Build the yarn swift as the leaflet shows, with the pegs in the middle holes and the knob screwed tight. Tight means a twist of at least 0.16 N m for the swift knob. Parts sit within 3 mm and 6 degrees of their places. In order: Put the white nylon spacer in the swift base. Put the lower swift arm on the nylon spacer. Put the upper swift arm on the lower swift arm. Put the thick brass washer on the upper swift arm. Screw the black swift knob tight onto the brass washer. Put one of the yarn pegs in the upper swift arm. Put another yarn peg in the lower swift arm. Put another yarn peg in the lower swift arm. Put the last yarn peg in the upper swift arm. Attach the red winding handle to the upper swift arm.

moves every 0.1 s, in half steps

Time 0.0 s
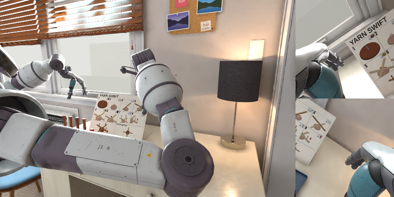C512 R502558460500600500543500590119t521486652i530630654m506630655e518566343 L378560553500600499457500410119t522514652i530370654m506370654e262553520

hold
R500496500 L500496500
R500488500e500488497 L500488500e507506501
R500478500e499476496 L499476499e513506501
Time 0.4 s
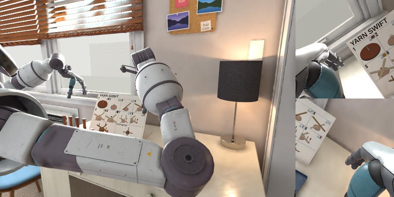C512 R502557460500600500543500590119t521486652i530630654m506630655e518565343 L378558553500600499457499410119t522514652i530370654m506370654e263553521

R499468499e497466494 L499468499e514498500
R499462499e499460496 L500460500e513486499
R500454500e499458501 L500454500e516480499
R500446500e500458506 L501446499e517476500
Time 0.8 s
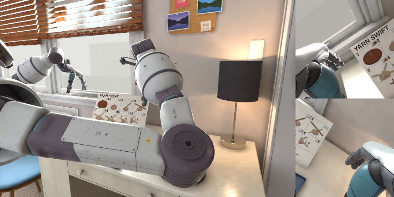C512 R501547459500600500543500590119t521486652i530630654m506630655e518557343 L378548553500600499457499410119t522514652i530370654m506370654e266551520

R500446500501500499500e499458504 L500448500e516472499
R500450500e499458501 L500452500503500500500e511470497
R500456500e499458499 L500454500e508468497
R500460500e499460499 L500458500500500500500e508468497
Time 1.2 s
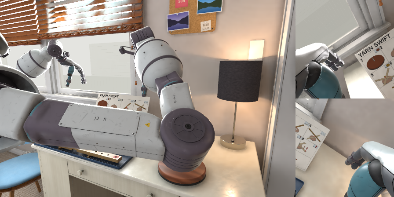C512 R501537459501600501543499590119t521486652i530630654m506630655e518547344 L378537553500600500457501410119t522514652i530370654m506370654e268544520

R501458499e499460499 L500460500e508468497
R500458500e499460499 L500460500e506468497
R500460500e499462499 L500460500e506468497
R500462500e499464499 L500460500e507470496
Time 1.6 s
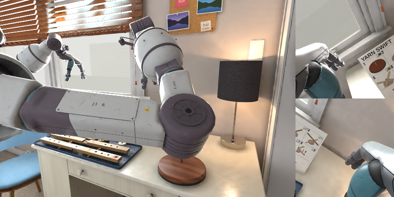C512 R501528459501600501543499590119t521486652i530630654m506630655e517539344 L378529553500600500457500410119t522514652i530370654m506370654e270537519

R500458500e497460497 L500456500e507466496
R500454500e497454497 L500454500e506462494
R499452499e497452494 L500454500e504460493
R499450499e496450496 L500450500e504458493
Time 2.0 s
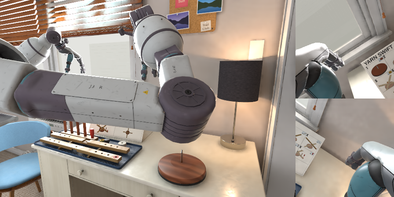C512 R501518459501600501543499590119t521486652i530630654m506630655e517529344 L378519553500600500457500410119t522514652i530370654m506370654e271529518

R500452500e496450493 L499450499501500499500e504458493
R500454500e496452493 L500452500e504460493
R500456500503500500500e496456493 L500458500e506462491
R500460500e494456492 L501460499e504462490
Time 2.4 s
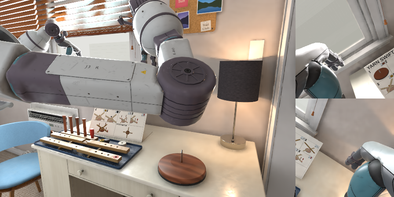C512 R501508459501600502543498590119t521486652i530630654m506630655e516519343 L378509553501600500457501410119t522514652i530370654m506370654e272521516

R500460500500500500500e494454492 L501460499e506462489
R500458500e494450494 L500458500e506462486
R500460500e491450492 L499460501e504462484
R500468500e491452486 L499470501e504466482
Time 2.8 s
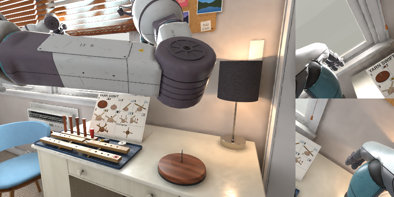C512 R501499459501600501543499590119t521486652i530630654m506630655e515509341 L378500553501600500457501410119t522514652i530370654m506370654e273513514

R501480501e490458484 L501482501499500501500e503472480
R501492501499500501500e493472490 Le506490486
R501502501 L501504501
R500506503 L500510503
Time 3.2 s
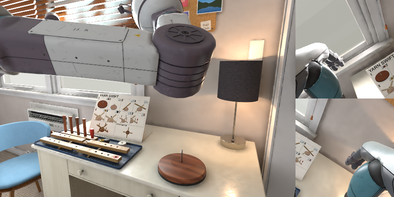C512 R502499459500600500543500590119t521486652i530630654m506630655e513503339 L378501553500600499457499410119t522514652i530370654m506370654e274510510

R500498503
hold
hold
R497492500500504500500t500501500i500499500m500499500 L500478497
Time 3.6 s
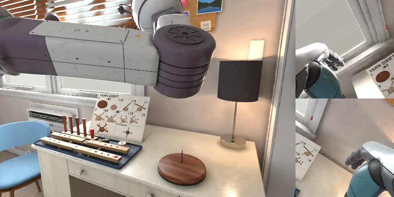C512 R501499460500600500543500590119t521486652i530630654m506630655e513503339 L378500553500600500457500410119t522514652i530370654m506370654e274510511

R493494507500510500500t500504501i500496501m500495500 L501458499e507464507
R486514514500518500500t500508501i500492501m500492500 L501430501e501430510
R477538520500526500500t500510501i500490501m500490500 L500412500499500501500e499406510
R472556523499532499500t500511500i500489500m500489500 L499400499e496396507
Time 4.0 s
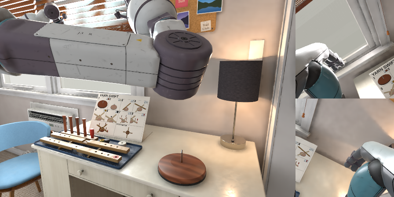C512 R498503463499600500557500582104t522496653i530619655m506621654e513505344 L378484553499600499457499410119t522514652i530370654m506370654e274498512

R470568524499534499500t500511500i500490500m500489500 L500402497e500406503
R469576526501536499500t500511500i500490500m500489500 L500424500e504436501
R470578527501536499500t500507500i500490500m500489500 L500450500e501454499
R470582527499536499500t500506500i500496500m500495500 L500478500e496476499
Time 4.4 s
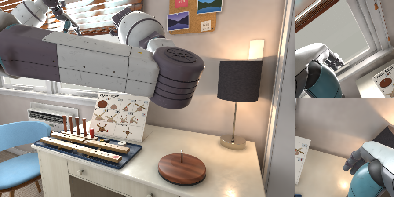C512 R492520468500600500577500564079t522507653i530607655m506607654e512512352 L378470553499600499457499410119t522514652i530370654m506370654e275482513

R469578528499536499500t500505500i500497500m500495500e495514545 L499488501
R466580528499534499500m500499500e499490541
R470576527501534499500t500511500i500493500m500496500e500476542
R469582526500536500500t500501500i500498500m500499500e499480550
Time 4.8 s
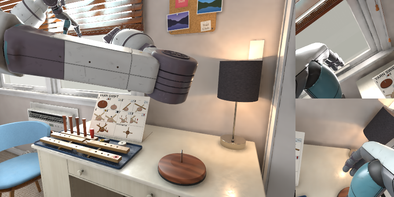C512 R485538474500600500591500542068t522515653i530603655m506604655e511512361 L378470553500600499457499410119t522514652i530370654m506370654e274481512

R470582524500536500500t500506500i500497500m500497500e496480555
R470578527500536500500t500496500i500502500m500501500e493478561
R470582527500536500500e490478567
R469580528500536500500m500501500e488478572
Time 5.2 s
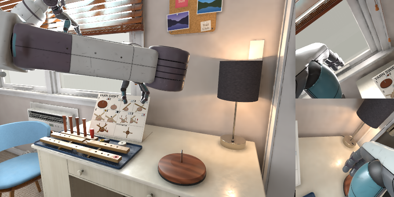C512 R480553479500600500598500519069t522514653i530603655m506604655e510508374 L378470553500600499457499410119t522514652i530370654m506370654e274481513

R469578528500534500500e485478572
R470580527499534499500t500499500e479478578
R469580526499536499500e476476581
R469580526500536500500e472476582
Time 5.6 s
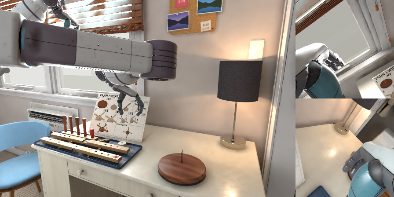C512 R472573486500600500599500489071t521512653i530604655m506604654e506503391 L378470553500600499457499410119t522514652i530370654m506370654e274481512

R470580527500536500500e468476584
R470580527500536500500e461478585
R469582528500536500500e457480586
R470584527500536500500e451488584
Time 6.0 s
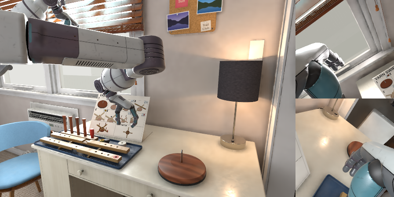C512 R466591491500600500593500463071t521512653i530604655m506604654e498499409 L378470553500600499457499410119t522514652i530370654m506370654e274481513

R470588524500534500500e451518572
R473584524500532500500
R476588519500528500500
R485568513500518500500
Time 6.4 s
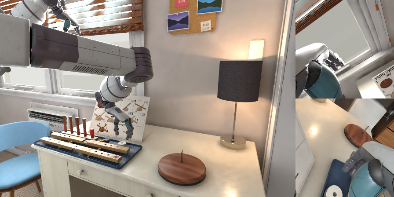C512 R461608496501600499583499444071t521512653i530604655m506604654e488507422 L378470553500600499457499410119t522514652i530370654m506370654e274481513

R493544507
R499520501
hold
hold
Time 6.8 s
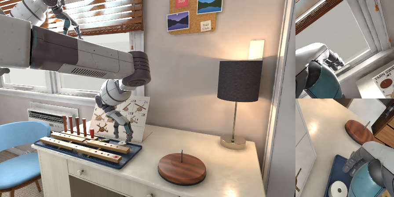C512 R460613496500600499581499442071t521512653i530604655m506604654e486511424 L378469553500600499457499410119t522514652i530370654m506370654e274481512

hold
R500502500
hold
R500510500t500504500i500497500m500496500
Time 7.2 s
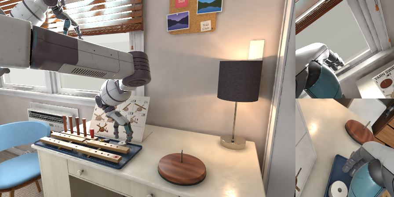C512 R460614497500600499582499442071t521512653i530604655m506604655e486511424 L378470553500600499457499410119t522514652i530370654m506370654e274481512

R497524500501502501500t500505500i500496500m500495500
R497536500t500505500i500496500m500495500
R500538500t500504500i500495500m500495500
R501528501t500504500i500495500m500495500
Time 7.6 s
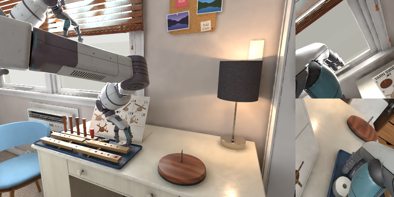C512 R460621497500600500581500441060t522517653i530598655m506598655e484515424 L378470553500600499457499410119t522514652i530370654m506370654e274481512

R500514500t500504500i500495500m500495500
Rt500504500i500494500m500495500
Rt500504500i500494500m500495500
Rt500504500i500494500m500495500
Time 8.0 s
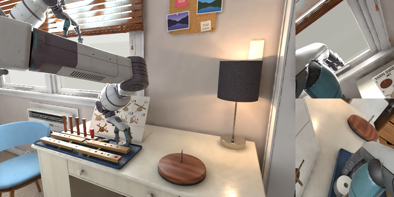C512 R460622497500600500581500441049t522522653i530592655m506591655e484516424 L378470553500600499457499410119t522514652i530370654m506370654e274481512

R500502500t500504500i500494500m500495500
Rt500504500i500494500m500495500
Rt500504500i500493500m500495500
Rt499500500i500493500m500499500
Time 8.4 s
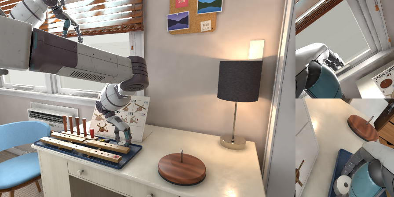C512 R460622496500600500581500441042t522525654i530587655m506587655e484516424 L378470553500600499457499410119t522514652i530370654m506370654e274481513

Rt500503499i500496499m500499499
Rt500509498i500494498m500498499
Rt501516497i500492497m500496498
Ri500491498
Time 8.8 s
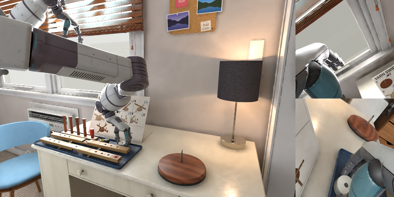C512 R460622496500600500581500441040t521526653i530586655m506586654e484516424 L378470553500600499457499410119t522514652i530370654m506370654e274481512

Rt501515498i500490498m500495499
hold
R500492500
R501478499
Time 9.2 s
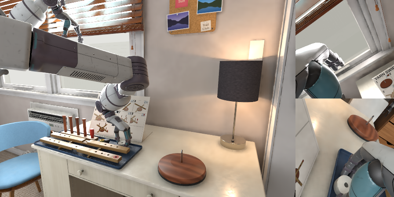C512 R460621496500600500581500441039t521526653i530586655m506586654e484515424 L378470553500600499457499410119t522514652i530370654m506370654e274481512

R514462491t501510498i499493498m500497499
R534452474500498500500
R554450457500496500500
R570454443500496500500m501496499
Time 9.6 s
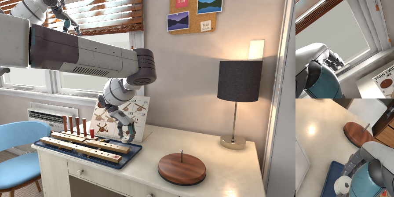C512 R468611490500600500582500443039t521526653i530585654m505586654e491509417 L378470553500600499457499410119t522514652i530370654m506370654e274481513

R579462435500494500500t502512498i500492499
R582466435499494501500t502514498m501495499
R582468435499496501500i500491498e549462416
R582470435500496500500e543462416
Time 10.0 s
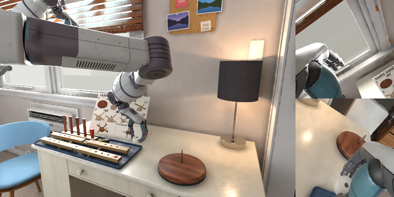C512 R486604476500600501584501446039t522526653i530585655m506586655e503501399 L378470553500600499457499410119t522514652i530370654m506370654e274481512

R582472435499494499500m500495498
R583472433499494499500
R583470433500496500500
R583472433500496500500
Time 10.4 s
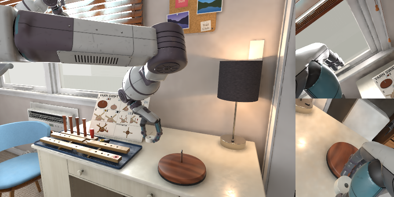C512 R503597461500600500586500450039t522526653i530585654m506586654e510495380 L378470553500600499457499410119t522514652i530370654m506370654e274481512

R583472433499494499500
R583472433499494499500
R582474435500494500500e512480408
R583476433500496500500e508480409
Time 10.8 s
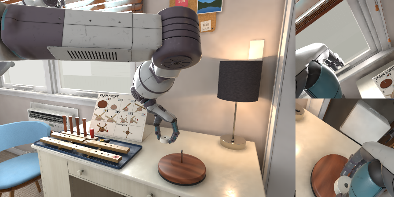C512 R519592449500600500588500453039t522526653i530585654m506586654e514491359 L378470553500600499457499410119t522514652i530370654m506370654e274481512

R580484436500496500500
R573494440500496500500
R556506454500496497500
R534518474
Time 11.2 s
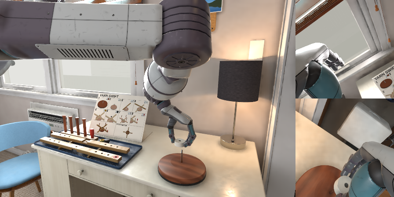C512 R535591436500600500590500456039t522526653i530585654m506586654e514490343 L378469553500600499457499410119t522514652i530370654m506370654e274481512

R514520491
R503510497500500500500
hold
hold
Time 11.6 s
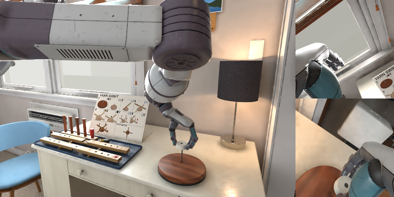C512 R536593435500600500590500456039t522526653i530585654m506586654e514491342 L378470554500600499457499410119t522514652i530370654m506370654e274481512

hold
R501504501
R503508503
R504510504500500503500
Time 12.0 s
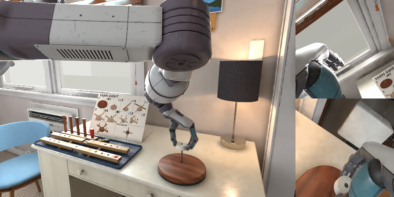C512 R536594435500600500590500456039t522526653i530585654m506586654e514491343 L378470553500600499457499410119t522514652i530370654m506370654e274481512

R503510503
R503510500
R501512499
R499512499
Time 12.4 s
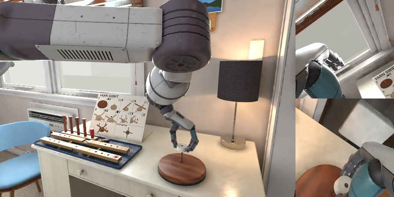C512 R537597435499600500590501456039t522526653i530585654m506586654e514492344 L378470553500600499457499410119t522514652i530370654m506370654e274481512

R497512500
R500510500
R501510501
R500512500
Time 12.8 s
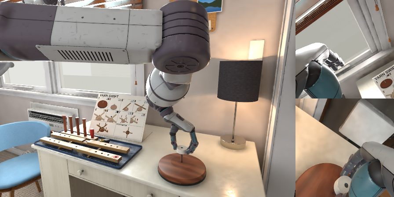C512 R536599435499600500590501456039t522526653i530585654m506586654e514493345 L378470553500600499457499410119t522514652i530370654m506370654e274481512

R500512500t500515497
R500510500
R500510500
R500512500
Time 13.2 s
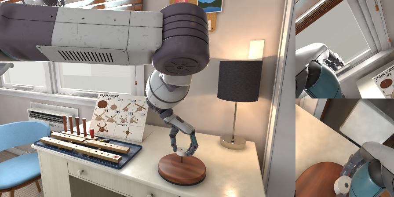C512 R536601435499600500590501456039t521526653i530585654m506586654e514493345 L378470553500600499457499410119t522514652i530370654m506370654e274481512

R500512500
R500512500e500498508
R500512500
R500510500
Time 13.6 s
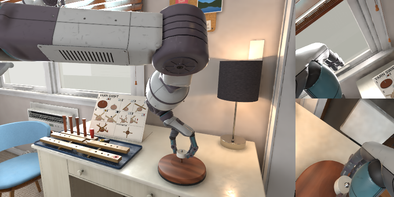C512 R537604436499600500590501456039t521526653i530585654m506586654e514493347 L378470553500600499457499410119t522514652i530370654m506370654e274481512

R499510499
R500510500
R500512500
R500512500
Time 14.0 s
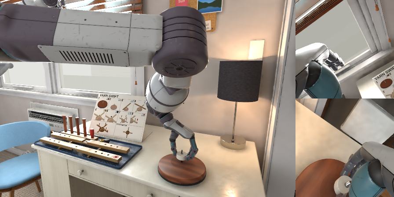C512 R536607435499600500590501456039t521526653i530585654m506586654e514494348 L378470553500600499457499410119t522514652i530370654m506370654e274481512

R500510500
R500510500
R500512500
R500512500
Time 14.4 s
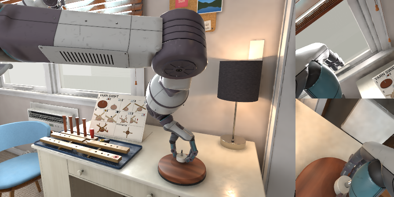C512 R536609435499600500590501456039t521526653i530585654m506586654e514495349 L378470553500600499457499410119t522514652i530370654m506370654e274481512

R501512499
R501510499t502514497
R499510499
R499510499
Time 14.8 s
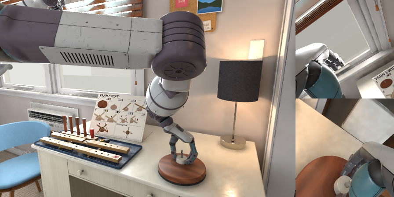C512 R537611435499600500590501456039t522526653i530585654m506586654e514496350 L378470553500600499457499410119t522514652i530370654m506370654e274481512

hold
R500502500
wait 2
Rt501510498i499495499m501497499
Rt500502500i500499500m500499500
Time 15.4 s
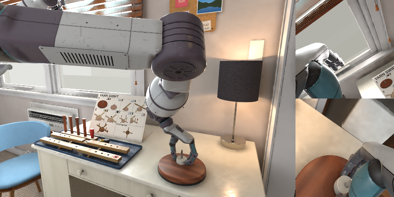C512 R536612435499600500590501456039t522526653i530585654m506586654e514496350 L378470553500600499457499410119t522514652i530370654m506370654e274481512

Rt500499500i500501500m500501500
hold
Rt500499500i500501500m500501500
R500498500i500501500m500501500
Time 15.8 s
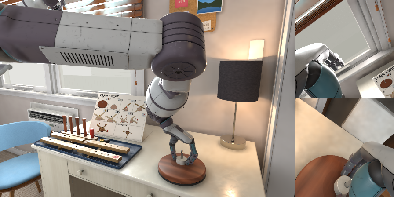C512 R536612435499600500590501456043t522524653i530587655m506587654e514496350 L378470553500600499457499410119t522514652i530370654m506370654e274481512

R500490500t500497500i500504500m500504500
R500478500t500493500i500510500m500509500
R500474500t500495500i500508500m500507500
R500476500t499498500
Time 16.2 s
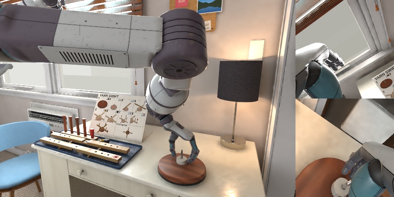C512 R536608435499600500590501456055t522519653i530595655m506595654e514495348 L378470553500600499457499410119t522514652i530370654m506370654e274481512

R500486500
hold
Rt500501500
hold
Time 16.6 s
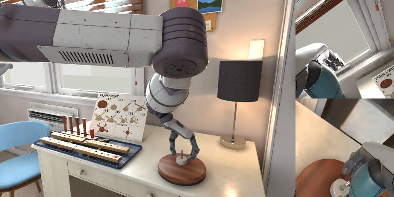C512 R536607435499600500590501456055t521520653i530596655m506595654e514495347 L378470553500600499457499410119t522514652i530370654m506370654e274481512

R500498500t500503500i499498500m500499500
R500482500t500501500i499500500m501500500
R497462503500498500500t500505500i500497500m500499500
R489436506500496500500t500501500i500499500e501476482
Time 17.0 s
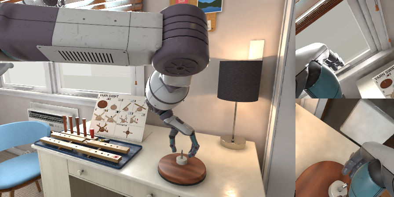C512 R536601436499600500590501457051t521523653i530594655m506595654e514494346 L378470553500600499457499410119t522514652i530370654m506370654e274481512

R479418510500492500500t500501500e501468479 L500500500
R458416520500484500500t500506499i500496499m500497499e500474483
R438428531499476501500t500501500i500499500m500499500
R420452541499470501500t500501500i500499500
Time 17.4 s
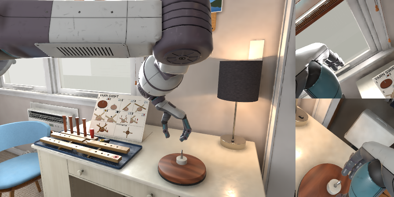C512 R526584441499600500595501470046t522526653i530592654m506593654e514488342 L378469553500600499457499410119t522514652i530370654m506370654e274481513

R410476546500466500500t500505499i500496500m500498500
R404496549500464500500t500499500i500501500m500501500
R404508549499464501500t500504500i500498500m500499500e500498545
R404518549499464501500t500496501i500502501e500498554
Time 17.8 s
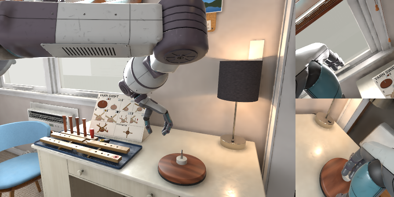C512 R506584451500600499600500496044t522527653i530591654m506593654e515488350 L378469553500600499457499410119t522514652i530370654m506370654e274481513

R405520547501464501500e497504554
R404524546501464501500t500497500i500501500e496504558
R407520549501464501500
R405524547501464501500
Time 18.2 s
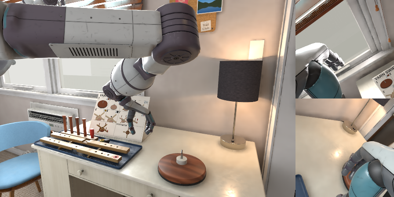C512 R488588460500600499598500520047t521524653i530592655m506592654e514488363 L378469553500600499457499410119t522514652i530370654m506370654e274481513

R405526547501464501500
R405524547501464501500
R404522546501464501500e483508571
R405522547500464500500e482508572
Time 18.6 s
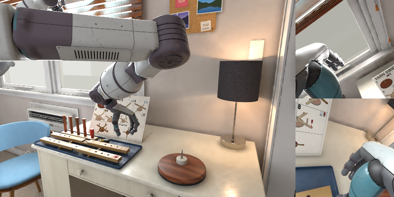C512 R465594471500600500588500548047t521524653i530592655m506592654e511491378 L378470553500600499457499410119t522514652i530370654m506370654e274481513

R405522547500464500500e478510574
R405524547501464501500e476512572
R405524547501466501500
R405524547500466503500
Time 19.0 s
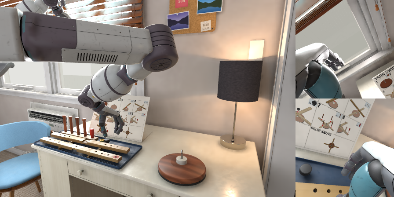C512 R444599481501600499572500569047t521524653i530592655m506592654e506494394 L378470553500600499457499410119t522514652i530370654m506370654e274481513

R407522549501464501500
R407526546501464501500e464514568
R408532544501464501500e461516568
R415536543501468501500e461520562
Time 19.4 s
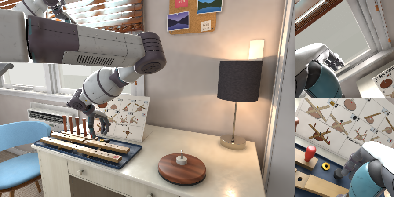C512 R425605491501600499551500586047t521524653i530592655m506592654e498497410 L378469553500600499457499410119t522514652i530370654m506370654e274481513

R427540537501472501500
R452538526501482501500
R477534511501492501500
R494520503501496501500
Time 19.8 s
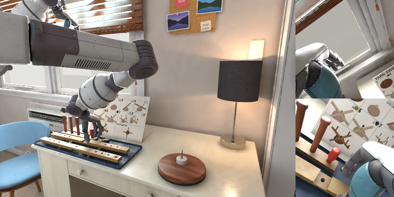C512 R415612496501600500541500591047t521524653i530592655m506592654e492502419 L378470554500600499457499410119t522514652i530370654m506370654e274481513

hold
R501502499
hold
hold
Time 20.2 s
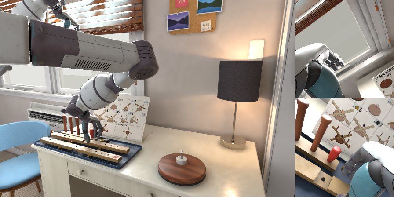C512 R416613496500600500541500591047t521524653i530592655m506592654e492503418 L378470553500600499457499410119t522514652i530370654m506370654e274481513

hold
R500514500
R501528501
R500536500
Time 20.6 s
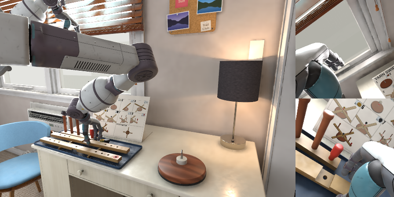C512 R416617496500600500541500591047t521524653i530592655m506592654e491505419 L378470553500600499457499410119t522514652i530370654m506370654e274481513

R500530503500502500500
R500518500
hold
R501500501
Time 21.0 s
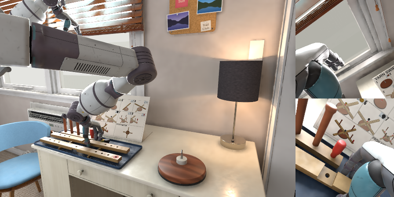C512 R416620496500600499541500591047t521524653i530592655m506592654e490508419 L378470554500600499457499410119t522514652i530370654m506370654e274481513

hold
R500500500t500501500i500498500m500499500
Rt500505500i500495500m500496500
hold
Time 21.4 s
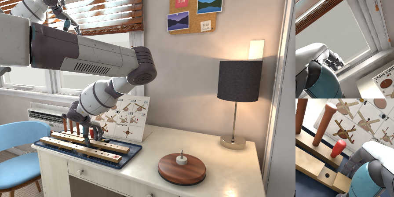C512 R416620496500600500541500591042t522527653i530589655m506590654e490508419 L378470553500600499457499410119t522514652i530370654m506370654e274481513

Ri500495500m500496500
Rt500503500i500495500m500496500
Rt500503500i500495500m500496500
Rt500503500i500495500m500496500
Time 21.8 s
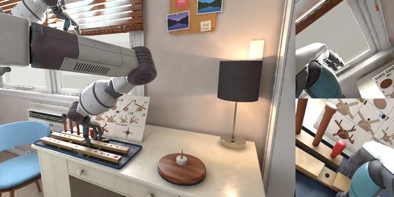C512 R416620496500600500541500591034t522530653i530584655m506585654e490508419 L378470553500600499457499410119t522514652i530370654m506370654e274481513

Rt500499500i500500499m500496500
Rm500499501
Rt500509498i500493498m500499499
Rt501520495i500487497m500496498
Rt502527493i500482496m500493497
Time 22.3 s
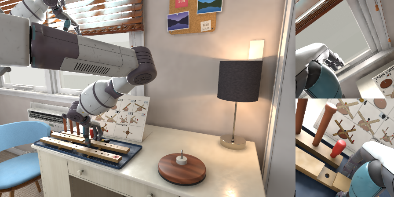C512 R416620496500600500541500591031t522531653i530582654m506584654e490508419 L378470553500600499457499410119t522514652i530370654m506370654e274481513

hold
R500498500
R500484500
R500464500i499483495
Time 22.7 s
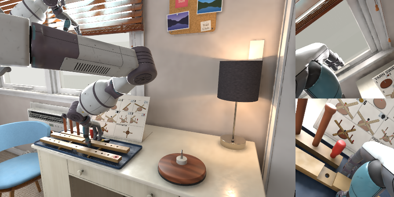C512 R416619496500600500542500591030t521532653i530582655m505583654e491507419 L378470553500600499457499410119t522514652i530370654m506370654e274481513

R500436500e510454496
R500416497e513442493
R504398493500502500500e518434484
R508394483499504501500e522434474
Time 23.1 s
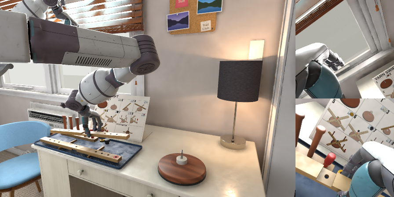C512 R416605496501600500542500591030t521532653i530582655m505583654e493496417 L378469553500600499457499410119t522514652i530370654m506370654e274481513

R518394470499510501500e528436463
R529402456500516500500e531442452
R541420436500522500500e535456439
R549434425500526500500e538464431
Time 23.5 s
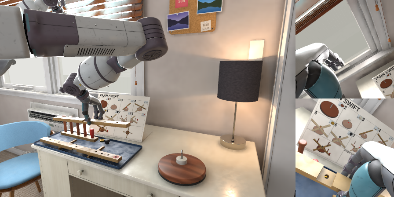C512 R422582487500600501552499586030t521532653i530582655m505583654e500484407 L378469554500600499457499410119t522514652i530370654m506370654e274481512

R555460411499530501500e536486423
R559478406500532500500e538494419
R560492405500532500500
R562502404500532500500
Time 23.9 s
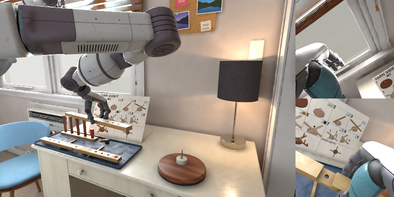C512 R432576470500600502567499574030t521532653i530582655m505583654e508483389 L378470553500600499457499410119t522514652i530370654m506370654e274481513

R563504405500534500500
R567506406499534499500e525512404
R572506411497536500500e521508399
R579506418500536500500e516506392
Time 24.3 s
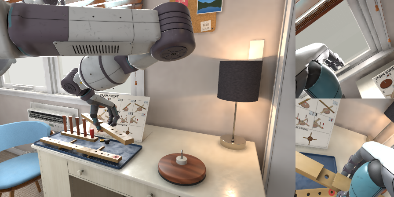C512 R446577450500600502583499556030t521532653i530582655m505583654e513486368 L378470553500600499457499410119t522514652i530370654m506370654e274481512

R584508423500538500500e512510388
R590508432500538500500e506510388
R599506443500538500500e499504395
R602508451500538500500
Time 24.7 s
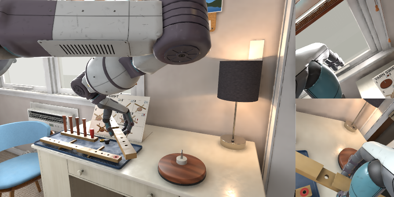C512 R467579433500600503596500528030t521532653i530582655m505583654e514487344 L378470553500600499457499410119t522514652i530370654m506370654e274481512

R604506463500538500500
R609504473501538499500
R612504481501536499500t504524493i500482494
R613504488501536499500
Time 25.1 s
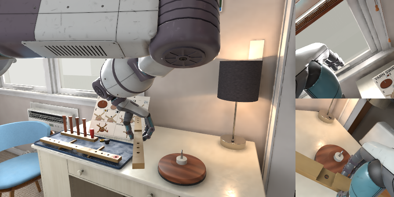C512 R487580427500600503600500503030t521532653i530582655m505583654e513489328 L378470553500600499457499410119t522514652i530370654m506370654e274481512

R613508491501536499500
R612510492501536499500e499494490
R610516494501534499500
R606522495501532499500
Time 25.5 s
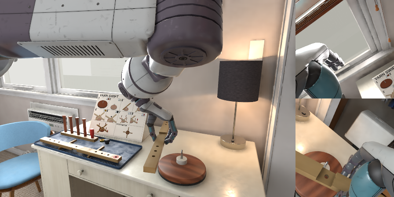C512 R511582425500600503597501477030t522532653i530582654m505583654e512489325 L378470553500600499457499410119t522514652i530370654m506370654e274481513

R595540495501530499500
R578552495500526497500
R547552498500514497500
R518540498501506499500
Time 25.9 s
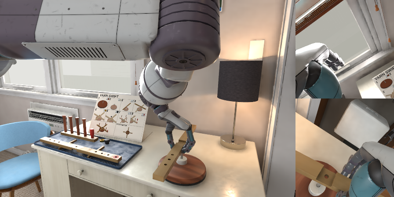C512 R531593424501600503590501457030t522532653i530582654m505583653e513490330 L379470553500600499457499410119t522514652i530370654m506370654e274481513

R503522500
hold
hold
hold
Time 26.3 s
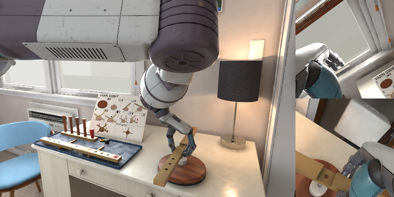C512 R531596424501600504590501456030t522532653i530582654m505583653e513491331 L378469553500600499457499410119t522514652i530370654m506370654e274481513

R500500500501500499500
R497502500504500496500
R497504500506500494500
R497506500506498494500
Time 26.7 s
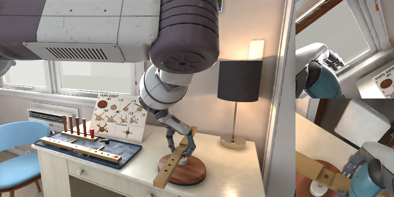C512 R531597424503600506590499456030t522532653i530582654m505583653e513491330 L379470553500600499457499410119t522514652i530370654m506370654e274481513

R497508500506500497500
R499510499504500499500
R500512500
R500512500
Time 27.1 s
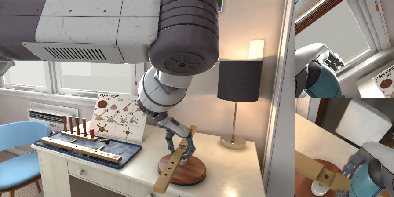C512 R531599424505600508590499457030t522532653i530582654m505583653e513492330 L378470553500600499457499410119t522514652i530370654m506370654e274481513

R500510500
R500508500i499482494m501495499e500498511
R500508500
R500508500
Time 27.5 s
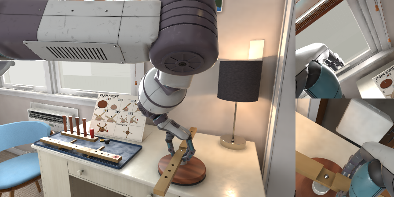C512 R531601424505600508590499457030t522532653i530582654m506583654e513492332 L378469553500600499457499410119t522514652i530370654m506370654e274480512

R500512497
R500510500
R500510500
R500510500
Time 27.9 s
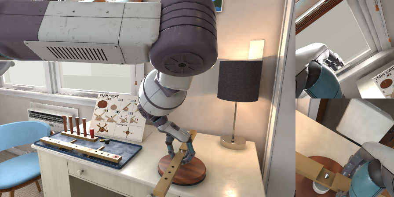C512 R531603424505600508590499457030t522532653i530582654m506583654e513492333 L378470553500600499457499410119t522514652i530370654m506370654e274481512

R500510500
R500508500
R500510500
R500510500
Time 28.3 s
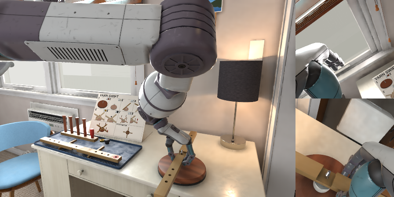C512 R531606424505600508590499457030t522532653i530582654m506583654e513493334 L378470553500600499457499410119t522514652i530370654m506370654e274481512

R500510500
R500508500
hold
hold
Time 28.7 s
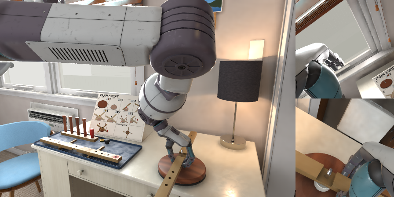C512 R531608424505600508590499457030t522532653i530582654m506583654e513494335 L378470553500600499457499410119t522514652i530370654m506370654e274481512

Rt503522495i500483495
R499500499t501510498i500492498m500498499
Rt500499500i499500500m500501500
Ri500501500
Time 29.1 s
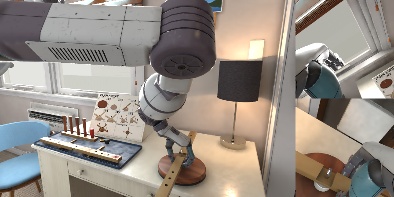C512 R531608424505600508590499457032t521531653i530583655m506584654e513494335 L378470553500600499457499410119t522514652i530370654m506370654e274481512

Ri500501500m500501500
R500498500t500500499i500501500m500501500
R500484500t500499500i500502500m500502500
R499468501t500495500i500507500m500505500
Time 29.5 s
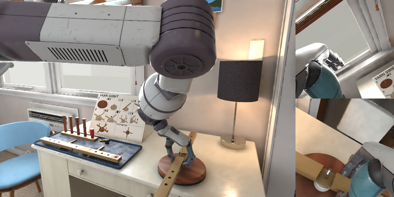C512 R531607424505600508590499457035t521529653i530585655m506585654e513493334 L378470553500600499457499410119t522514652i530370654m506370654e274481512

R489458506499496499500t500493500i500508499m500506500
R473458513499490499500t500495500i500505500
R445468524497480500500t500498500i500502500
R421478534497472500500e503492517
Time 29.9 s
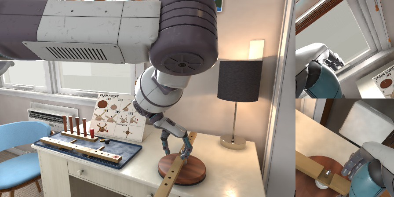C512 R527599426505600508592498462047t521524653i530592654m506591654e513492332 L378470553500600499457499410119t522514652i530370654m506370654e274481512

R408488542497466500500e504492530
R405492544499466501500e504496538
R403500542497466500500e506500542
R403500542497464500500e503502551
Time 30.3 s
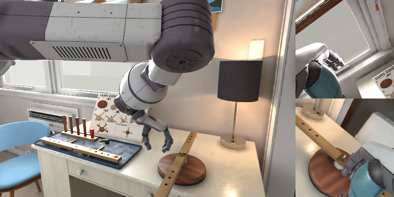C512 R505597435503600506599497488047t521524653i530592655m506591654e514491341 L378470553500600499457499410119t522514652i530370654m506370654e274481513

R403500542499464501500e502500552
R403502542499464501500e500500559
R401504540499464501500e498504565
R403502542499466501500e496506566
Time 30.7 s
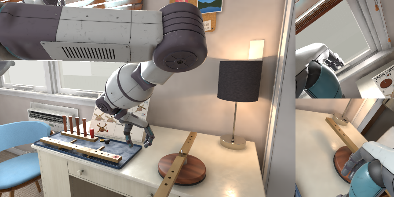C512 R484597444502600506599497515047t521524653i530592655m506591654e514491354 L378470553500600499457499410119t522514652i530370654m506370654e274481513

R403502542497466500500e495504574
R403502542497464500500e492504576
R404502543499464501500e488502578
R403502542499464501500e485504578
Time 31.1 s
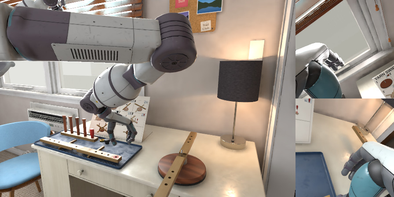C512 R463598453501600504591497540047t521524653i530592655m506591654e513492371 L378470553500600499457499410119t522514652i530370654m506370654e275481513

R403500542499464501500e479504581
R403502542499466501500e476504584
R403502542499466501500e472506582
R403504542499464501500e469504582
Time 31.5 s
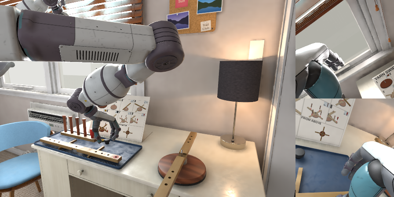C512 R442598462501600502578498563047t521524653i530592655m506591654e508493389 L378470553500600499457499410119t522514652i530370654m506370654e274481513

R403504542497464500500
R403510542497464500500
R403516542499466501500
R407524540499466501500
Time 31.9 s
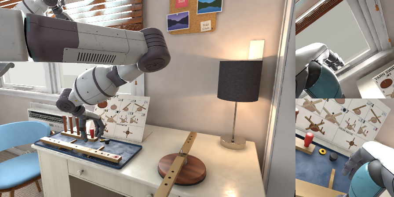C512 R421600471501600501559499581047t521524653i530592655m506591654e499495407 L378470553500600499457499410119t522514652i530370654m506370654e275481513

R418538534499470501500e455520568
R436550527500476500500e459526555
R462550516501486501500
R486540506
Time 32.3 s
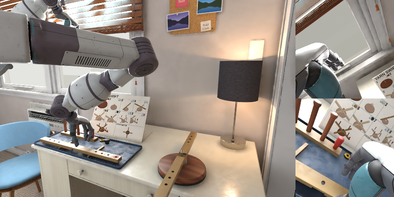C512 R406609477501600500543500590047t521524653i530592655m506591654e491500420 L378470554500600499457499410119t522514652i530370654m506370654e274481512

R501522501
hold
R501500499500500500500
hold
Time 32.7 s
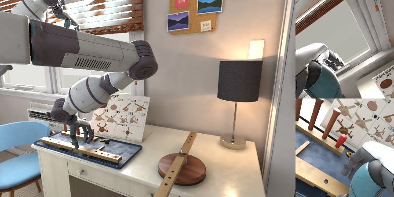C512 R407612477501600500543500590047t521524653i530592655m506591654e491502420 L379469553500600499457499410119t522514652i530370654m506370654e274481512

R500504500
R500516500
R501530499499500501500
R501536499
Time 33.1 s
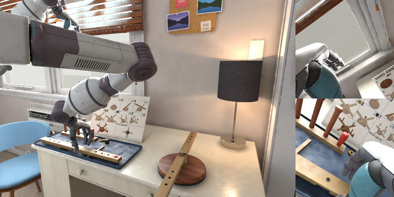C512 R406615477500600499543500590047t521524653i530592655m506591654e490505420 L378470553500600499457499410119t522514652i530370654m506370654e274481512

R501532499
R499518499
R499506499
R500500500
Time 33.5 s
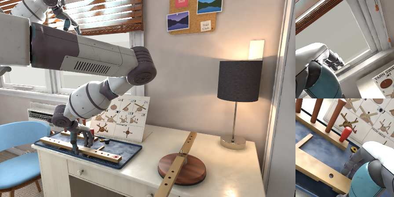C512 R406620477500600499543501590047t521524653i530592655m506591654e490508420 L378470553500600499457499410119t522514652i530370654m506370654e274481513

hold
Rt500502500i500498500m500499500
Rt500505500i500495500m500496500
R500500500500498500500i500495500
Rt500504500i500495500m500496500
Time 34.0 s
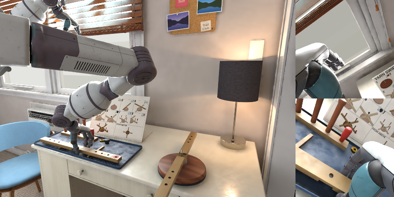C512 R407620477500600499543501591039t521528653i530587655m506588654e490508420 L378470553500600499457499410119t522514652i530370654m506370654e274481513

Rt500503500i500495500m500496500
Rt500503500i500495500m500496500
Rt500499500i500495500m500496500
Rt500498500i500499500m500496500
Rm500496500
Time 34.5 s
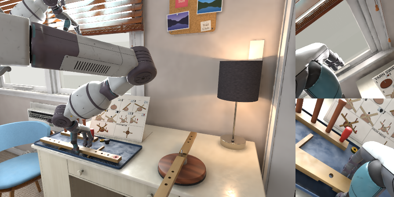C512 R407620477500600499542501591034t521528653i530583655m506584654e490507420 L378470553500600499457499410119t522514652i530370654m506370654e274481512

Ri500501500m500496500
Rt500506499i500495499m500499499
Rt501516497i500489497m500497498
Rt502525494i500484495m500494497
R500496500t502526493i500484495m500493497
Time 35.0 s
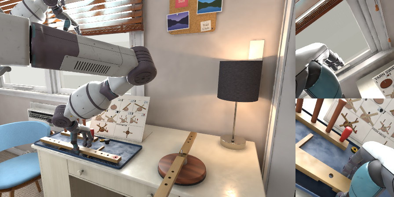C512 R407620477500600499543501591030t521530653i530581654m506581654e490508420 L378470553500600499457499410119t522514652i530370654m506370654e274481513

R500484500i499483495m500492497
R506470500i499483495
R527460493m500492498
R554456483e541454450
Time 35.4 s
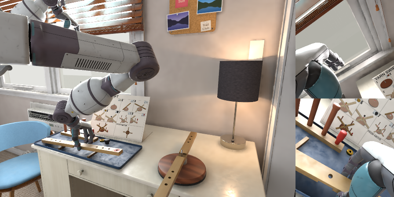C512 R410614476500600499543500591030t521530653i529581655m506581654e492504417 L378470554500600499457499410119t522514652i530370654m506370654e274481512

R579460474501500501500e555450425
R595468467e566470391
R602474466500500503500e570506355
R604476466e560514346
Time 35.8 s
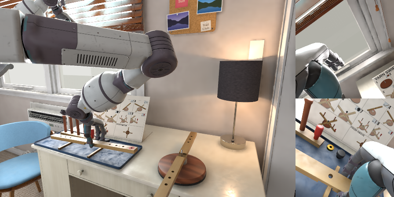C512 R430607469500600500542501591030t521530653i529581655m506581654e505498395 L378470553500600499457499410119t522514652i530370654m506370654e274481513

R604480466e549506351
R603482467e535498360
R603484467e526486371
R603482467501500501500
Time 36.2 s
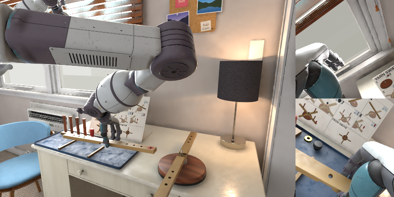C512 R452603462499600500542501591030t521530653i529581655m506581654e513498365 L378469553500600499457499410119t522514652i530370654m506370654e274481512

R603482467e511490375
R604482466
R606482464
R603482467503500503500
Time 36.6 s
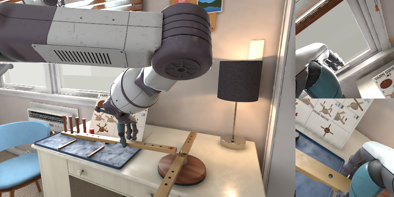C512 R475600454499600500542501591030t521530653i529581655m506581654e514495341 L379470553500600499457499410119t522514652i530370654m506370654e274481512

R603482467
R603482467
R603482467
R604482466
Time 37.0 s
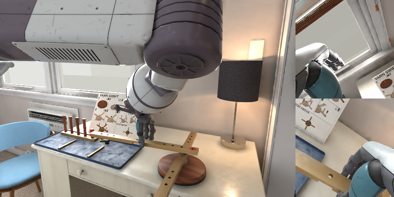C512 R497596447498600501542500591030t521530653i529581655m506581654e511493322 L378470553500600499457499410119t522514652i530370654m506370654e274481512

R604482466
R602482466500500503500
R602482466
R603484467
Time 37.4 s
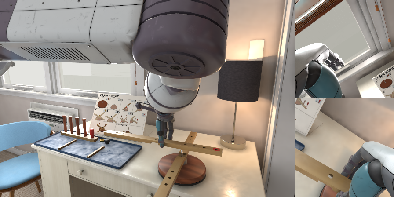C512 R519593440497600501542501591030t521530653i529581655m506581654e508492311 L378470553500600499457499410119t522514652i530370654m506370654e274481512

R603488467
R603490467
R596498468
R585506471
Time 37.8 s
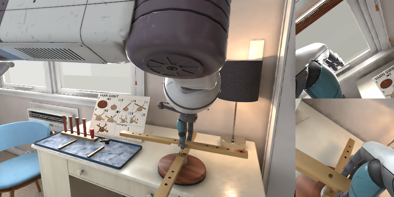C512 R540592433496600501542501591030t521530653i529581655m506581654e507492306 L378470553500600499457499410119t522514652i530370654m506370654e274481512

R555518481
R528522491
R508516497500500500500
hold
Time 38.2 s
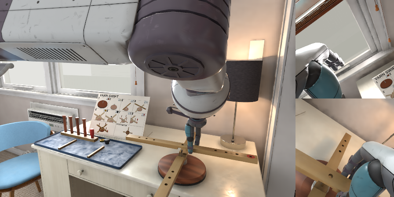C512 R546596431496600501542501591030t521530653i529581655m506581654e507492308 L379470553500600499457499410119t522514652i530370654m506370654e274481512

hold
hold
R500500500501500501500
R499504501
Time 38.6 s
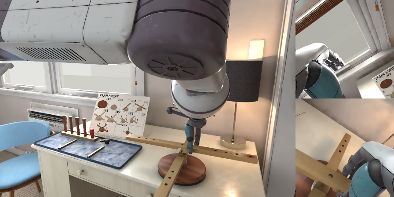C512 R546596431496600501542500591030t521530653i529581655m506581654e507492308 L378470553500600499457499410119t522514652i530370654m506370654e274481512

R497508500503500503500
R497510500503498503500
R499510501
R499510501
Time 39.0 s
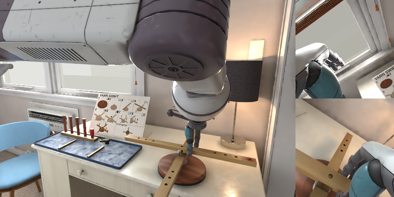C512 R545598431495600502541500591030t521530653i529581655m506581654e507492308 L378470553500600499457499410119t522514652i530370654m506370654e274481513

R500510500
R500510500
R499508501
R499510499
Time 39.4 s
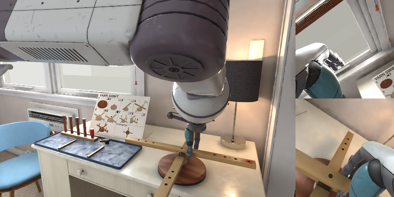C512 R545601431495600502541500591030t521530653i529581655m506581654e508493310 L378470553500600499457499410119t522514652i530370654m506370654e274481512

R499510499
R500510500
R500508500
R500510500
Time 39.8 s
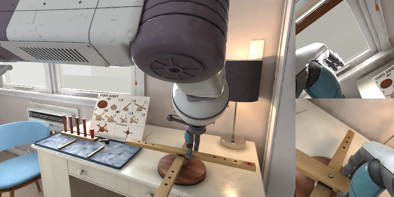C512 R545603431495600502541500591030t521530653i529581655m506581654e508493311 L378470553500600499457499410119t522514652i530370654m506370654e274481512

R500510500
R500510500
R500510500
R497510500
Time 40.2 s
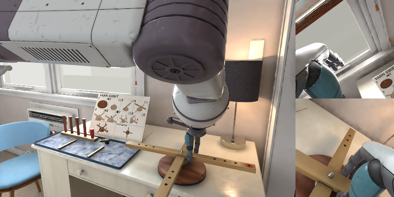C512 R545606431495600502541500591030t521530653i529581655m506581654e508493312 L378470553500600499457499410119t522514652i530370654m506370654e274481512

R497510500
R500510500
R500510500
hold
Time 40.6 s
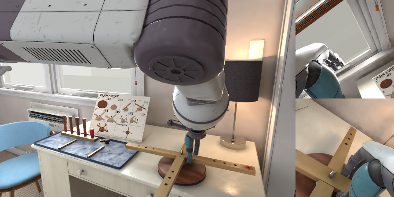C512 R545608431495600503541500591030t521530653i529581655m506581654e509494313 L378470553500600499457499410119t522514652i530370654m506370654e274481512

hold
hold
R499500499t501517496i500488496m500495498
Rt500505499i500496499m500498499
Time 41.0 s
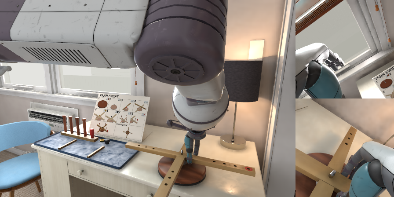C512 R545608431495600503541500591030t521530653i529581655m506581654e509494313 L378470553500600499457499410119t522514652i530370654m506370654e274481512

Rt500499500i500501500m500501500
hold
Ri500501500m500501500
R500498500t500499500i500501500m500501500
R500488500t500497500i500503500m500504500
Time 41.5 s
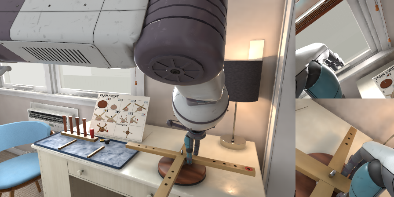C512 R545608431495600503541500591034t521528653i529583655m506583654e509494313 L378470553500600499457499410119t522514652i530370654m506370654e274481512

R500478500t500493500i500510500m500509500
R500474500i500509500
R499476501t501497500
R499486501t501500500
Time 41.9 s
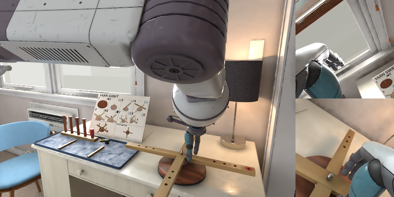C512 R545603431495600503541500591049t521522653i530592655m506591654e508493311 L378470553500600499457499410119t522514652i530370654m506370654e274481512

Rt500502501
hold
Rt500501500
R500498500
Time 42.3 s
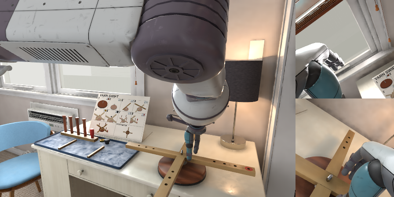C512 R545603431495600503541500591048t521524654i530593655m506592654e508493310 L378470553500600499457499410119t522514652i530370654m506370654e274481512

Rt500496500i499505501m500495498
Rt500485502i497516502m501480485
Rt500476502i494529500m502464461
Rt500469498i493529497m502470450
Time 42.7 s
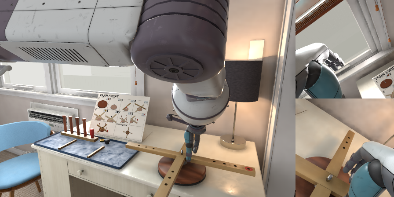C512 R545603431495600503541500591059t521510655i527609657m507570638e508493310 L378470553500600499457499410119t522514652i530370654m506370654e274481512

Rt500476497i495518497m502484457
Ri497510497m501497481
Ri499504499m501498492
Rm500500496
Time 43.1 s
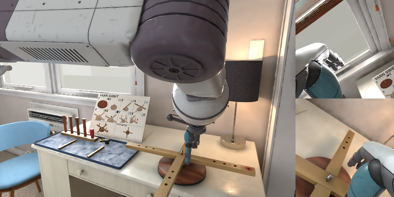C512 R545603431495600503541500591084t521487652i521629653m508555597e508493310 L378470553500600499457499410119t522514652i530370654m506370654e274481512

R499498501t500506501i500499500
R492488506t500510501i500496501
R477478514t500512501i500493502m500500499
R452476529t500511500i500490501
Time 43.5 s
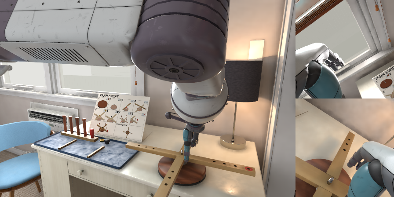C512 R544601432495600503541500591076t521494653i521627653m508555594e508493310 L378470553500600499457499410119t522514652i530370654m506370654e274481513

R430482543t500511500i500489501
R414488553500500497500t500511500i500489500
R408494558t500510499i500490500
R407498560t501510494i500489500e513502544
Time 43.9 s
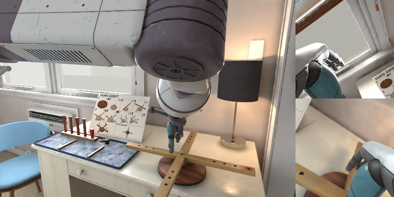C512 R526597443496600503541499591053t521509653i521611655m508554593e509493314 L378470553500600499457499410119t522514652i530370654m506370654e274481512

R408504556500502500500t502512486i500489494e514500554
R408502558501502499500t502511482i501489488e513506555
R407504557i503490483e513508561
R407504557500500497500t501504493i503491486e512512568
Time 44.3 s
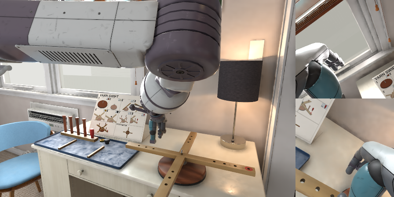C512 R506598455497600503542498591031t524523636i523596643m508554593e512494326 L378469553500600499457499410119t522514652i530370654m506370654e274480512

R407504557t501504497i502497492e510514572
R407502557i500497497
R407504557i500499499
R408506556501500499500t500505499i501494498m500500497
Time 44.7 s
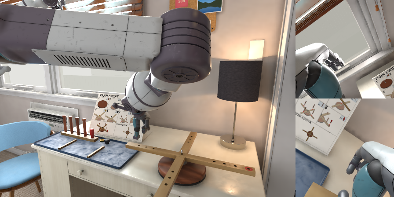C512 R489598466498600503542498591025t524527633i525591635m508554593e514498342 L378469553500600499457499410119t522514652i530370654m506370654e274481512

R407504557t500499500i500499500m501500500e499518589
R407502557t500501500i500499500m500500501e495516596
R407502557500500497500t500498501i500502501e491520598
R407504557e484524599
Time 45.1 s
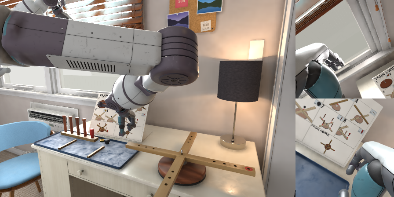C512 R467599480499600503542497591023t524528633i525589635m509554593e513502362 L378470553500600499457499410119t522514652i530370654m506370654e275481513

R407504557e479522601
R407506557e475524599
R407510554500502497500e469528602
R410512557e462528601
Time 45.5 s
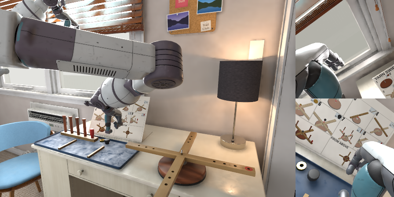C512 R447601492500600503543497590024t524527633i525589635m508554593e508507384 L378470553500600499457499410119t522514652i530370654m506370654e274481513

R411520556e457530598
R413536551e452538591
R421552546501500499500e450546582
R441566537
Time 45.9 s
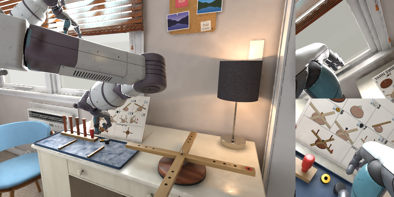C512 R429608504501600503543497590024t524527633i525589635m508554593e498515404 L378470553500600499457499410119t522514652i530370654m506370654e274481512

R459574524501500499500
R480564511
R494546503
R501524499
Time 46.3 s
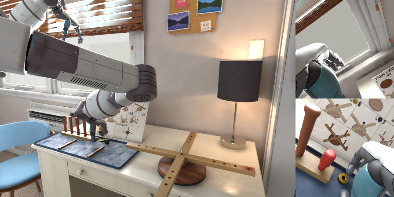C512 R423621507502600503543496590024t524527633i525589635m508554593e492524410 L378470554500600499457499410119t522514652i530370654m506370654e274481512

hold
hold
hold
R499508499
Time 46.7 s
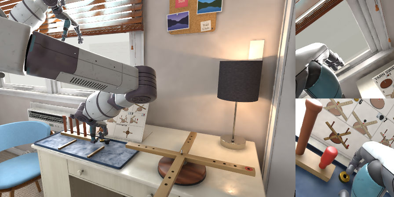C512 R423622507502600504543496590024t524527633i525589635m508554593e492524410 L378470553500600499457499410119t522514652i530370654m506370654e274481512

R500514497
R500518497
R500514500
R500508500
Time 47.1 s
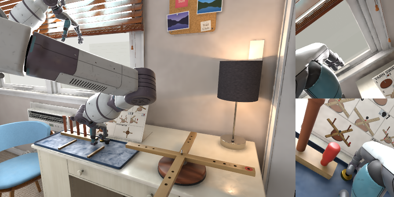C512 R423625507502600504543496590024t524527633i525589634m508554593e491526409 L378470553500600499457499410119t522514652i530370654m506370654e274481512

R497504497
R490504490
R480504483
R473504479i499500501
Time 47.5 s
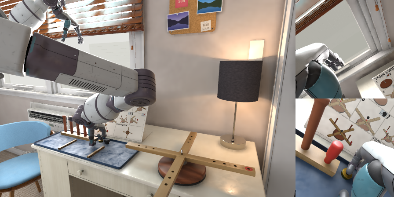C512 R420625504502600504543495590024t524527633i525590634m508554593e491527409 L378470553500600499457499410119t522514652i530370654m506370654e274481512

R470504476
R472504478
R474502480i500499501
R484492487
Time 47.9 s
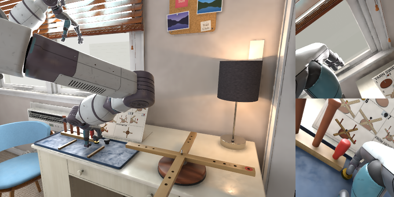C512 R415625500502600504543495590024t524527633i525589635m508554593e490529410 L378470553500600499457499410119t522514652i530370654m506370654e274481512

R496484499
R510484516
R517494525
R517502528
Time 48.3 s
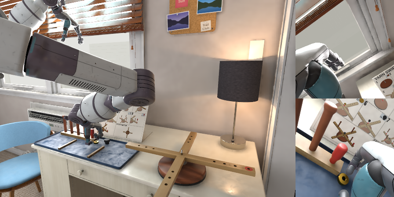C512 R417623503502600504543496590024t524527633i525589636m508554593e490527410 L378470553500600499457499410119t522514652i530370654m506370654e274481512

R516502527
R510500516
R503500506
hold
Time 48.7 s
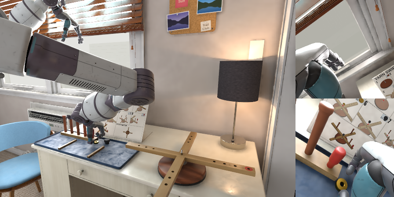C512 R419623506502600504543496590024t524527633i525589636m508554593e490527411 L378470553500600499457499410119t522514652i530370654m506370654e274481512

hold
hold
R500506500
R500510500
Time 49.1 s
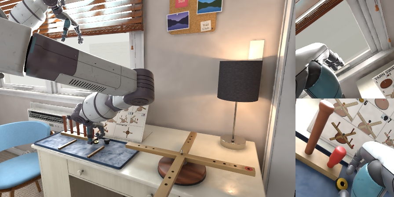C512 R419624506502600504543496590024t524527633i525589636m508554593e490527411 L378470553500600499457499410119t522514652i530370654m506370654e274481512

R499512499
R499512499500498500500
R499512499
R500512500
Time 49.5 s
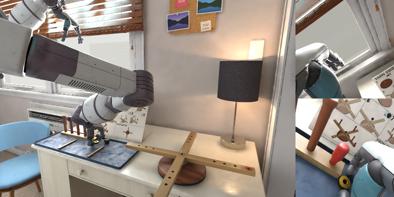C512 R418626506502600504542496590024t524527633i525589636m508554593e489528411 L378470553500600499457499410119t522514652i530370654m506370654e274481512

R500512500
R500510500
R500500500i500500499
hold
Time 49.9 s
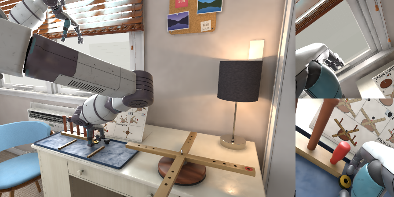C512 R418627506502600504542496590024t524527633i525589635m508554593e489529411 L378470553500600499457499410119t522514652i530370654m506370654e274481512

hold
hold
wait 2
Rt500502500i500499501
Rt500505500i501496501
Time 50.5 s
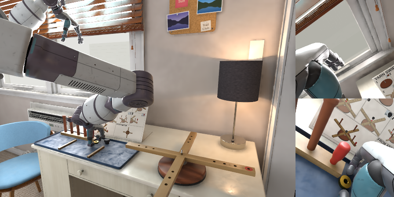C512 R418627506502600504543496590023t524528633i525588635m508554593e489529411 L378470553500600499457499410119t522514652i530370654m506370654e274481512

Ri501495500
Rt500504500i501495500
Ri500495500
Rt500502500i500495500
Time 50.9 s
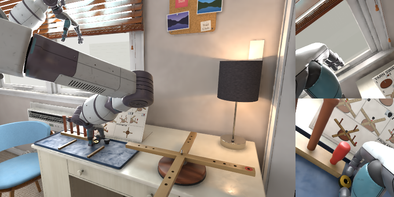C512 R418627506502600504542496590015t524533633i526582635m508554593e489529411 L378470553500600499457499410119t522514652i530370654m506370654e274481512

Rt500502500i501495500
Rt500503500i501495500
Rt500500499i500499499m500500499
R500502500t500502499i500498498m500500497
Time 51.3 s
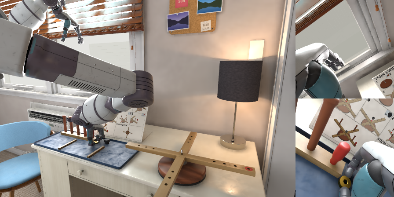C512 R418627506502600504543496590013t524533633i526580636m508555593e489529411 L378470553500600499457499410119t522514652i530370654m506370654e274481512

Rt500504498i500496497m500499496
R500502500m500500496
Rt500505499i501494499m500500496
Rm500500496
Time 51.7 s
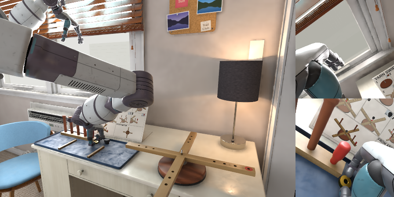C512 R418627506502600504542496590012t524535633i526579635m508554588e489529411 L378470553500600499457499410119t522514652i530370654m506370654e274481512

R500502500m500500496
Ri501494498m500500496
hold
Rm500500496
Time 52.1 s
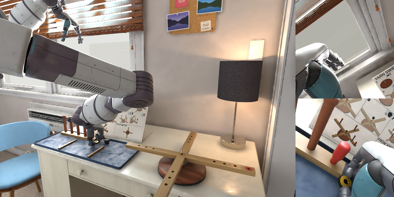C512 R418627506502600504543496590011t524535633i526579635m508554583e489529411 L378470553500600499457499410119t522514652i530370654m506370654e274481512

hold
Rm500500497
Rm500501498
R500498500
R500486500
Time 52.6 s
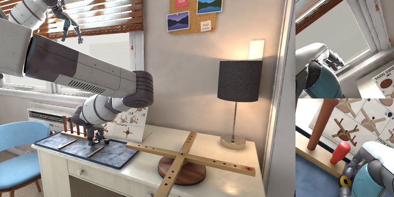C512 R418627506502600504543496590012t524535633i526579635m508555580e489529411 L378470553500600499457499410119t522514652i530370654m506370654e274481512

R504472499
R517452491500504500500
R531440480500508500500
R552442467500510500500
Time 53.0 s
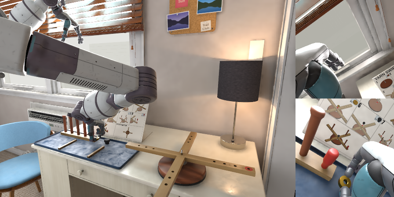C512 R421620505502600504544496590012t524535633i526579635m508555579e493524408 L378470554500600499457499410119t522514652i530370654m506370654e274481512

R573452454497514500500
R585462449497516500500
R589470447500516500500
R590480446500516500500e539470423
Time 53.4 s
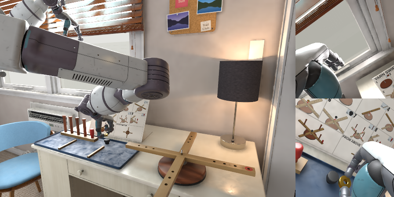C512 R439609494502600504554496584012t524535633i526579635m508555579e502517393 L378470553500600499457499410119t522514652i530370654m506370654e274481512

R589482444500518500500
R587484446499518499500
R590486446499518499500
R590486446500516500500
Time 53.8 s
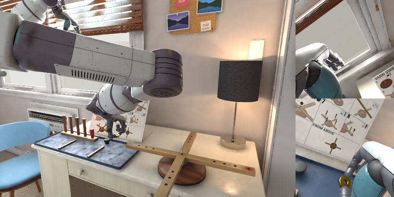C512 R455606483503600503564496577012t524535633i526579635m508555579e509512376 L378470553500600499457499410119t522514652i530370654m506370654e274481512

R590486443500516500500
R590486443499518499500e517472424
R590486446497518500500e514470426
R590486446499518501500e509474422
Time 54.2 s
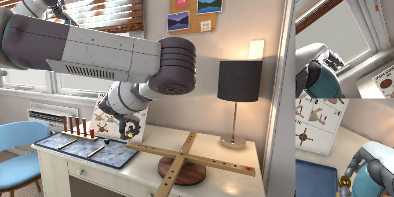C512 R475603471503600503573496568012t524535633i526579635m508555579e513506358 L378470553500600499457499410119t522514652i530370654m506370654e274481512

R590486446500518500500e507478422
R590484446500518497500e504478425
R589486444499518499500e501478428
R590484446500518500500e498478428
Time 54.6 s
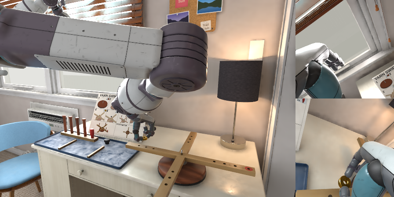C512 R496599458503600502582496557012t524535633i526579635m508555579e513502342 L378469553500600499457499410119t522514652i530370654m506370654e274481512

R589486444500516500500e495480431
R590488443499516499500e494482435
R590488446499518499500e494480438
R590490446500518500500
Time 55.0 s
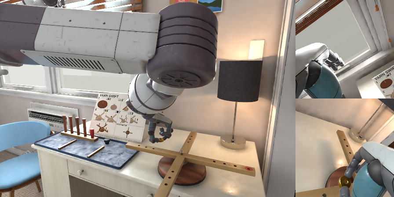C512 R516597446503600502589496546012t524535633i526579635m508555579e512498328 L378470553500600499457499410119t522514652i530370654m506370654e274481512

R590494446501518499500
R585502449501516499500
R572510456500514500500
R547518470499510499500
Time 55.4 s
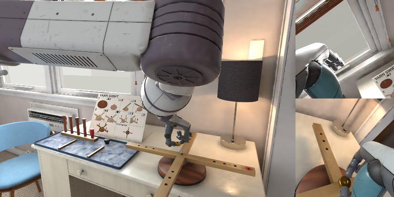C512 R534597435503600502594496535012t524535633i526579635m508555579e510496318 L378470553500600499457499410119t522514652i530370654m506370654e274481512

R521524487
R506518497t502505498m500500499
hold
hold
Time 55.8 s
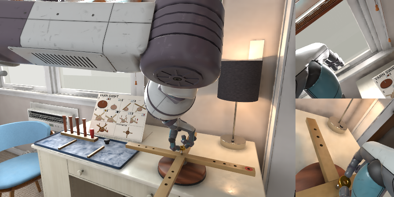C512 R537601433504600501594496533012t525535633i526579635m508555579e510496319 L378470554500600499457499410119t522514652i530370654m506370654e274481513

hold
R500502500
R500506503501500501500
R501510504
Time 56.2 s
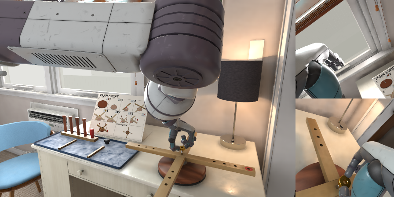C512 R536601433504600502594496533012t526535633i526579635m508555578e510497319 L378470553500600499457499410119t522514652i530370654m506370654e274481512

R500512503
R500512500
R500510500
R500510500
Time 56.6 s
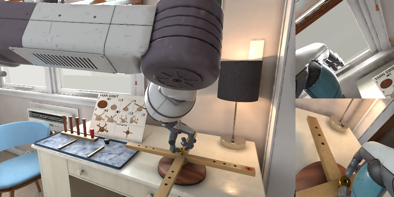C512 R537604434504600502594496533012t526535633i526579635m508555578e511497320 L378470553500600499457499410119t522514652i530370654m506370654e274481513

R500512500
R500512500
R500510500
R500510500
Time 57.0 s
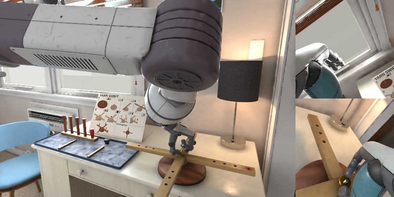C512 R537606434504600502594496533012t526535633i526579635m508555578e511498321 L378470553500600499457499410119t522514652i530370654m506370654e274481512

R500512500
R500510500
hold
Rt500504498
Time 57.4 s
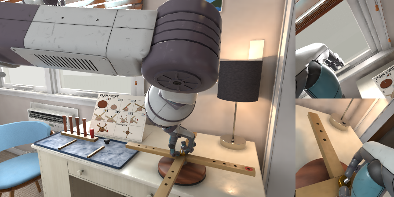C512 R537608434504600502594496533012t526535633i526579636m508555578e511499322 L378470553500600499457499410119t522514652i530370654m506370654e274481512

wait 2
Rt500502499i501497499
Rt500500501i500499500
Rt500499500i500501500
Rt500499500
Rt500499499i500501499
R500498500t500498500i500501500
R500484500t500494502i499505500m500500501
R500470500t499491501i498510499m500499507
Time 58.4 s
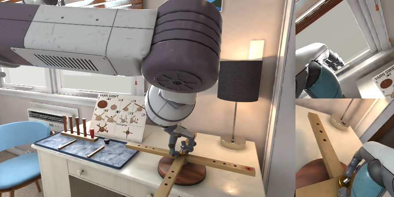C512 R537607434504600502594496533017t526531634i526582636m508555579e511498321 L378470553500600499457499410119t522514652i530370654m506370654e274481513

R500466500t499495500i499508499m500498509
R500470500t499499499i500504500m500498509
R500480500m500500507
Rm500501505
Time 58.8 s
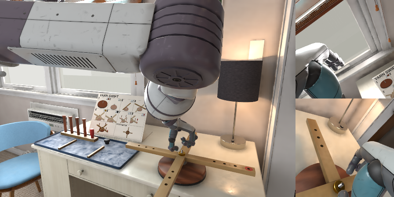C512 R536600434504600502594496533024t524526634i525590635m508553589e510497319 L378470553500600499457499410119t522514652i530370654m506370654e274481512

hold
Rm500501502
Rm500500501
Rt500498504i498504506
Rt500487515i497516516
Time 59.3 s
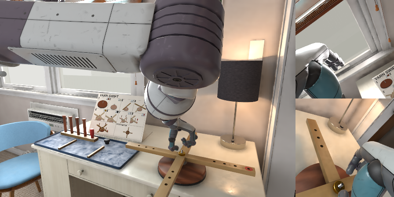C512 R537600434504600502594496533024t524527634i525590636m508554592e510497319 L378470553500600499457499410119t522514652i530370654m506370654e274481512

Rt501474519i496531517
Rt499465514i498530511
Rt499472505i500523502
Rt497484499
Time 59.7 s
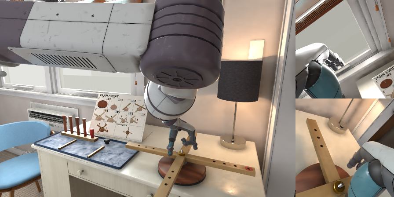C512 R537600434504600502594496533078t524492653i521626654m508554593e510497319 L378470553500600499457499410119t522514652i530370654m506370654e274481512

hold
hold
R492488506t499503501i500498501
R479478516t499507501i499495501
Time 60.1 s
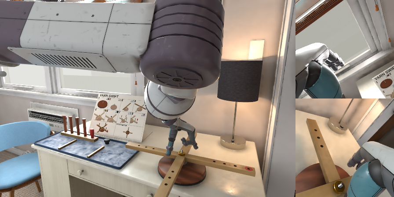C512 R536600434504600502594496533083t522487652i522627654m508554593e510497319 L378470553500600499457499410119t522514652i530370654m506370654e274481513

R455476531500502500500t500510501i500492501e507494527
R432482546499502501500t500511500i500490500e510500547
R420488558499502501500t500510500i500490500
R413496563499502501500t500510500i500490500
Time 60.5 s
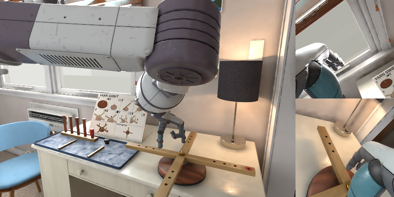C512 R523595443503600502595496532064t522500653i522615654m508554593e512497327 L378469553500600499457499410119t522514652i530370654m506370654e274480512

R413502563499502501500t500511500i500490500
R413502563499502501500t500511500i500489500
R411504561499502501500t500501500i500499500e505516592
R411504561499502501500t500504500i500496500m500500499e501516596
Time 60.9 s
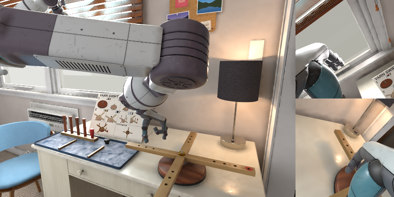C512 R504596456502600502595497531047t522511653i521604655m508554593e514501345 L378470553500600499457499410119t522514652i530370654m506370654e274481512

R411504561t500499500i500498500m500500501e496518595
R413504563499502501500t500504500i500495500e491520598
R411506561t500504500i500496500m500500501
R411504561499502501500t500505500
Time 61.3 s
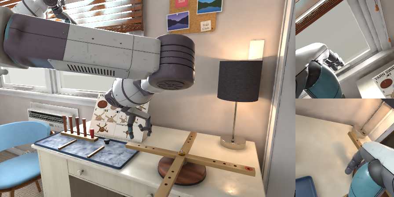C512 R485597470502600501596498529044t522513653i522601655m508554593e512506365 L378470553500600499457499410119t522514652i530370654m506370654e274481512

R411504561t500501500
R413504563500502500500t500504500i500495500m500500498
R413506563500502500500t500501500i500499500m500500499
R411506561499502501500t500503500i500497500e462518598
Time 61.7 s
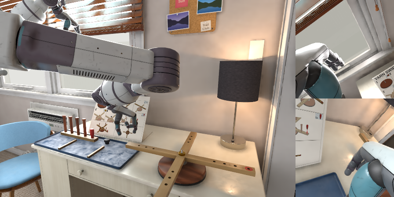C512 R467598483501600501596499528038t522517653i522597655m508554592e506511386 L378470553500600499457499410119t522514652i530370654m506370654e274481512

R413508560499502501500t499500500i500502500m500500501e457518598
R414510561500502500500
R414520561500502500500
R417526558501502501500
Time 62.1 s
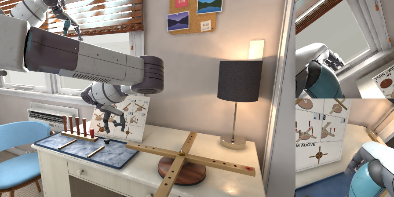C512 R448600496501600500597499526039t521517653i522599655m508554593e496516407 L378470553500600499457499410119t522514652i530370654m506370654e274481512

R427542548
R442552538500502500500
R466548523
R487538510
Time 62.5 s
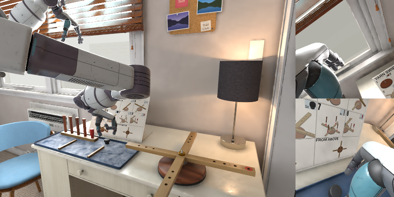C512 R436609504500600500597500525039t521517653i522599655m508554593e486524419 L378470553500600499457499410119t522514652i530370654m506370654e274481512

R499522501
hold
hold
hold
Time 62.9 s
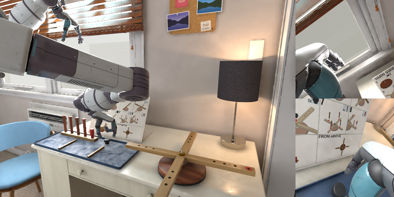C512 R435612505500600500597500525039t521517653i522599655m508554593e485525419 L378469553500600499457499410119t522514652i530370654m506370654e274481512

R500516497499498501500t501502500i500498500
R500530494t500505500i500495500
R500536494
R500530497t500505500i500495500
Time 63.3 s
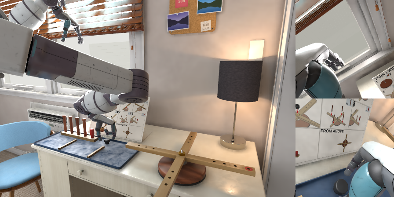C512 R435618504500600499597500525034t521520653i522595655m508554593e484527418 L378470553500600499457499410119t522514652i530370654m506370654e274481512

R500516500t500504500i500495500
Rt500504500i500495500
R499500501t500504500i500495500
Rt500504500i500495500
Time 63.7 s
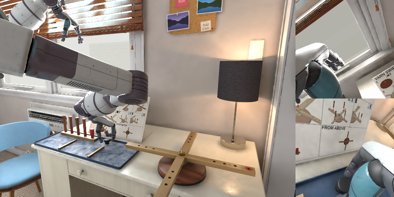C512 R435620504500600500597500525027t521524653i522590655m509554593e484528418 L378470553500600499457499410119t522514652i530370654m506370654e274481512

Rt500504500i500495500
Rt500504500i500495500
Rt500505500i500495500
Rt500505500i501495500
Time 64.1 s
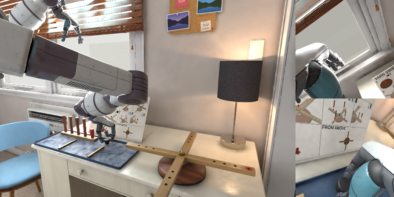C512 R435620504500600500597500525019t521529653i523584655m509554593e484528418 L378470553500600499457499410119t522514652i530370654m506370654e274481512

Rt500505500i501495500
Rt500503499i500497499
Rt501507498i501493498m500500497
Rt501511497i501489497m500499496
Rt501512497i502489497
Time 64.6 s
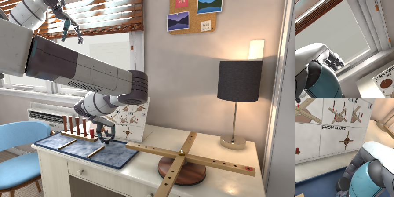C512 R435620504500600500597500525016t521532653i523582655m509554590e484528418 L378470553500600499457499410119t522514652i530370654m506370654e274481512

Ri502488497m500500496
R500496500m500500496
R500484500m500500496
R503466497m500500496
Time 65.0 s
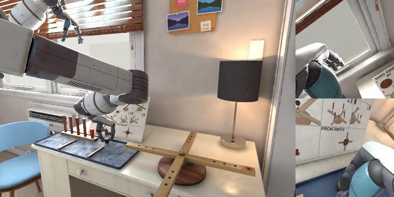C512 R435618504500600500597500525015t521532653i523582655m509554586e484528418 L378470553500600499457499410119t522514652i530370654m506370654e274481512

R518448487500498500500
R538438476500494500500m500500496
R561442462500490500500
R576450449499488501500m500500497
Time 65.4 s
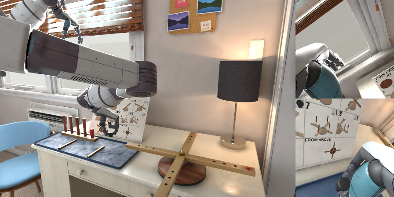C512 R442606499500600500596500530015t521532653i523582655m509554581e492520411 L378470554500600499457499410119t522514652i530370654m506370654e274481512

R587462440499486501500
R589470439500484500500m500501498
R590478437500484500500
R592480439499484501500
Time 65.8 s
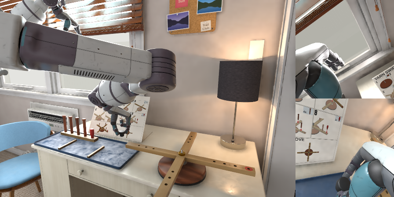C512 R461600486500600500592500540016t521532653i523582655m509555579e505511389 L378470553500600499457499410119t522514652i530370654m506370654e274481512

R592482439499484501500
R590482437500486500500
R592482436500486500500
R592482436500484500500e519464381
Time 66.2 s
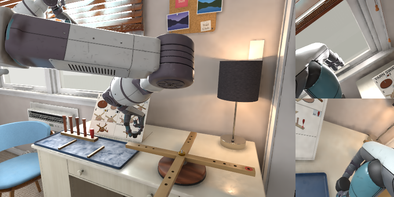C512 R483595471500600499586500552016t521532653i523582655m509555579e512504364 L378470553500600499457499410119t522514652i530370654m506370654e274481512

R593484437501484501500e512464383
R592482439501484501500
R590484437500484500500
R592482439500486500500
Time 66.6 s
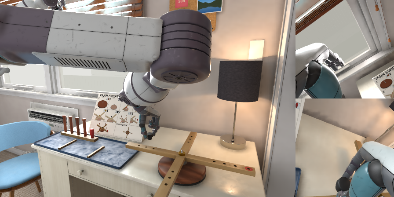C512 R502592458500600499579500562016t521532653i523582655m509555579e514498339 L378470553500600499457499410119t522514652i530370654m506370654e274481512

R593484437500486500500
R592484436500484500500
R592486436501484501500
R592490439501486501500
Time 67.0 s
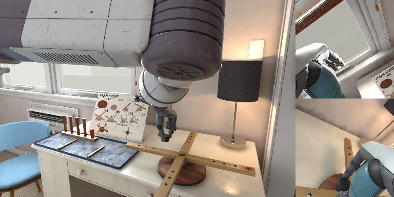C512 R520589446500600499572501569016t521532653i523582655m509555579e510494319 L378470553500600499457499410119t522514652i530370654m506370654e274481512

R586500442500486500500
R576508449501488499500
R551518466501492499500
R525524483500496500500t502511498m500501500
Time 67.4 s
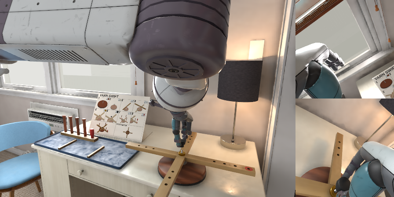C512 R535591435500600500566500575016t521532653i523582655m509555579e507492308 L378470553500600499457499410119t522514652i530370654m506370654e274481512

R507518496
hold
hold
hold
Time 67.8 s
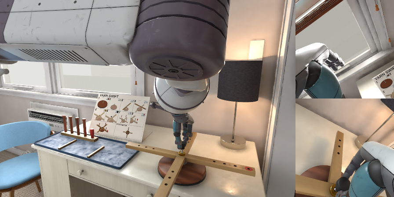C512 R536593435500600499565500576016t522532653i523582655m509556579e507493309 L378470553500600499457499410119t522514652i530370654m506370654e274481512

hold
R500504500
R500510503
R500512503501500501500
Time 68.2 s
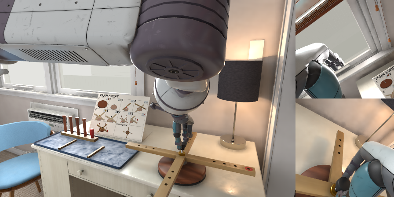C512 R536594435500600500565500576016t522532653i523582655m509556579e508493309 L378470553500600499457499410119t522514652i530370654m506370654e274481512

R499512501
R500512500
R500500500
hold
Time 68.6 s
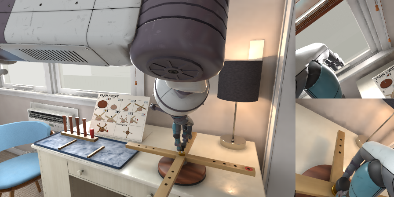C512 R536595435500600500565500576016t522532653i523582654m509556579e508493310 L378470553500600499457499410119t522514652i530370654m506370654e274481512

hold
hold
hold
hold
R501500499500502500500
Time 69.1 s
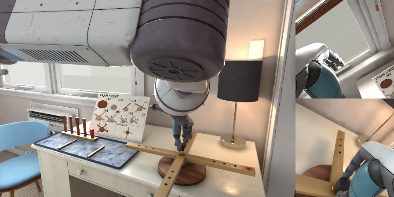C512 R536595435500600500565500576016t522532653i523582654m509556579e508493310 L378470553500600499457499410119t522514652i530370654m506370654e274481512

R501500499500514500500
R500500500500528500500
R499500501500534500500
R500500500499536499500
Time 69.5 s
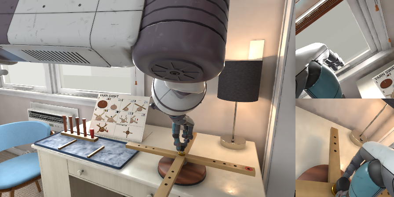C512 R536595435499600500577500564016t522532653i523582654m509556579e508494311 L378470553500600499457499410119t522514652i530370654m506370654e274481512

R500500500499536499500
R497502500500534500500
R497502500500534500500
R500502500499532499500
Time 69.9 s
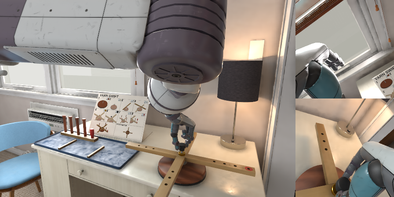C512 R536595435499600501591500542016t522532653i523582654m509556579e509495316 L378470553500600499457499410119t522514652i530370654m506370654e274481512

R499502501499520499500
hold
hold
hold
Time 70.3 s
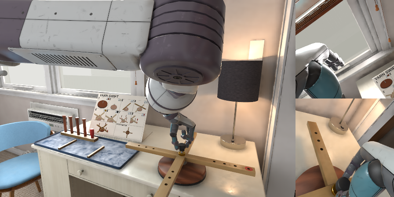C512 R536595435500600500594500534016t522532653i523582654m509556579e510496318 L378470553500600499457499410119t522514652i530370654m506370654e274481512

hold
hold
R499502501
R497502500
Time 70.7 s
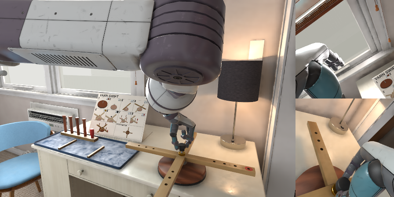C512 R536595435500600500594500534016t522532653i523582654m509556579e510496318 L378470553500600499457499410119t522514652i530370654m506370654e274481512

R499502499
R500502497
hold
R501502499
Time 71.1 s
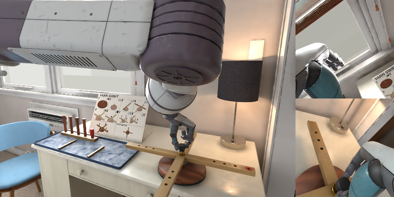C512 R536596434500600500594500534016t522532653i523582655m509556579e510496318 L378470553500600499457499410119t522514652i530370654m506370654e274481512

hold
R501502501
hold
R500502503500502500500
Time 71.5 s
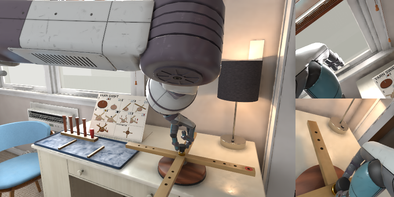C512 R536596435500600500594500534016t522532653i523582655m509556579e510496318 L378470553500600499457499410119t522514652i530370654m506370654e274481512

R499502501
R497502500
R497502500
hold
hold
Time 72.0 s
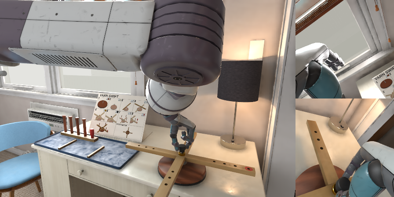C512 R536597435500600500594500533016t522532653i523582655m509556579e510496319 L378470553500600499457499410119t522514652i530370654m506370654e274481512

hold
R486502497t501506499i501494499
R474500489t500499500i500499500
R470502470i500498499
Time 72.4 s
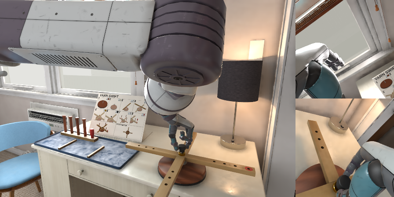C512 R534596434500600501594499533018t522534653i522591656m509556579e510496318 L379470554500600499457499410119t522514652i530370654m506370654e274481512

R470504453i501495499
R460504455t500497500
R446502475t500497500i502489499
R443502506t500494500i501493499m500500501
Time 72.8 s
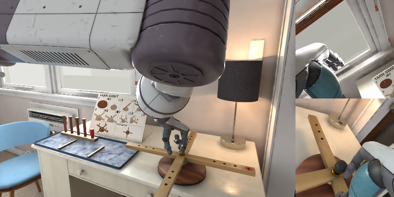C512 R526597426500600501595499532020t522530653i523586655m509556579e508494311 L378469553500600499457499410119t522514652i530370654m506370654e274481512

R455502531t500492500i500503499m500499506
R479504547i499507500m500498509
R504502549i499507500m500498509
R528502537i499507500m500500507
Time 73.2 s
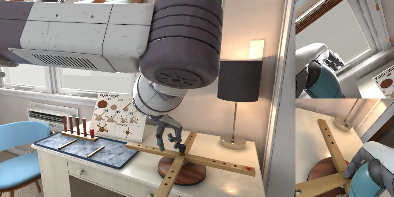C512 R522597436500600500594500533028t522523653i522590654m509553588e510497319 L378470554500600499457499410119t522514652i530370654m506370654e274481512

R545502520i499506500m500501505
R552500493i499507500
R548500469i498508501m500500502
R528502446i497508501
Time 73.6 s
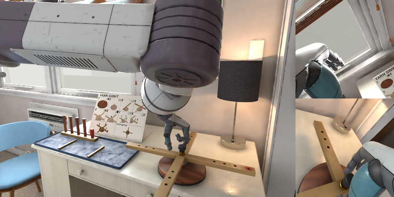C512 R531597435500600500594500534033t522523653i523600655m509554592e510497319 L378470554500600499457499410119t522514652i530370654m506370654e274481512

R503502438
R473502451i498495500
R453500473i499492499
R451502505i500491499
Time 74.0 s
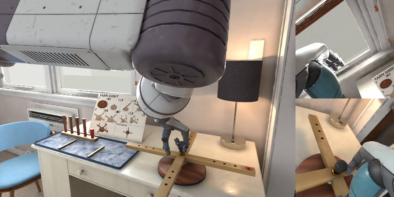C512 R526597425500600501595500532034t522522653i521600655m509554593e508495311 L379469553500600499457499410119t522514652i530370654m506370654e275481512

R456502530i500490499
R475502551i500492500
R499504558e514506551
R529504545i499502500e510502538
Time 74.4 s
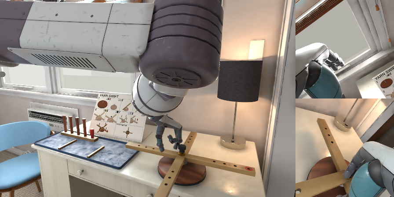C512 R522597436500600500594500533028t522522653i522589654m509554593e510497319 L378470554500600499457499410119t522514652i530370654m506370654e274481512

R547500524i499503500
R549502490i499504500
R544500467500500500500i498507501
R528500446i497509501
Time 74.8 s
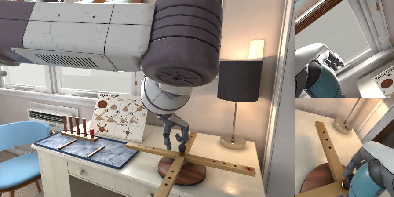C512 R531597436500600500594500535032t522523653i523597655m509554593e510496320 L378470554500600499457499410119t522514652i530370654m506370654e274481512

R508502432i496505500
R476504445i497495499
R453502471i499492499
R446500503i500491499
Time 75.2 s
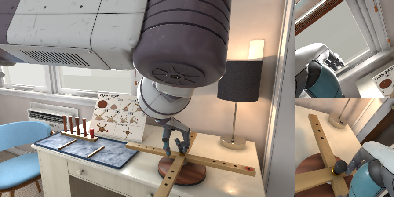C512 R526597425500600500595500533033t522523653i521599655m509554593e508494311 L379469552500600499457499410119t522514652i530370654m506370654e275481512

R452502531i500491499
R473502553i500493500
R502504555
R530504541
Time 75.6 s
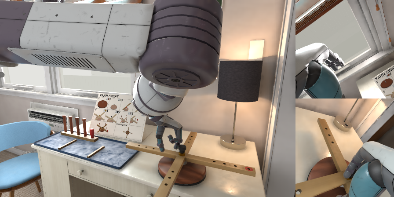C512 R522598436500600500594500533028t522522653i522589654m509554593e510497319 L378470554500600499457499410119t522514652i530370654m506370654e274481512

R545502520i498503500
R549498493
R544498467i498507500
R527500445i497508501
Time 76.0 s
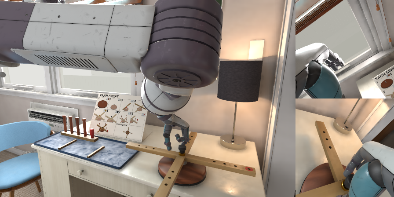C512 R531597436500600500594500535032t522523653i523597655m509554593e510497320 L378470554500600499457499410119t522514652i530370654m506370654e274481512

R505502432i496504500
R472502446i497495500
R452502469i499491499
R446500503i499490499
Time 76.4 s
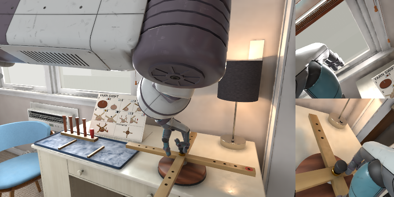C512 R526598425500600500595500533033t522523653i521598655m509554593e508495311 L379469552500600499457499410119t522514652i530370654m506370654e275481512

R452502531i499489499
R473502553i499493499
R502504555e513508549
R528502539
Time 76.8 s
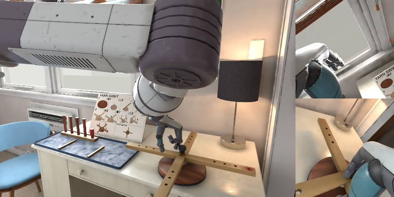C512 R523598436500600500594500533028t522523653i522589654m509554593e510497319 L378470554500600499457499410119t522514652i530370654m506370654e274481512

R544500521i498503500
R549502493i499504501
R549500473i498508501
R547502473i497509501
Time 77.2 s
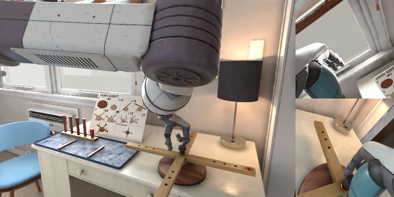C512 R531597437500600500594500534030t522523653i523592655m509554593e511497320 L378470554500600499457499410119t522514652i530370654m506370654e274480512

R540504486i497504500
R523500500i499501500
Ri500499500
R499500501i500498500
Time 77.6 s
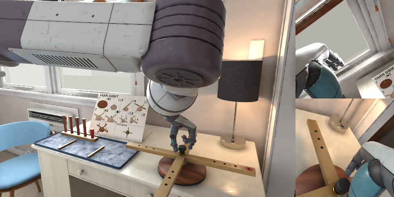C512 R537598434499600500594500533031t522523653i521596655m509554593e510496319 L379469553500600499457499410119t522514652i530370654m506370654e274480512

Ri500498500
hold
Ri500499500
R493500496
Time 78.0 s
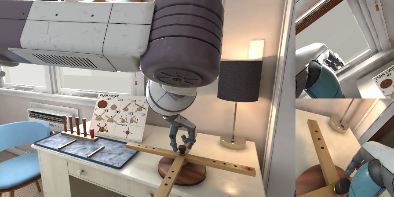C512 R536598435500600500594500533031t522523653i521594655m509554593e510496319 L378470553500600499457499410119t522514652i530370654m506370654e274480512

R480500492
R476498479
R480498463
R476500456
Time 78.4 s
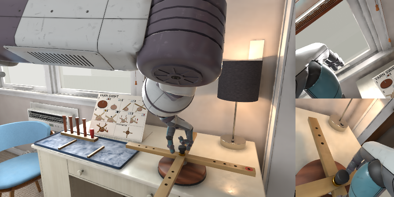C512 R532597429500600500594500533033t522523653i521599655m509554593e509495315 L378470554500600499457499410119t522514652i530370654m506370654e274480512

R463502463i501493499
R453500485i501491499
R451500510i501491499
R459500533i501493499
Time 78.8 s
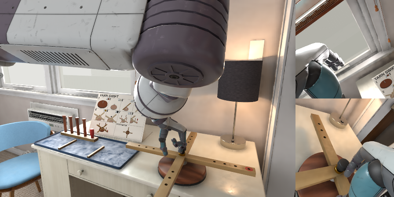C512 R523597427500600501595500532029t522522653i522590654m509554593e508495312 L378469553500600499457499410119t522514652i530370654m506370654e274480512

R478502548
R503502551i500501500
R526502542i500502501
R543500522i499504501
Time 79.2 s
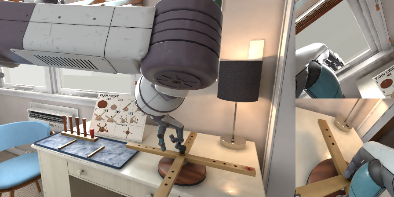C512 R524598437500600500594500533028t522523653i523588654m509554593e510498320 L378470554500600499457499410119t522514652i530370654m506370654e274481512

R551500500i499505501
R548500494i498507501e500492497
R538500498i497509501e501494504
R530500496i497507500e500498500
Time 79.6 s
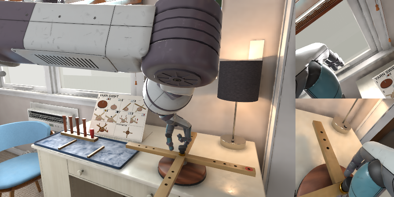C512 R533598437499600500594501533031t522523653i521594655m509554593e511497321 L378470553500600499457499410119t522514652i530370654m506370654e274481512

R527500484i499502500e497496489
R523500480i500499500
R511500489i500497500
hold
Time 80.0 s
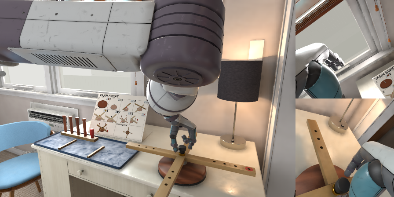C512 R537598434500600500594500533031t522523653i521594655m509554593e510496319 L378470553500600499457499410119t522514652i530370654m506370654e274480512

hold
hold
R499500501t500503501i501496500
R499500501t500504501i501494500
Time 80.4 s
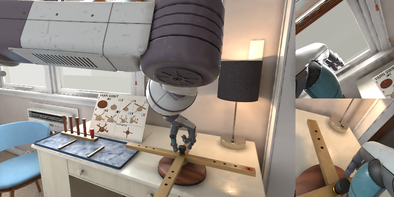C512 R536598435500600500594500533029t522524653i522592655m509554593e510496319 L378470553500600499457499410119t522514652i530370654m506370654e274481512

Rt500504500i501494500
R500500500500502500500t500505500i501494500
Rt499505500i500494500
Ri500494500
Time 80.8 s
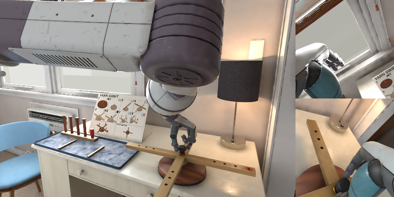C512 R536598435500600500595500532019t521529654i523584655m509554593e510496319 L378470553500600499457499410119t522514652i530370654m506370654e274480512

Rt499505500i500494500
R500500500500504500500t500500499i501494500
R500500500500516500500t501506499i501494499
R500502500500528500500t501516496i502485495m500500497
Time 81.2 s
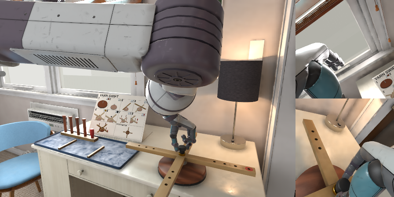C512 R536598435500600500596500527017t521530653i523582656m509554593e511497320 L378470553500600499457499410119t522514652i530370654m506370654e274480512

R499502499500536500500t503526493i504477492m500499496
R497500500500538500500t503527492i504476491
R499500499499538499500i504475492m500500496
R499500499497536500500m500500496
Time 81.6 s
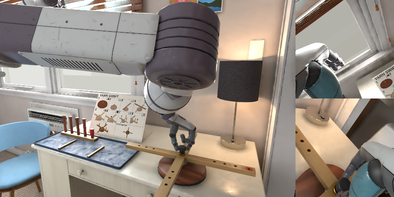C512 R536598435500600501600500497014t520532653i524581655m509554588e512499326 L378470553500600499457499410119t522514652i530370654m506370654e274481512

R499500499499536501500t504526493m500500496
R499500499500538500500i504475491m500500496e506504540
R497500500499538499500
R497500500497536500500m500500496
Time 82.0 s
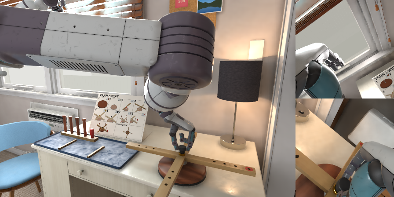C512 R536598434500600501595500470014t521533653i524581655m509554583e513500334 L378470553500600499457499410119t522514652i530370654m506370654e274481512

R497500500499536501500
R499500499499538501500t504525493m500501497
R499500499499538501500
R497500500499536499500
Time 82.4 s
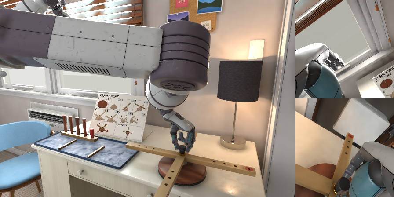C512 R536598434500600501584501445015t521532653i524581655m509555580e513502341 L378470553500600499457499410119t522514652i530370654m506370654e274481512

R497500500499536499500m500501499
R497500500499536501500
R497500500499536501500
R497500500500536500500
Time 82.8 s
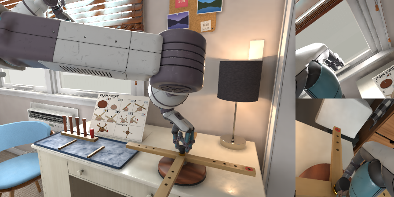C512 R536598434500600501568501427015t521532653i524581655m509556579e513504347 L379470553500600499457499410119t522514652i530370654m506370654e274481512

R497500500500538500500
R497500500499538501500
R497500500499536501500
R497500500500536500500e499502524
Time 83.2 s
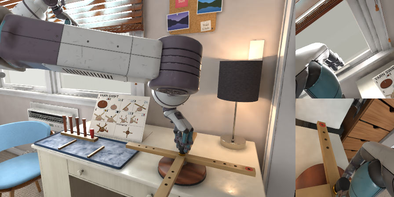C512 R536598434500600501543501410015t522532653i524581655m509556579e513506352 L379470553500600499457499410119t522514652i530370654m506370654e274481512

R497500500500536500500
R497500500500536500500
R497500500499536501500
R497500500499538501500
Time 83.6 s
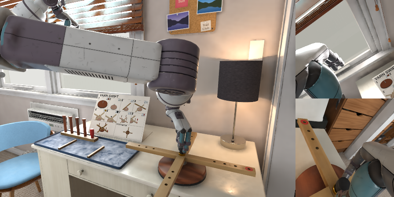C512 R536598434500600501517500401015t522532653i524581655m509556579e513508356 L378470553500600499457499410119t522514652i530370654m506370654e274481512

R497500500500538500500
R497500500500536500500
R497500500500536500500
R497500500500536500500
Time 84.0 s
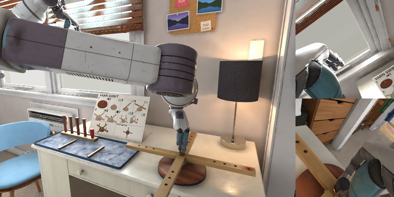C512 R535598434501600500489501401015t522532653i524580655m509556579e512509359 L378470553500600499457499410119t522514652i530370654m506370654e274481512

R497500500501536501500
R499500501501538501500
R499500501500538500500
R497500500500536500500t504526493
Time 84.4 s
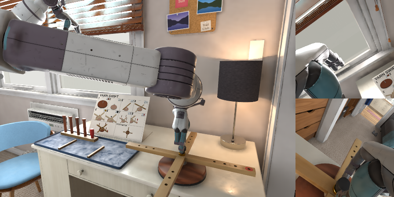C512 R535598435501600500462501407015t522532653i524580655m509556579e512511360 L378470553500600499457499410119t522514652i530370654m506370654e274481512

R496500501500536500500
R497500503501538501500
R499500501501536501500
R499500501500534503500
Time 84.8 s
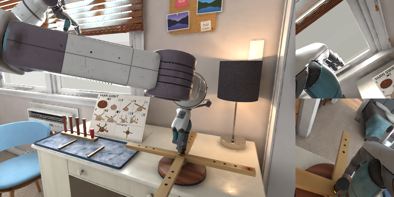C512 R535598435501600501439501421016t523532653i524580655m509556579e511512360 L379470553500600499457499410119t522514652i530370654m506370654e274481512

R499500501499522501500
R499500501500508500500
hold
hold
Rt501514497i501487497
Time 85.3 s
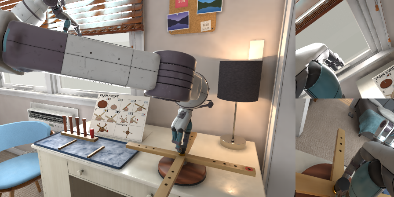C512 R535598435501600500434501425016t523532653i524580655m509556579e511513360 L378470553500600499457499410119t522514652i530370654m506370654e274481512

Rt500501500i500500501
Rt500499500i500501500
hold
Rt500500499i500501499
R500500500500496500500t500500499
R500500500500484500500t499496500i499505500m500500501
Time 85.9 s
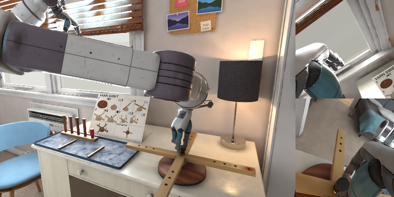C512 R535598435501600500435501424020t523529653i524583655m509556579e511513360 L378470553500600499457499410119t522514652i530370654m506370654e274481512

R500500500500472500500t499493500i499509500m500499506
R499500499500464500500t498494500i498508500m500500507e501488504
R500500497500462500500t499498500m500500507
R501498499500462500500t499501500i499501500m500500507
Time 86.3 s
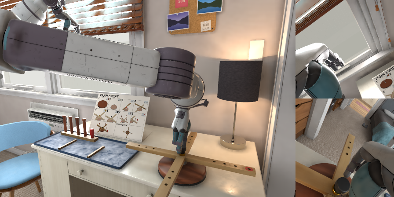C512 R535598435500600501455501411029t522523653i522591655m509555586e512511361 L378469553500600499457499410119t522514652i530370654m506370654e274480512

R501500499499464499500m500499506
R500500500499464499500m500499505
R500500500500464500500m500500502
R501500499500464500500m500500502
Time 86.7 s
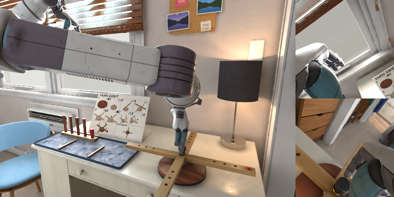C512 R535598435500600500481500402028t522524653i522591655m509554592e512510360 L378470553500600499457499410119t522514652i530370654m506370654e274481512

R501500499500462500500
R500500500501462499500
R500500500501464499500
R501500499499464499500
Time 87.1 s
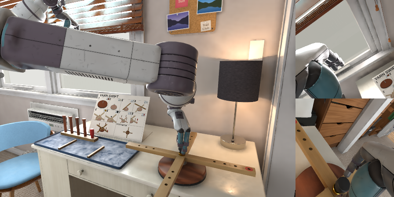C512 R535598434500600501508501400028t522524653i522591655m509554593e512509357 L378470553500600499457499410119t522514652i530370654m506370654e274481512

R501500499499464499500
R500500500500464500500
R500500500500464500500
R500500497500464500500
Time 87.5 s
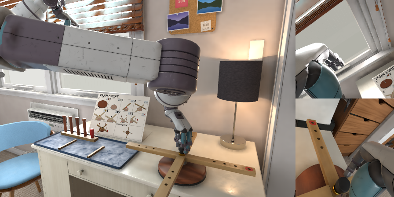C512 R535598434500600500535500406028t522524653i522591655m509554593e513507354 L378470553500600499457499410119t522514652i530370654m506370654e274481512

R500500497500464500500
R500500500501464499500
R501500501501462499500
R501500501500462500500
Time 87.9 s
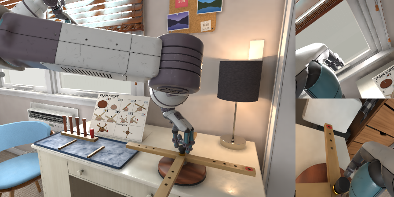C512 R535598434500600500559500420028t522524653i522591655m509554593e513506349 L378470553500600499457499410119t522514652i530370654m506370654e274481512

R501500499500464500500
R501500499501464499500
R500500500503464500500
R501500499501464501500e501484470
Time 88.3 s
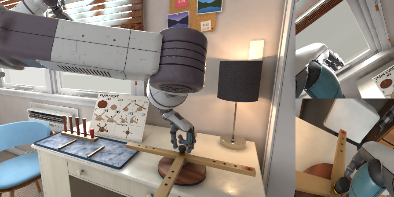C512 R536598434500600500579500439028t522524653i522591655m509554593e513504343 L378470553500600499457499410119t522514652i530370654m506370654e274481512

R501500499500464500500
R501500501500462500500
R501498501503464500500
R500498500503464500500
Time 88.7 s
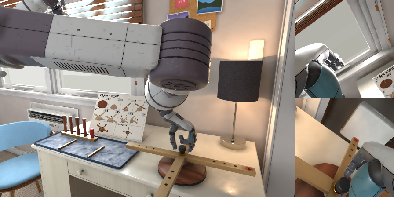C512 R536598434500600500593500463028t522524653i522591655m509554593e513501337 L378470553500600499457499410119t522514652i530370654m506370654e274481512

R501500499500464500500
R501502499500464500500
R501500499501462501500
R500500500503462500500
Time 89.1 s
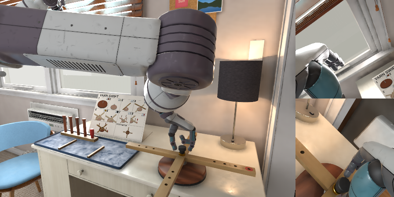C512 R536598434499600499599500490028t522524653i522591655m509554593e512499330 L378470553500600499457499410119t522514652i530370654m506370654e274481512

R503500500503464500500
R500500500501464501500
R501500499501464501500
R500500500500464500500
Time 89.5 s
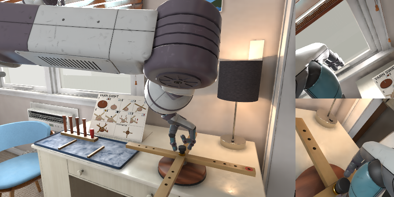C512 R536598435499600499599501517028t522524653i522591655m509554593e511498323 L378470553500600499457499410119t522514652i530370654m506370654e274481512

R501500499501466499500
R500500500503478500500
hold
hold
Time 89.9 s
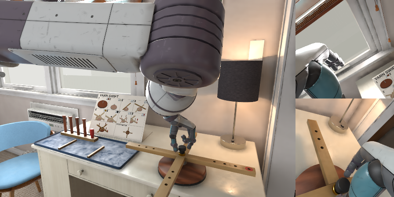C512 R536597434500600500594500533028t522524653i522591655m509554593e510497319 L378470553500600499457499410119t522514652i530370654m506370654e274481512

hold
R501502501t499503500i500497500
Rt500505500i501495500
R501502501
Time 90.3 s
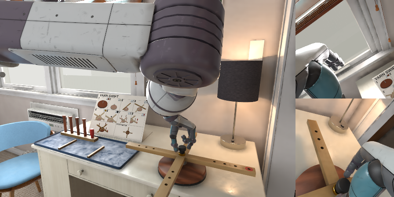C512 R536598435500600500594500533024t521527653i522589655m509554593e510497319 L378470553500600499457499410119t522514652i530370654m506370654e274481512

R501500501500502500500t500504500i500495500
R500500500t500504500i500496500
Rt500499500i500496500
Ri501495500
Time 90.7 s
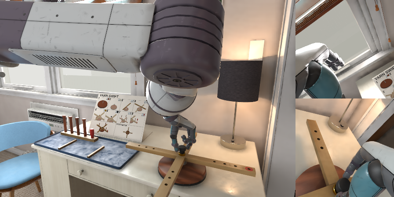C512 R536598435500600500595500532019t521529653i523584655m509554593e510497319 L378470553500600499457499410119t522514652i530370654m506370654e274481512

R501500499500504500500i501495500
R500500500500516500500t500501500i500499500
R500500500500530500500t501511498i501492498m500500498
R499502499500536500500t501520496i502483495m500499496
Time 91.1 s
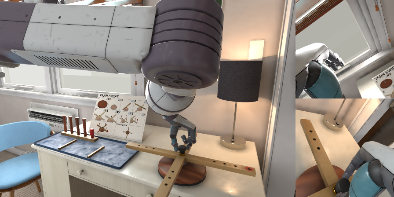C512 R537598435500600501598500521018t521529653i523581655m509554593e511498321 L378470553500600499457499410119t522514652i530370654m506370654e274481512

R499500499499536501500t502527493i504476492e507504535
R500500500497538500500t503525493m500500496
R500500500499538499500t504526493i504475492m500500496
R499500499499538499500t506526493m500500496
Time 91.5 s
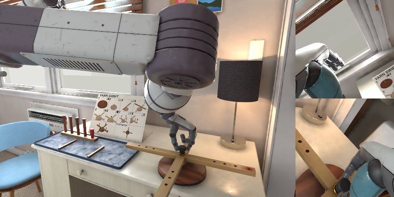C512 R537598435500600501600500494014t518532653i524580655m509554588e512499328 L378470554500600499457499410119t522514652i530370654m506370654e274481513

R499500499499536501500m500500496
R499500499499536501500t508526493m500500496
R499500499500538500500
R497500497499538499500t509526493m500500496
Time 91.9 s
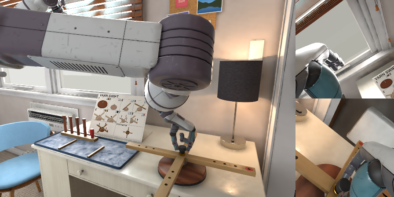C512 R536598435500600501594501467014t517532653i525580655m509554583e513501335 L378470553500600499457499410119t522514652i530370654m506370654e274481513

R497500497497536500500
R497500500499528501500
R497500500499520501500t510526493m500502498
R497500497499514501500
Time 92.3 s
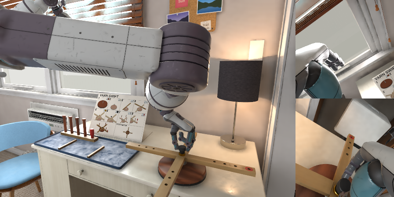C512 R537598435500600501586500449014t516532653i525579655m509554580e513503340 L379470554500600499457499410119t522514652i530370654m506370654e274481513

R497500497499514501500t513526493i502477492
R500498500500496500500
hold
R499498499t515526493
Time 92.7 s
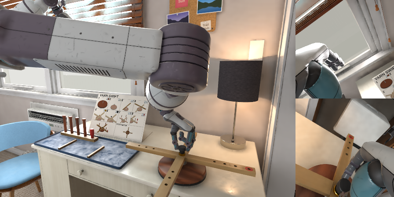C512 R537598435500600501586500449015t516532653i525579655m509556579e513503340 L378470554500600499457499410119t522514652i530370654m506370654e274481513

hold
hold
Rt508514498i501488497
Rt499500500i500500501
Rt500499500i500501500
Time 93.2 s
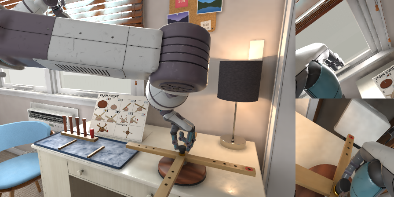C512 R537598435500600501586500449016t516531653i525580655m509556579e513503340 L378470553500600499457499410119t522514652i530370654m506370654e274481513

hold
Rt501500500i500500499
R500498500t501499500i500501500
R500482500t501495500i499505500m500500501
R499464501t504492500i498510500m500499506
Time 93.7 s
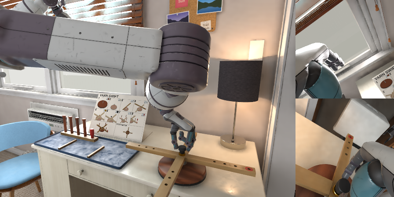C512 R536596434500600501586500449020t516528653i525583655m509556579e513502340 L378470553500600499457499410119t522514652i530370654m506370654e274481513

R492454506500498500500t504495500i497508499m500498509
R480454511500496500500t504499500m500498509
R455460529500490500500i499501500m500500507
R431470544500484500500m500501505
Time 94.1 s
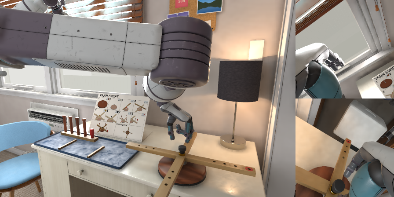C512 R532587437500600501588501452027t520524653i522591654m509553589e513500340 L378469553500600499457499410119t522514652i530370654m506370654e274481513

R415480557500480500500t501501500
R410486560499478501500m500500502e500506557
R407492560499478501500e500504562
R407494560500480500500e498506565
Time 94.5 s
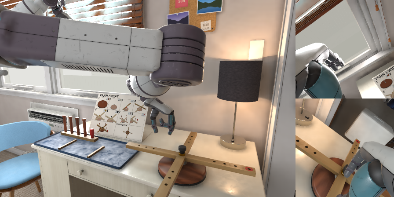C512 R515583448500600501593500464027t521525653i522591655m509554592e514502350 L378470553500600499457499410119t522514652i530370654m506370654e274481513

R407496560500480500500
R407494560499478501500
R406498558499478501500
R407496560500478500500
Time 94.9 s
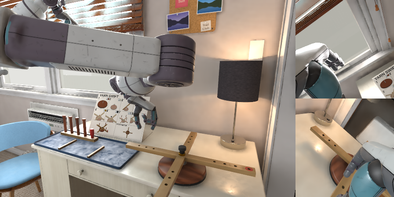C512 R493582462500600500598500481027t521525653i522591655m509554592e512504365 L378470553500600499457499410119t522514652i530370654m506370654e274481512

R407496560500478500500
R407496560501478501500e482506578
R407496560500478503500
R407494560499478501500
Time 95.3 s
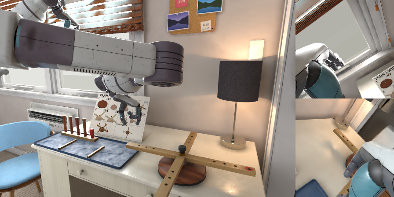C512 R473581475500600500600500498027t521525653i522591655m509554592e508506382 L378470553500600499457499410119t522514652i530370654m506370654e274481513

R407496560500480500500e471492586
R407496560500480500500e468476589
R407494560501478501500e464482585
R407496560501478501500
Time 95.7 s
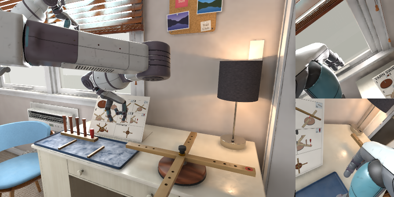C512 R453580488500600500599500513027t521525653i522591655m509554592e501504401 L378470553500600499457499410119t522514652i530370654m506370654e274481512

R407496560501478501500e457486584
R407494560500478500500e452468585
R408494558500478500500e448476581
R406494558500478500500
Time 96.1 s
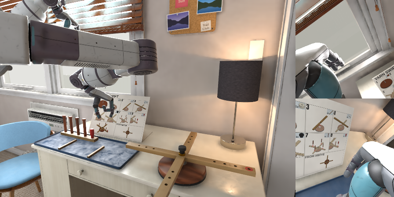C512 R433579501500600500596500529027t521525653i522591655m509554592e491500420 L378469553500600499457499410119t522514652i530370654m506370654e274480512

R407498557500478503500
R407496560501478501500
R408500558501478501500
R408504558501480501500
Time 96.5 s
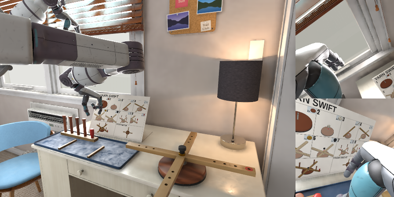C512 R413579514500600499590500544027t521525653i522591655m509554592e478500434 L378470553500600499457499410119t522514652i530370654m506370654e274481513

R414510556501480501500
R424518548501482501500
R449526531501488501500
R476528516503494500500
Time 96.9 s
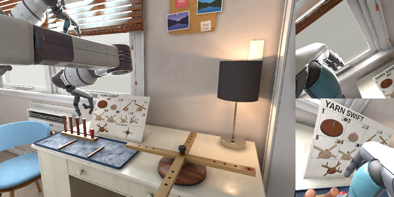C512 R397582524500600499583501555027t521525653i522591655m509554592e466502444 L378470554500600499457499410119t522514652i530370654m506370654e274481513

R494518506
hold
R501500499
hold
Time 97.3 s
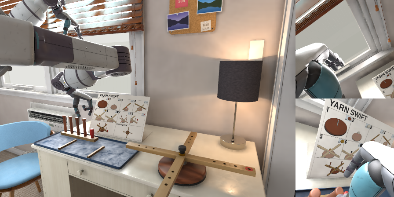C512 R396585525500600500583500556027t521525653i522591655m509554592e466503445 L379469553500600499457499410119t522514652i530370654m506370654e274481513

hold
hold
R500514494t500503500i500496500
R499528490497498500500t500505500i500494500
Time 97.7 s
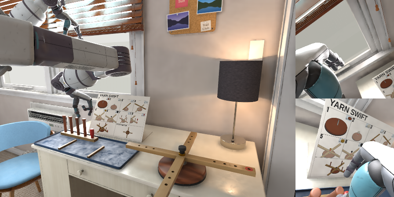C512 R396586525500600500583500556026t521525653i522591655m509554592e466504445 L378470553500600499457499410119t522514652i530370654m506370654e274481513

R497542492
R499546496t500504500i500494500
R499544499t500503500i501494500
R499534501t500503500i501494500
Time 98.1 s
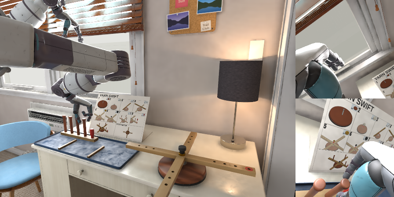C512 R396595523500600499582501557017t521530653i523583655m509554592e465509445 L378470553500600499457499410119t522514652i530370654m506370654e274481513

R500518500t500504500i501494500
Rt500504500i500494500
Rt500504500i500494500
R500500500t500504500i501494500
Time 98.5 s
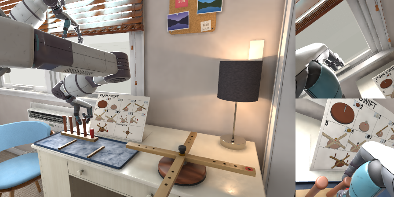C512 R396597523500600499582501557010t521535653i524576655m509554592e464510445 L378469553500600499457499410119t522514652i530370654m506370654e274481513

Rt500504500i501494500
Rt500504500i501494500
Rt500501500i500498499
Rt501506498i501494497m500500499
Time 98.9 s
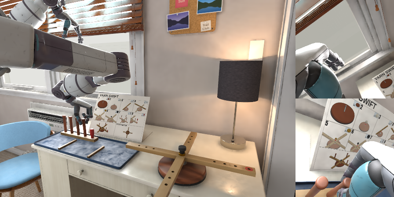C512 R396597523500600499582501557006t521537654i524572656m509554592e464510445 L378470553500600499457499410119t522514652i530370654m506370654e274481513

Rt501510497i502490496m500499496
Rt501512496i502489496
Rt501511497m500500496
Ri501489497m500500496
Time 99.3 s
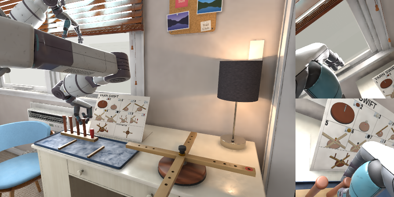C512 R396597523500600499582501557003t521538652i525571654m509553588e464510445 L378470553500600499457499410119t522514652i530370654m506370654e274481513

R500498500m500500496
R500484500m500500496
R500468500
R500454500m500500496
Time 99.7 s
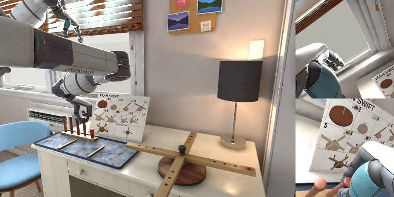C512 R396594524500600499582500557003t521538653i524571655m509554584e465508445 L378470553500600499457499410119t522514652i530370654m506370654e274481513

R503444497500500500500
R511424494
R521408490500502500500m500501498
R539406477500504500500
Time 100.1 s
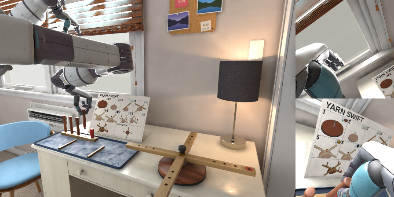C512 R398578522500600500583500556003t521538653i524570655m509554581e469499443 L378470553500600499457499410119t522514652i530370654m506370654e274481513

R556414466499504501500
R575434456497506500500m500501499
R586452450497508500500
R594472444499508499500
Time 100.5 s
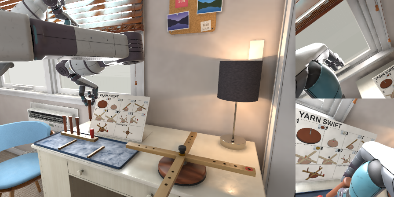C512 R413564513500600500585500553004t521538653i524570655m509555579e482490432 L378470553500600499457499410119t522514652i530370654m506370654e274481513

R597484444499508499500
R597496442497508500500
R597500442499508501500
R597500442500508500500
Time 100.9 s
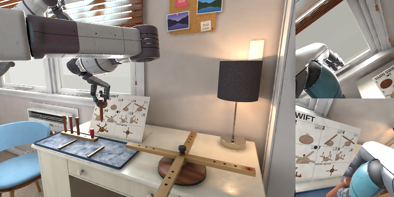C512 R433562501499600500588501548004t521538652i524570655m509555579e496488413 L378470553500600499457499410119t522514652i530370654m506370654e274481513

R597500442499510499500
R596500443499510499500
R596502443500508500500
R596502443500508500500
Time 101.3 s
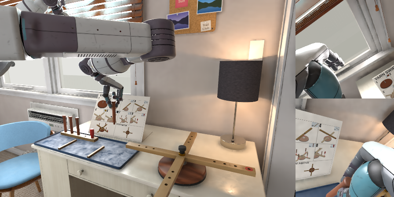C512 R454562489500600500591500542003t521539652i524570655m509555579e506488393 L378470553500600499457499410119t522514652i530370654m506370654e274481513

R596502440497508500500
R597500442499508499500
R597500442500508500500
R594502442500508500500e518494399
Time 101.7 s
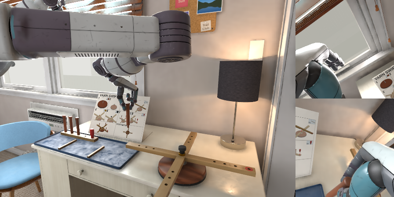C512 R475562476499600500593501537003t521539652i524570655m509555579e513488371 L378470553500600499457499410119t522514652i530370654m506370654e274481513

R594502442500508500500e512494402
R596500443500508500500e508498404
R597502442499510499500e507502405
R597500442499510499500e501502411
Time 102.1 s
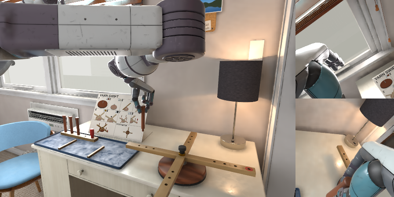C512 R495562463499600499595501531003t521539652i524570655m509555579e515488350 L378470553500600499457499410119t522514652i530370654m506370654e274481513

R597502442500508500500e497502412
R596500443501508499500e494500415
R596502440500508500500e491504424
R596498443500508500500e490500425
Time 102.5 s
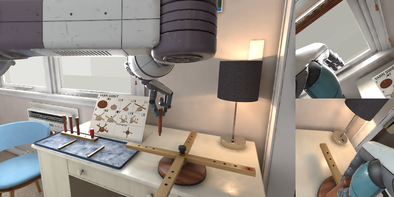C512 R516562451499600499597501525003t521539652i524569655m509555579e513488332 L378470553500600499457499410119t522514652i530370654m506370654e274481513

R596500443500508500500t503509498
R594502442500508497500
R596500440500508497500t503511498i502490497
R596502440500508500500
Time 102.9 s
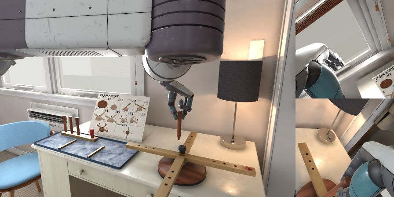C512 R536563438499600499598501519003t523539653i524570655m509555579e510489318 L378470553500600499457499410119t522514652i530370654m506370654e274481513

R597500442500508500500
R596502443501510499500
R596508443501510499500t501510498i502488496
R594514442501508499500
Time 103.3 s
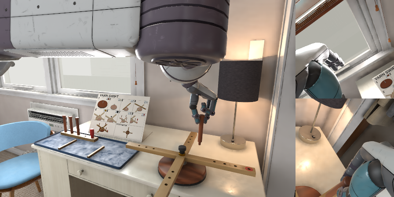C512 R557564426499600499599502513003t523540653i525570655m509555579e508490310 L378470553500600499457499410119t522514652i530370654m506370654e274481513

R593520443500508497500
R582536451499506499500
R568550460500506500500
R541552476
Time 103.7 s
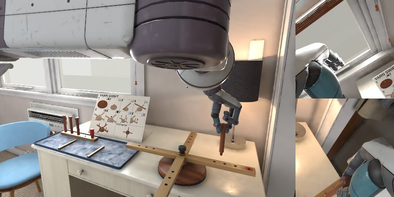C512 R573569416498600499600502508002t522540653i525570655m509555579e507490307 L378469553500600499457499410119t522514652i530370654m506370654e274481513

R516542490
R501524499500500497500
hold
hold
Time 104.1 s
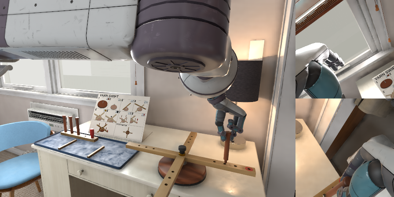C512 R577577413499600499600501507002t522540653i525570655m509555579e507491308 L378470553500600499457499410119t522514652i530370654m506370654e274481513

hold
R501504507499500501500
R504508513499500504500t501508497i500490496
R503506511i500491497
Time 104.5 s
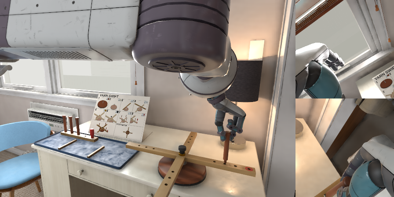C512 R577577415498600499600502507002t522540653i525569655m509555579e508491310 L378470553500600499457499410119t522514652i530370654m506370654e274481513

hold
Rt501508498i501493498
hold
Rt501507498
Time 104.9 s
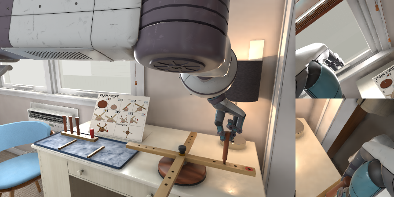C512 R577577415497600499600503507002t522540653i524570655m509555579e508491310 L378470553500600499457499410119t522514652i530370654m506370654e274481513

hold
R501504501
R503508500499500499500
R501512499
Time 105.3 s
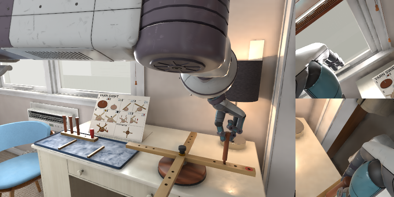C512 R578578415498600498600503507003t522539653i524570655m509555579e508491311 L378470553500600499457499410119t522514652i530370654m506370654e274481513

R501516499
R500516500
R500516500
R500514500
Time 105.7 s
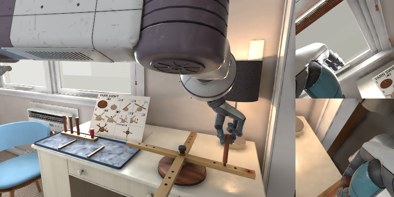C512 R578581415498600498600502507003t522539653i524570655m509555579e508492312 L378470553500600499457499410119t522514652i530370654m506370654e274481513

R500510500
hold
hold
hold
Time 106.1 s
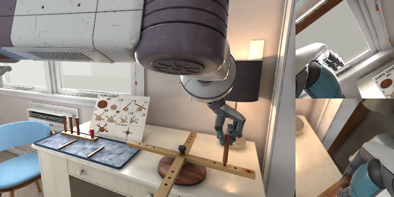C512 R578582415498600498600502507003t522539653i524570655m509555579e508492312 L378470553500600499457499410119t522514652i530370654m506370654e274481513

R500496500
R500490500
R500486500
R500484500
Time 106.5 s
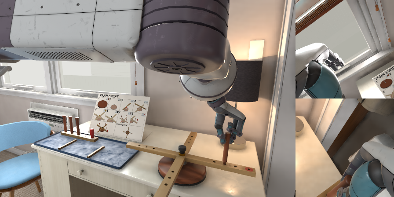C512 R578581415498600498600502507003t522539653i524570655m509555579e508491311 L378470553500600499457499410119t522514652i530370654m506370654e274481513

R500484500
R500486500
R500492500
R501496501t500507499
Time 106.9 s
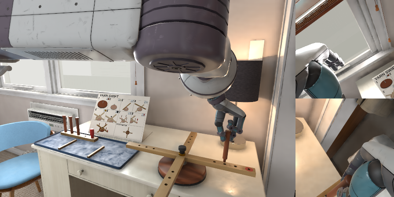C512 R577578415498600498600502507002t522539652i524569655m509555579e508491311 L378470553500600499457499410119t522514652i530370654m506370654e274481513

hold
hold
R499504499501500499500
R499506499503500497500
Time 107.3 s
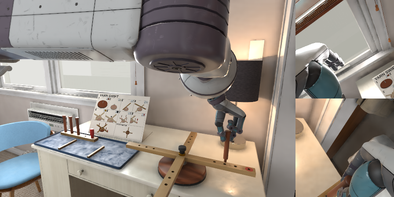C512 R578578415499600499600502507003t522539653i524570655m509555579e508491310 L378470553500600499457499410119t522514652i530370654m506370654e274481513

R499506499504500499500
R499506499504500499500
hold
hold
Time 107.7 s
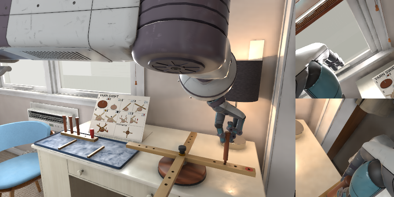C512 R577579415500600501600500507003t522539653i524570655m509555579e508491309 L378470553500600499457499410119t522514652i530370654m506370654e274481513

hold
R500502500
R497504500
R497508500
R500508500
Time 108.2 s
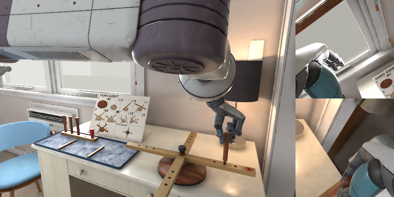C512 R577580415500600501600500507003t522539653i524570655m509555579e508491309 L378470553500600499457499410119t522514652i530370654m506370654e274481513

R500508500
R500510500
R500512500
R500512500
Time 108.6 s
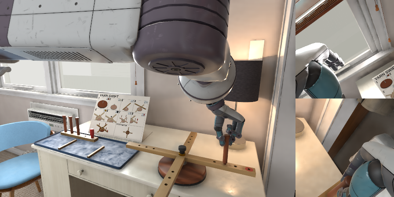C512 R577583415500600501600500507003t522539653i524570655m509555579e508492310 L378470553500600499457499410119t522514652i530370654m506370654e274481513

R500510500
R500508500
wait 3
Rt501503499i501497499
Rt500499500i500501500
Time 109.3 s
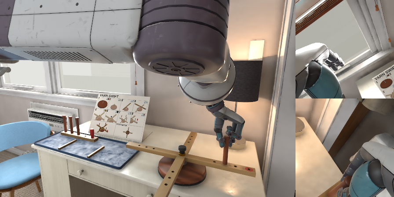C512 R577584415500600501600500507004t522538653i525570655m509555579e508492311 L378470553500600499457499410119t522514652i530370654m506370654e274481513

hold
Rt500499500
Rt500499500i500501500
Rt500498500i500501500
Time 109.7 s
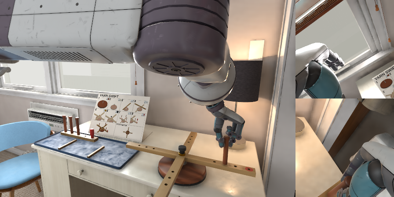C512 R577584415500600501600500507006t521537653i524572655m509555579e508492311 L378470553500600499457499410119t522514652i530370654m506370654e274481513

Rt500495500i499506500m500500501
Rt500492500i498512499m500499506
Rt500491500i498514500m500499505
R500498500t500490500i498513500m500499509
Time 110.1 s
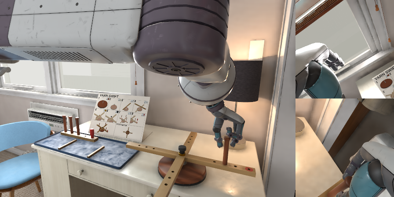C512 R577584415500600501600500507020t521528653i523584655m509554584e508492310 L378470553500600499457499410119t522514652i530370654m506370654e274481513

R500482500i499509500m500500505
R500462500t500496500m499501505
R500444500t501500500m499500503
R496438501t500502500m500500503
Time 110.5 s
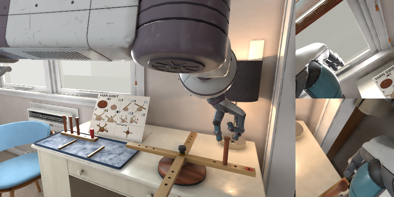C512 R577575415500600501600500507028t521523653i522591655m508554590e507491308 L378470553500600499457499410119t522514652i530370654m506370654e274481513

R475448514m500500503
R453466527
R430480543
R411488553m500500501
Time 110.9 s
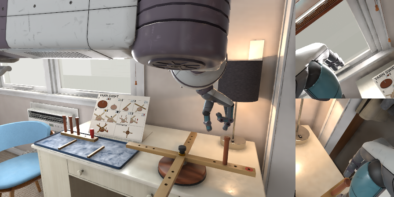C512 R565568422500600501600500507027t521525653i522591655m508554592e507490308 L378470553500600499457499410119t522514652i530370654m506370654e274481513

R401496560
R401502560
R401506560
R403506561e516498555
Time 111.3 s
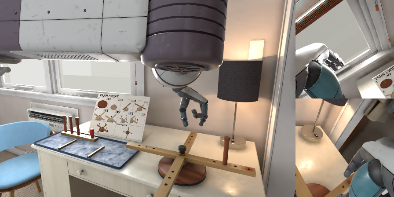C512 R544568434500600501600500507027t521525653i522591655m509554593e510492316 L378470553500600499457499410119t522514652i530370654m506370654e274481513

R403506561e516498564
R401504560
R400508559
R403506558
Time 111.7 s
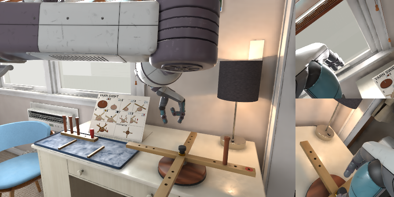C512 R523569447500600501600500507027t521525653i522591655m509554593e513492329 L378470553500600499457499410119t522514652i530370654m506370654e275481513

R403508558
R403506558
R403506558
R404506560e498508599
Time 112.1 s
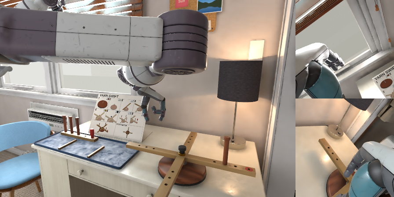C512 R503571459500600501600500507027t521525653i522591655m509554593e514495347 L378470553500600499457499410119t522514652i530370654m506370654e275481513

R401506560e495506602
R401506560e489508605
R401510557
R404504560
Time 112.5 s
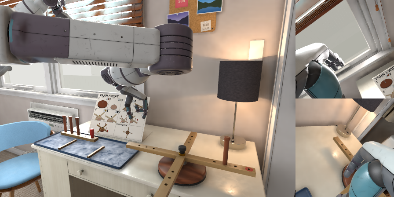C512 R482572472500600501600500507027t521525653i522591655m509554593e513497369 L378469553500600499457499410119t522514652i530370654m506370654e274481513

R403506558
R403506558
R401506560e461496611
R401506560e454462618
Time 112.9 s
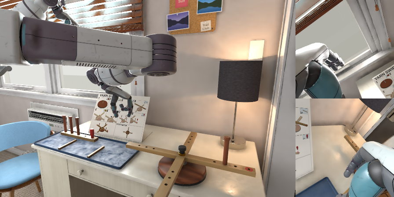C512 R461573485500600501600500507027t521525653i522591655m509554593e506499392 L379469553500600499457499410119t522514652i530370654m506370654e274481513

R401504560e447438622
R401506557e441444616
R401504557e433450611
R403502558e427464602
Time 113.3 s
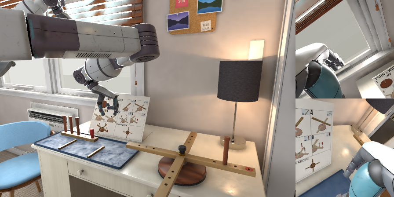C512 R442575496500600501600500507027t521525653i522591655m509554593e494488417 L378470554500600499457499410119t522514652i530370654m506370654e275481513

R404504560e420464598
R404506557e420480590
R403502558e418498580
R401506557e413494577
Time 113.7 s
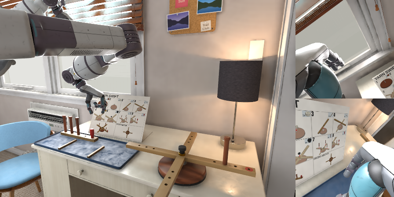C512 R419576510500600500600500507027t521525653i522591655m509554593e476484437 L378470553500600499457499410119t522514652i530370654m506370654e275481513

R403506559e406480575
R401508557e406494570
R403508558
R404512557500500500500
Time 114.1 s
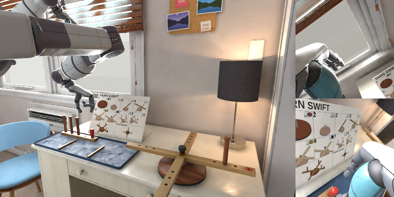C512 R398578523500600500600500507027t521525653i522591655m509554593e456483452 L378470553500600499457499410119t522514652i530370654m506370654e275481513

R410518554
R420528547
R446532531
R473532516
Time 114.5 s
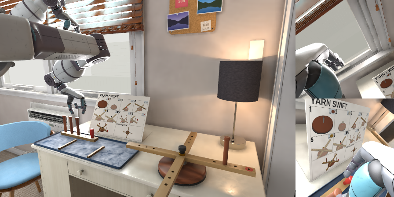C512 R384583531500600499600500507027t521525653i522591655m509554593e439489461 L378470554500600499457499410119t522514652i530370654m506370654e275481513

R493520504
R500506500
hold
hold
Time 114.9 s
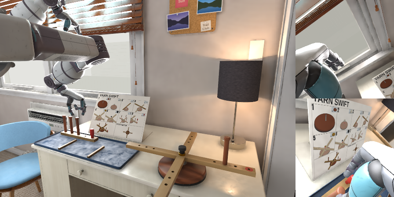C512 R383585532500600500600500507027t521525653i522591655m509554593e437491462 L379469553500600499457499410119t522514652i530370654m506370654e275481513

R497512492t500502500i500498500
R494526486500498500500t500505500i500495500
R497540489
R501548496t500505500i501495500
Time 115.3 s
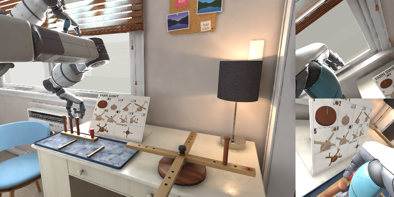C512 R382591530500600500600500508021t521529653i522587655m509554593e437494462 L378470553500600499457499410119t522514652i530370654m506370654e274481513

R501544499t500504500i501495500
R499534499t500504500i501495500
R499518501t500504500i500495500
Rt500504500i500495500
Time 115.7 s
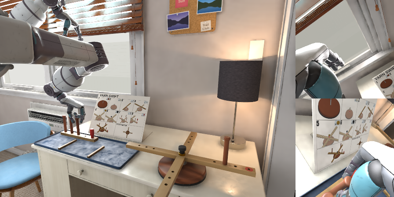C512 R382597530500600500600500508013t522534653i523581655m509554593e436498462 L378470553500600499457499410119t522514652i530370654m506370654e275481513

Rt500504500i500495500
Rt500505500i501495500
Rt500505500i501495500
Rt500505500i501495500
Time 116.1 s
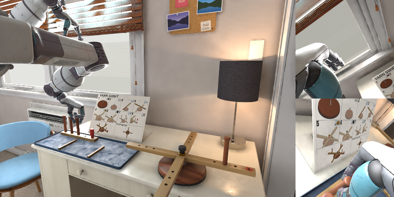C512 R382597530500600500600500508005t522539654i524576655m509554593e436498462 L378470553500600499457499410119t522514652i530370654m506370654e275481513

Rt499505500i500495500
Rt500502499i500498499
Rt501506498i501495498m500500498
Rt501509497i501491497m500499496
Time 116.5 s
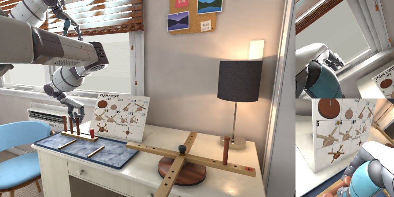C512 R382597530500600500600500508004t521540653i524575655m509554592e436498462 L378470553500600499457499410119t522514652i530370654m506370654e275481513

Ri501491497
Ri501491497m500500496
R500496500t501509498m500500496
R500484500m500500496
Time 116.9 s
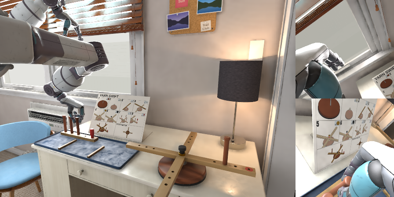C512 R382597530500600500600500508003t521540653i524574654m509554587e436498462 L378470553500600499457499410119t522514652i530370654m506370654e275481513

R501470499m500500496
R506460494
R514456486500502500500m500500496
R537460466500506500500
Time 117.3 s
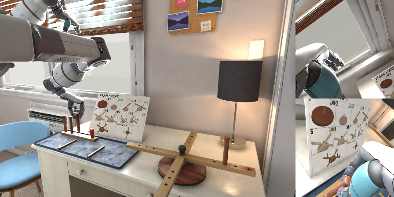C512 R384588527500600501600500507003t521541653i524574654m509554582e439493461 L378470553500600499457499410119t522514652i530370654m506370654e274481513

R558466445499510501500m500500496
R573476429499512501500
R579482423499514501500
R579486420497514500500t502509498m500502499e582478451
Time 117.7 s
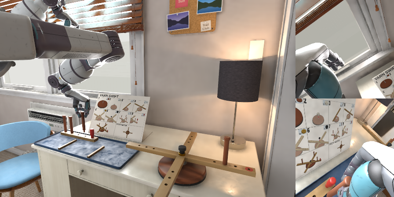C512 R400583512499600501600501498003t521541653i524574654m509554579e456488453 L379470553500600499457499410119t522514652i530370654m506370654e274481513

R577490419497514500500e568452454
R577490419499514499500e565448452
R579490420499514499500e569468444
R580494419497514500500e572486439
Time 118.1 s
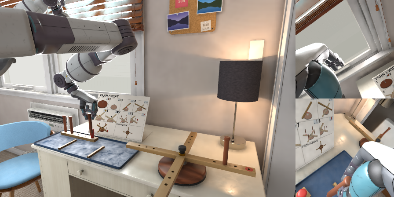C512 R416581495500600502599500488004t521541653i524574654m509556579e471480442 L378470553500600499457499410119t522514652i530370654m506370654e274481513

R580492419497514500500
R580492419497514500500
R580492419497514500500
R580492419497514500500
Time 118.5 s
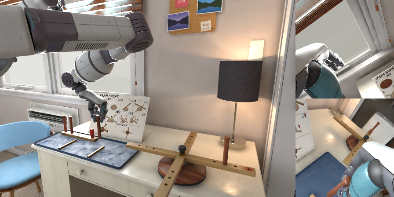C512 R433579478499600501598501478004t521541653i524574654m509556579e487477426 L378470553500600499457499410119t522514652i530370654m506370654e274481513

R577492419497514500500e559486418
R579492420499514499500
R579492420499514499500
R579492420497514500500
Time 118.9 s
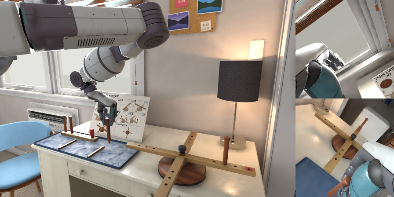C512 R450577461499600501595501468004t521541653i524574654m509556579e499475406 L378470553500600499457499410119t522514652i530370654m506370654e274481512

R579490420499514499500
R579492420499512499500e542492395
R576492420499512499500e538494391
R576490420499514499500e535504382
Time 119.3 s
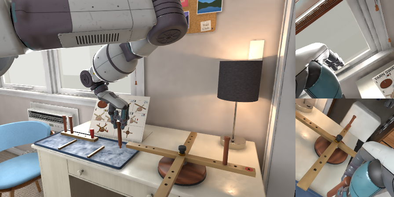C512 R466575443500600501591501460004t521541653i524574654m509556579e509474382 L378470553500600499457499410119t522514652i530370654m506370654e274481513

R577490422499514499500e529518377
R579492420499514499500e523520371
R579492420499514499500e515514371
R577490419499514499500
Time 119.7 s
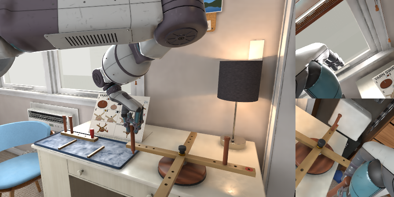C512 R481574429500600501587501452004t521541653i524574654m509556579e514478354 L378470553500600499457499410119t522514652i530370654m506370654e274481513

R577490419499514499500
R576492420499514499500
R577494422500514500500
R579496420500512500500
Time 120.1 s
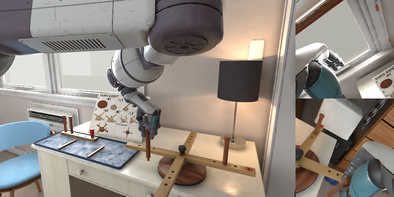C512 R500572409499600500581501442004t521541653i524574654m509556579e512484325 L378470553500600499457499410119t522514652i530370654m506370654e274481513

R577500422500512497500
R572506425500512497500
R563514433499512499500
R544524456499508499500
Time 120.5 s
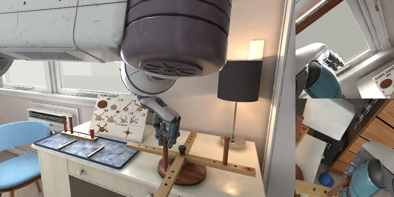C512 R514574394499600500576501435004t521541653i524574654m509556579e505492303 L378469553500600499457499410119t522514652i530370654m506370654e274481513

R523526480500504497500
R507518496t503509497i501492498
hold
R499500501
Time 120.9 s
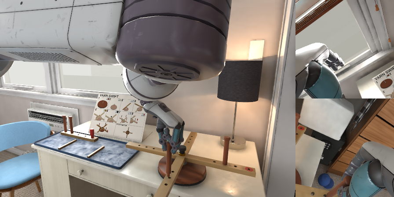C512 R516577393500600500576500434003t522541653i524575655m509556579e504492301 L378470554500600499457499410119t522514652i530370654m506370654e274481513

hold
hold
R504502501
R507506504
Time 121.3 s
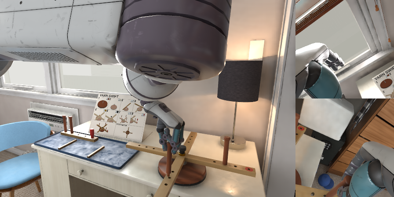C512 R516577392500600500575500434003t523541653i524575655m509556579e504492301 L378470553500600499457499410119t522514652i530370654m506370654e274481513

R509508506
R504508504
R501510501
R500512500t500508498i501490497
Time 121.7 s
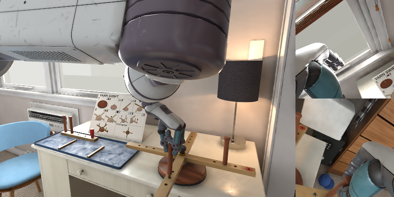C512 R517579393500600500576500434003t523541653i524575655m509556579e505492302 L378470553500600499457499410119t522514652i530370654m506370654e274481513

R501512499
R501512499
R500512500
R500512500
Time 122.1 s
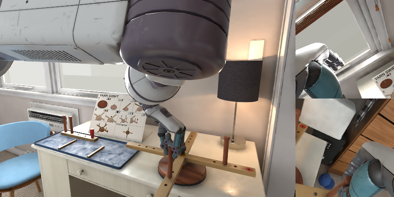C512 R517581393500600500575500434003t522541653i524575655m509556579e505492303 L378470553500600499457499410119t522514652i530370654m506370654e274481513

R500508500
hold
hold
hold
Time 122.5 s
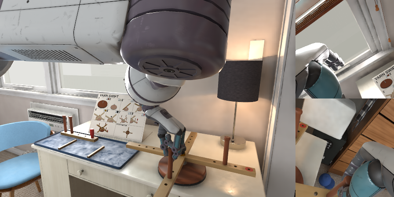C512 R517582393500600500576500434003t522541653i524575655m509556579e505492304 L378470553500600499457499410119t522514652i530370654m506370654e274481513

hold
Rt501506498i501493498
Rt500502499i500498499
Rt500499500i500501500
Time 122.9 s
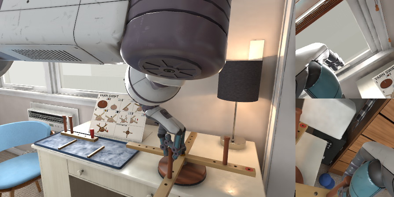C512 R517582393500600500576500434005t522540653i524575655m509556579e505492303 L378470553500600499457499410119t522514652i530370654m506370654e274481513

hold
Rt500499500i500501500
Rt500499500i500501500
Rt500497500i499503500
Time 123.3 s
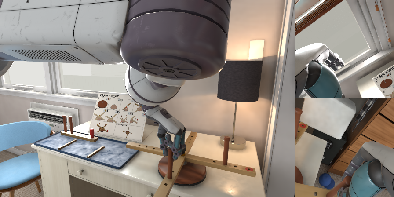C512 R517582393500600500576500434007t521539653i524577655m509556579e505492303 L378470553500600499457499410119t522514652i530370654m506370654e274481513

R500498500t500493500i499507500m500499503
R500482500t500490500i499510500m500499504
R500464500t500489500i499511500m500499509
R499446499i499508500m500499505
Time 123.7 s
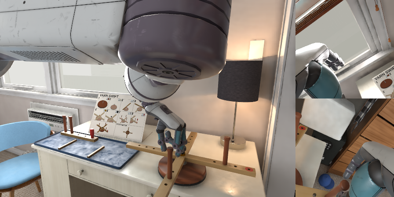C512 R517577393500600500576500434022t521528653i522588655m509555585e505492302 L378470553500600499457499410119t522514652i530370654m506370654e274481513

R496440501m500500507
R480448517500498500500m500500506
R462464536500494500500
R444476557499490501500
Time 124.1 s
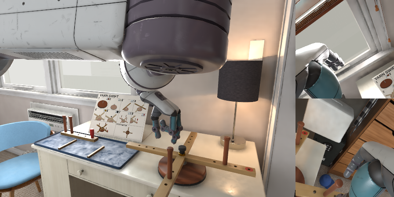C512 R511567398500600501577500437026t521526653i522591655m509554592e505491303 L378469553500600499457499410119t522514652i530370654m506370654e274481513

R428486572497488500500
R421494580497488500500
R418500580499488501500
R420502578501488501500e520472622
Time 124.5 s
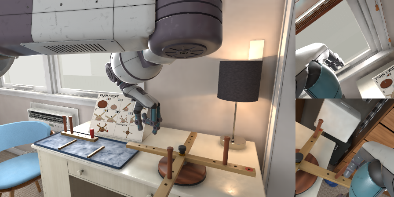C512 R495566415501600500583499444026t521526653i522591655m509554592e512486325 L378470554500600499457499410119t522514652i530370654m506370654e275481513

R420502578501488501500
R420502578500488503500
R420504578500488503500
R421502580501488501500e494486626
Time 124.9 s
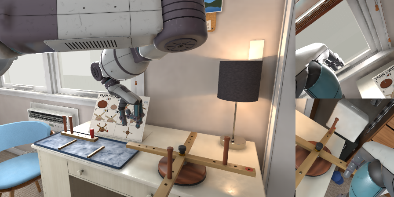C512 R480567429500600500587500451026t521526653i522591655m509554592e514481352 L378470553500600499457499410119t522514652i530370654m506370654e274481513

R421504580501488501500e485480629
R420504578499488501500e475464636
R420502578499488501500e467466633
R420502578501488501500e458464625
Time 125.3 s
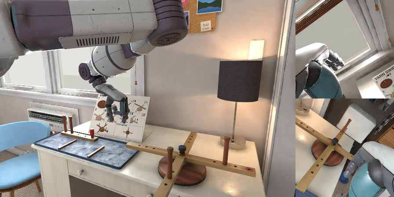C512 R463567446501600499591499458026t521526653i522591655m509554592e510475381 L378470553500600499457499410119t522514652i530370654m506370654e275481513

R420502578501486501500e451462620
R421502577501486501500e447472613
R420504575500488503500e447494605
R421502580501488501500e444502596
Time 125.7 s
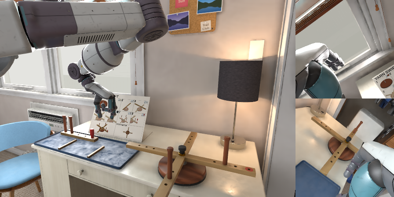C512 R443568465500600500595500468026t521526653i522591655m509554592e499470406 L378470553500600499457499410119t522514652i530370654m506370654e275481513

R420504578501488501500e435484597
R418502577501488501500e426470595
R418504577500488500500e423478589
R421500580501488501500
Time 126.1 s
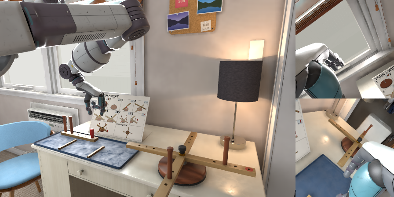C512 R426569482500600499597499477026t521526653i522591655m509554592e483466427 L378469553500600499457499410119t522514652i530370654m506370654e275481513

R421502577501486501500
R421506574501486501500
R421504577503488500500
R420504578503488500500
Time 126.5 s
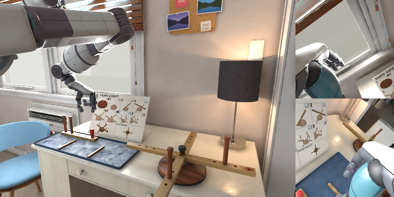C512 R409570499500600500599500486026t521526653i522591655m509554592e468469442 L379470553500600499457499410119t522514652i530370654m506370654e274481512

R420504578501488501500
R421504577501488501500
R421504577503488500500e418508549
R421506577503486500500
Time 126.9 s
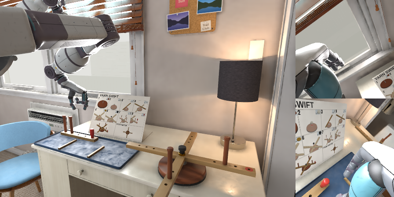C512 R392571515500600499600500495026t521526653i522591655m509554592e450472454 L378470553500600499457499410119t522514652i530370654m506370654e274481513

R421510577501486501500
R424516577501488501500e424544537
R425526575503488500500e435582531
R434542567503490500500e446612523
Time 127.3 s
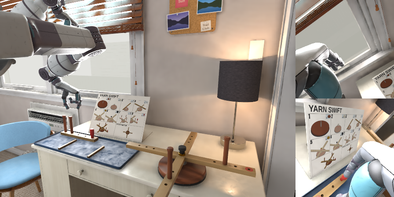C512 R377574530500600499600500503026t521526653i522591655m509554592e433481463 L378470553500600499457499410119t522514652i530370654m506370654e274481513

R448554553503492500500e453620513
R472554531e473600502
R490544513e493574496
R501526501e504542496
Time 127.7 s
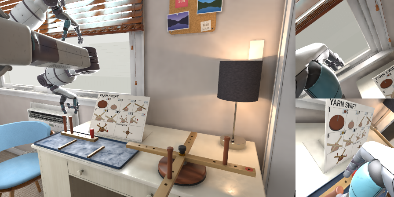C512 R369585538500600499600500507026t521526653i522591655m509554592e426502464 L378470554500600499457499410119t522514652i530370654m506370654e274481513

R504510499503498500500e507516496
hold
hold
hold
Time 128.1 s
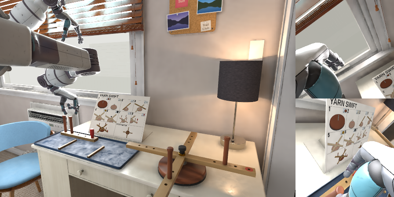C512 R369585537500600500600500507026t521526653i522591655m509554592e426504464 L378470553500600499457499410119t522514652i530370654m506370654e274481512

hold
R499512496t500503500i500496500e501522496
R496528490t500505500i500494500e500546492
R496544490i501494500e496550493
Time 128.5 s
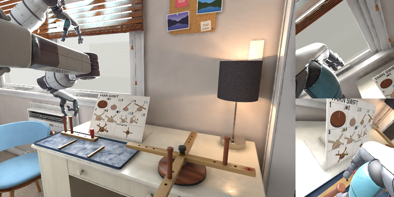C512 R369589536500600500600500507021t521529653i522587655m509554592e427509463 L378470553500600499457499410119t522514652i530370654m506370654e274481512

R499548496t500504500i501494500e494550492
R500544500t500503500i501494500e493552490
R500534500t500503500i501494500e494540492
R500516500t500503500i501494500e497518497
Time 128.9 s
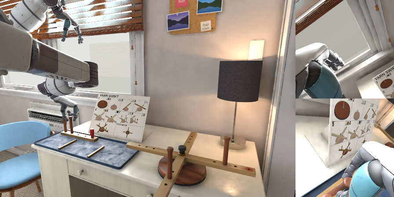C512 R369597536500600500600500507014t522533653i524580655m509555592e425518461 L378470554500600499457499410119t522514652i530370654m506370654e274481512

Rt500503500i500494500
R500500500t500504500i500495500
Ri501494500
Rt500504500i501494500
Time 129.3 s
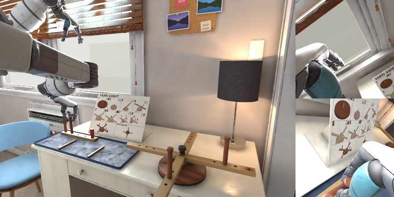C512 R369597536500600500600500507007t522536653i524573655m509555592e425519461 L378470553500600499457499410119t522514652i530370654m506370654e274481513

Rt500504500i501494500
Rt500501500i500498499
Rt500504499i500495498m500500499
Rt500508498i501492497m500499496
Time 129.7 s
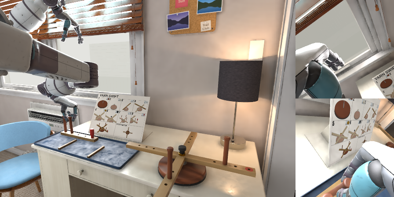C512 R369597536500600500600500507006t521537653i524571655m509555592e426519461 L378470553500600499457499410119t522514652i530370654m506370654e274481513

Rt501509497i502491497
R500498500t501510498i502490497m500500496
R500484500m500500496
R500468500m500500496
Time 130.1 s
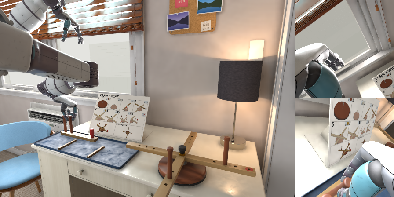C512 R369595536500600500600500507004t521538653i525571655m509554586e426518461 L378470553500600499457499410119t522514652i530370654m506370654e274481513

R500454500m500500496
R506444497
R525430494t502509498m500500496
R547422487500498500500e555440495
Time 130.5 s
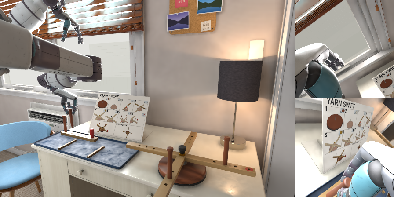C512 R372582535500600501600500508004t521538653i525571655m509554582e430512461 L378470553500600499457499410119t522514652i530370654m506370654e274481513

R572430481500496500500e573408488
R590446474499496499500m500501498e581386481
R603464467497496500500e586400470
R606478464e592440459
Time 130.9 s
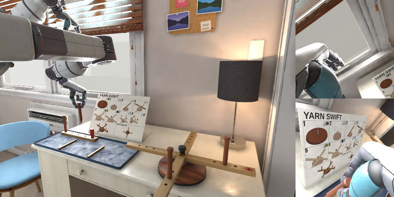C512 R391572529501600501599499511005t521538653i525571655m509555580e447491457 L378470553500600499457499410119t522514652i530370654m506370654e274481512

R607488465499498501500
R609494467499496501500e596496443
R610498465497496500500e592502439
R609500464499496499500e586498436
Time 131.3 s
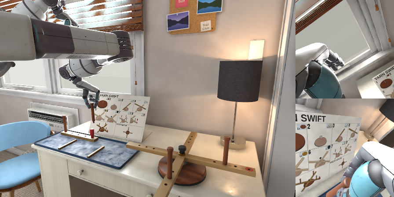C512 R414571521500600500599500514005t521538653i525571655m509555580e467489445 L379470553500600499457499410119t522514652i530370654m506370654e274481513

R606496464500496500500e579488432
R606500464500496500500
R606500464499496499500
R606502464499496499500
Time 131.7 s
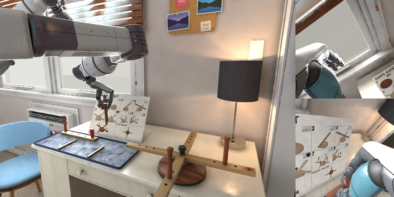C512 R437571514500600500599500517005t521538653i525571655m509555580e483486430 L378470553500600499457499410119t522514652i530370654m506370654e274481512

R607498466500496500500
R607498466
R607498466500496500500
R606498464500496500500
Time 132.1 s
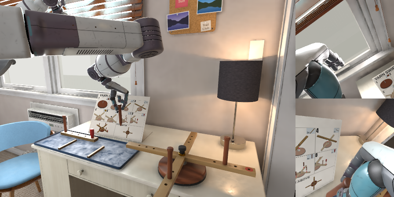C512 R460570506500600500598500520005t521538653i525571655m509555580e496484413 L378470553500600499457499410119t522514652i530370654m506370654e274481512

R606498464500496500500
R606500464500496500500
R607498465500496500500e538490419
R607498466500496500500t503510497i501491497m500501499e534490421
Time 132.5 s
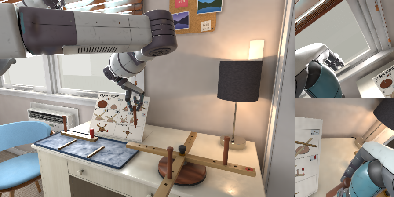C512 R483570499500600500597500523005t521538653i525571655m509555579e505483395 L378470553500600499457499410119t522514652i530370654m506370654e274481512

R607496466501496499500e529494422
R606498464501496499500e526500422
R606498464500496500500e522500424
R606500464500496500500e518502428
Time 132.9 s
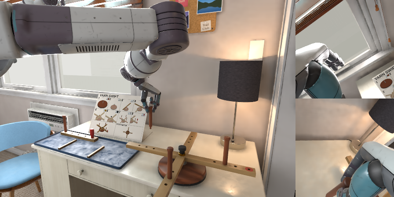C512 R506570491500600499596500526005t522538653i524571655m509556579e511482379 L378470553500600499457499410119t522514652i530370654m506370654e274481513

R607498466501496499500e515500431
R606500464501496499500e512502436
R606500464500496500500
R607498465
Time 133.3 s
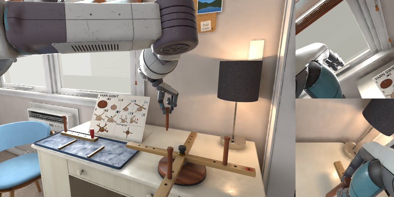C512 R528569483500600499596500529005t522538653i524571655m509556579e513483365 L378470553500600499457499410119t522514652i530370654m506370654e274481513

R606502464501496499500
R604506466501496499500
R600514467503496500500e503504466
R589522470
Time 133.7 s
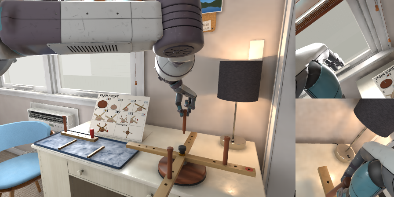C512 R550572476499600500595501532005t522538653i524571655m509556579e514484357 L378469553500600499457499410119t522514652i530370654m506370654e274481512

R559526480501498499500
R527530490
R507518499
hold
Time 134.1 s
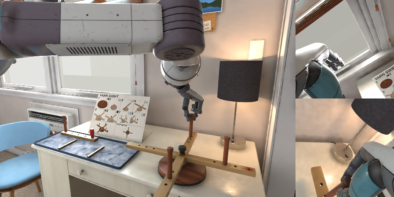C512 R556576474500600500595500533005t522538653i524571655m509556579e514486355 L378470553500600499457499410119t522514652i530370654m506370654e274481512

R500500500
hold
hold
hold
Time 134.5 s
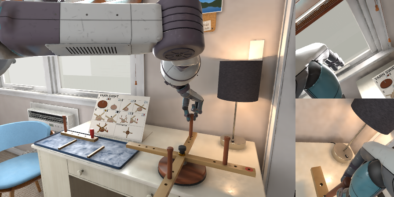C512 R556576474500600500595500533005t522538653i524571655m509556579e514486355 L378470553500600499457499410119t522514652i530370654m506370654e274481512

R500502503
R500506506
R500508506
R500510506t501509498
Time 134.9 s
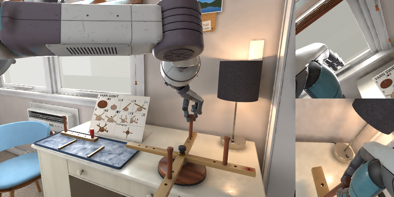C512 R556577475500600500595500533005t522538653i524571655m509556579e514487356 L378470553500600499457499410119t522514652i530370654m506370654e274481512

R500510503
R500512500
R500512500
R500512500
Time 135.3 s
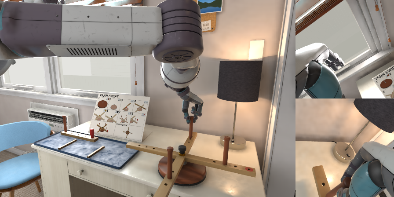C512 R557580475500600500595500532005t522538653i524571655m509556579e514487357 L378470553500600499457499410119t522514652i530370654m506370654e274481512

R500512500
R500512500
R500510500
hold
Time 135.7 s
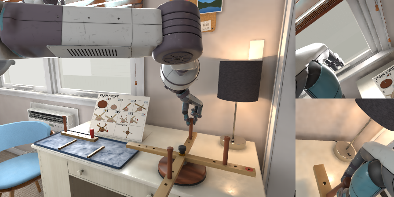C512 R556582475500600500595500533005t522538653i524571655m509556579e514488358 L378470553500600499457499410119t522514652i530370654m506370654e274481512

hold
hold
Rt501504499i501496499
R500500500500498500500t500499500i500501500
hold
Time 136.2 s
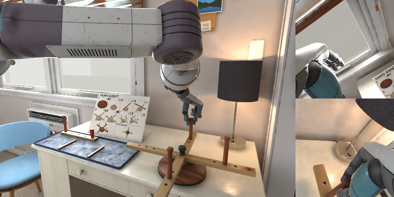C512 R557582475500600500594500533007t522537653i525572655m509556579e514488358 L378470553500600499457499410119t522514652i530370654m506370654e274481512

Rt500499500
Rt500499500i500501500
Rt500498500
Rt500495500i499506500m500500501
R500498500t500492500i498512499m500498505
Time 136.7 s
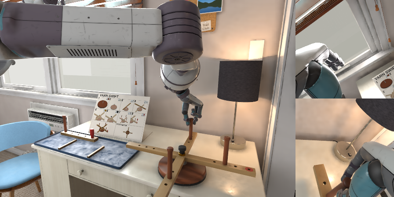C512 R556582475500600500594500533010t522534653i524574655m509556579e514488358 L378470553500600499457499410119t522514652i530370654m506370654e274481512

R500482500t500490500i498514499m500496507
R500462500t500490500i498513499m500499506
R500444500t500494500i499507500m500500508
R493440501t500498500m500501507
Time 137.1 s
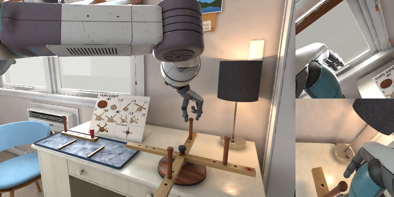C512 R557575475500600500594500533028t521523653i522590654m509554587e514486356 L378470553500600499457499410119t522514652i530370654m506370654e274481512

R475448509t500501500m500501506e500478497
R451464516t500502500
R424480526
R404490534
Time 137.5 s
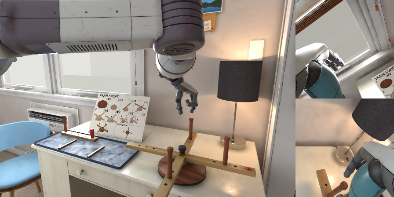C512 R549567477500600501594499533028t522524653i522591654m509555592e514483356 L378470553500600499457499410119t522514652i530370654m506370654e274481512

R393496537e496492541
R393502537499498501500e495490548
R393504537
R393508537499498501500
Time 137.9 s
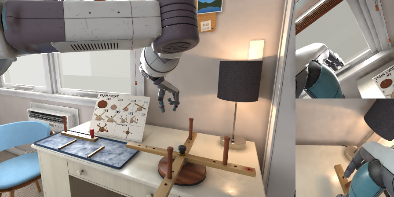C512 R524567486500600500594500534027t522525653i522591654m509555592e513482365 L378470553500600499457499410119t522514652i530370654m506370654e274481512

R393506537
R394508536e488496564
R394508536500498500500e485494567
R393508537e482498569
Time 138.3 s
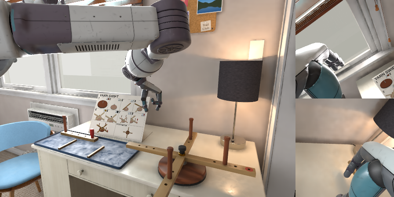C512 R504568493500600500594500535027t522525653i522591654m509555592e511482378 L378470553500600499457499410119t522514652i530370654m506370654e275481513

R393506537499498501500e478500574
R393508537e474502578
R393508537e471504578
R393508537500498500500e466504579
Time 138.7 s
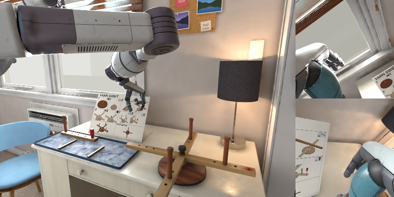C512 R478570502500600500593500536027t522525653i522591654m509555592e506482394 L378470553500600499457499410119t522514652i530370654m506370654e274481512

R393506537
R393506537
R394508536
R394508536500498500500
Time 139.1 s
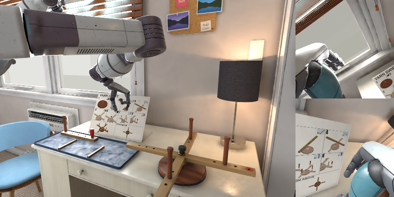C512 R455571510500600500593500536027t522525653i522591654m509555592e497484412 L378470553500600499457499410119t522514652i530370654m506370654e274481512

R393506537
R393508537
R393508537500498500500e437506578
R393506537
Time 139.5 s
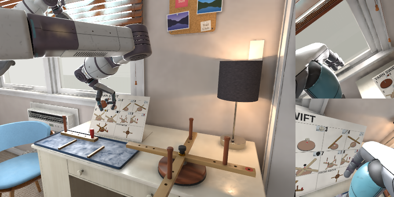C512 R432573518500600500593500538027t522525653i522591654m509555592e485486429 L378470553500600499457499410119t522514652i530370654m506370654e274481513

R394506536500498500500
R394506536
R394508536500498500500
R391508536
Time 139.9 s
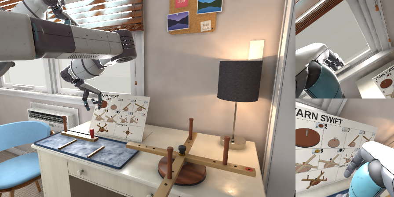C512 R412574525500600500592500538027t522525653i522591654m509555592e469489444 L378470553500600499457499410119t522514652i530370654m506370654e275481513

R391506536500498500500
R393506537
R394508536
R393510535501498501500
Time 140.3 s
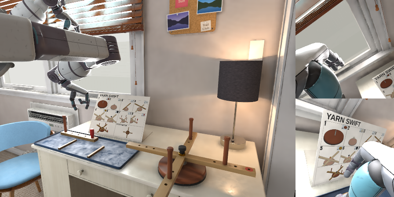C512 R389576533501600500592500539027t522525653i522591654m509555592e449492456 L378470553500600499457499410119t522514652i530370654m506370654e275481513

R394512536
R397514536500498500500e407556532
R400522533e412588520
R412532529e418576515
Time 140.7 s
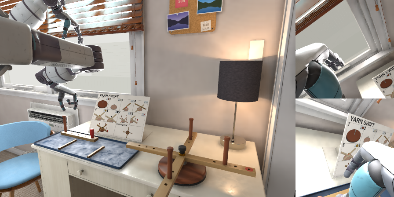C512 R364579541500600499592500540027t522525653i522591654m509555592e429503463 L378470553500600499457499410119t522514652i530370654m506370654e274481513

R442534522e441556506
R472530511e470550496
R493522501503498500500e491536494
R501508499
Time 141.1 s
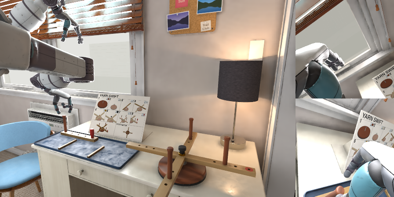C512 R355585544500600499591500541027t522525653i522591654m509555592e420513464 L378470553500600499457499410119t522514652i530370654m506370654e274481513

hold
hold
R497514494t500501500i500499500
R496526490501500501500t500504500i501496500
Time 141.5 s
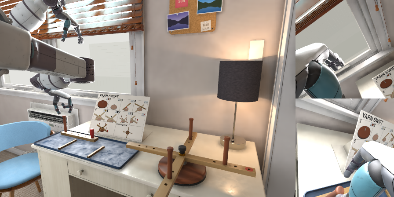C512 R355586544500600500591500541027t522525653i522590654m509555592e420514464 L378470553500600499457499410119t522514652i530370654m506370654e274481513

R497540492
R501548496t499504500i500496500
R501544499t500504500i500496500
R500532500i500496500
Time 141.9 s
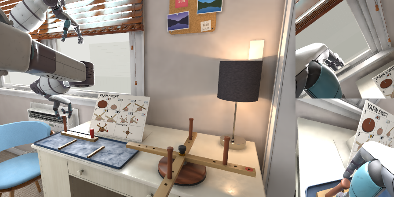C512 R355595543500600500591500541020t521530653i523586655m509555592e420518463 L378470553500600499457499410119t522514652i530370654m506370654e274481513

Rt500503500i500496500
R500506500t500504500i500496500
R500500500i501496500
Rt500504500i501496500
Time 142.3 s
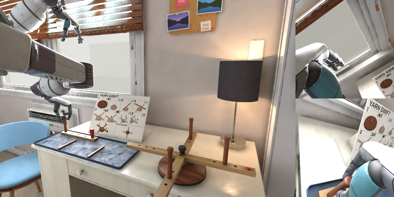C512 R355597543500600500591500541014t522534653i523581655m509555592e419519462 L378470553500600499457499410119t522514652i530370654m506370654e274481513

Rt500504500i501496500
Rt500504500i500496500
Rt500504500i500496500
Rt500504500i500496500
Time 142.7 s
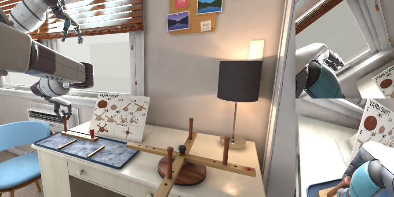C512 R355597543500600500591500541007t522538653i524576655m509555593e419519462 L378470553500600499457499410119t522514652i530370654m506370654e274481513

Rt499504500i500496500
Rt500501500i500499500
Rt500504499i500496499m500500499
Rt501507498i501493498m500499496
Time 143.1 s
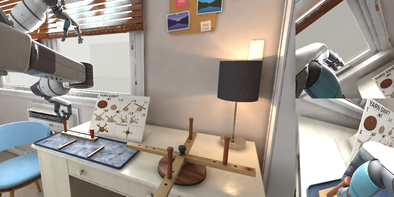C512 R355597543500600500591500541005t521539653i524575655m509555592e419519462 L378470553500600499457499410119t522514652i530370654m506370654e274481513

R500498500t501508497i501492497
R500484500t501510497i502490497m500500496
R501468499m500500496
R507458496500498500500m500500496
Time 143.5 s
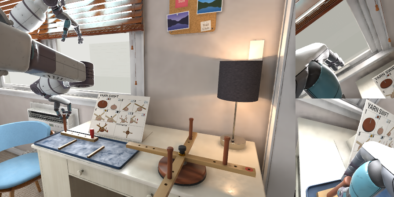C512 R355594543500600501591500541003t521540653i524574655m509554587e420517463 L378470553500600499457499410119t522514652i530370654m506370654e274481513

R515458487t501509498m500500496
R538460467e557486488
R561466447500498500500m500500496e583486478
R577476433e600460475
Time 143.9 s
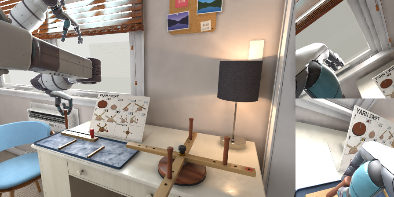C512 R362586536500600501591499542003t521540653i525574655m509554583e432514460 L378470554500600499457499410119t522514652i530370654m506370654e274481512

R583480427497498500500t502509498m500500496e602452471
R583484425497498500500
R583488425497496500500
R583490425m500501499
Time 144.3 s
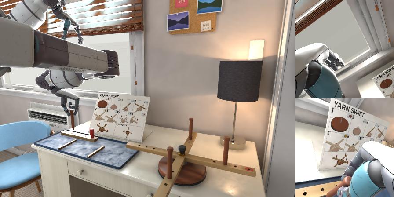C512 R380582520500600502589500545003t521540653i525574655m509554579e454506452 L378470553500600499457499410119t522514652i530370654m506370654e274481513

R583488425497498500500e586444453
R583490425497498500500e578410456
R586488427497498500500e578422447
R587490426497498500500
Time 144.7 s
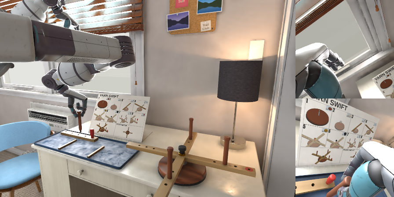C512 R398580504500600502589499546003t521540653i525574655m509555579e472493441 L378469553500600499457499410119t522514652i530370654m506370654e274481513

R590490429497496500500
R593488434
R594490436497498500500
R594490439499498499500
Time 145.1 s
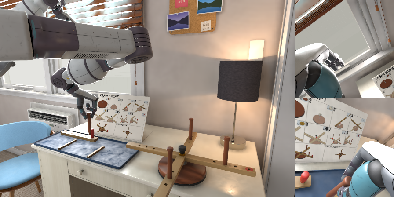C512 R417577490500600501588500548003t521540653i525574655m509555579e489488423 L379470553500600499457499410119t522514652i530370654m506370654e274481513

R594490442499496499500
R596490446
R599488449e560476388
R600490450499498501500e556492378
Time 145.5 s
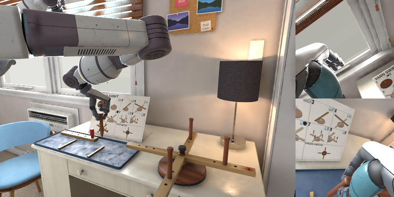C512 R435575479500600501587500550003t521540653i525574655m509555579e503484400 L378470553500600499457499410119t522514652i530370654m506370654e274481513

R603488453499496499500e552498371
R604492454499496499500
R604488460
R603490458500498500500t503509498
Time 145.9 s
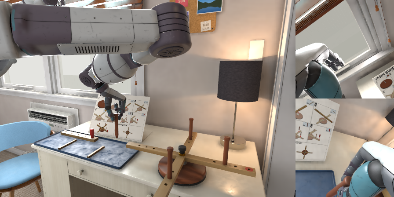C512 R460573468500600500585500552003t521540653i525574655m509555579e512484373 L378469553500600499457499410119t522514652i530370654m506370654e274481513

R603490458500496500500
R604492457e512498374
R604496457501496499500e504500383
R596504460e499504395
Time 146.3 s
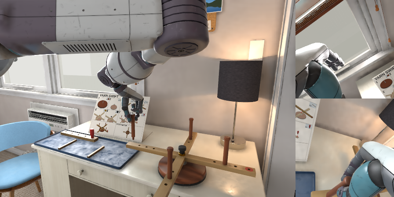C512 R482571459500600500584500555004t523540653i525574655m509555579e514484347 L378470553500600499457499410119t522514652i530370654m506370654e274481513

R585514466500498500500
R559522477
R528526489
R508518497
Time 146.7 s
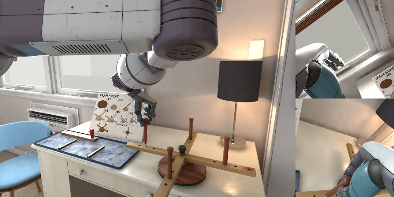C512 R495575453500600500583500556004t523540653i525574655m509555579e514486335 L378470553500600499457499410119t522514652i530370654m506370654e274481513

hold
hold
hold
R501500499
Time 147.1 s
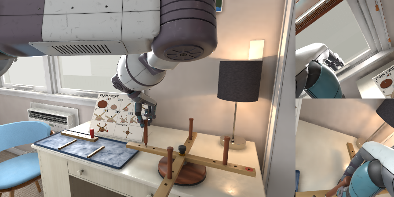C512 R495576453500600500583500556004t523540653i525574655m509555579e514487335 L378470553500600499457499410119t522514652i530370654m506370654e274481513

R504504501
R504508504
R503510506500498500500
R503510503
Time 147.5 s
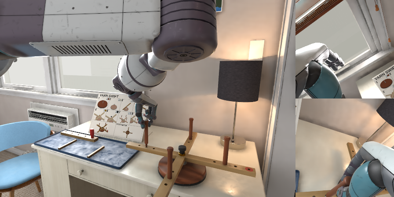C512 R496578454500600500583500556004t523540653i525574655m509555579e514487335 L378470553500600499457499410119t522514652i530370654m506370654e274481513

R501512499
R500512500
R500512500
R500512500
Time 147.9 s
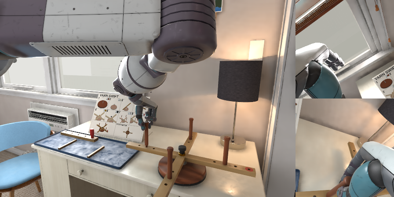C512 R496580454500600500583500556004t523540653i525574655m509555579e514488336 L378470553500600499457499410119t522514652i530370654m506370654e274481513

R500512500
R500512500
hold
hold
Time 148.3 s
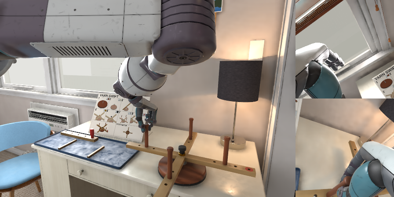C512 R496582454500600500583500556004t523540653i525574655m509555579e514488337 L378470553500600499457499410119t522514652i530370654m506370654e274481513

R500500500
hold
Rt501508498i500492498
Rt501504499i500497499
Rt500499500i501500500
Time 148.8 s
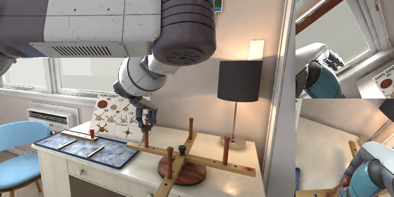C512 R496582454500600500583500556004t523540653i524574655m509555579e514488337 L378470553500600499457499410119t522514652i530370654m506370654e274481513

Ri501500500
Rt500499500i500501500
Rt500499500
Rt500498500i499502500
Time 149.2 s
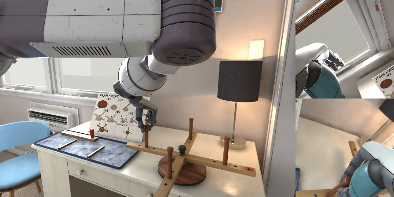C512 R496582454500600500583500556006t522539653i524576655m509555579e514488337 L378470553500600499457499410119t522514652i530370654m506370654e274481513

Rt500494500i499506500m500500502
Rt500492500i499509500
R500486500t499490500i498511500m500499509
R500468500t499489500i498512500m500500507
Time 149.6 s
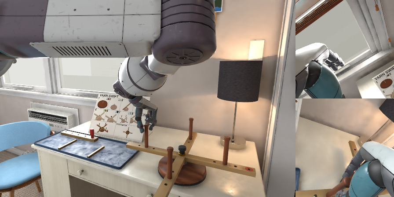C512 R496582454500600500583500556018t522531653i523584655m509555582e514488336 L378470553500600499457499410119t522514652i530370654m506370654e274481513

R500450500t499490500i498510500m500500508
R497440500m499500507
R484448510t500497500e500480508
R465464524m500500503
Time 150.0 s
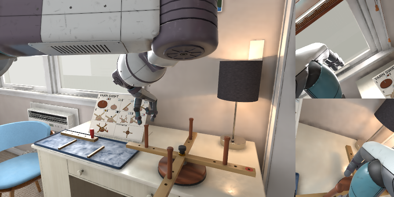C512 R495570454500600500583500556032t521522653i521594655m508554592e514485334 L378469553500600499457499410119t522514652i530370654m506370654e274481513

R442484541m500500501
R423500556
R413510566e501488619
R411516567e494490626
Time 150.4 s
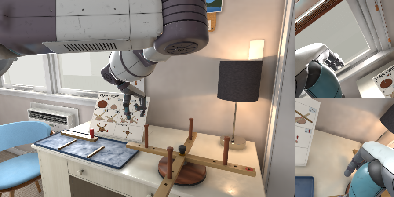C512 R480569465500600500583500556032t521521653i521595655m508554593e514483354 L378470553500600499457499410119t522514652i530370654m506370654e274481513

R410520566e486498627
R410520566e479504626
R411522564e472508622
R411522564e467510619
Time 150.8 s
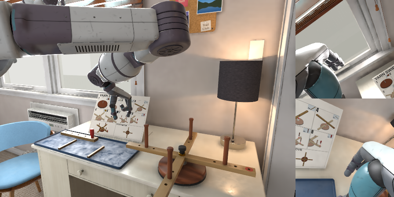C512 R461574479500600500583500556032t521521653i521595655m508554593e510483381 L378470553500600499457499410119t522514652i530370654m506370654e275481513

R411522567e461512616
R411526564e455518613
R411520567e450516608
R411522564e444518602
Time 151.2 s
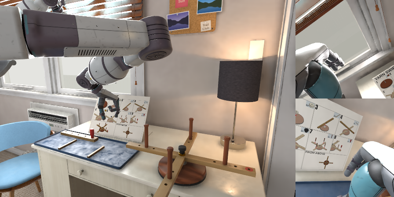C512 R442578494500600500583500556032t521521653i521595655m508554593e501486405 L378470553500600499457499410119t522514652i530370654m506370654e275481513

R410524563
R413526563
R414536561
R417540561
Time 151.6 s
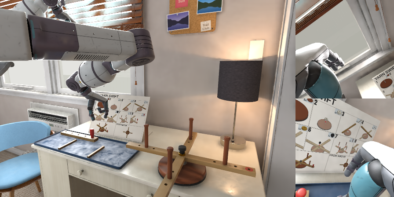C512 R423584507500600499583500556032t521521653i521595655m508554593e487492426 L378470553500600499457499410119t522514652i530370654m506370654e274481512

R427552554
R438562546
R459560527
R482548513
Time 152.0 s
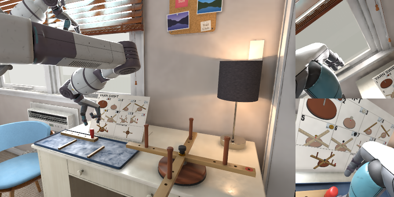C512 R410595517500600499583500556032t521521653i521595655m508554593e474501438 L378470554500600499457499410119t522514652i530370654m506370654e274481513

R499528504
R501512499
hold
hold
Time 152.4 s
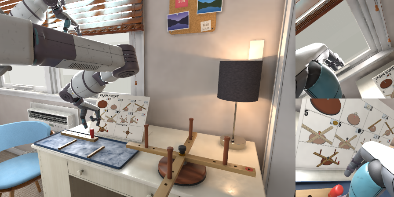C512 R409600517500600500583500556032t521521653i521595655m508554593e473503439 L379469553500600499457499410119t522514652i530370654m506370654e274481512

R499518499t500501500i500498500
R499536496t500505500i501494500
R499546496i501493500
R501540499t500505500i501493500
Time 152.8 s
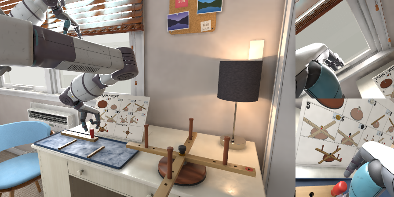C512 R409606517500600500583500556027t521525653i522590655m508554593e472507439 L378470553500600499457499410119t522514652i530370654m506370654e274481513

R501524499t500504500i501493500
Rt500504500i501493500
Rt500504500i500493500
Rt500505500i500493500
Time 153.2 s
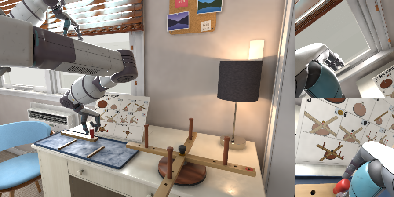C512 R409609517500600500583500556018t521529653i523582655m508554593e472509439 L378469553500600499457499410119t522514652i530370654m506370654e274481513

Rt500505500i501493500
Rt500505500i501493500
Rt500505500i501493500
Rt500503499i500496499
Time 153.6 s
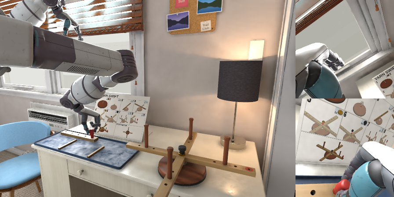C512 R409609517500600500583500556011t521533654i524576656m508554593e472509439 L378470553500600499457499410119t522514652i530370654m506370654e274481513

Rt501507498i501492497m500500498
Rt501511497i502489496m500499496
Rt501513497i502488496
Rt501513497i502488496m500500496
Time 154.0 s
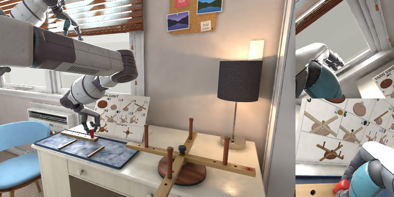C512 R409609517500600500583500556010t521534653i524574655m508554590e472509439 L378470553500600499457499410119t522514652i530370654m506370654e274481513

R500498500m500500496
R500484500m500500496
R500468500m500500496
R500454500
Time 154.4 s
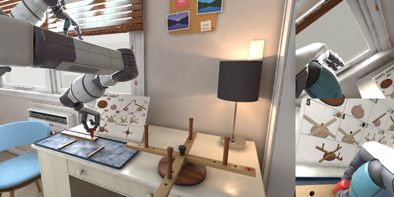C512 R409607517500600500583500556010t521534653i524574655m508554585e473507439 L378470553500600499457499410119t522514652i530370654m506370654e274481513

R501444499m500500496
R508426494
R518408490m500500496
R535404481
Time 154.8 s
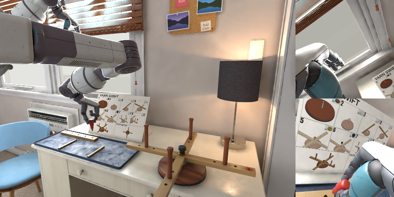C512 R411591516500600500583500556010t521534653i524574655m509554581e477498436 L378470554500600499457499410119t522514652i530370654m506370654e274481513

R551410471m500501498
R565422463e558442442
R578436456
R586452450
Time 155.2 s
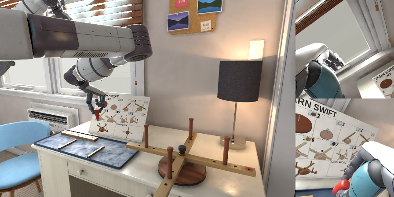C512 R424574508500600501583499556010t521534653i524574655m509555579e489486424 L378470553500600499457499410119t522514652i530370654m506370654e274481513

R590464446
R592474444
R594480444
R594482444e552482396
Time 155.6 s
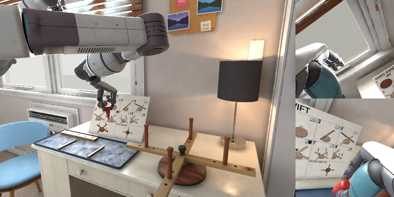C512 R441568498500600500583500556010t521534653i524574655m509555579e502482403 L378470553500600499457499410119t522514652i530370654m506370654e274481513

R594484444e546484394
R594482444e540490391
R596482443e535494388
R594484442e529496388
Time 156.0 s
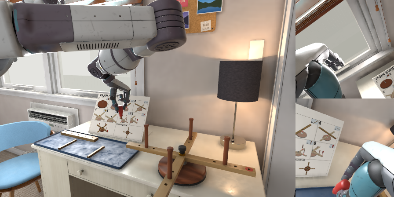C512 R461564486500600500583500556010t521534653i524574655m509555579e510479380 L378470553500600499457499410119t522514652i530370654m506370654e274481513

R593484443e522500390
R594484444e518504388
R596480446e511504390
R594486442e507508391
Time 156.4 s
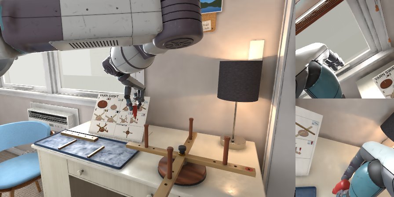C512 R484560472500600500583500557010t521534653i524574655m509555579e514480356 L378470553500600499457499410119t522514652i530370654m506370654e274481513

R594482444e501508394
R593484443e497512395
R594482444e492512402
R594484442t503513497m500501500e488514412
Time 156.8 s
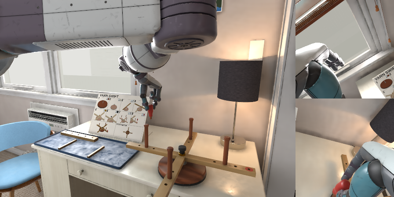C512 R502557461500600500582500557010t521534653i524574655m509555579e513482334 L378469553500600499457499410119t522514652i530370654m506370654e274481512

R594484444
R594482444
R593484443
R594482442
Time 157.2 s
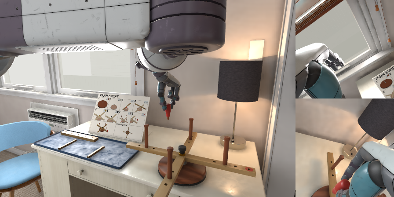C512 R522553449500600500583500556010t522534653i524574655m509556579e510486316 L378470553500600499457499410119t522514652i530370654m506370654e274481513

R596482443
R594484444
R593484443
R593484443
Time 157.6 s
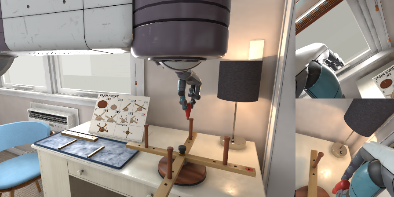C512 R545549435500600500582500557010t522534653i524574655m509556579e506489305 L378470553500600499457499410119t522514652i530370654m506370654e274481513

R593484443
R593484443
R594484444
R594488444e491508486
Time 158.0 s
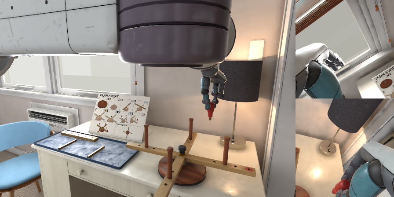C512 R562546424500600500582500557010t522534653i524574655m509556579e503490299 L378470553500600499457499410119t522514652i530370654m506370654e274481513

R594494444e494508492
R594510444e496506496
R589528447e497502500
R576556452e501502504
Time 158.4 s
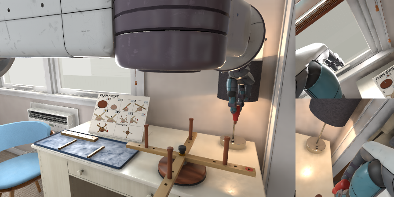C512 R583546412500600500582500557010t522534653i524574655m509556579e503491298 L378469553500600499457499410119t522514652i530370654m506370654e274481513

R565576460e504502507
R547594473t501513497
R530604484
R516604493500500497500
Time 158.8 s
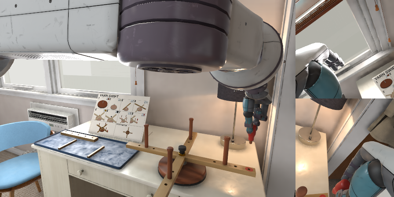C512 R596566404500600500583500556010t522534653i524574655m509556579e504491301 L378470553500600499457499410119t522514652i530370654m506370654e274481513

R504598496
R499576499
R497552500
R497526500
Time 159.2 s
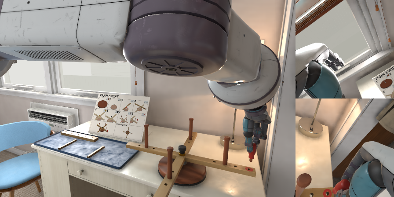C512 R597582404500600500583500556010t522534653i524575655m509556579e506491304 L378470553500600499457499410119t522514652i530370654m506370654e275481513

hold
hold
hold
R503512506499500501500
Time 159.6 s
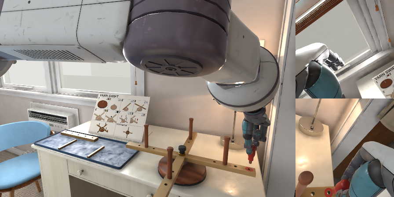C512 R596583404501600500583499556010t522534653i524575655m509556579e506491305 L378470553500600499457499410119t522514652i530370654m506370654e275481513

R506524508497500503500
R506530511497500506500
R506526508497500506500
R501514507
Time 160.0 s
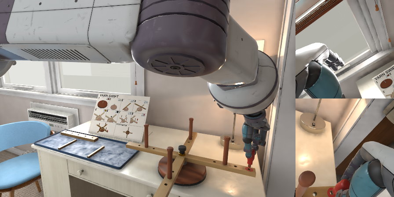C512 R597589406497600498582503556010t522534653i524575655m509556579e508491310 L378470553500600499457499410119t522514652i530370654m506370654e275481513

hold
hold
hold
hold
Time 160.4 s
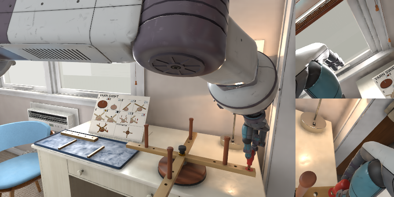C512 R597589406497600498582504556010t522534653i524575655m509556579e508491311 L378469553500600499457499410119t522514652i530370654m506370654e275481513

R501506499
R501510499
R500512500
R500510500
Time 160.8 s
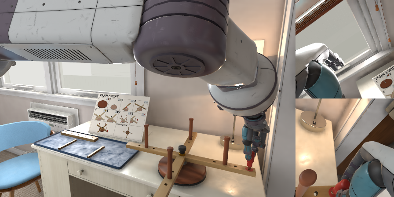C512 R597591406497600498582504556010t522534653i524575655m509556579e508492311 L378470553500600499457499410119t522514652i530370654m506370654e275481513

R500512500e506494511
R500512500
R501508501
R500514497
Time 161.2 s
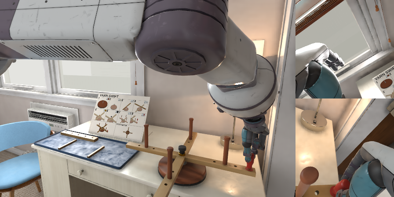C512 R597593406497600498582504557010t522534653i524575655m509556579e509491313 L378470553500600499457499410119t522514652i530370654m506370654e274481512

hold
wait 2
Rt500509498i501491497
Rt500503499i500497499
Rt500499500i500501500
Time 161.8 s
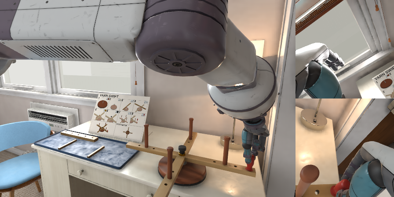C512 R597594406497600498582504556011t522533653i524575655m509556579e509491313 L378470553500600499457499410119t522514652i530370654m506370654e274481512

hold
Rt500499500i500501500
R500498500
R500482500t501497500i500503500
R500462500t500493500i499509500m500499503
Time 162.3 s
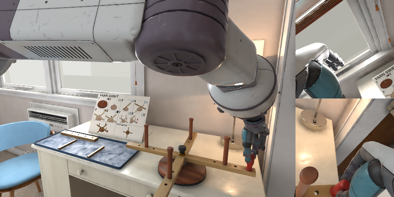C512 R598592406497600498582504556015t522531653i524578655m509556579e509491313 L378470553500600499457499410119t522514652i530370654m506370654e274481512

R499436501t500493500i499511500m500498505
R496414501t500496500i499508500m500499509
R487402499499500501500t499500500m500499509
R476402496t500502500m500501508
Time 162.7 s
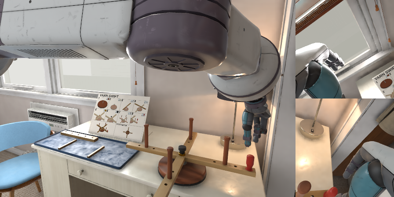C512 R596576406497600498583504556024t522526653i523588655m509554587e506490306 L378470553500600499457499410119t522514652i530370654m506370654e274481512

R453412493t500503500m500500503
R431428490m500500503e471516441
R418452489m500500502e469522441
R416474488e470522445
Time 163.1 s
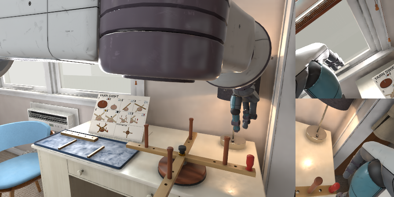C512 R581560403498600498583503556022t522528653i523588655m509554592e501493294 L378470553500600499457499410119t522514652i530370654m506370654e275481513

R432488492e477514461
R453500493
R476504499
hold
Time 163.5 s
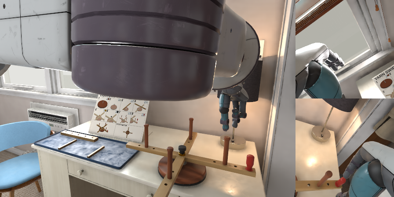C512 R572559402497600498583504556022t522528653i523588655m509554593e497495287 L378470553500600499457499410119t522514652i530370654m506370654e274481513

hold
hold
R500500500500500500500
hold
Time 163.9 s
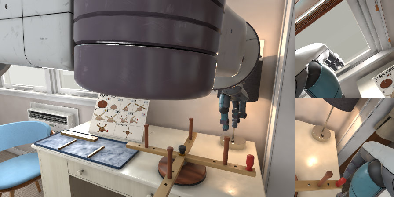C512 R573559402497600497583504556022t522528653i523588655m509554593e497495287 L378470553500600499457499410119t522514652i530370654m506370654e274481513

hold
hold
hold
hold
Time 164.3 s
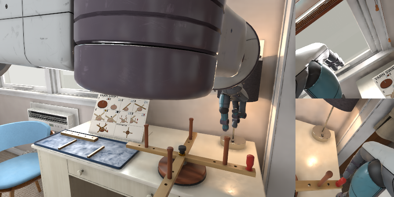C512 R573560402497600497583504556022t522528653i523588655m509554593e497495288 L378470553500600499457499410119t522514652i530370654m506370654e274481513

hold
hold
hold
hold
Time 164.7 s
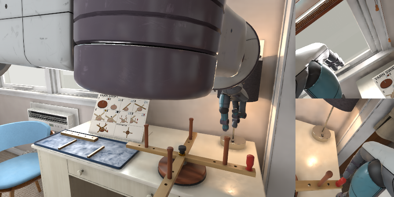C512 R573559402497600497583504556022t522528653i523588655m509554593e497495288 L378470553500600499457499410119t522514652i530370654m506370654e274481513

done
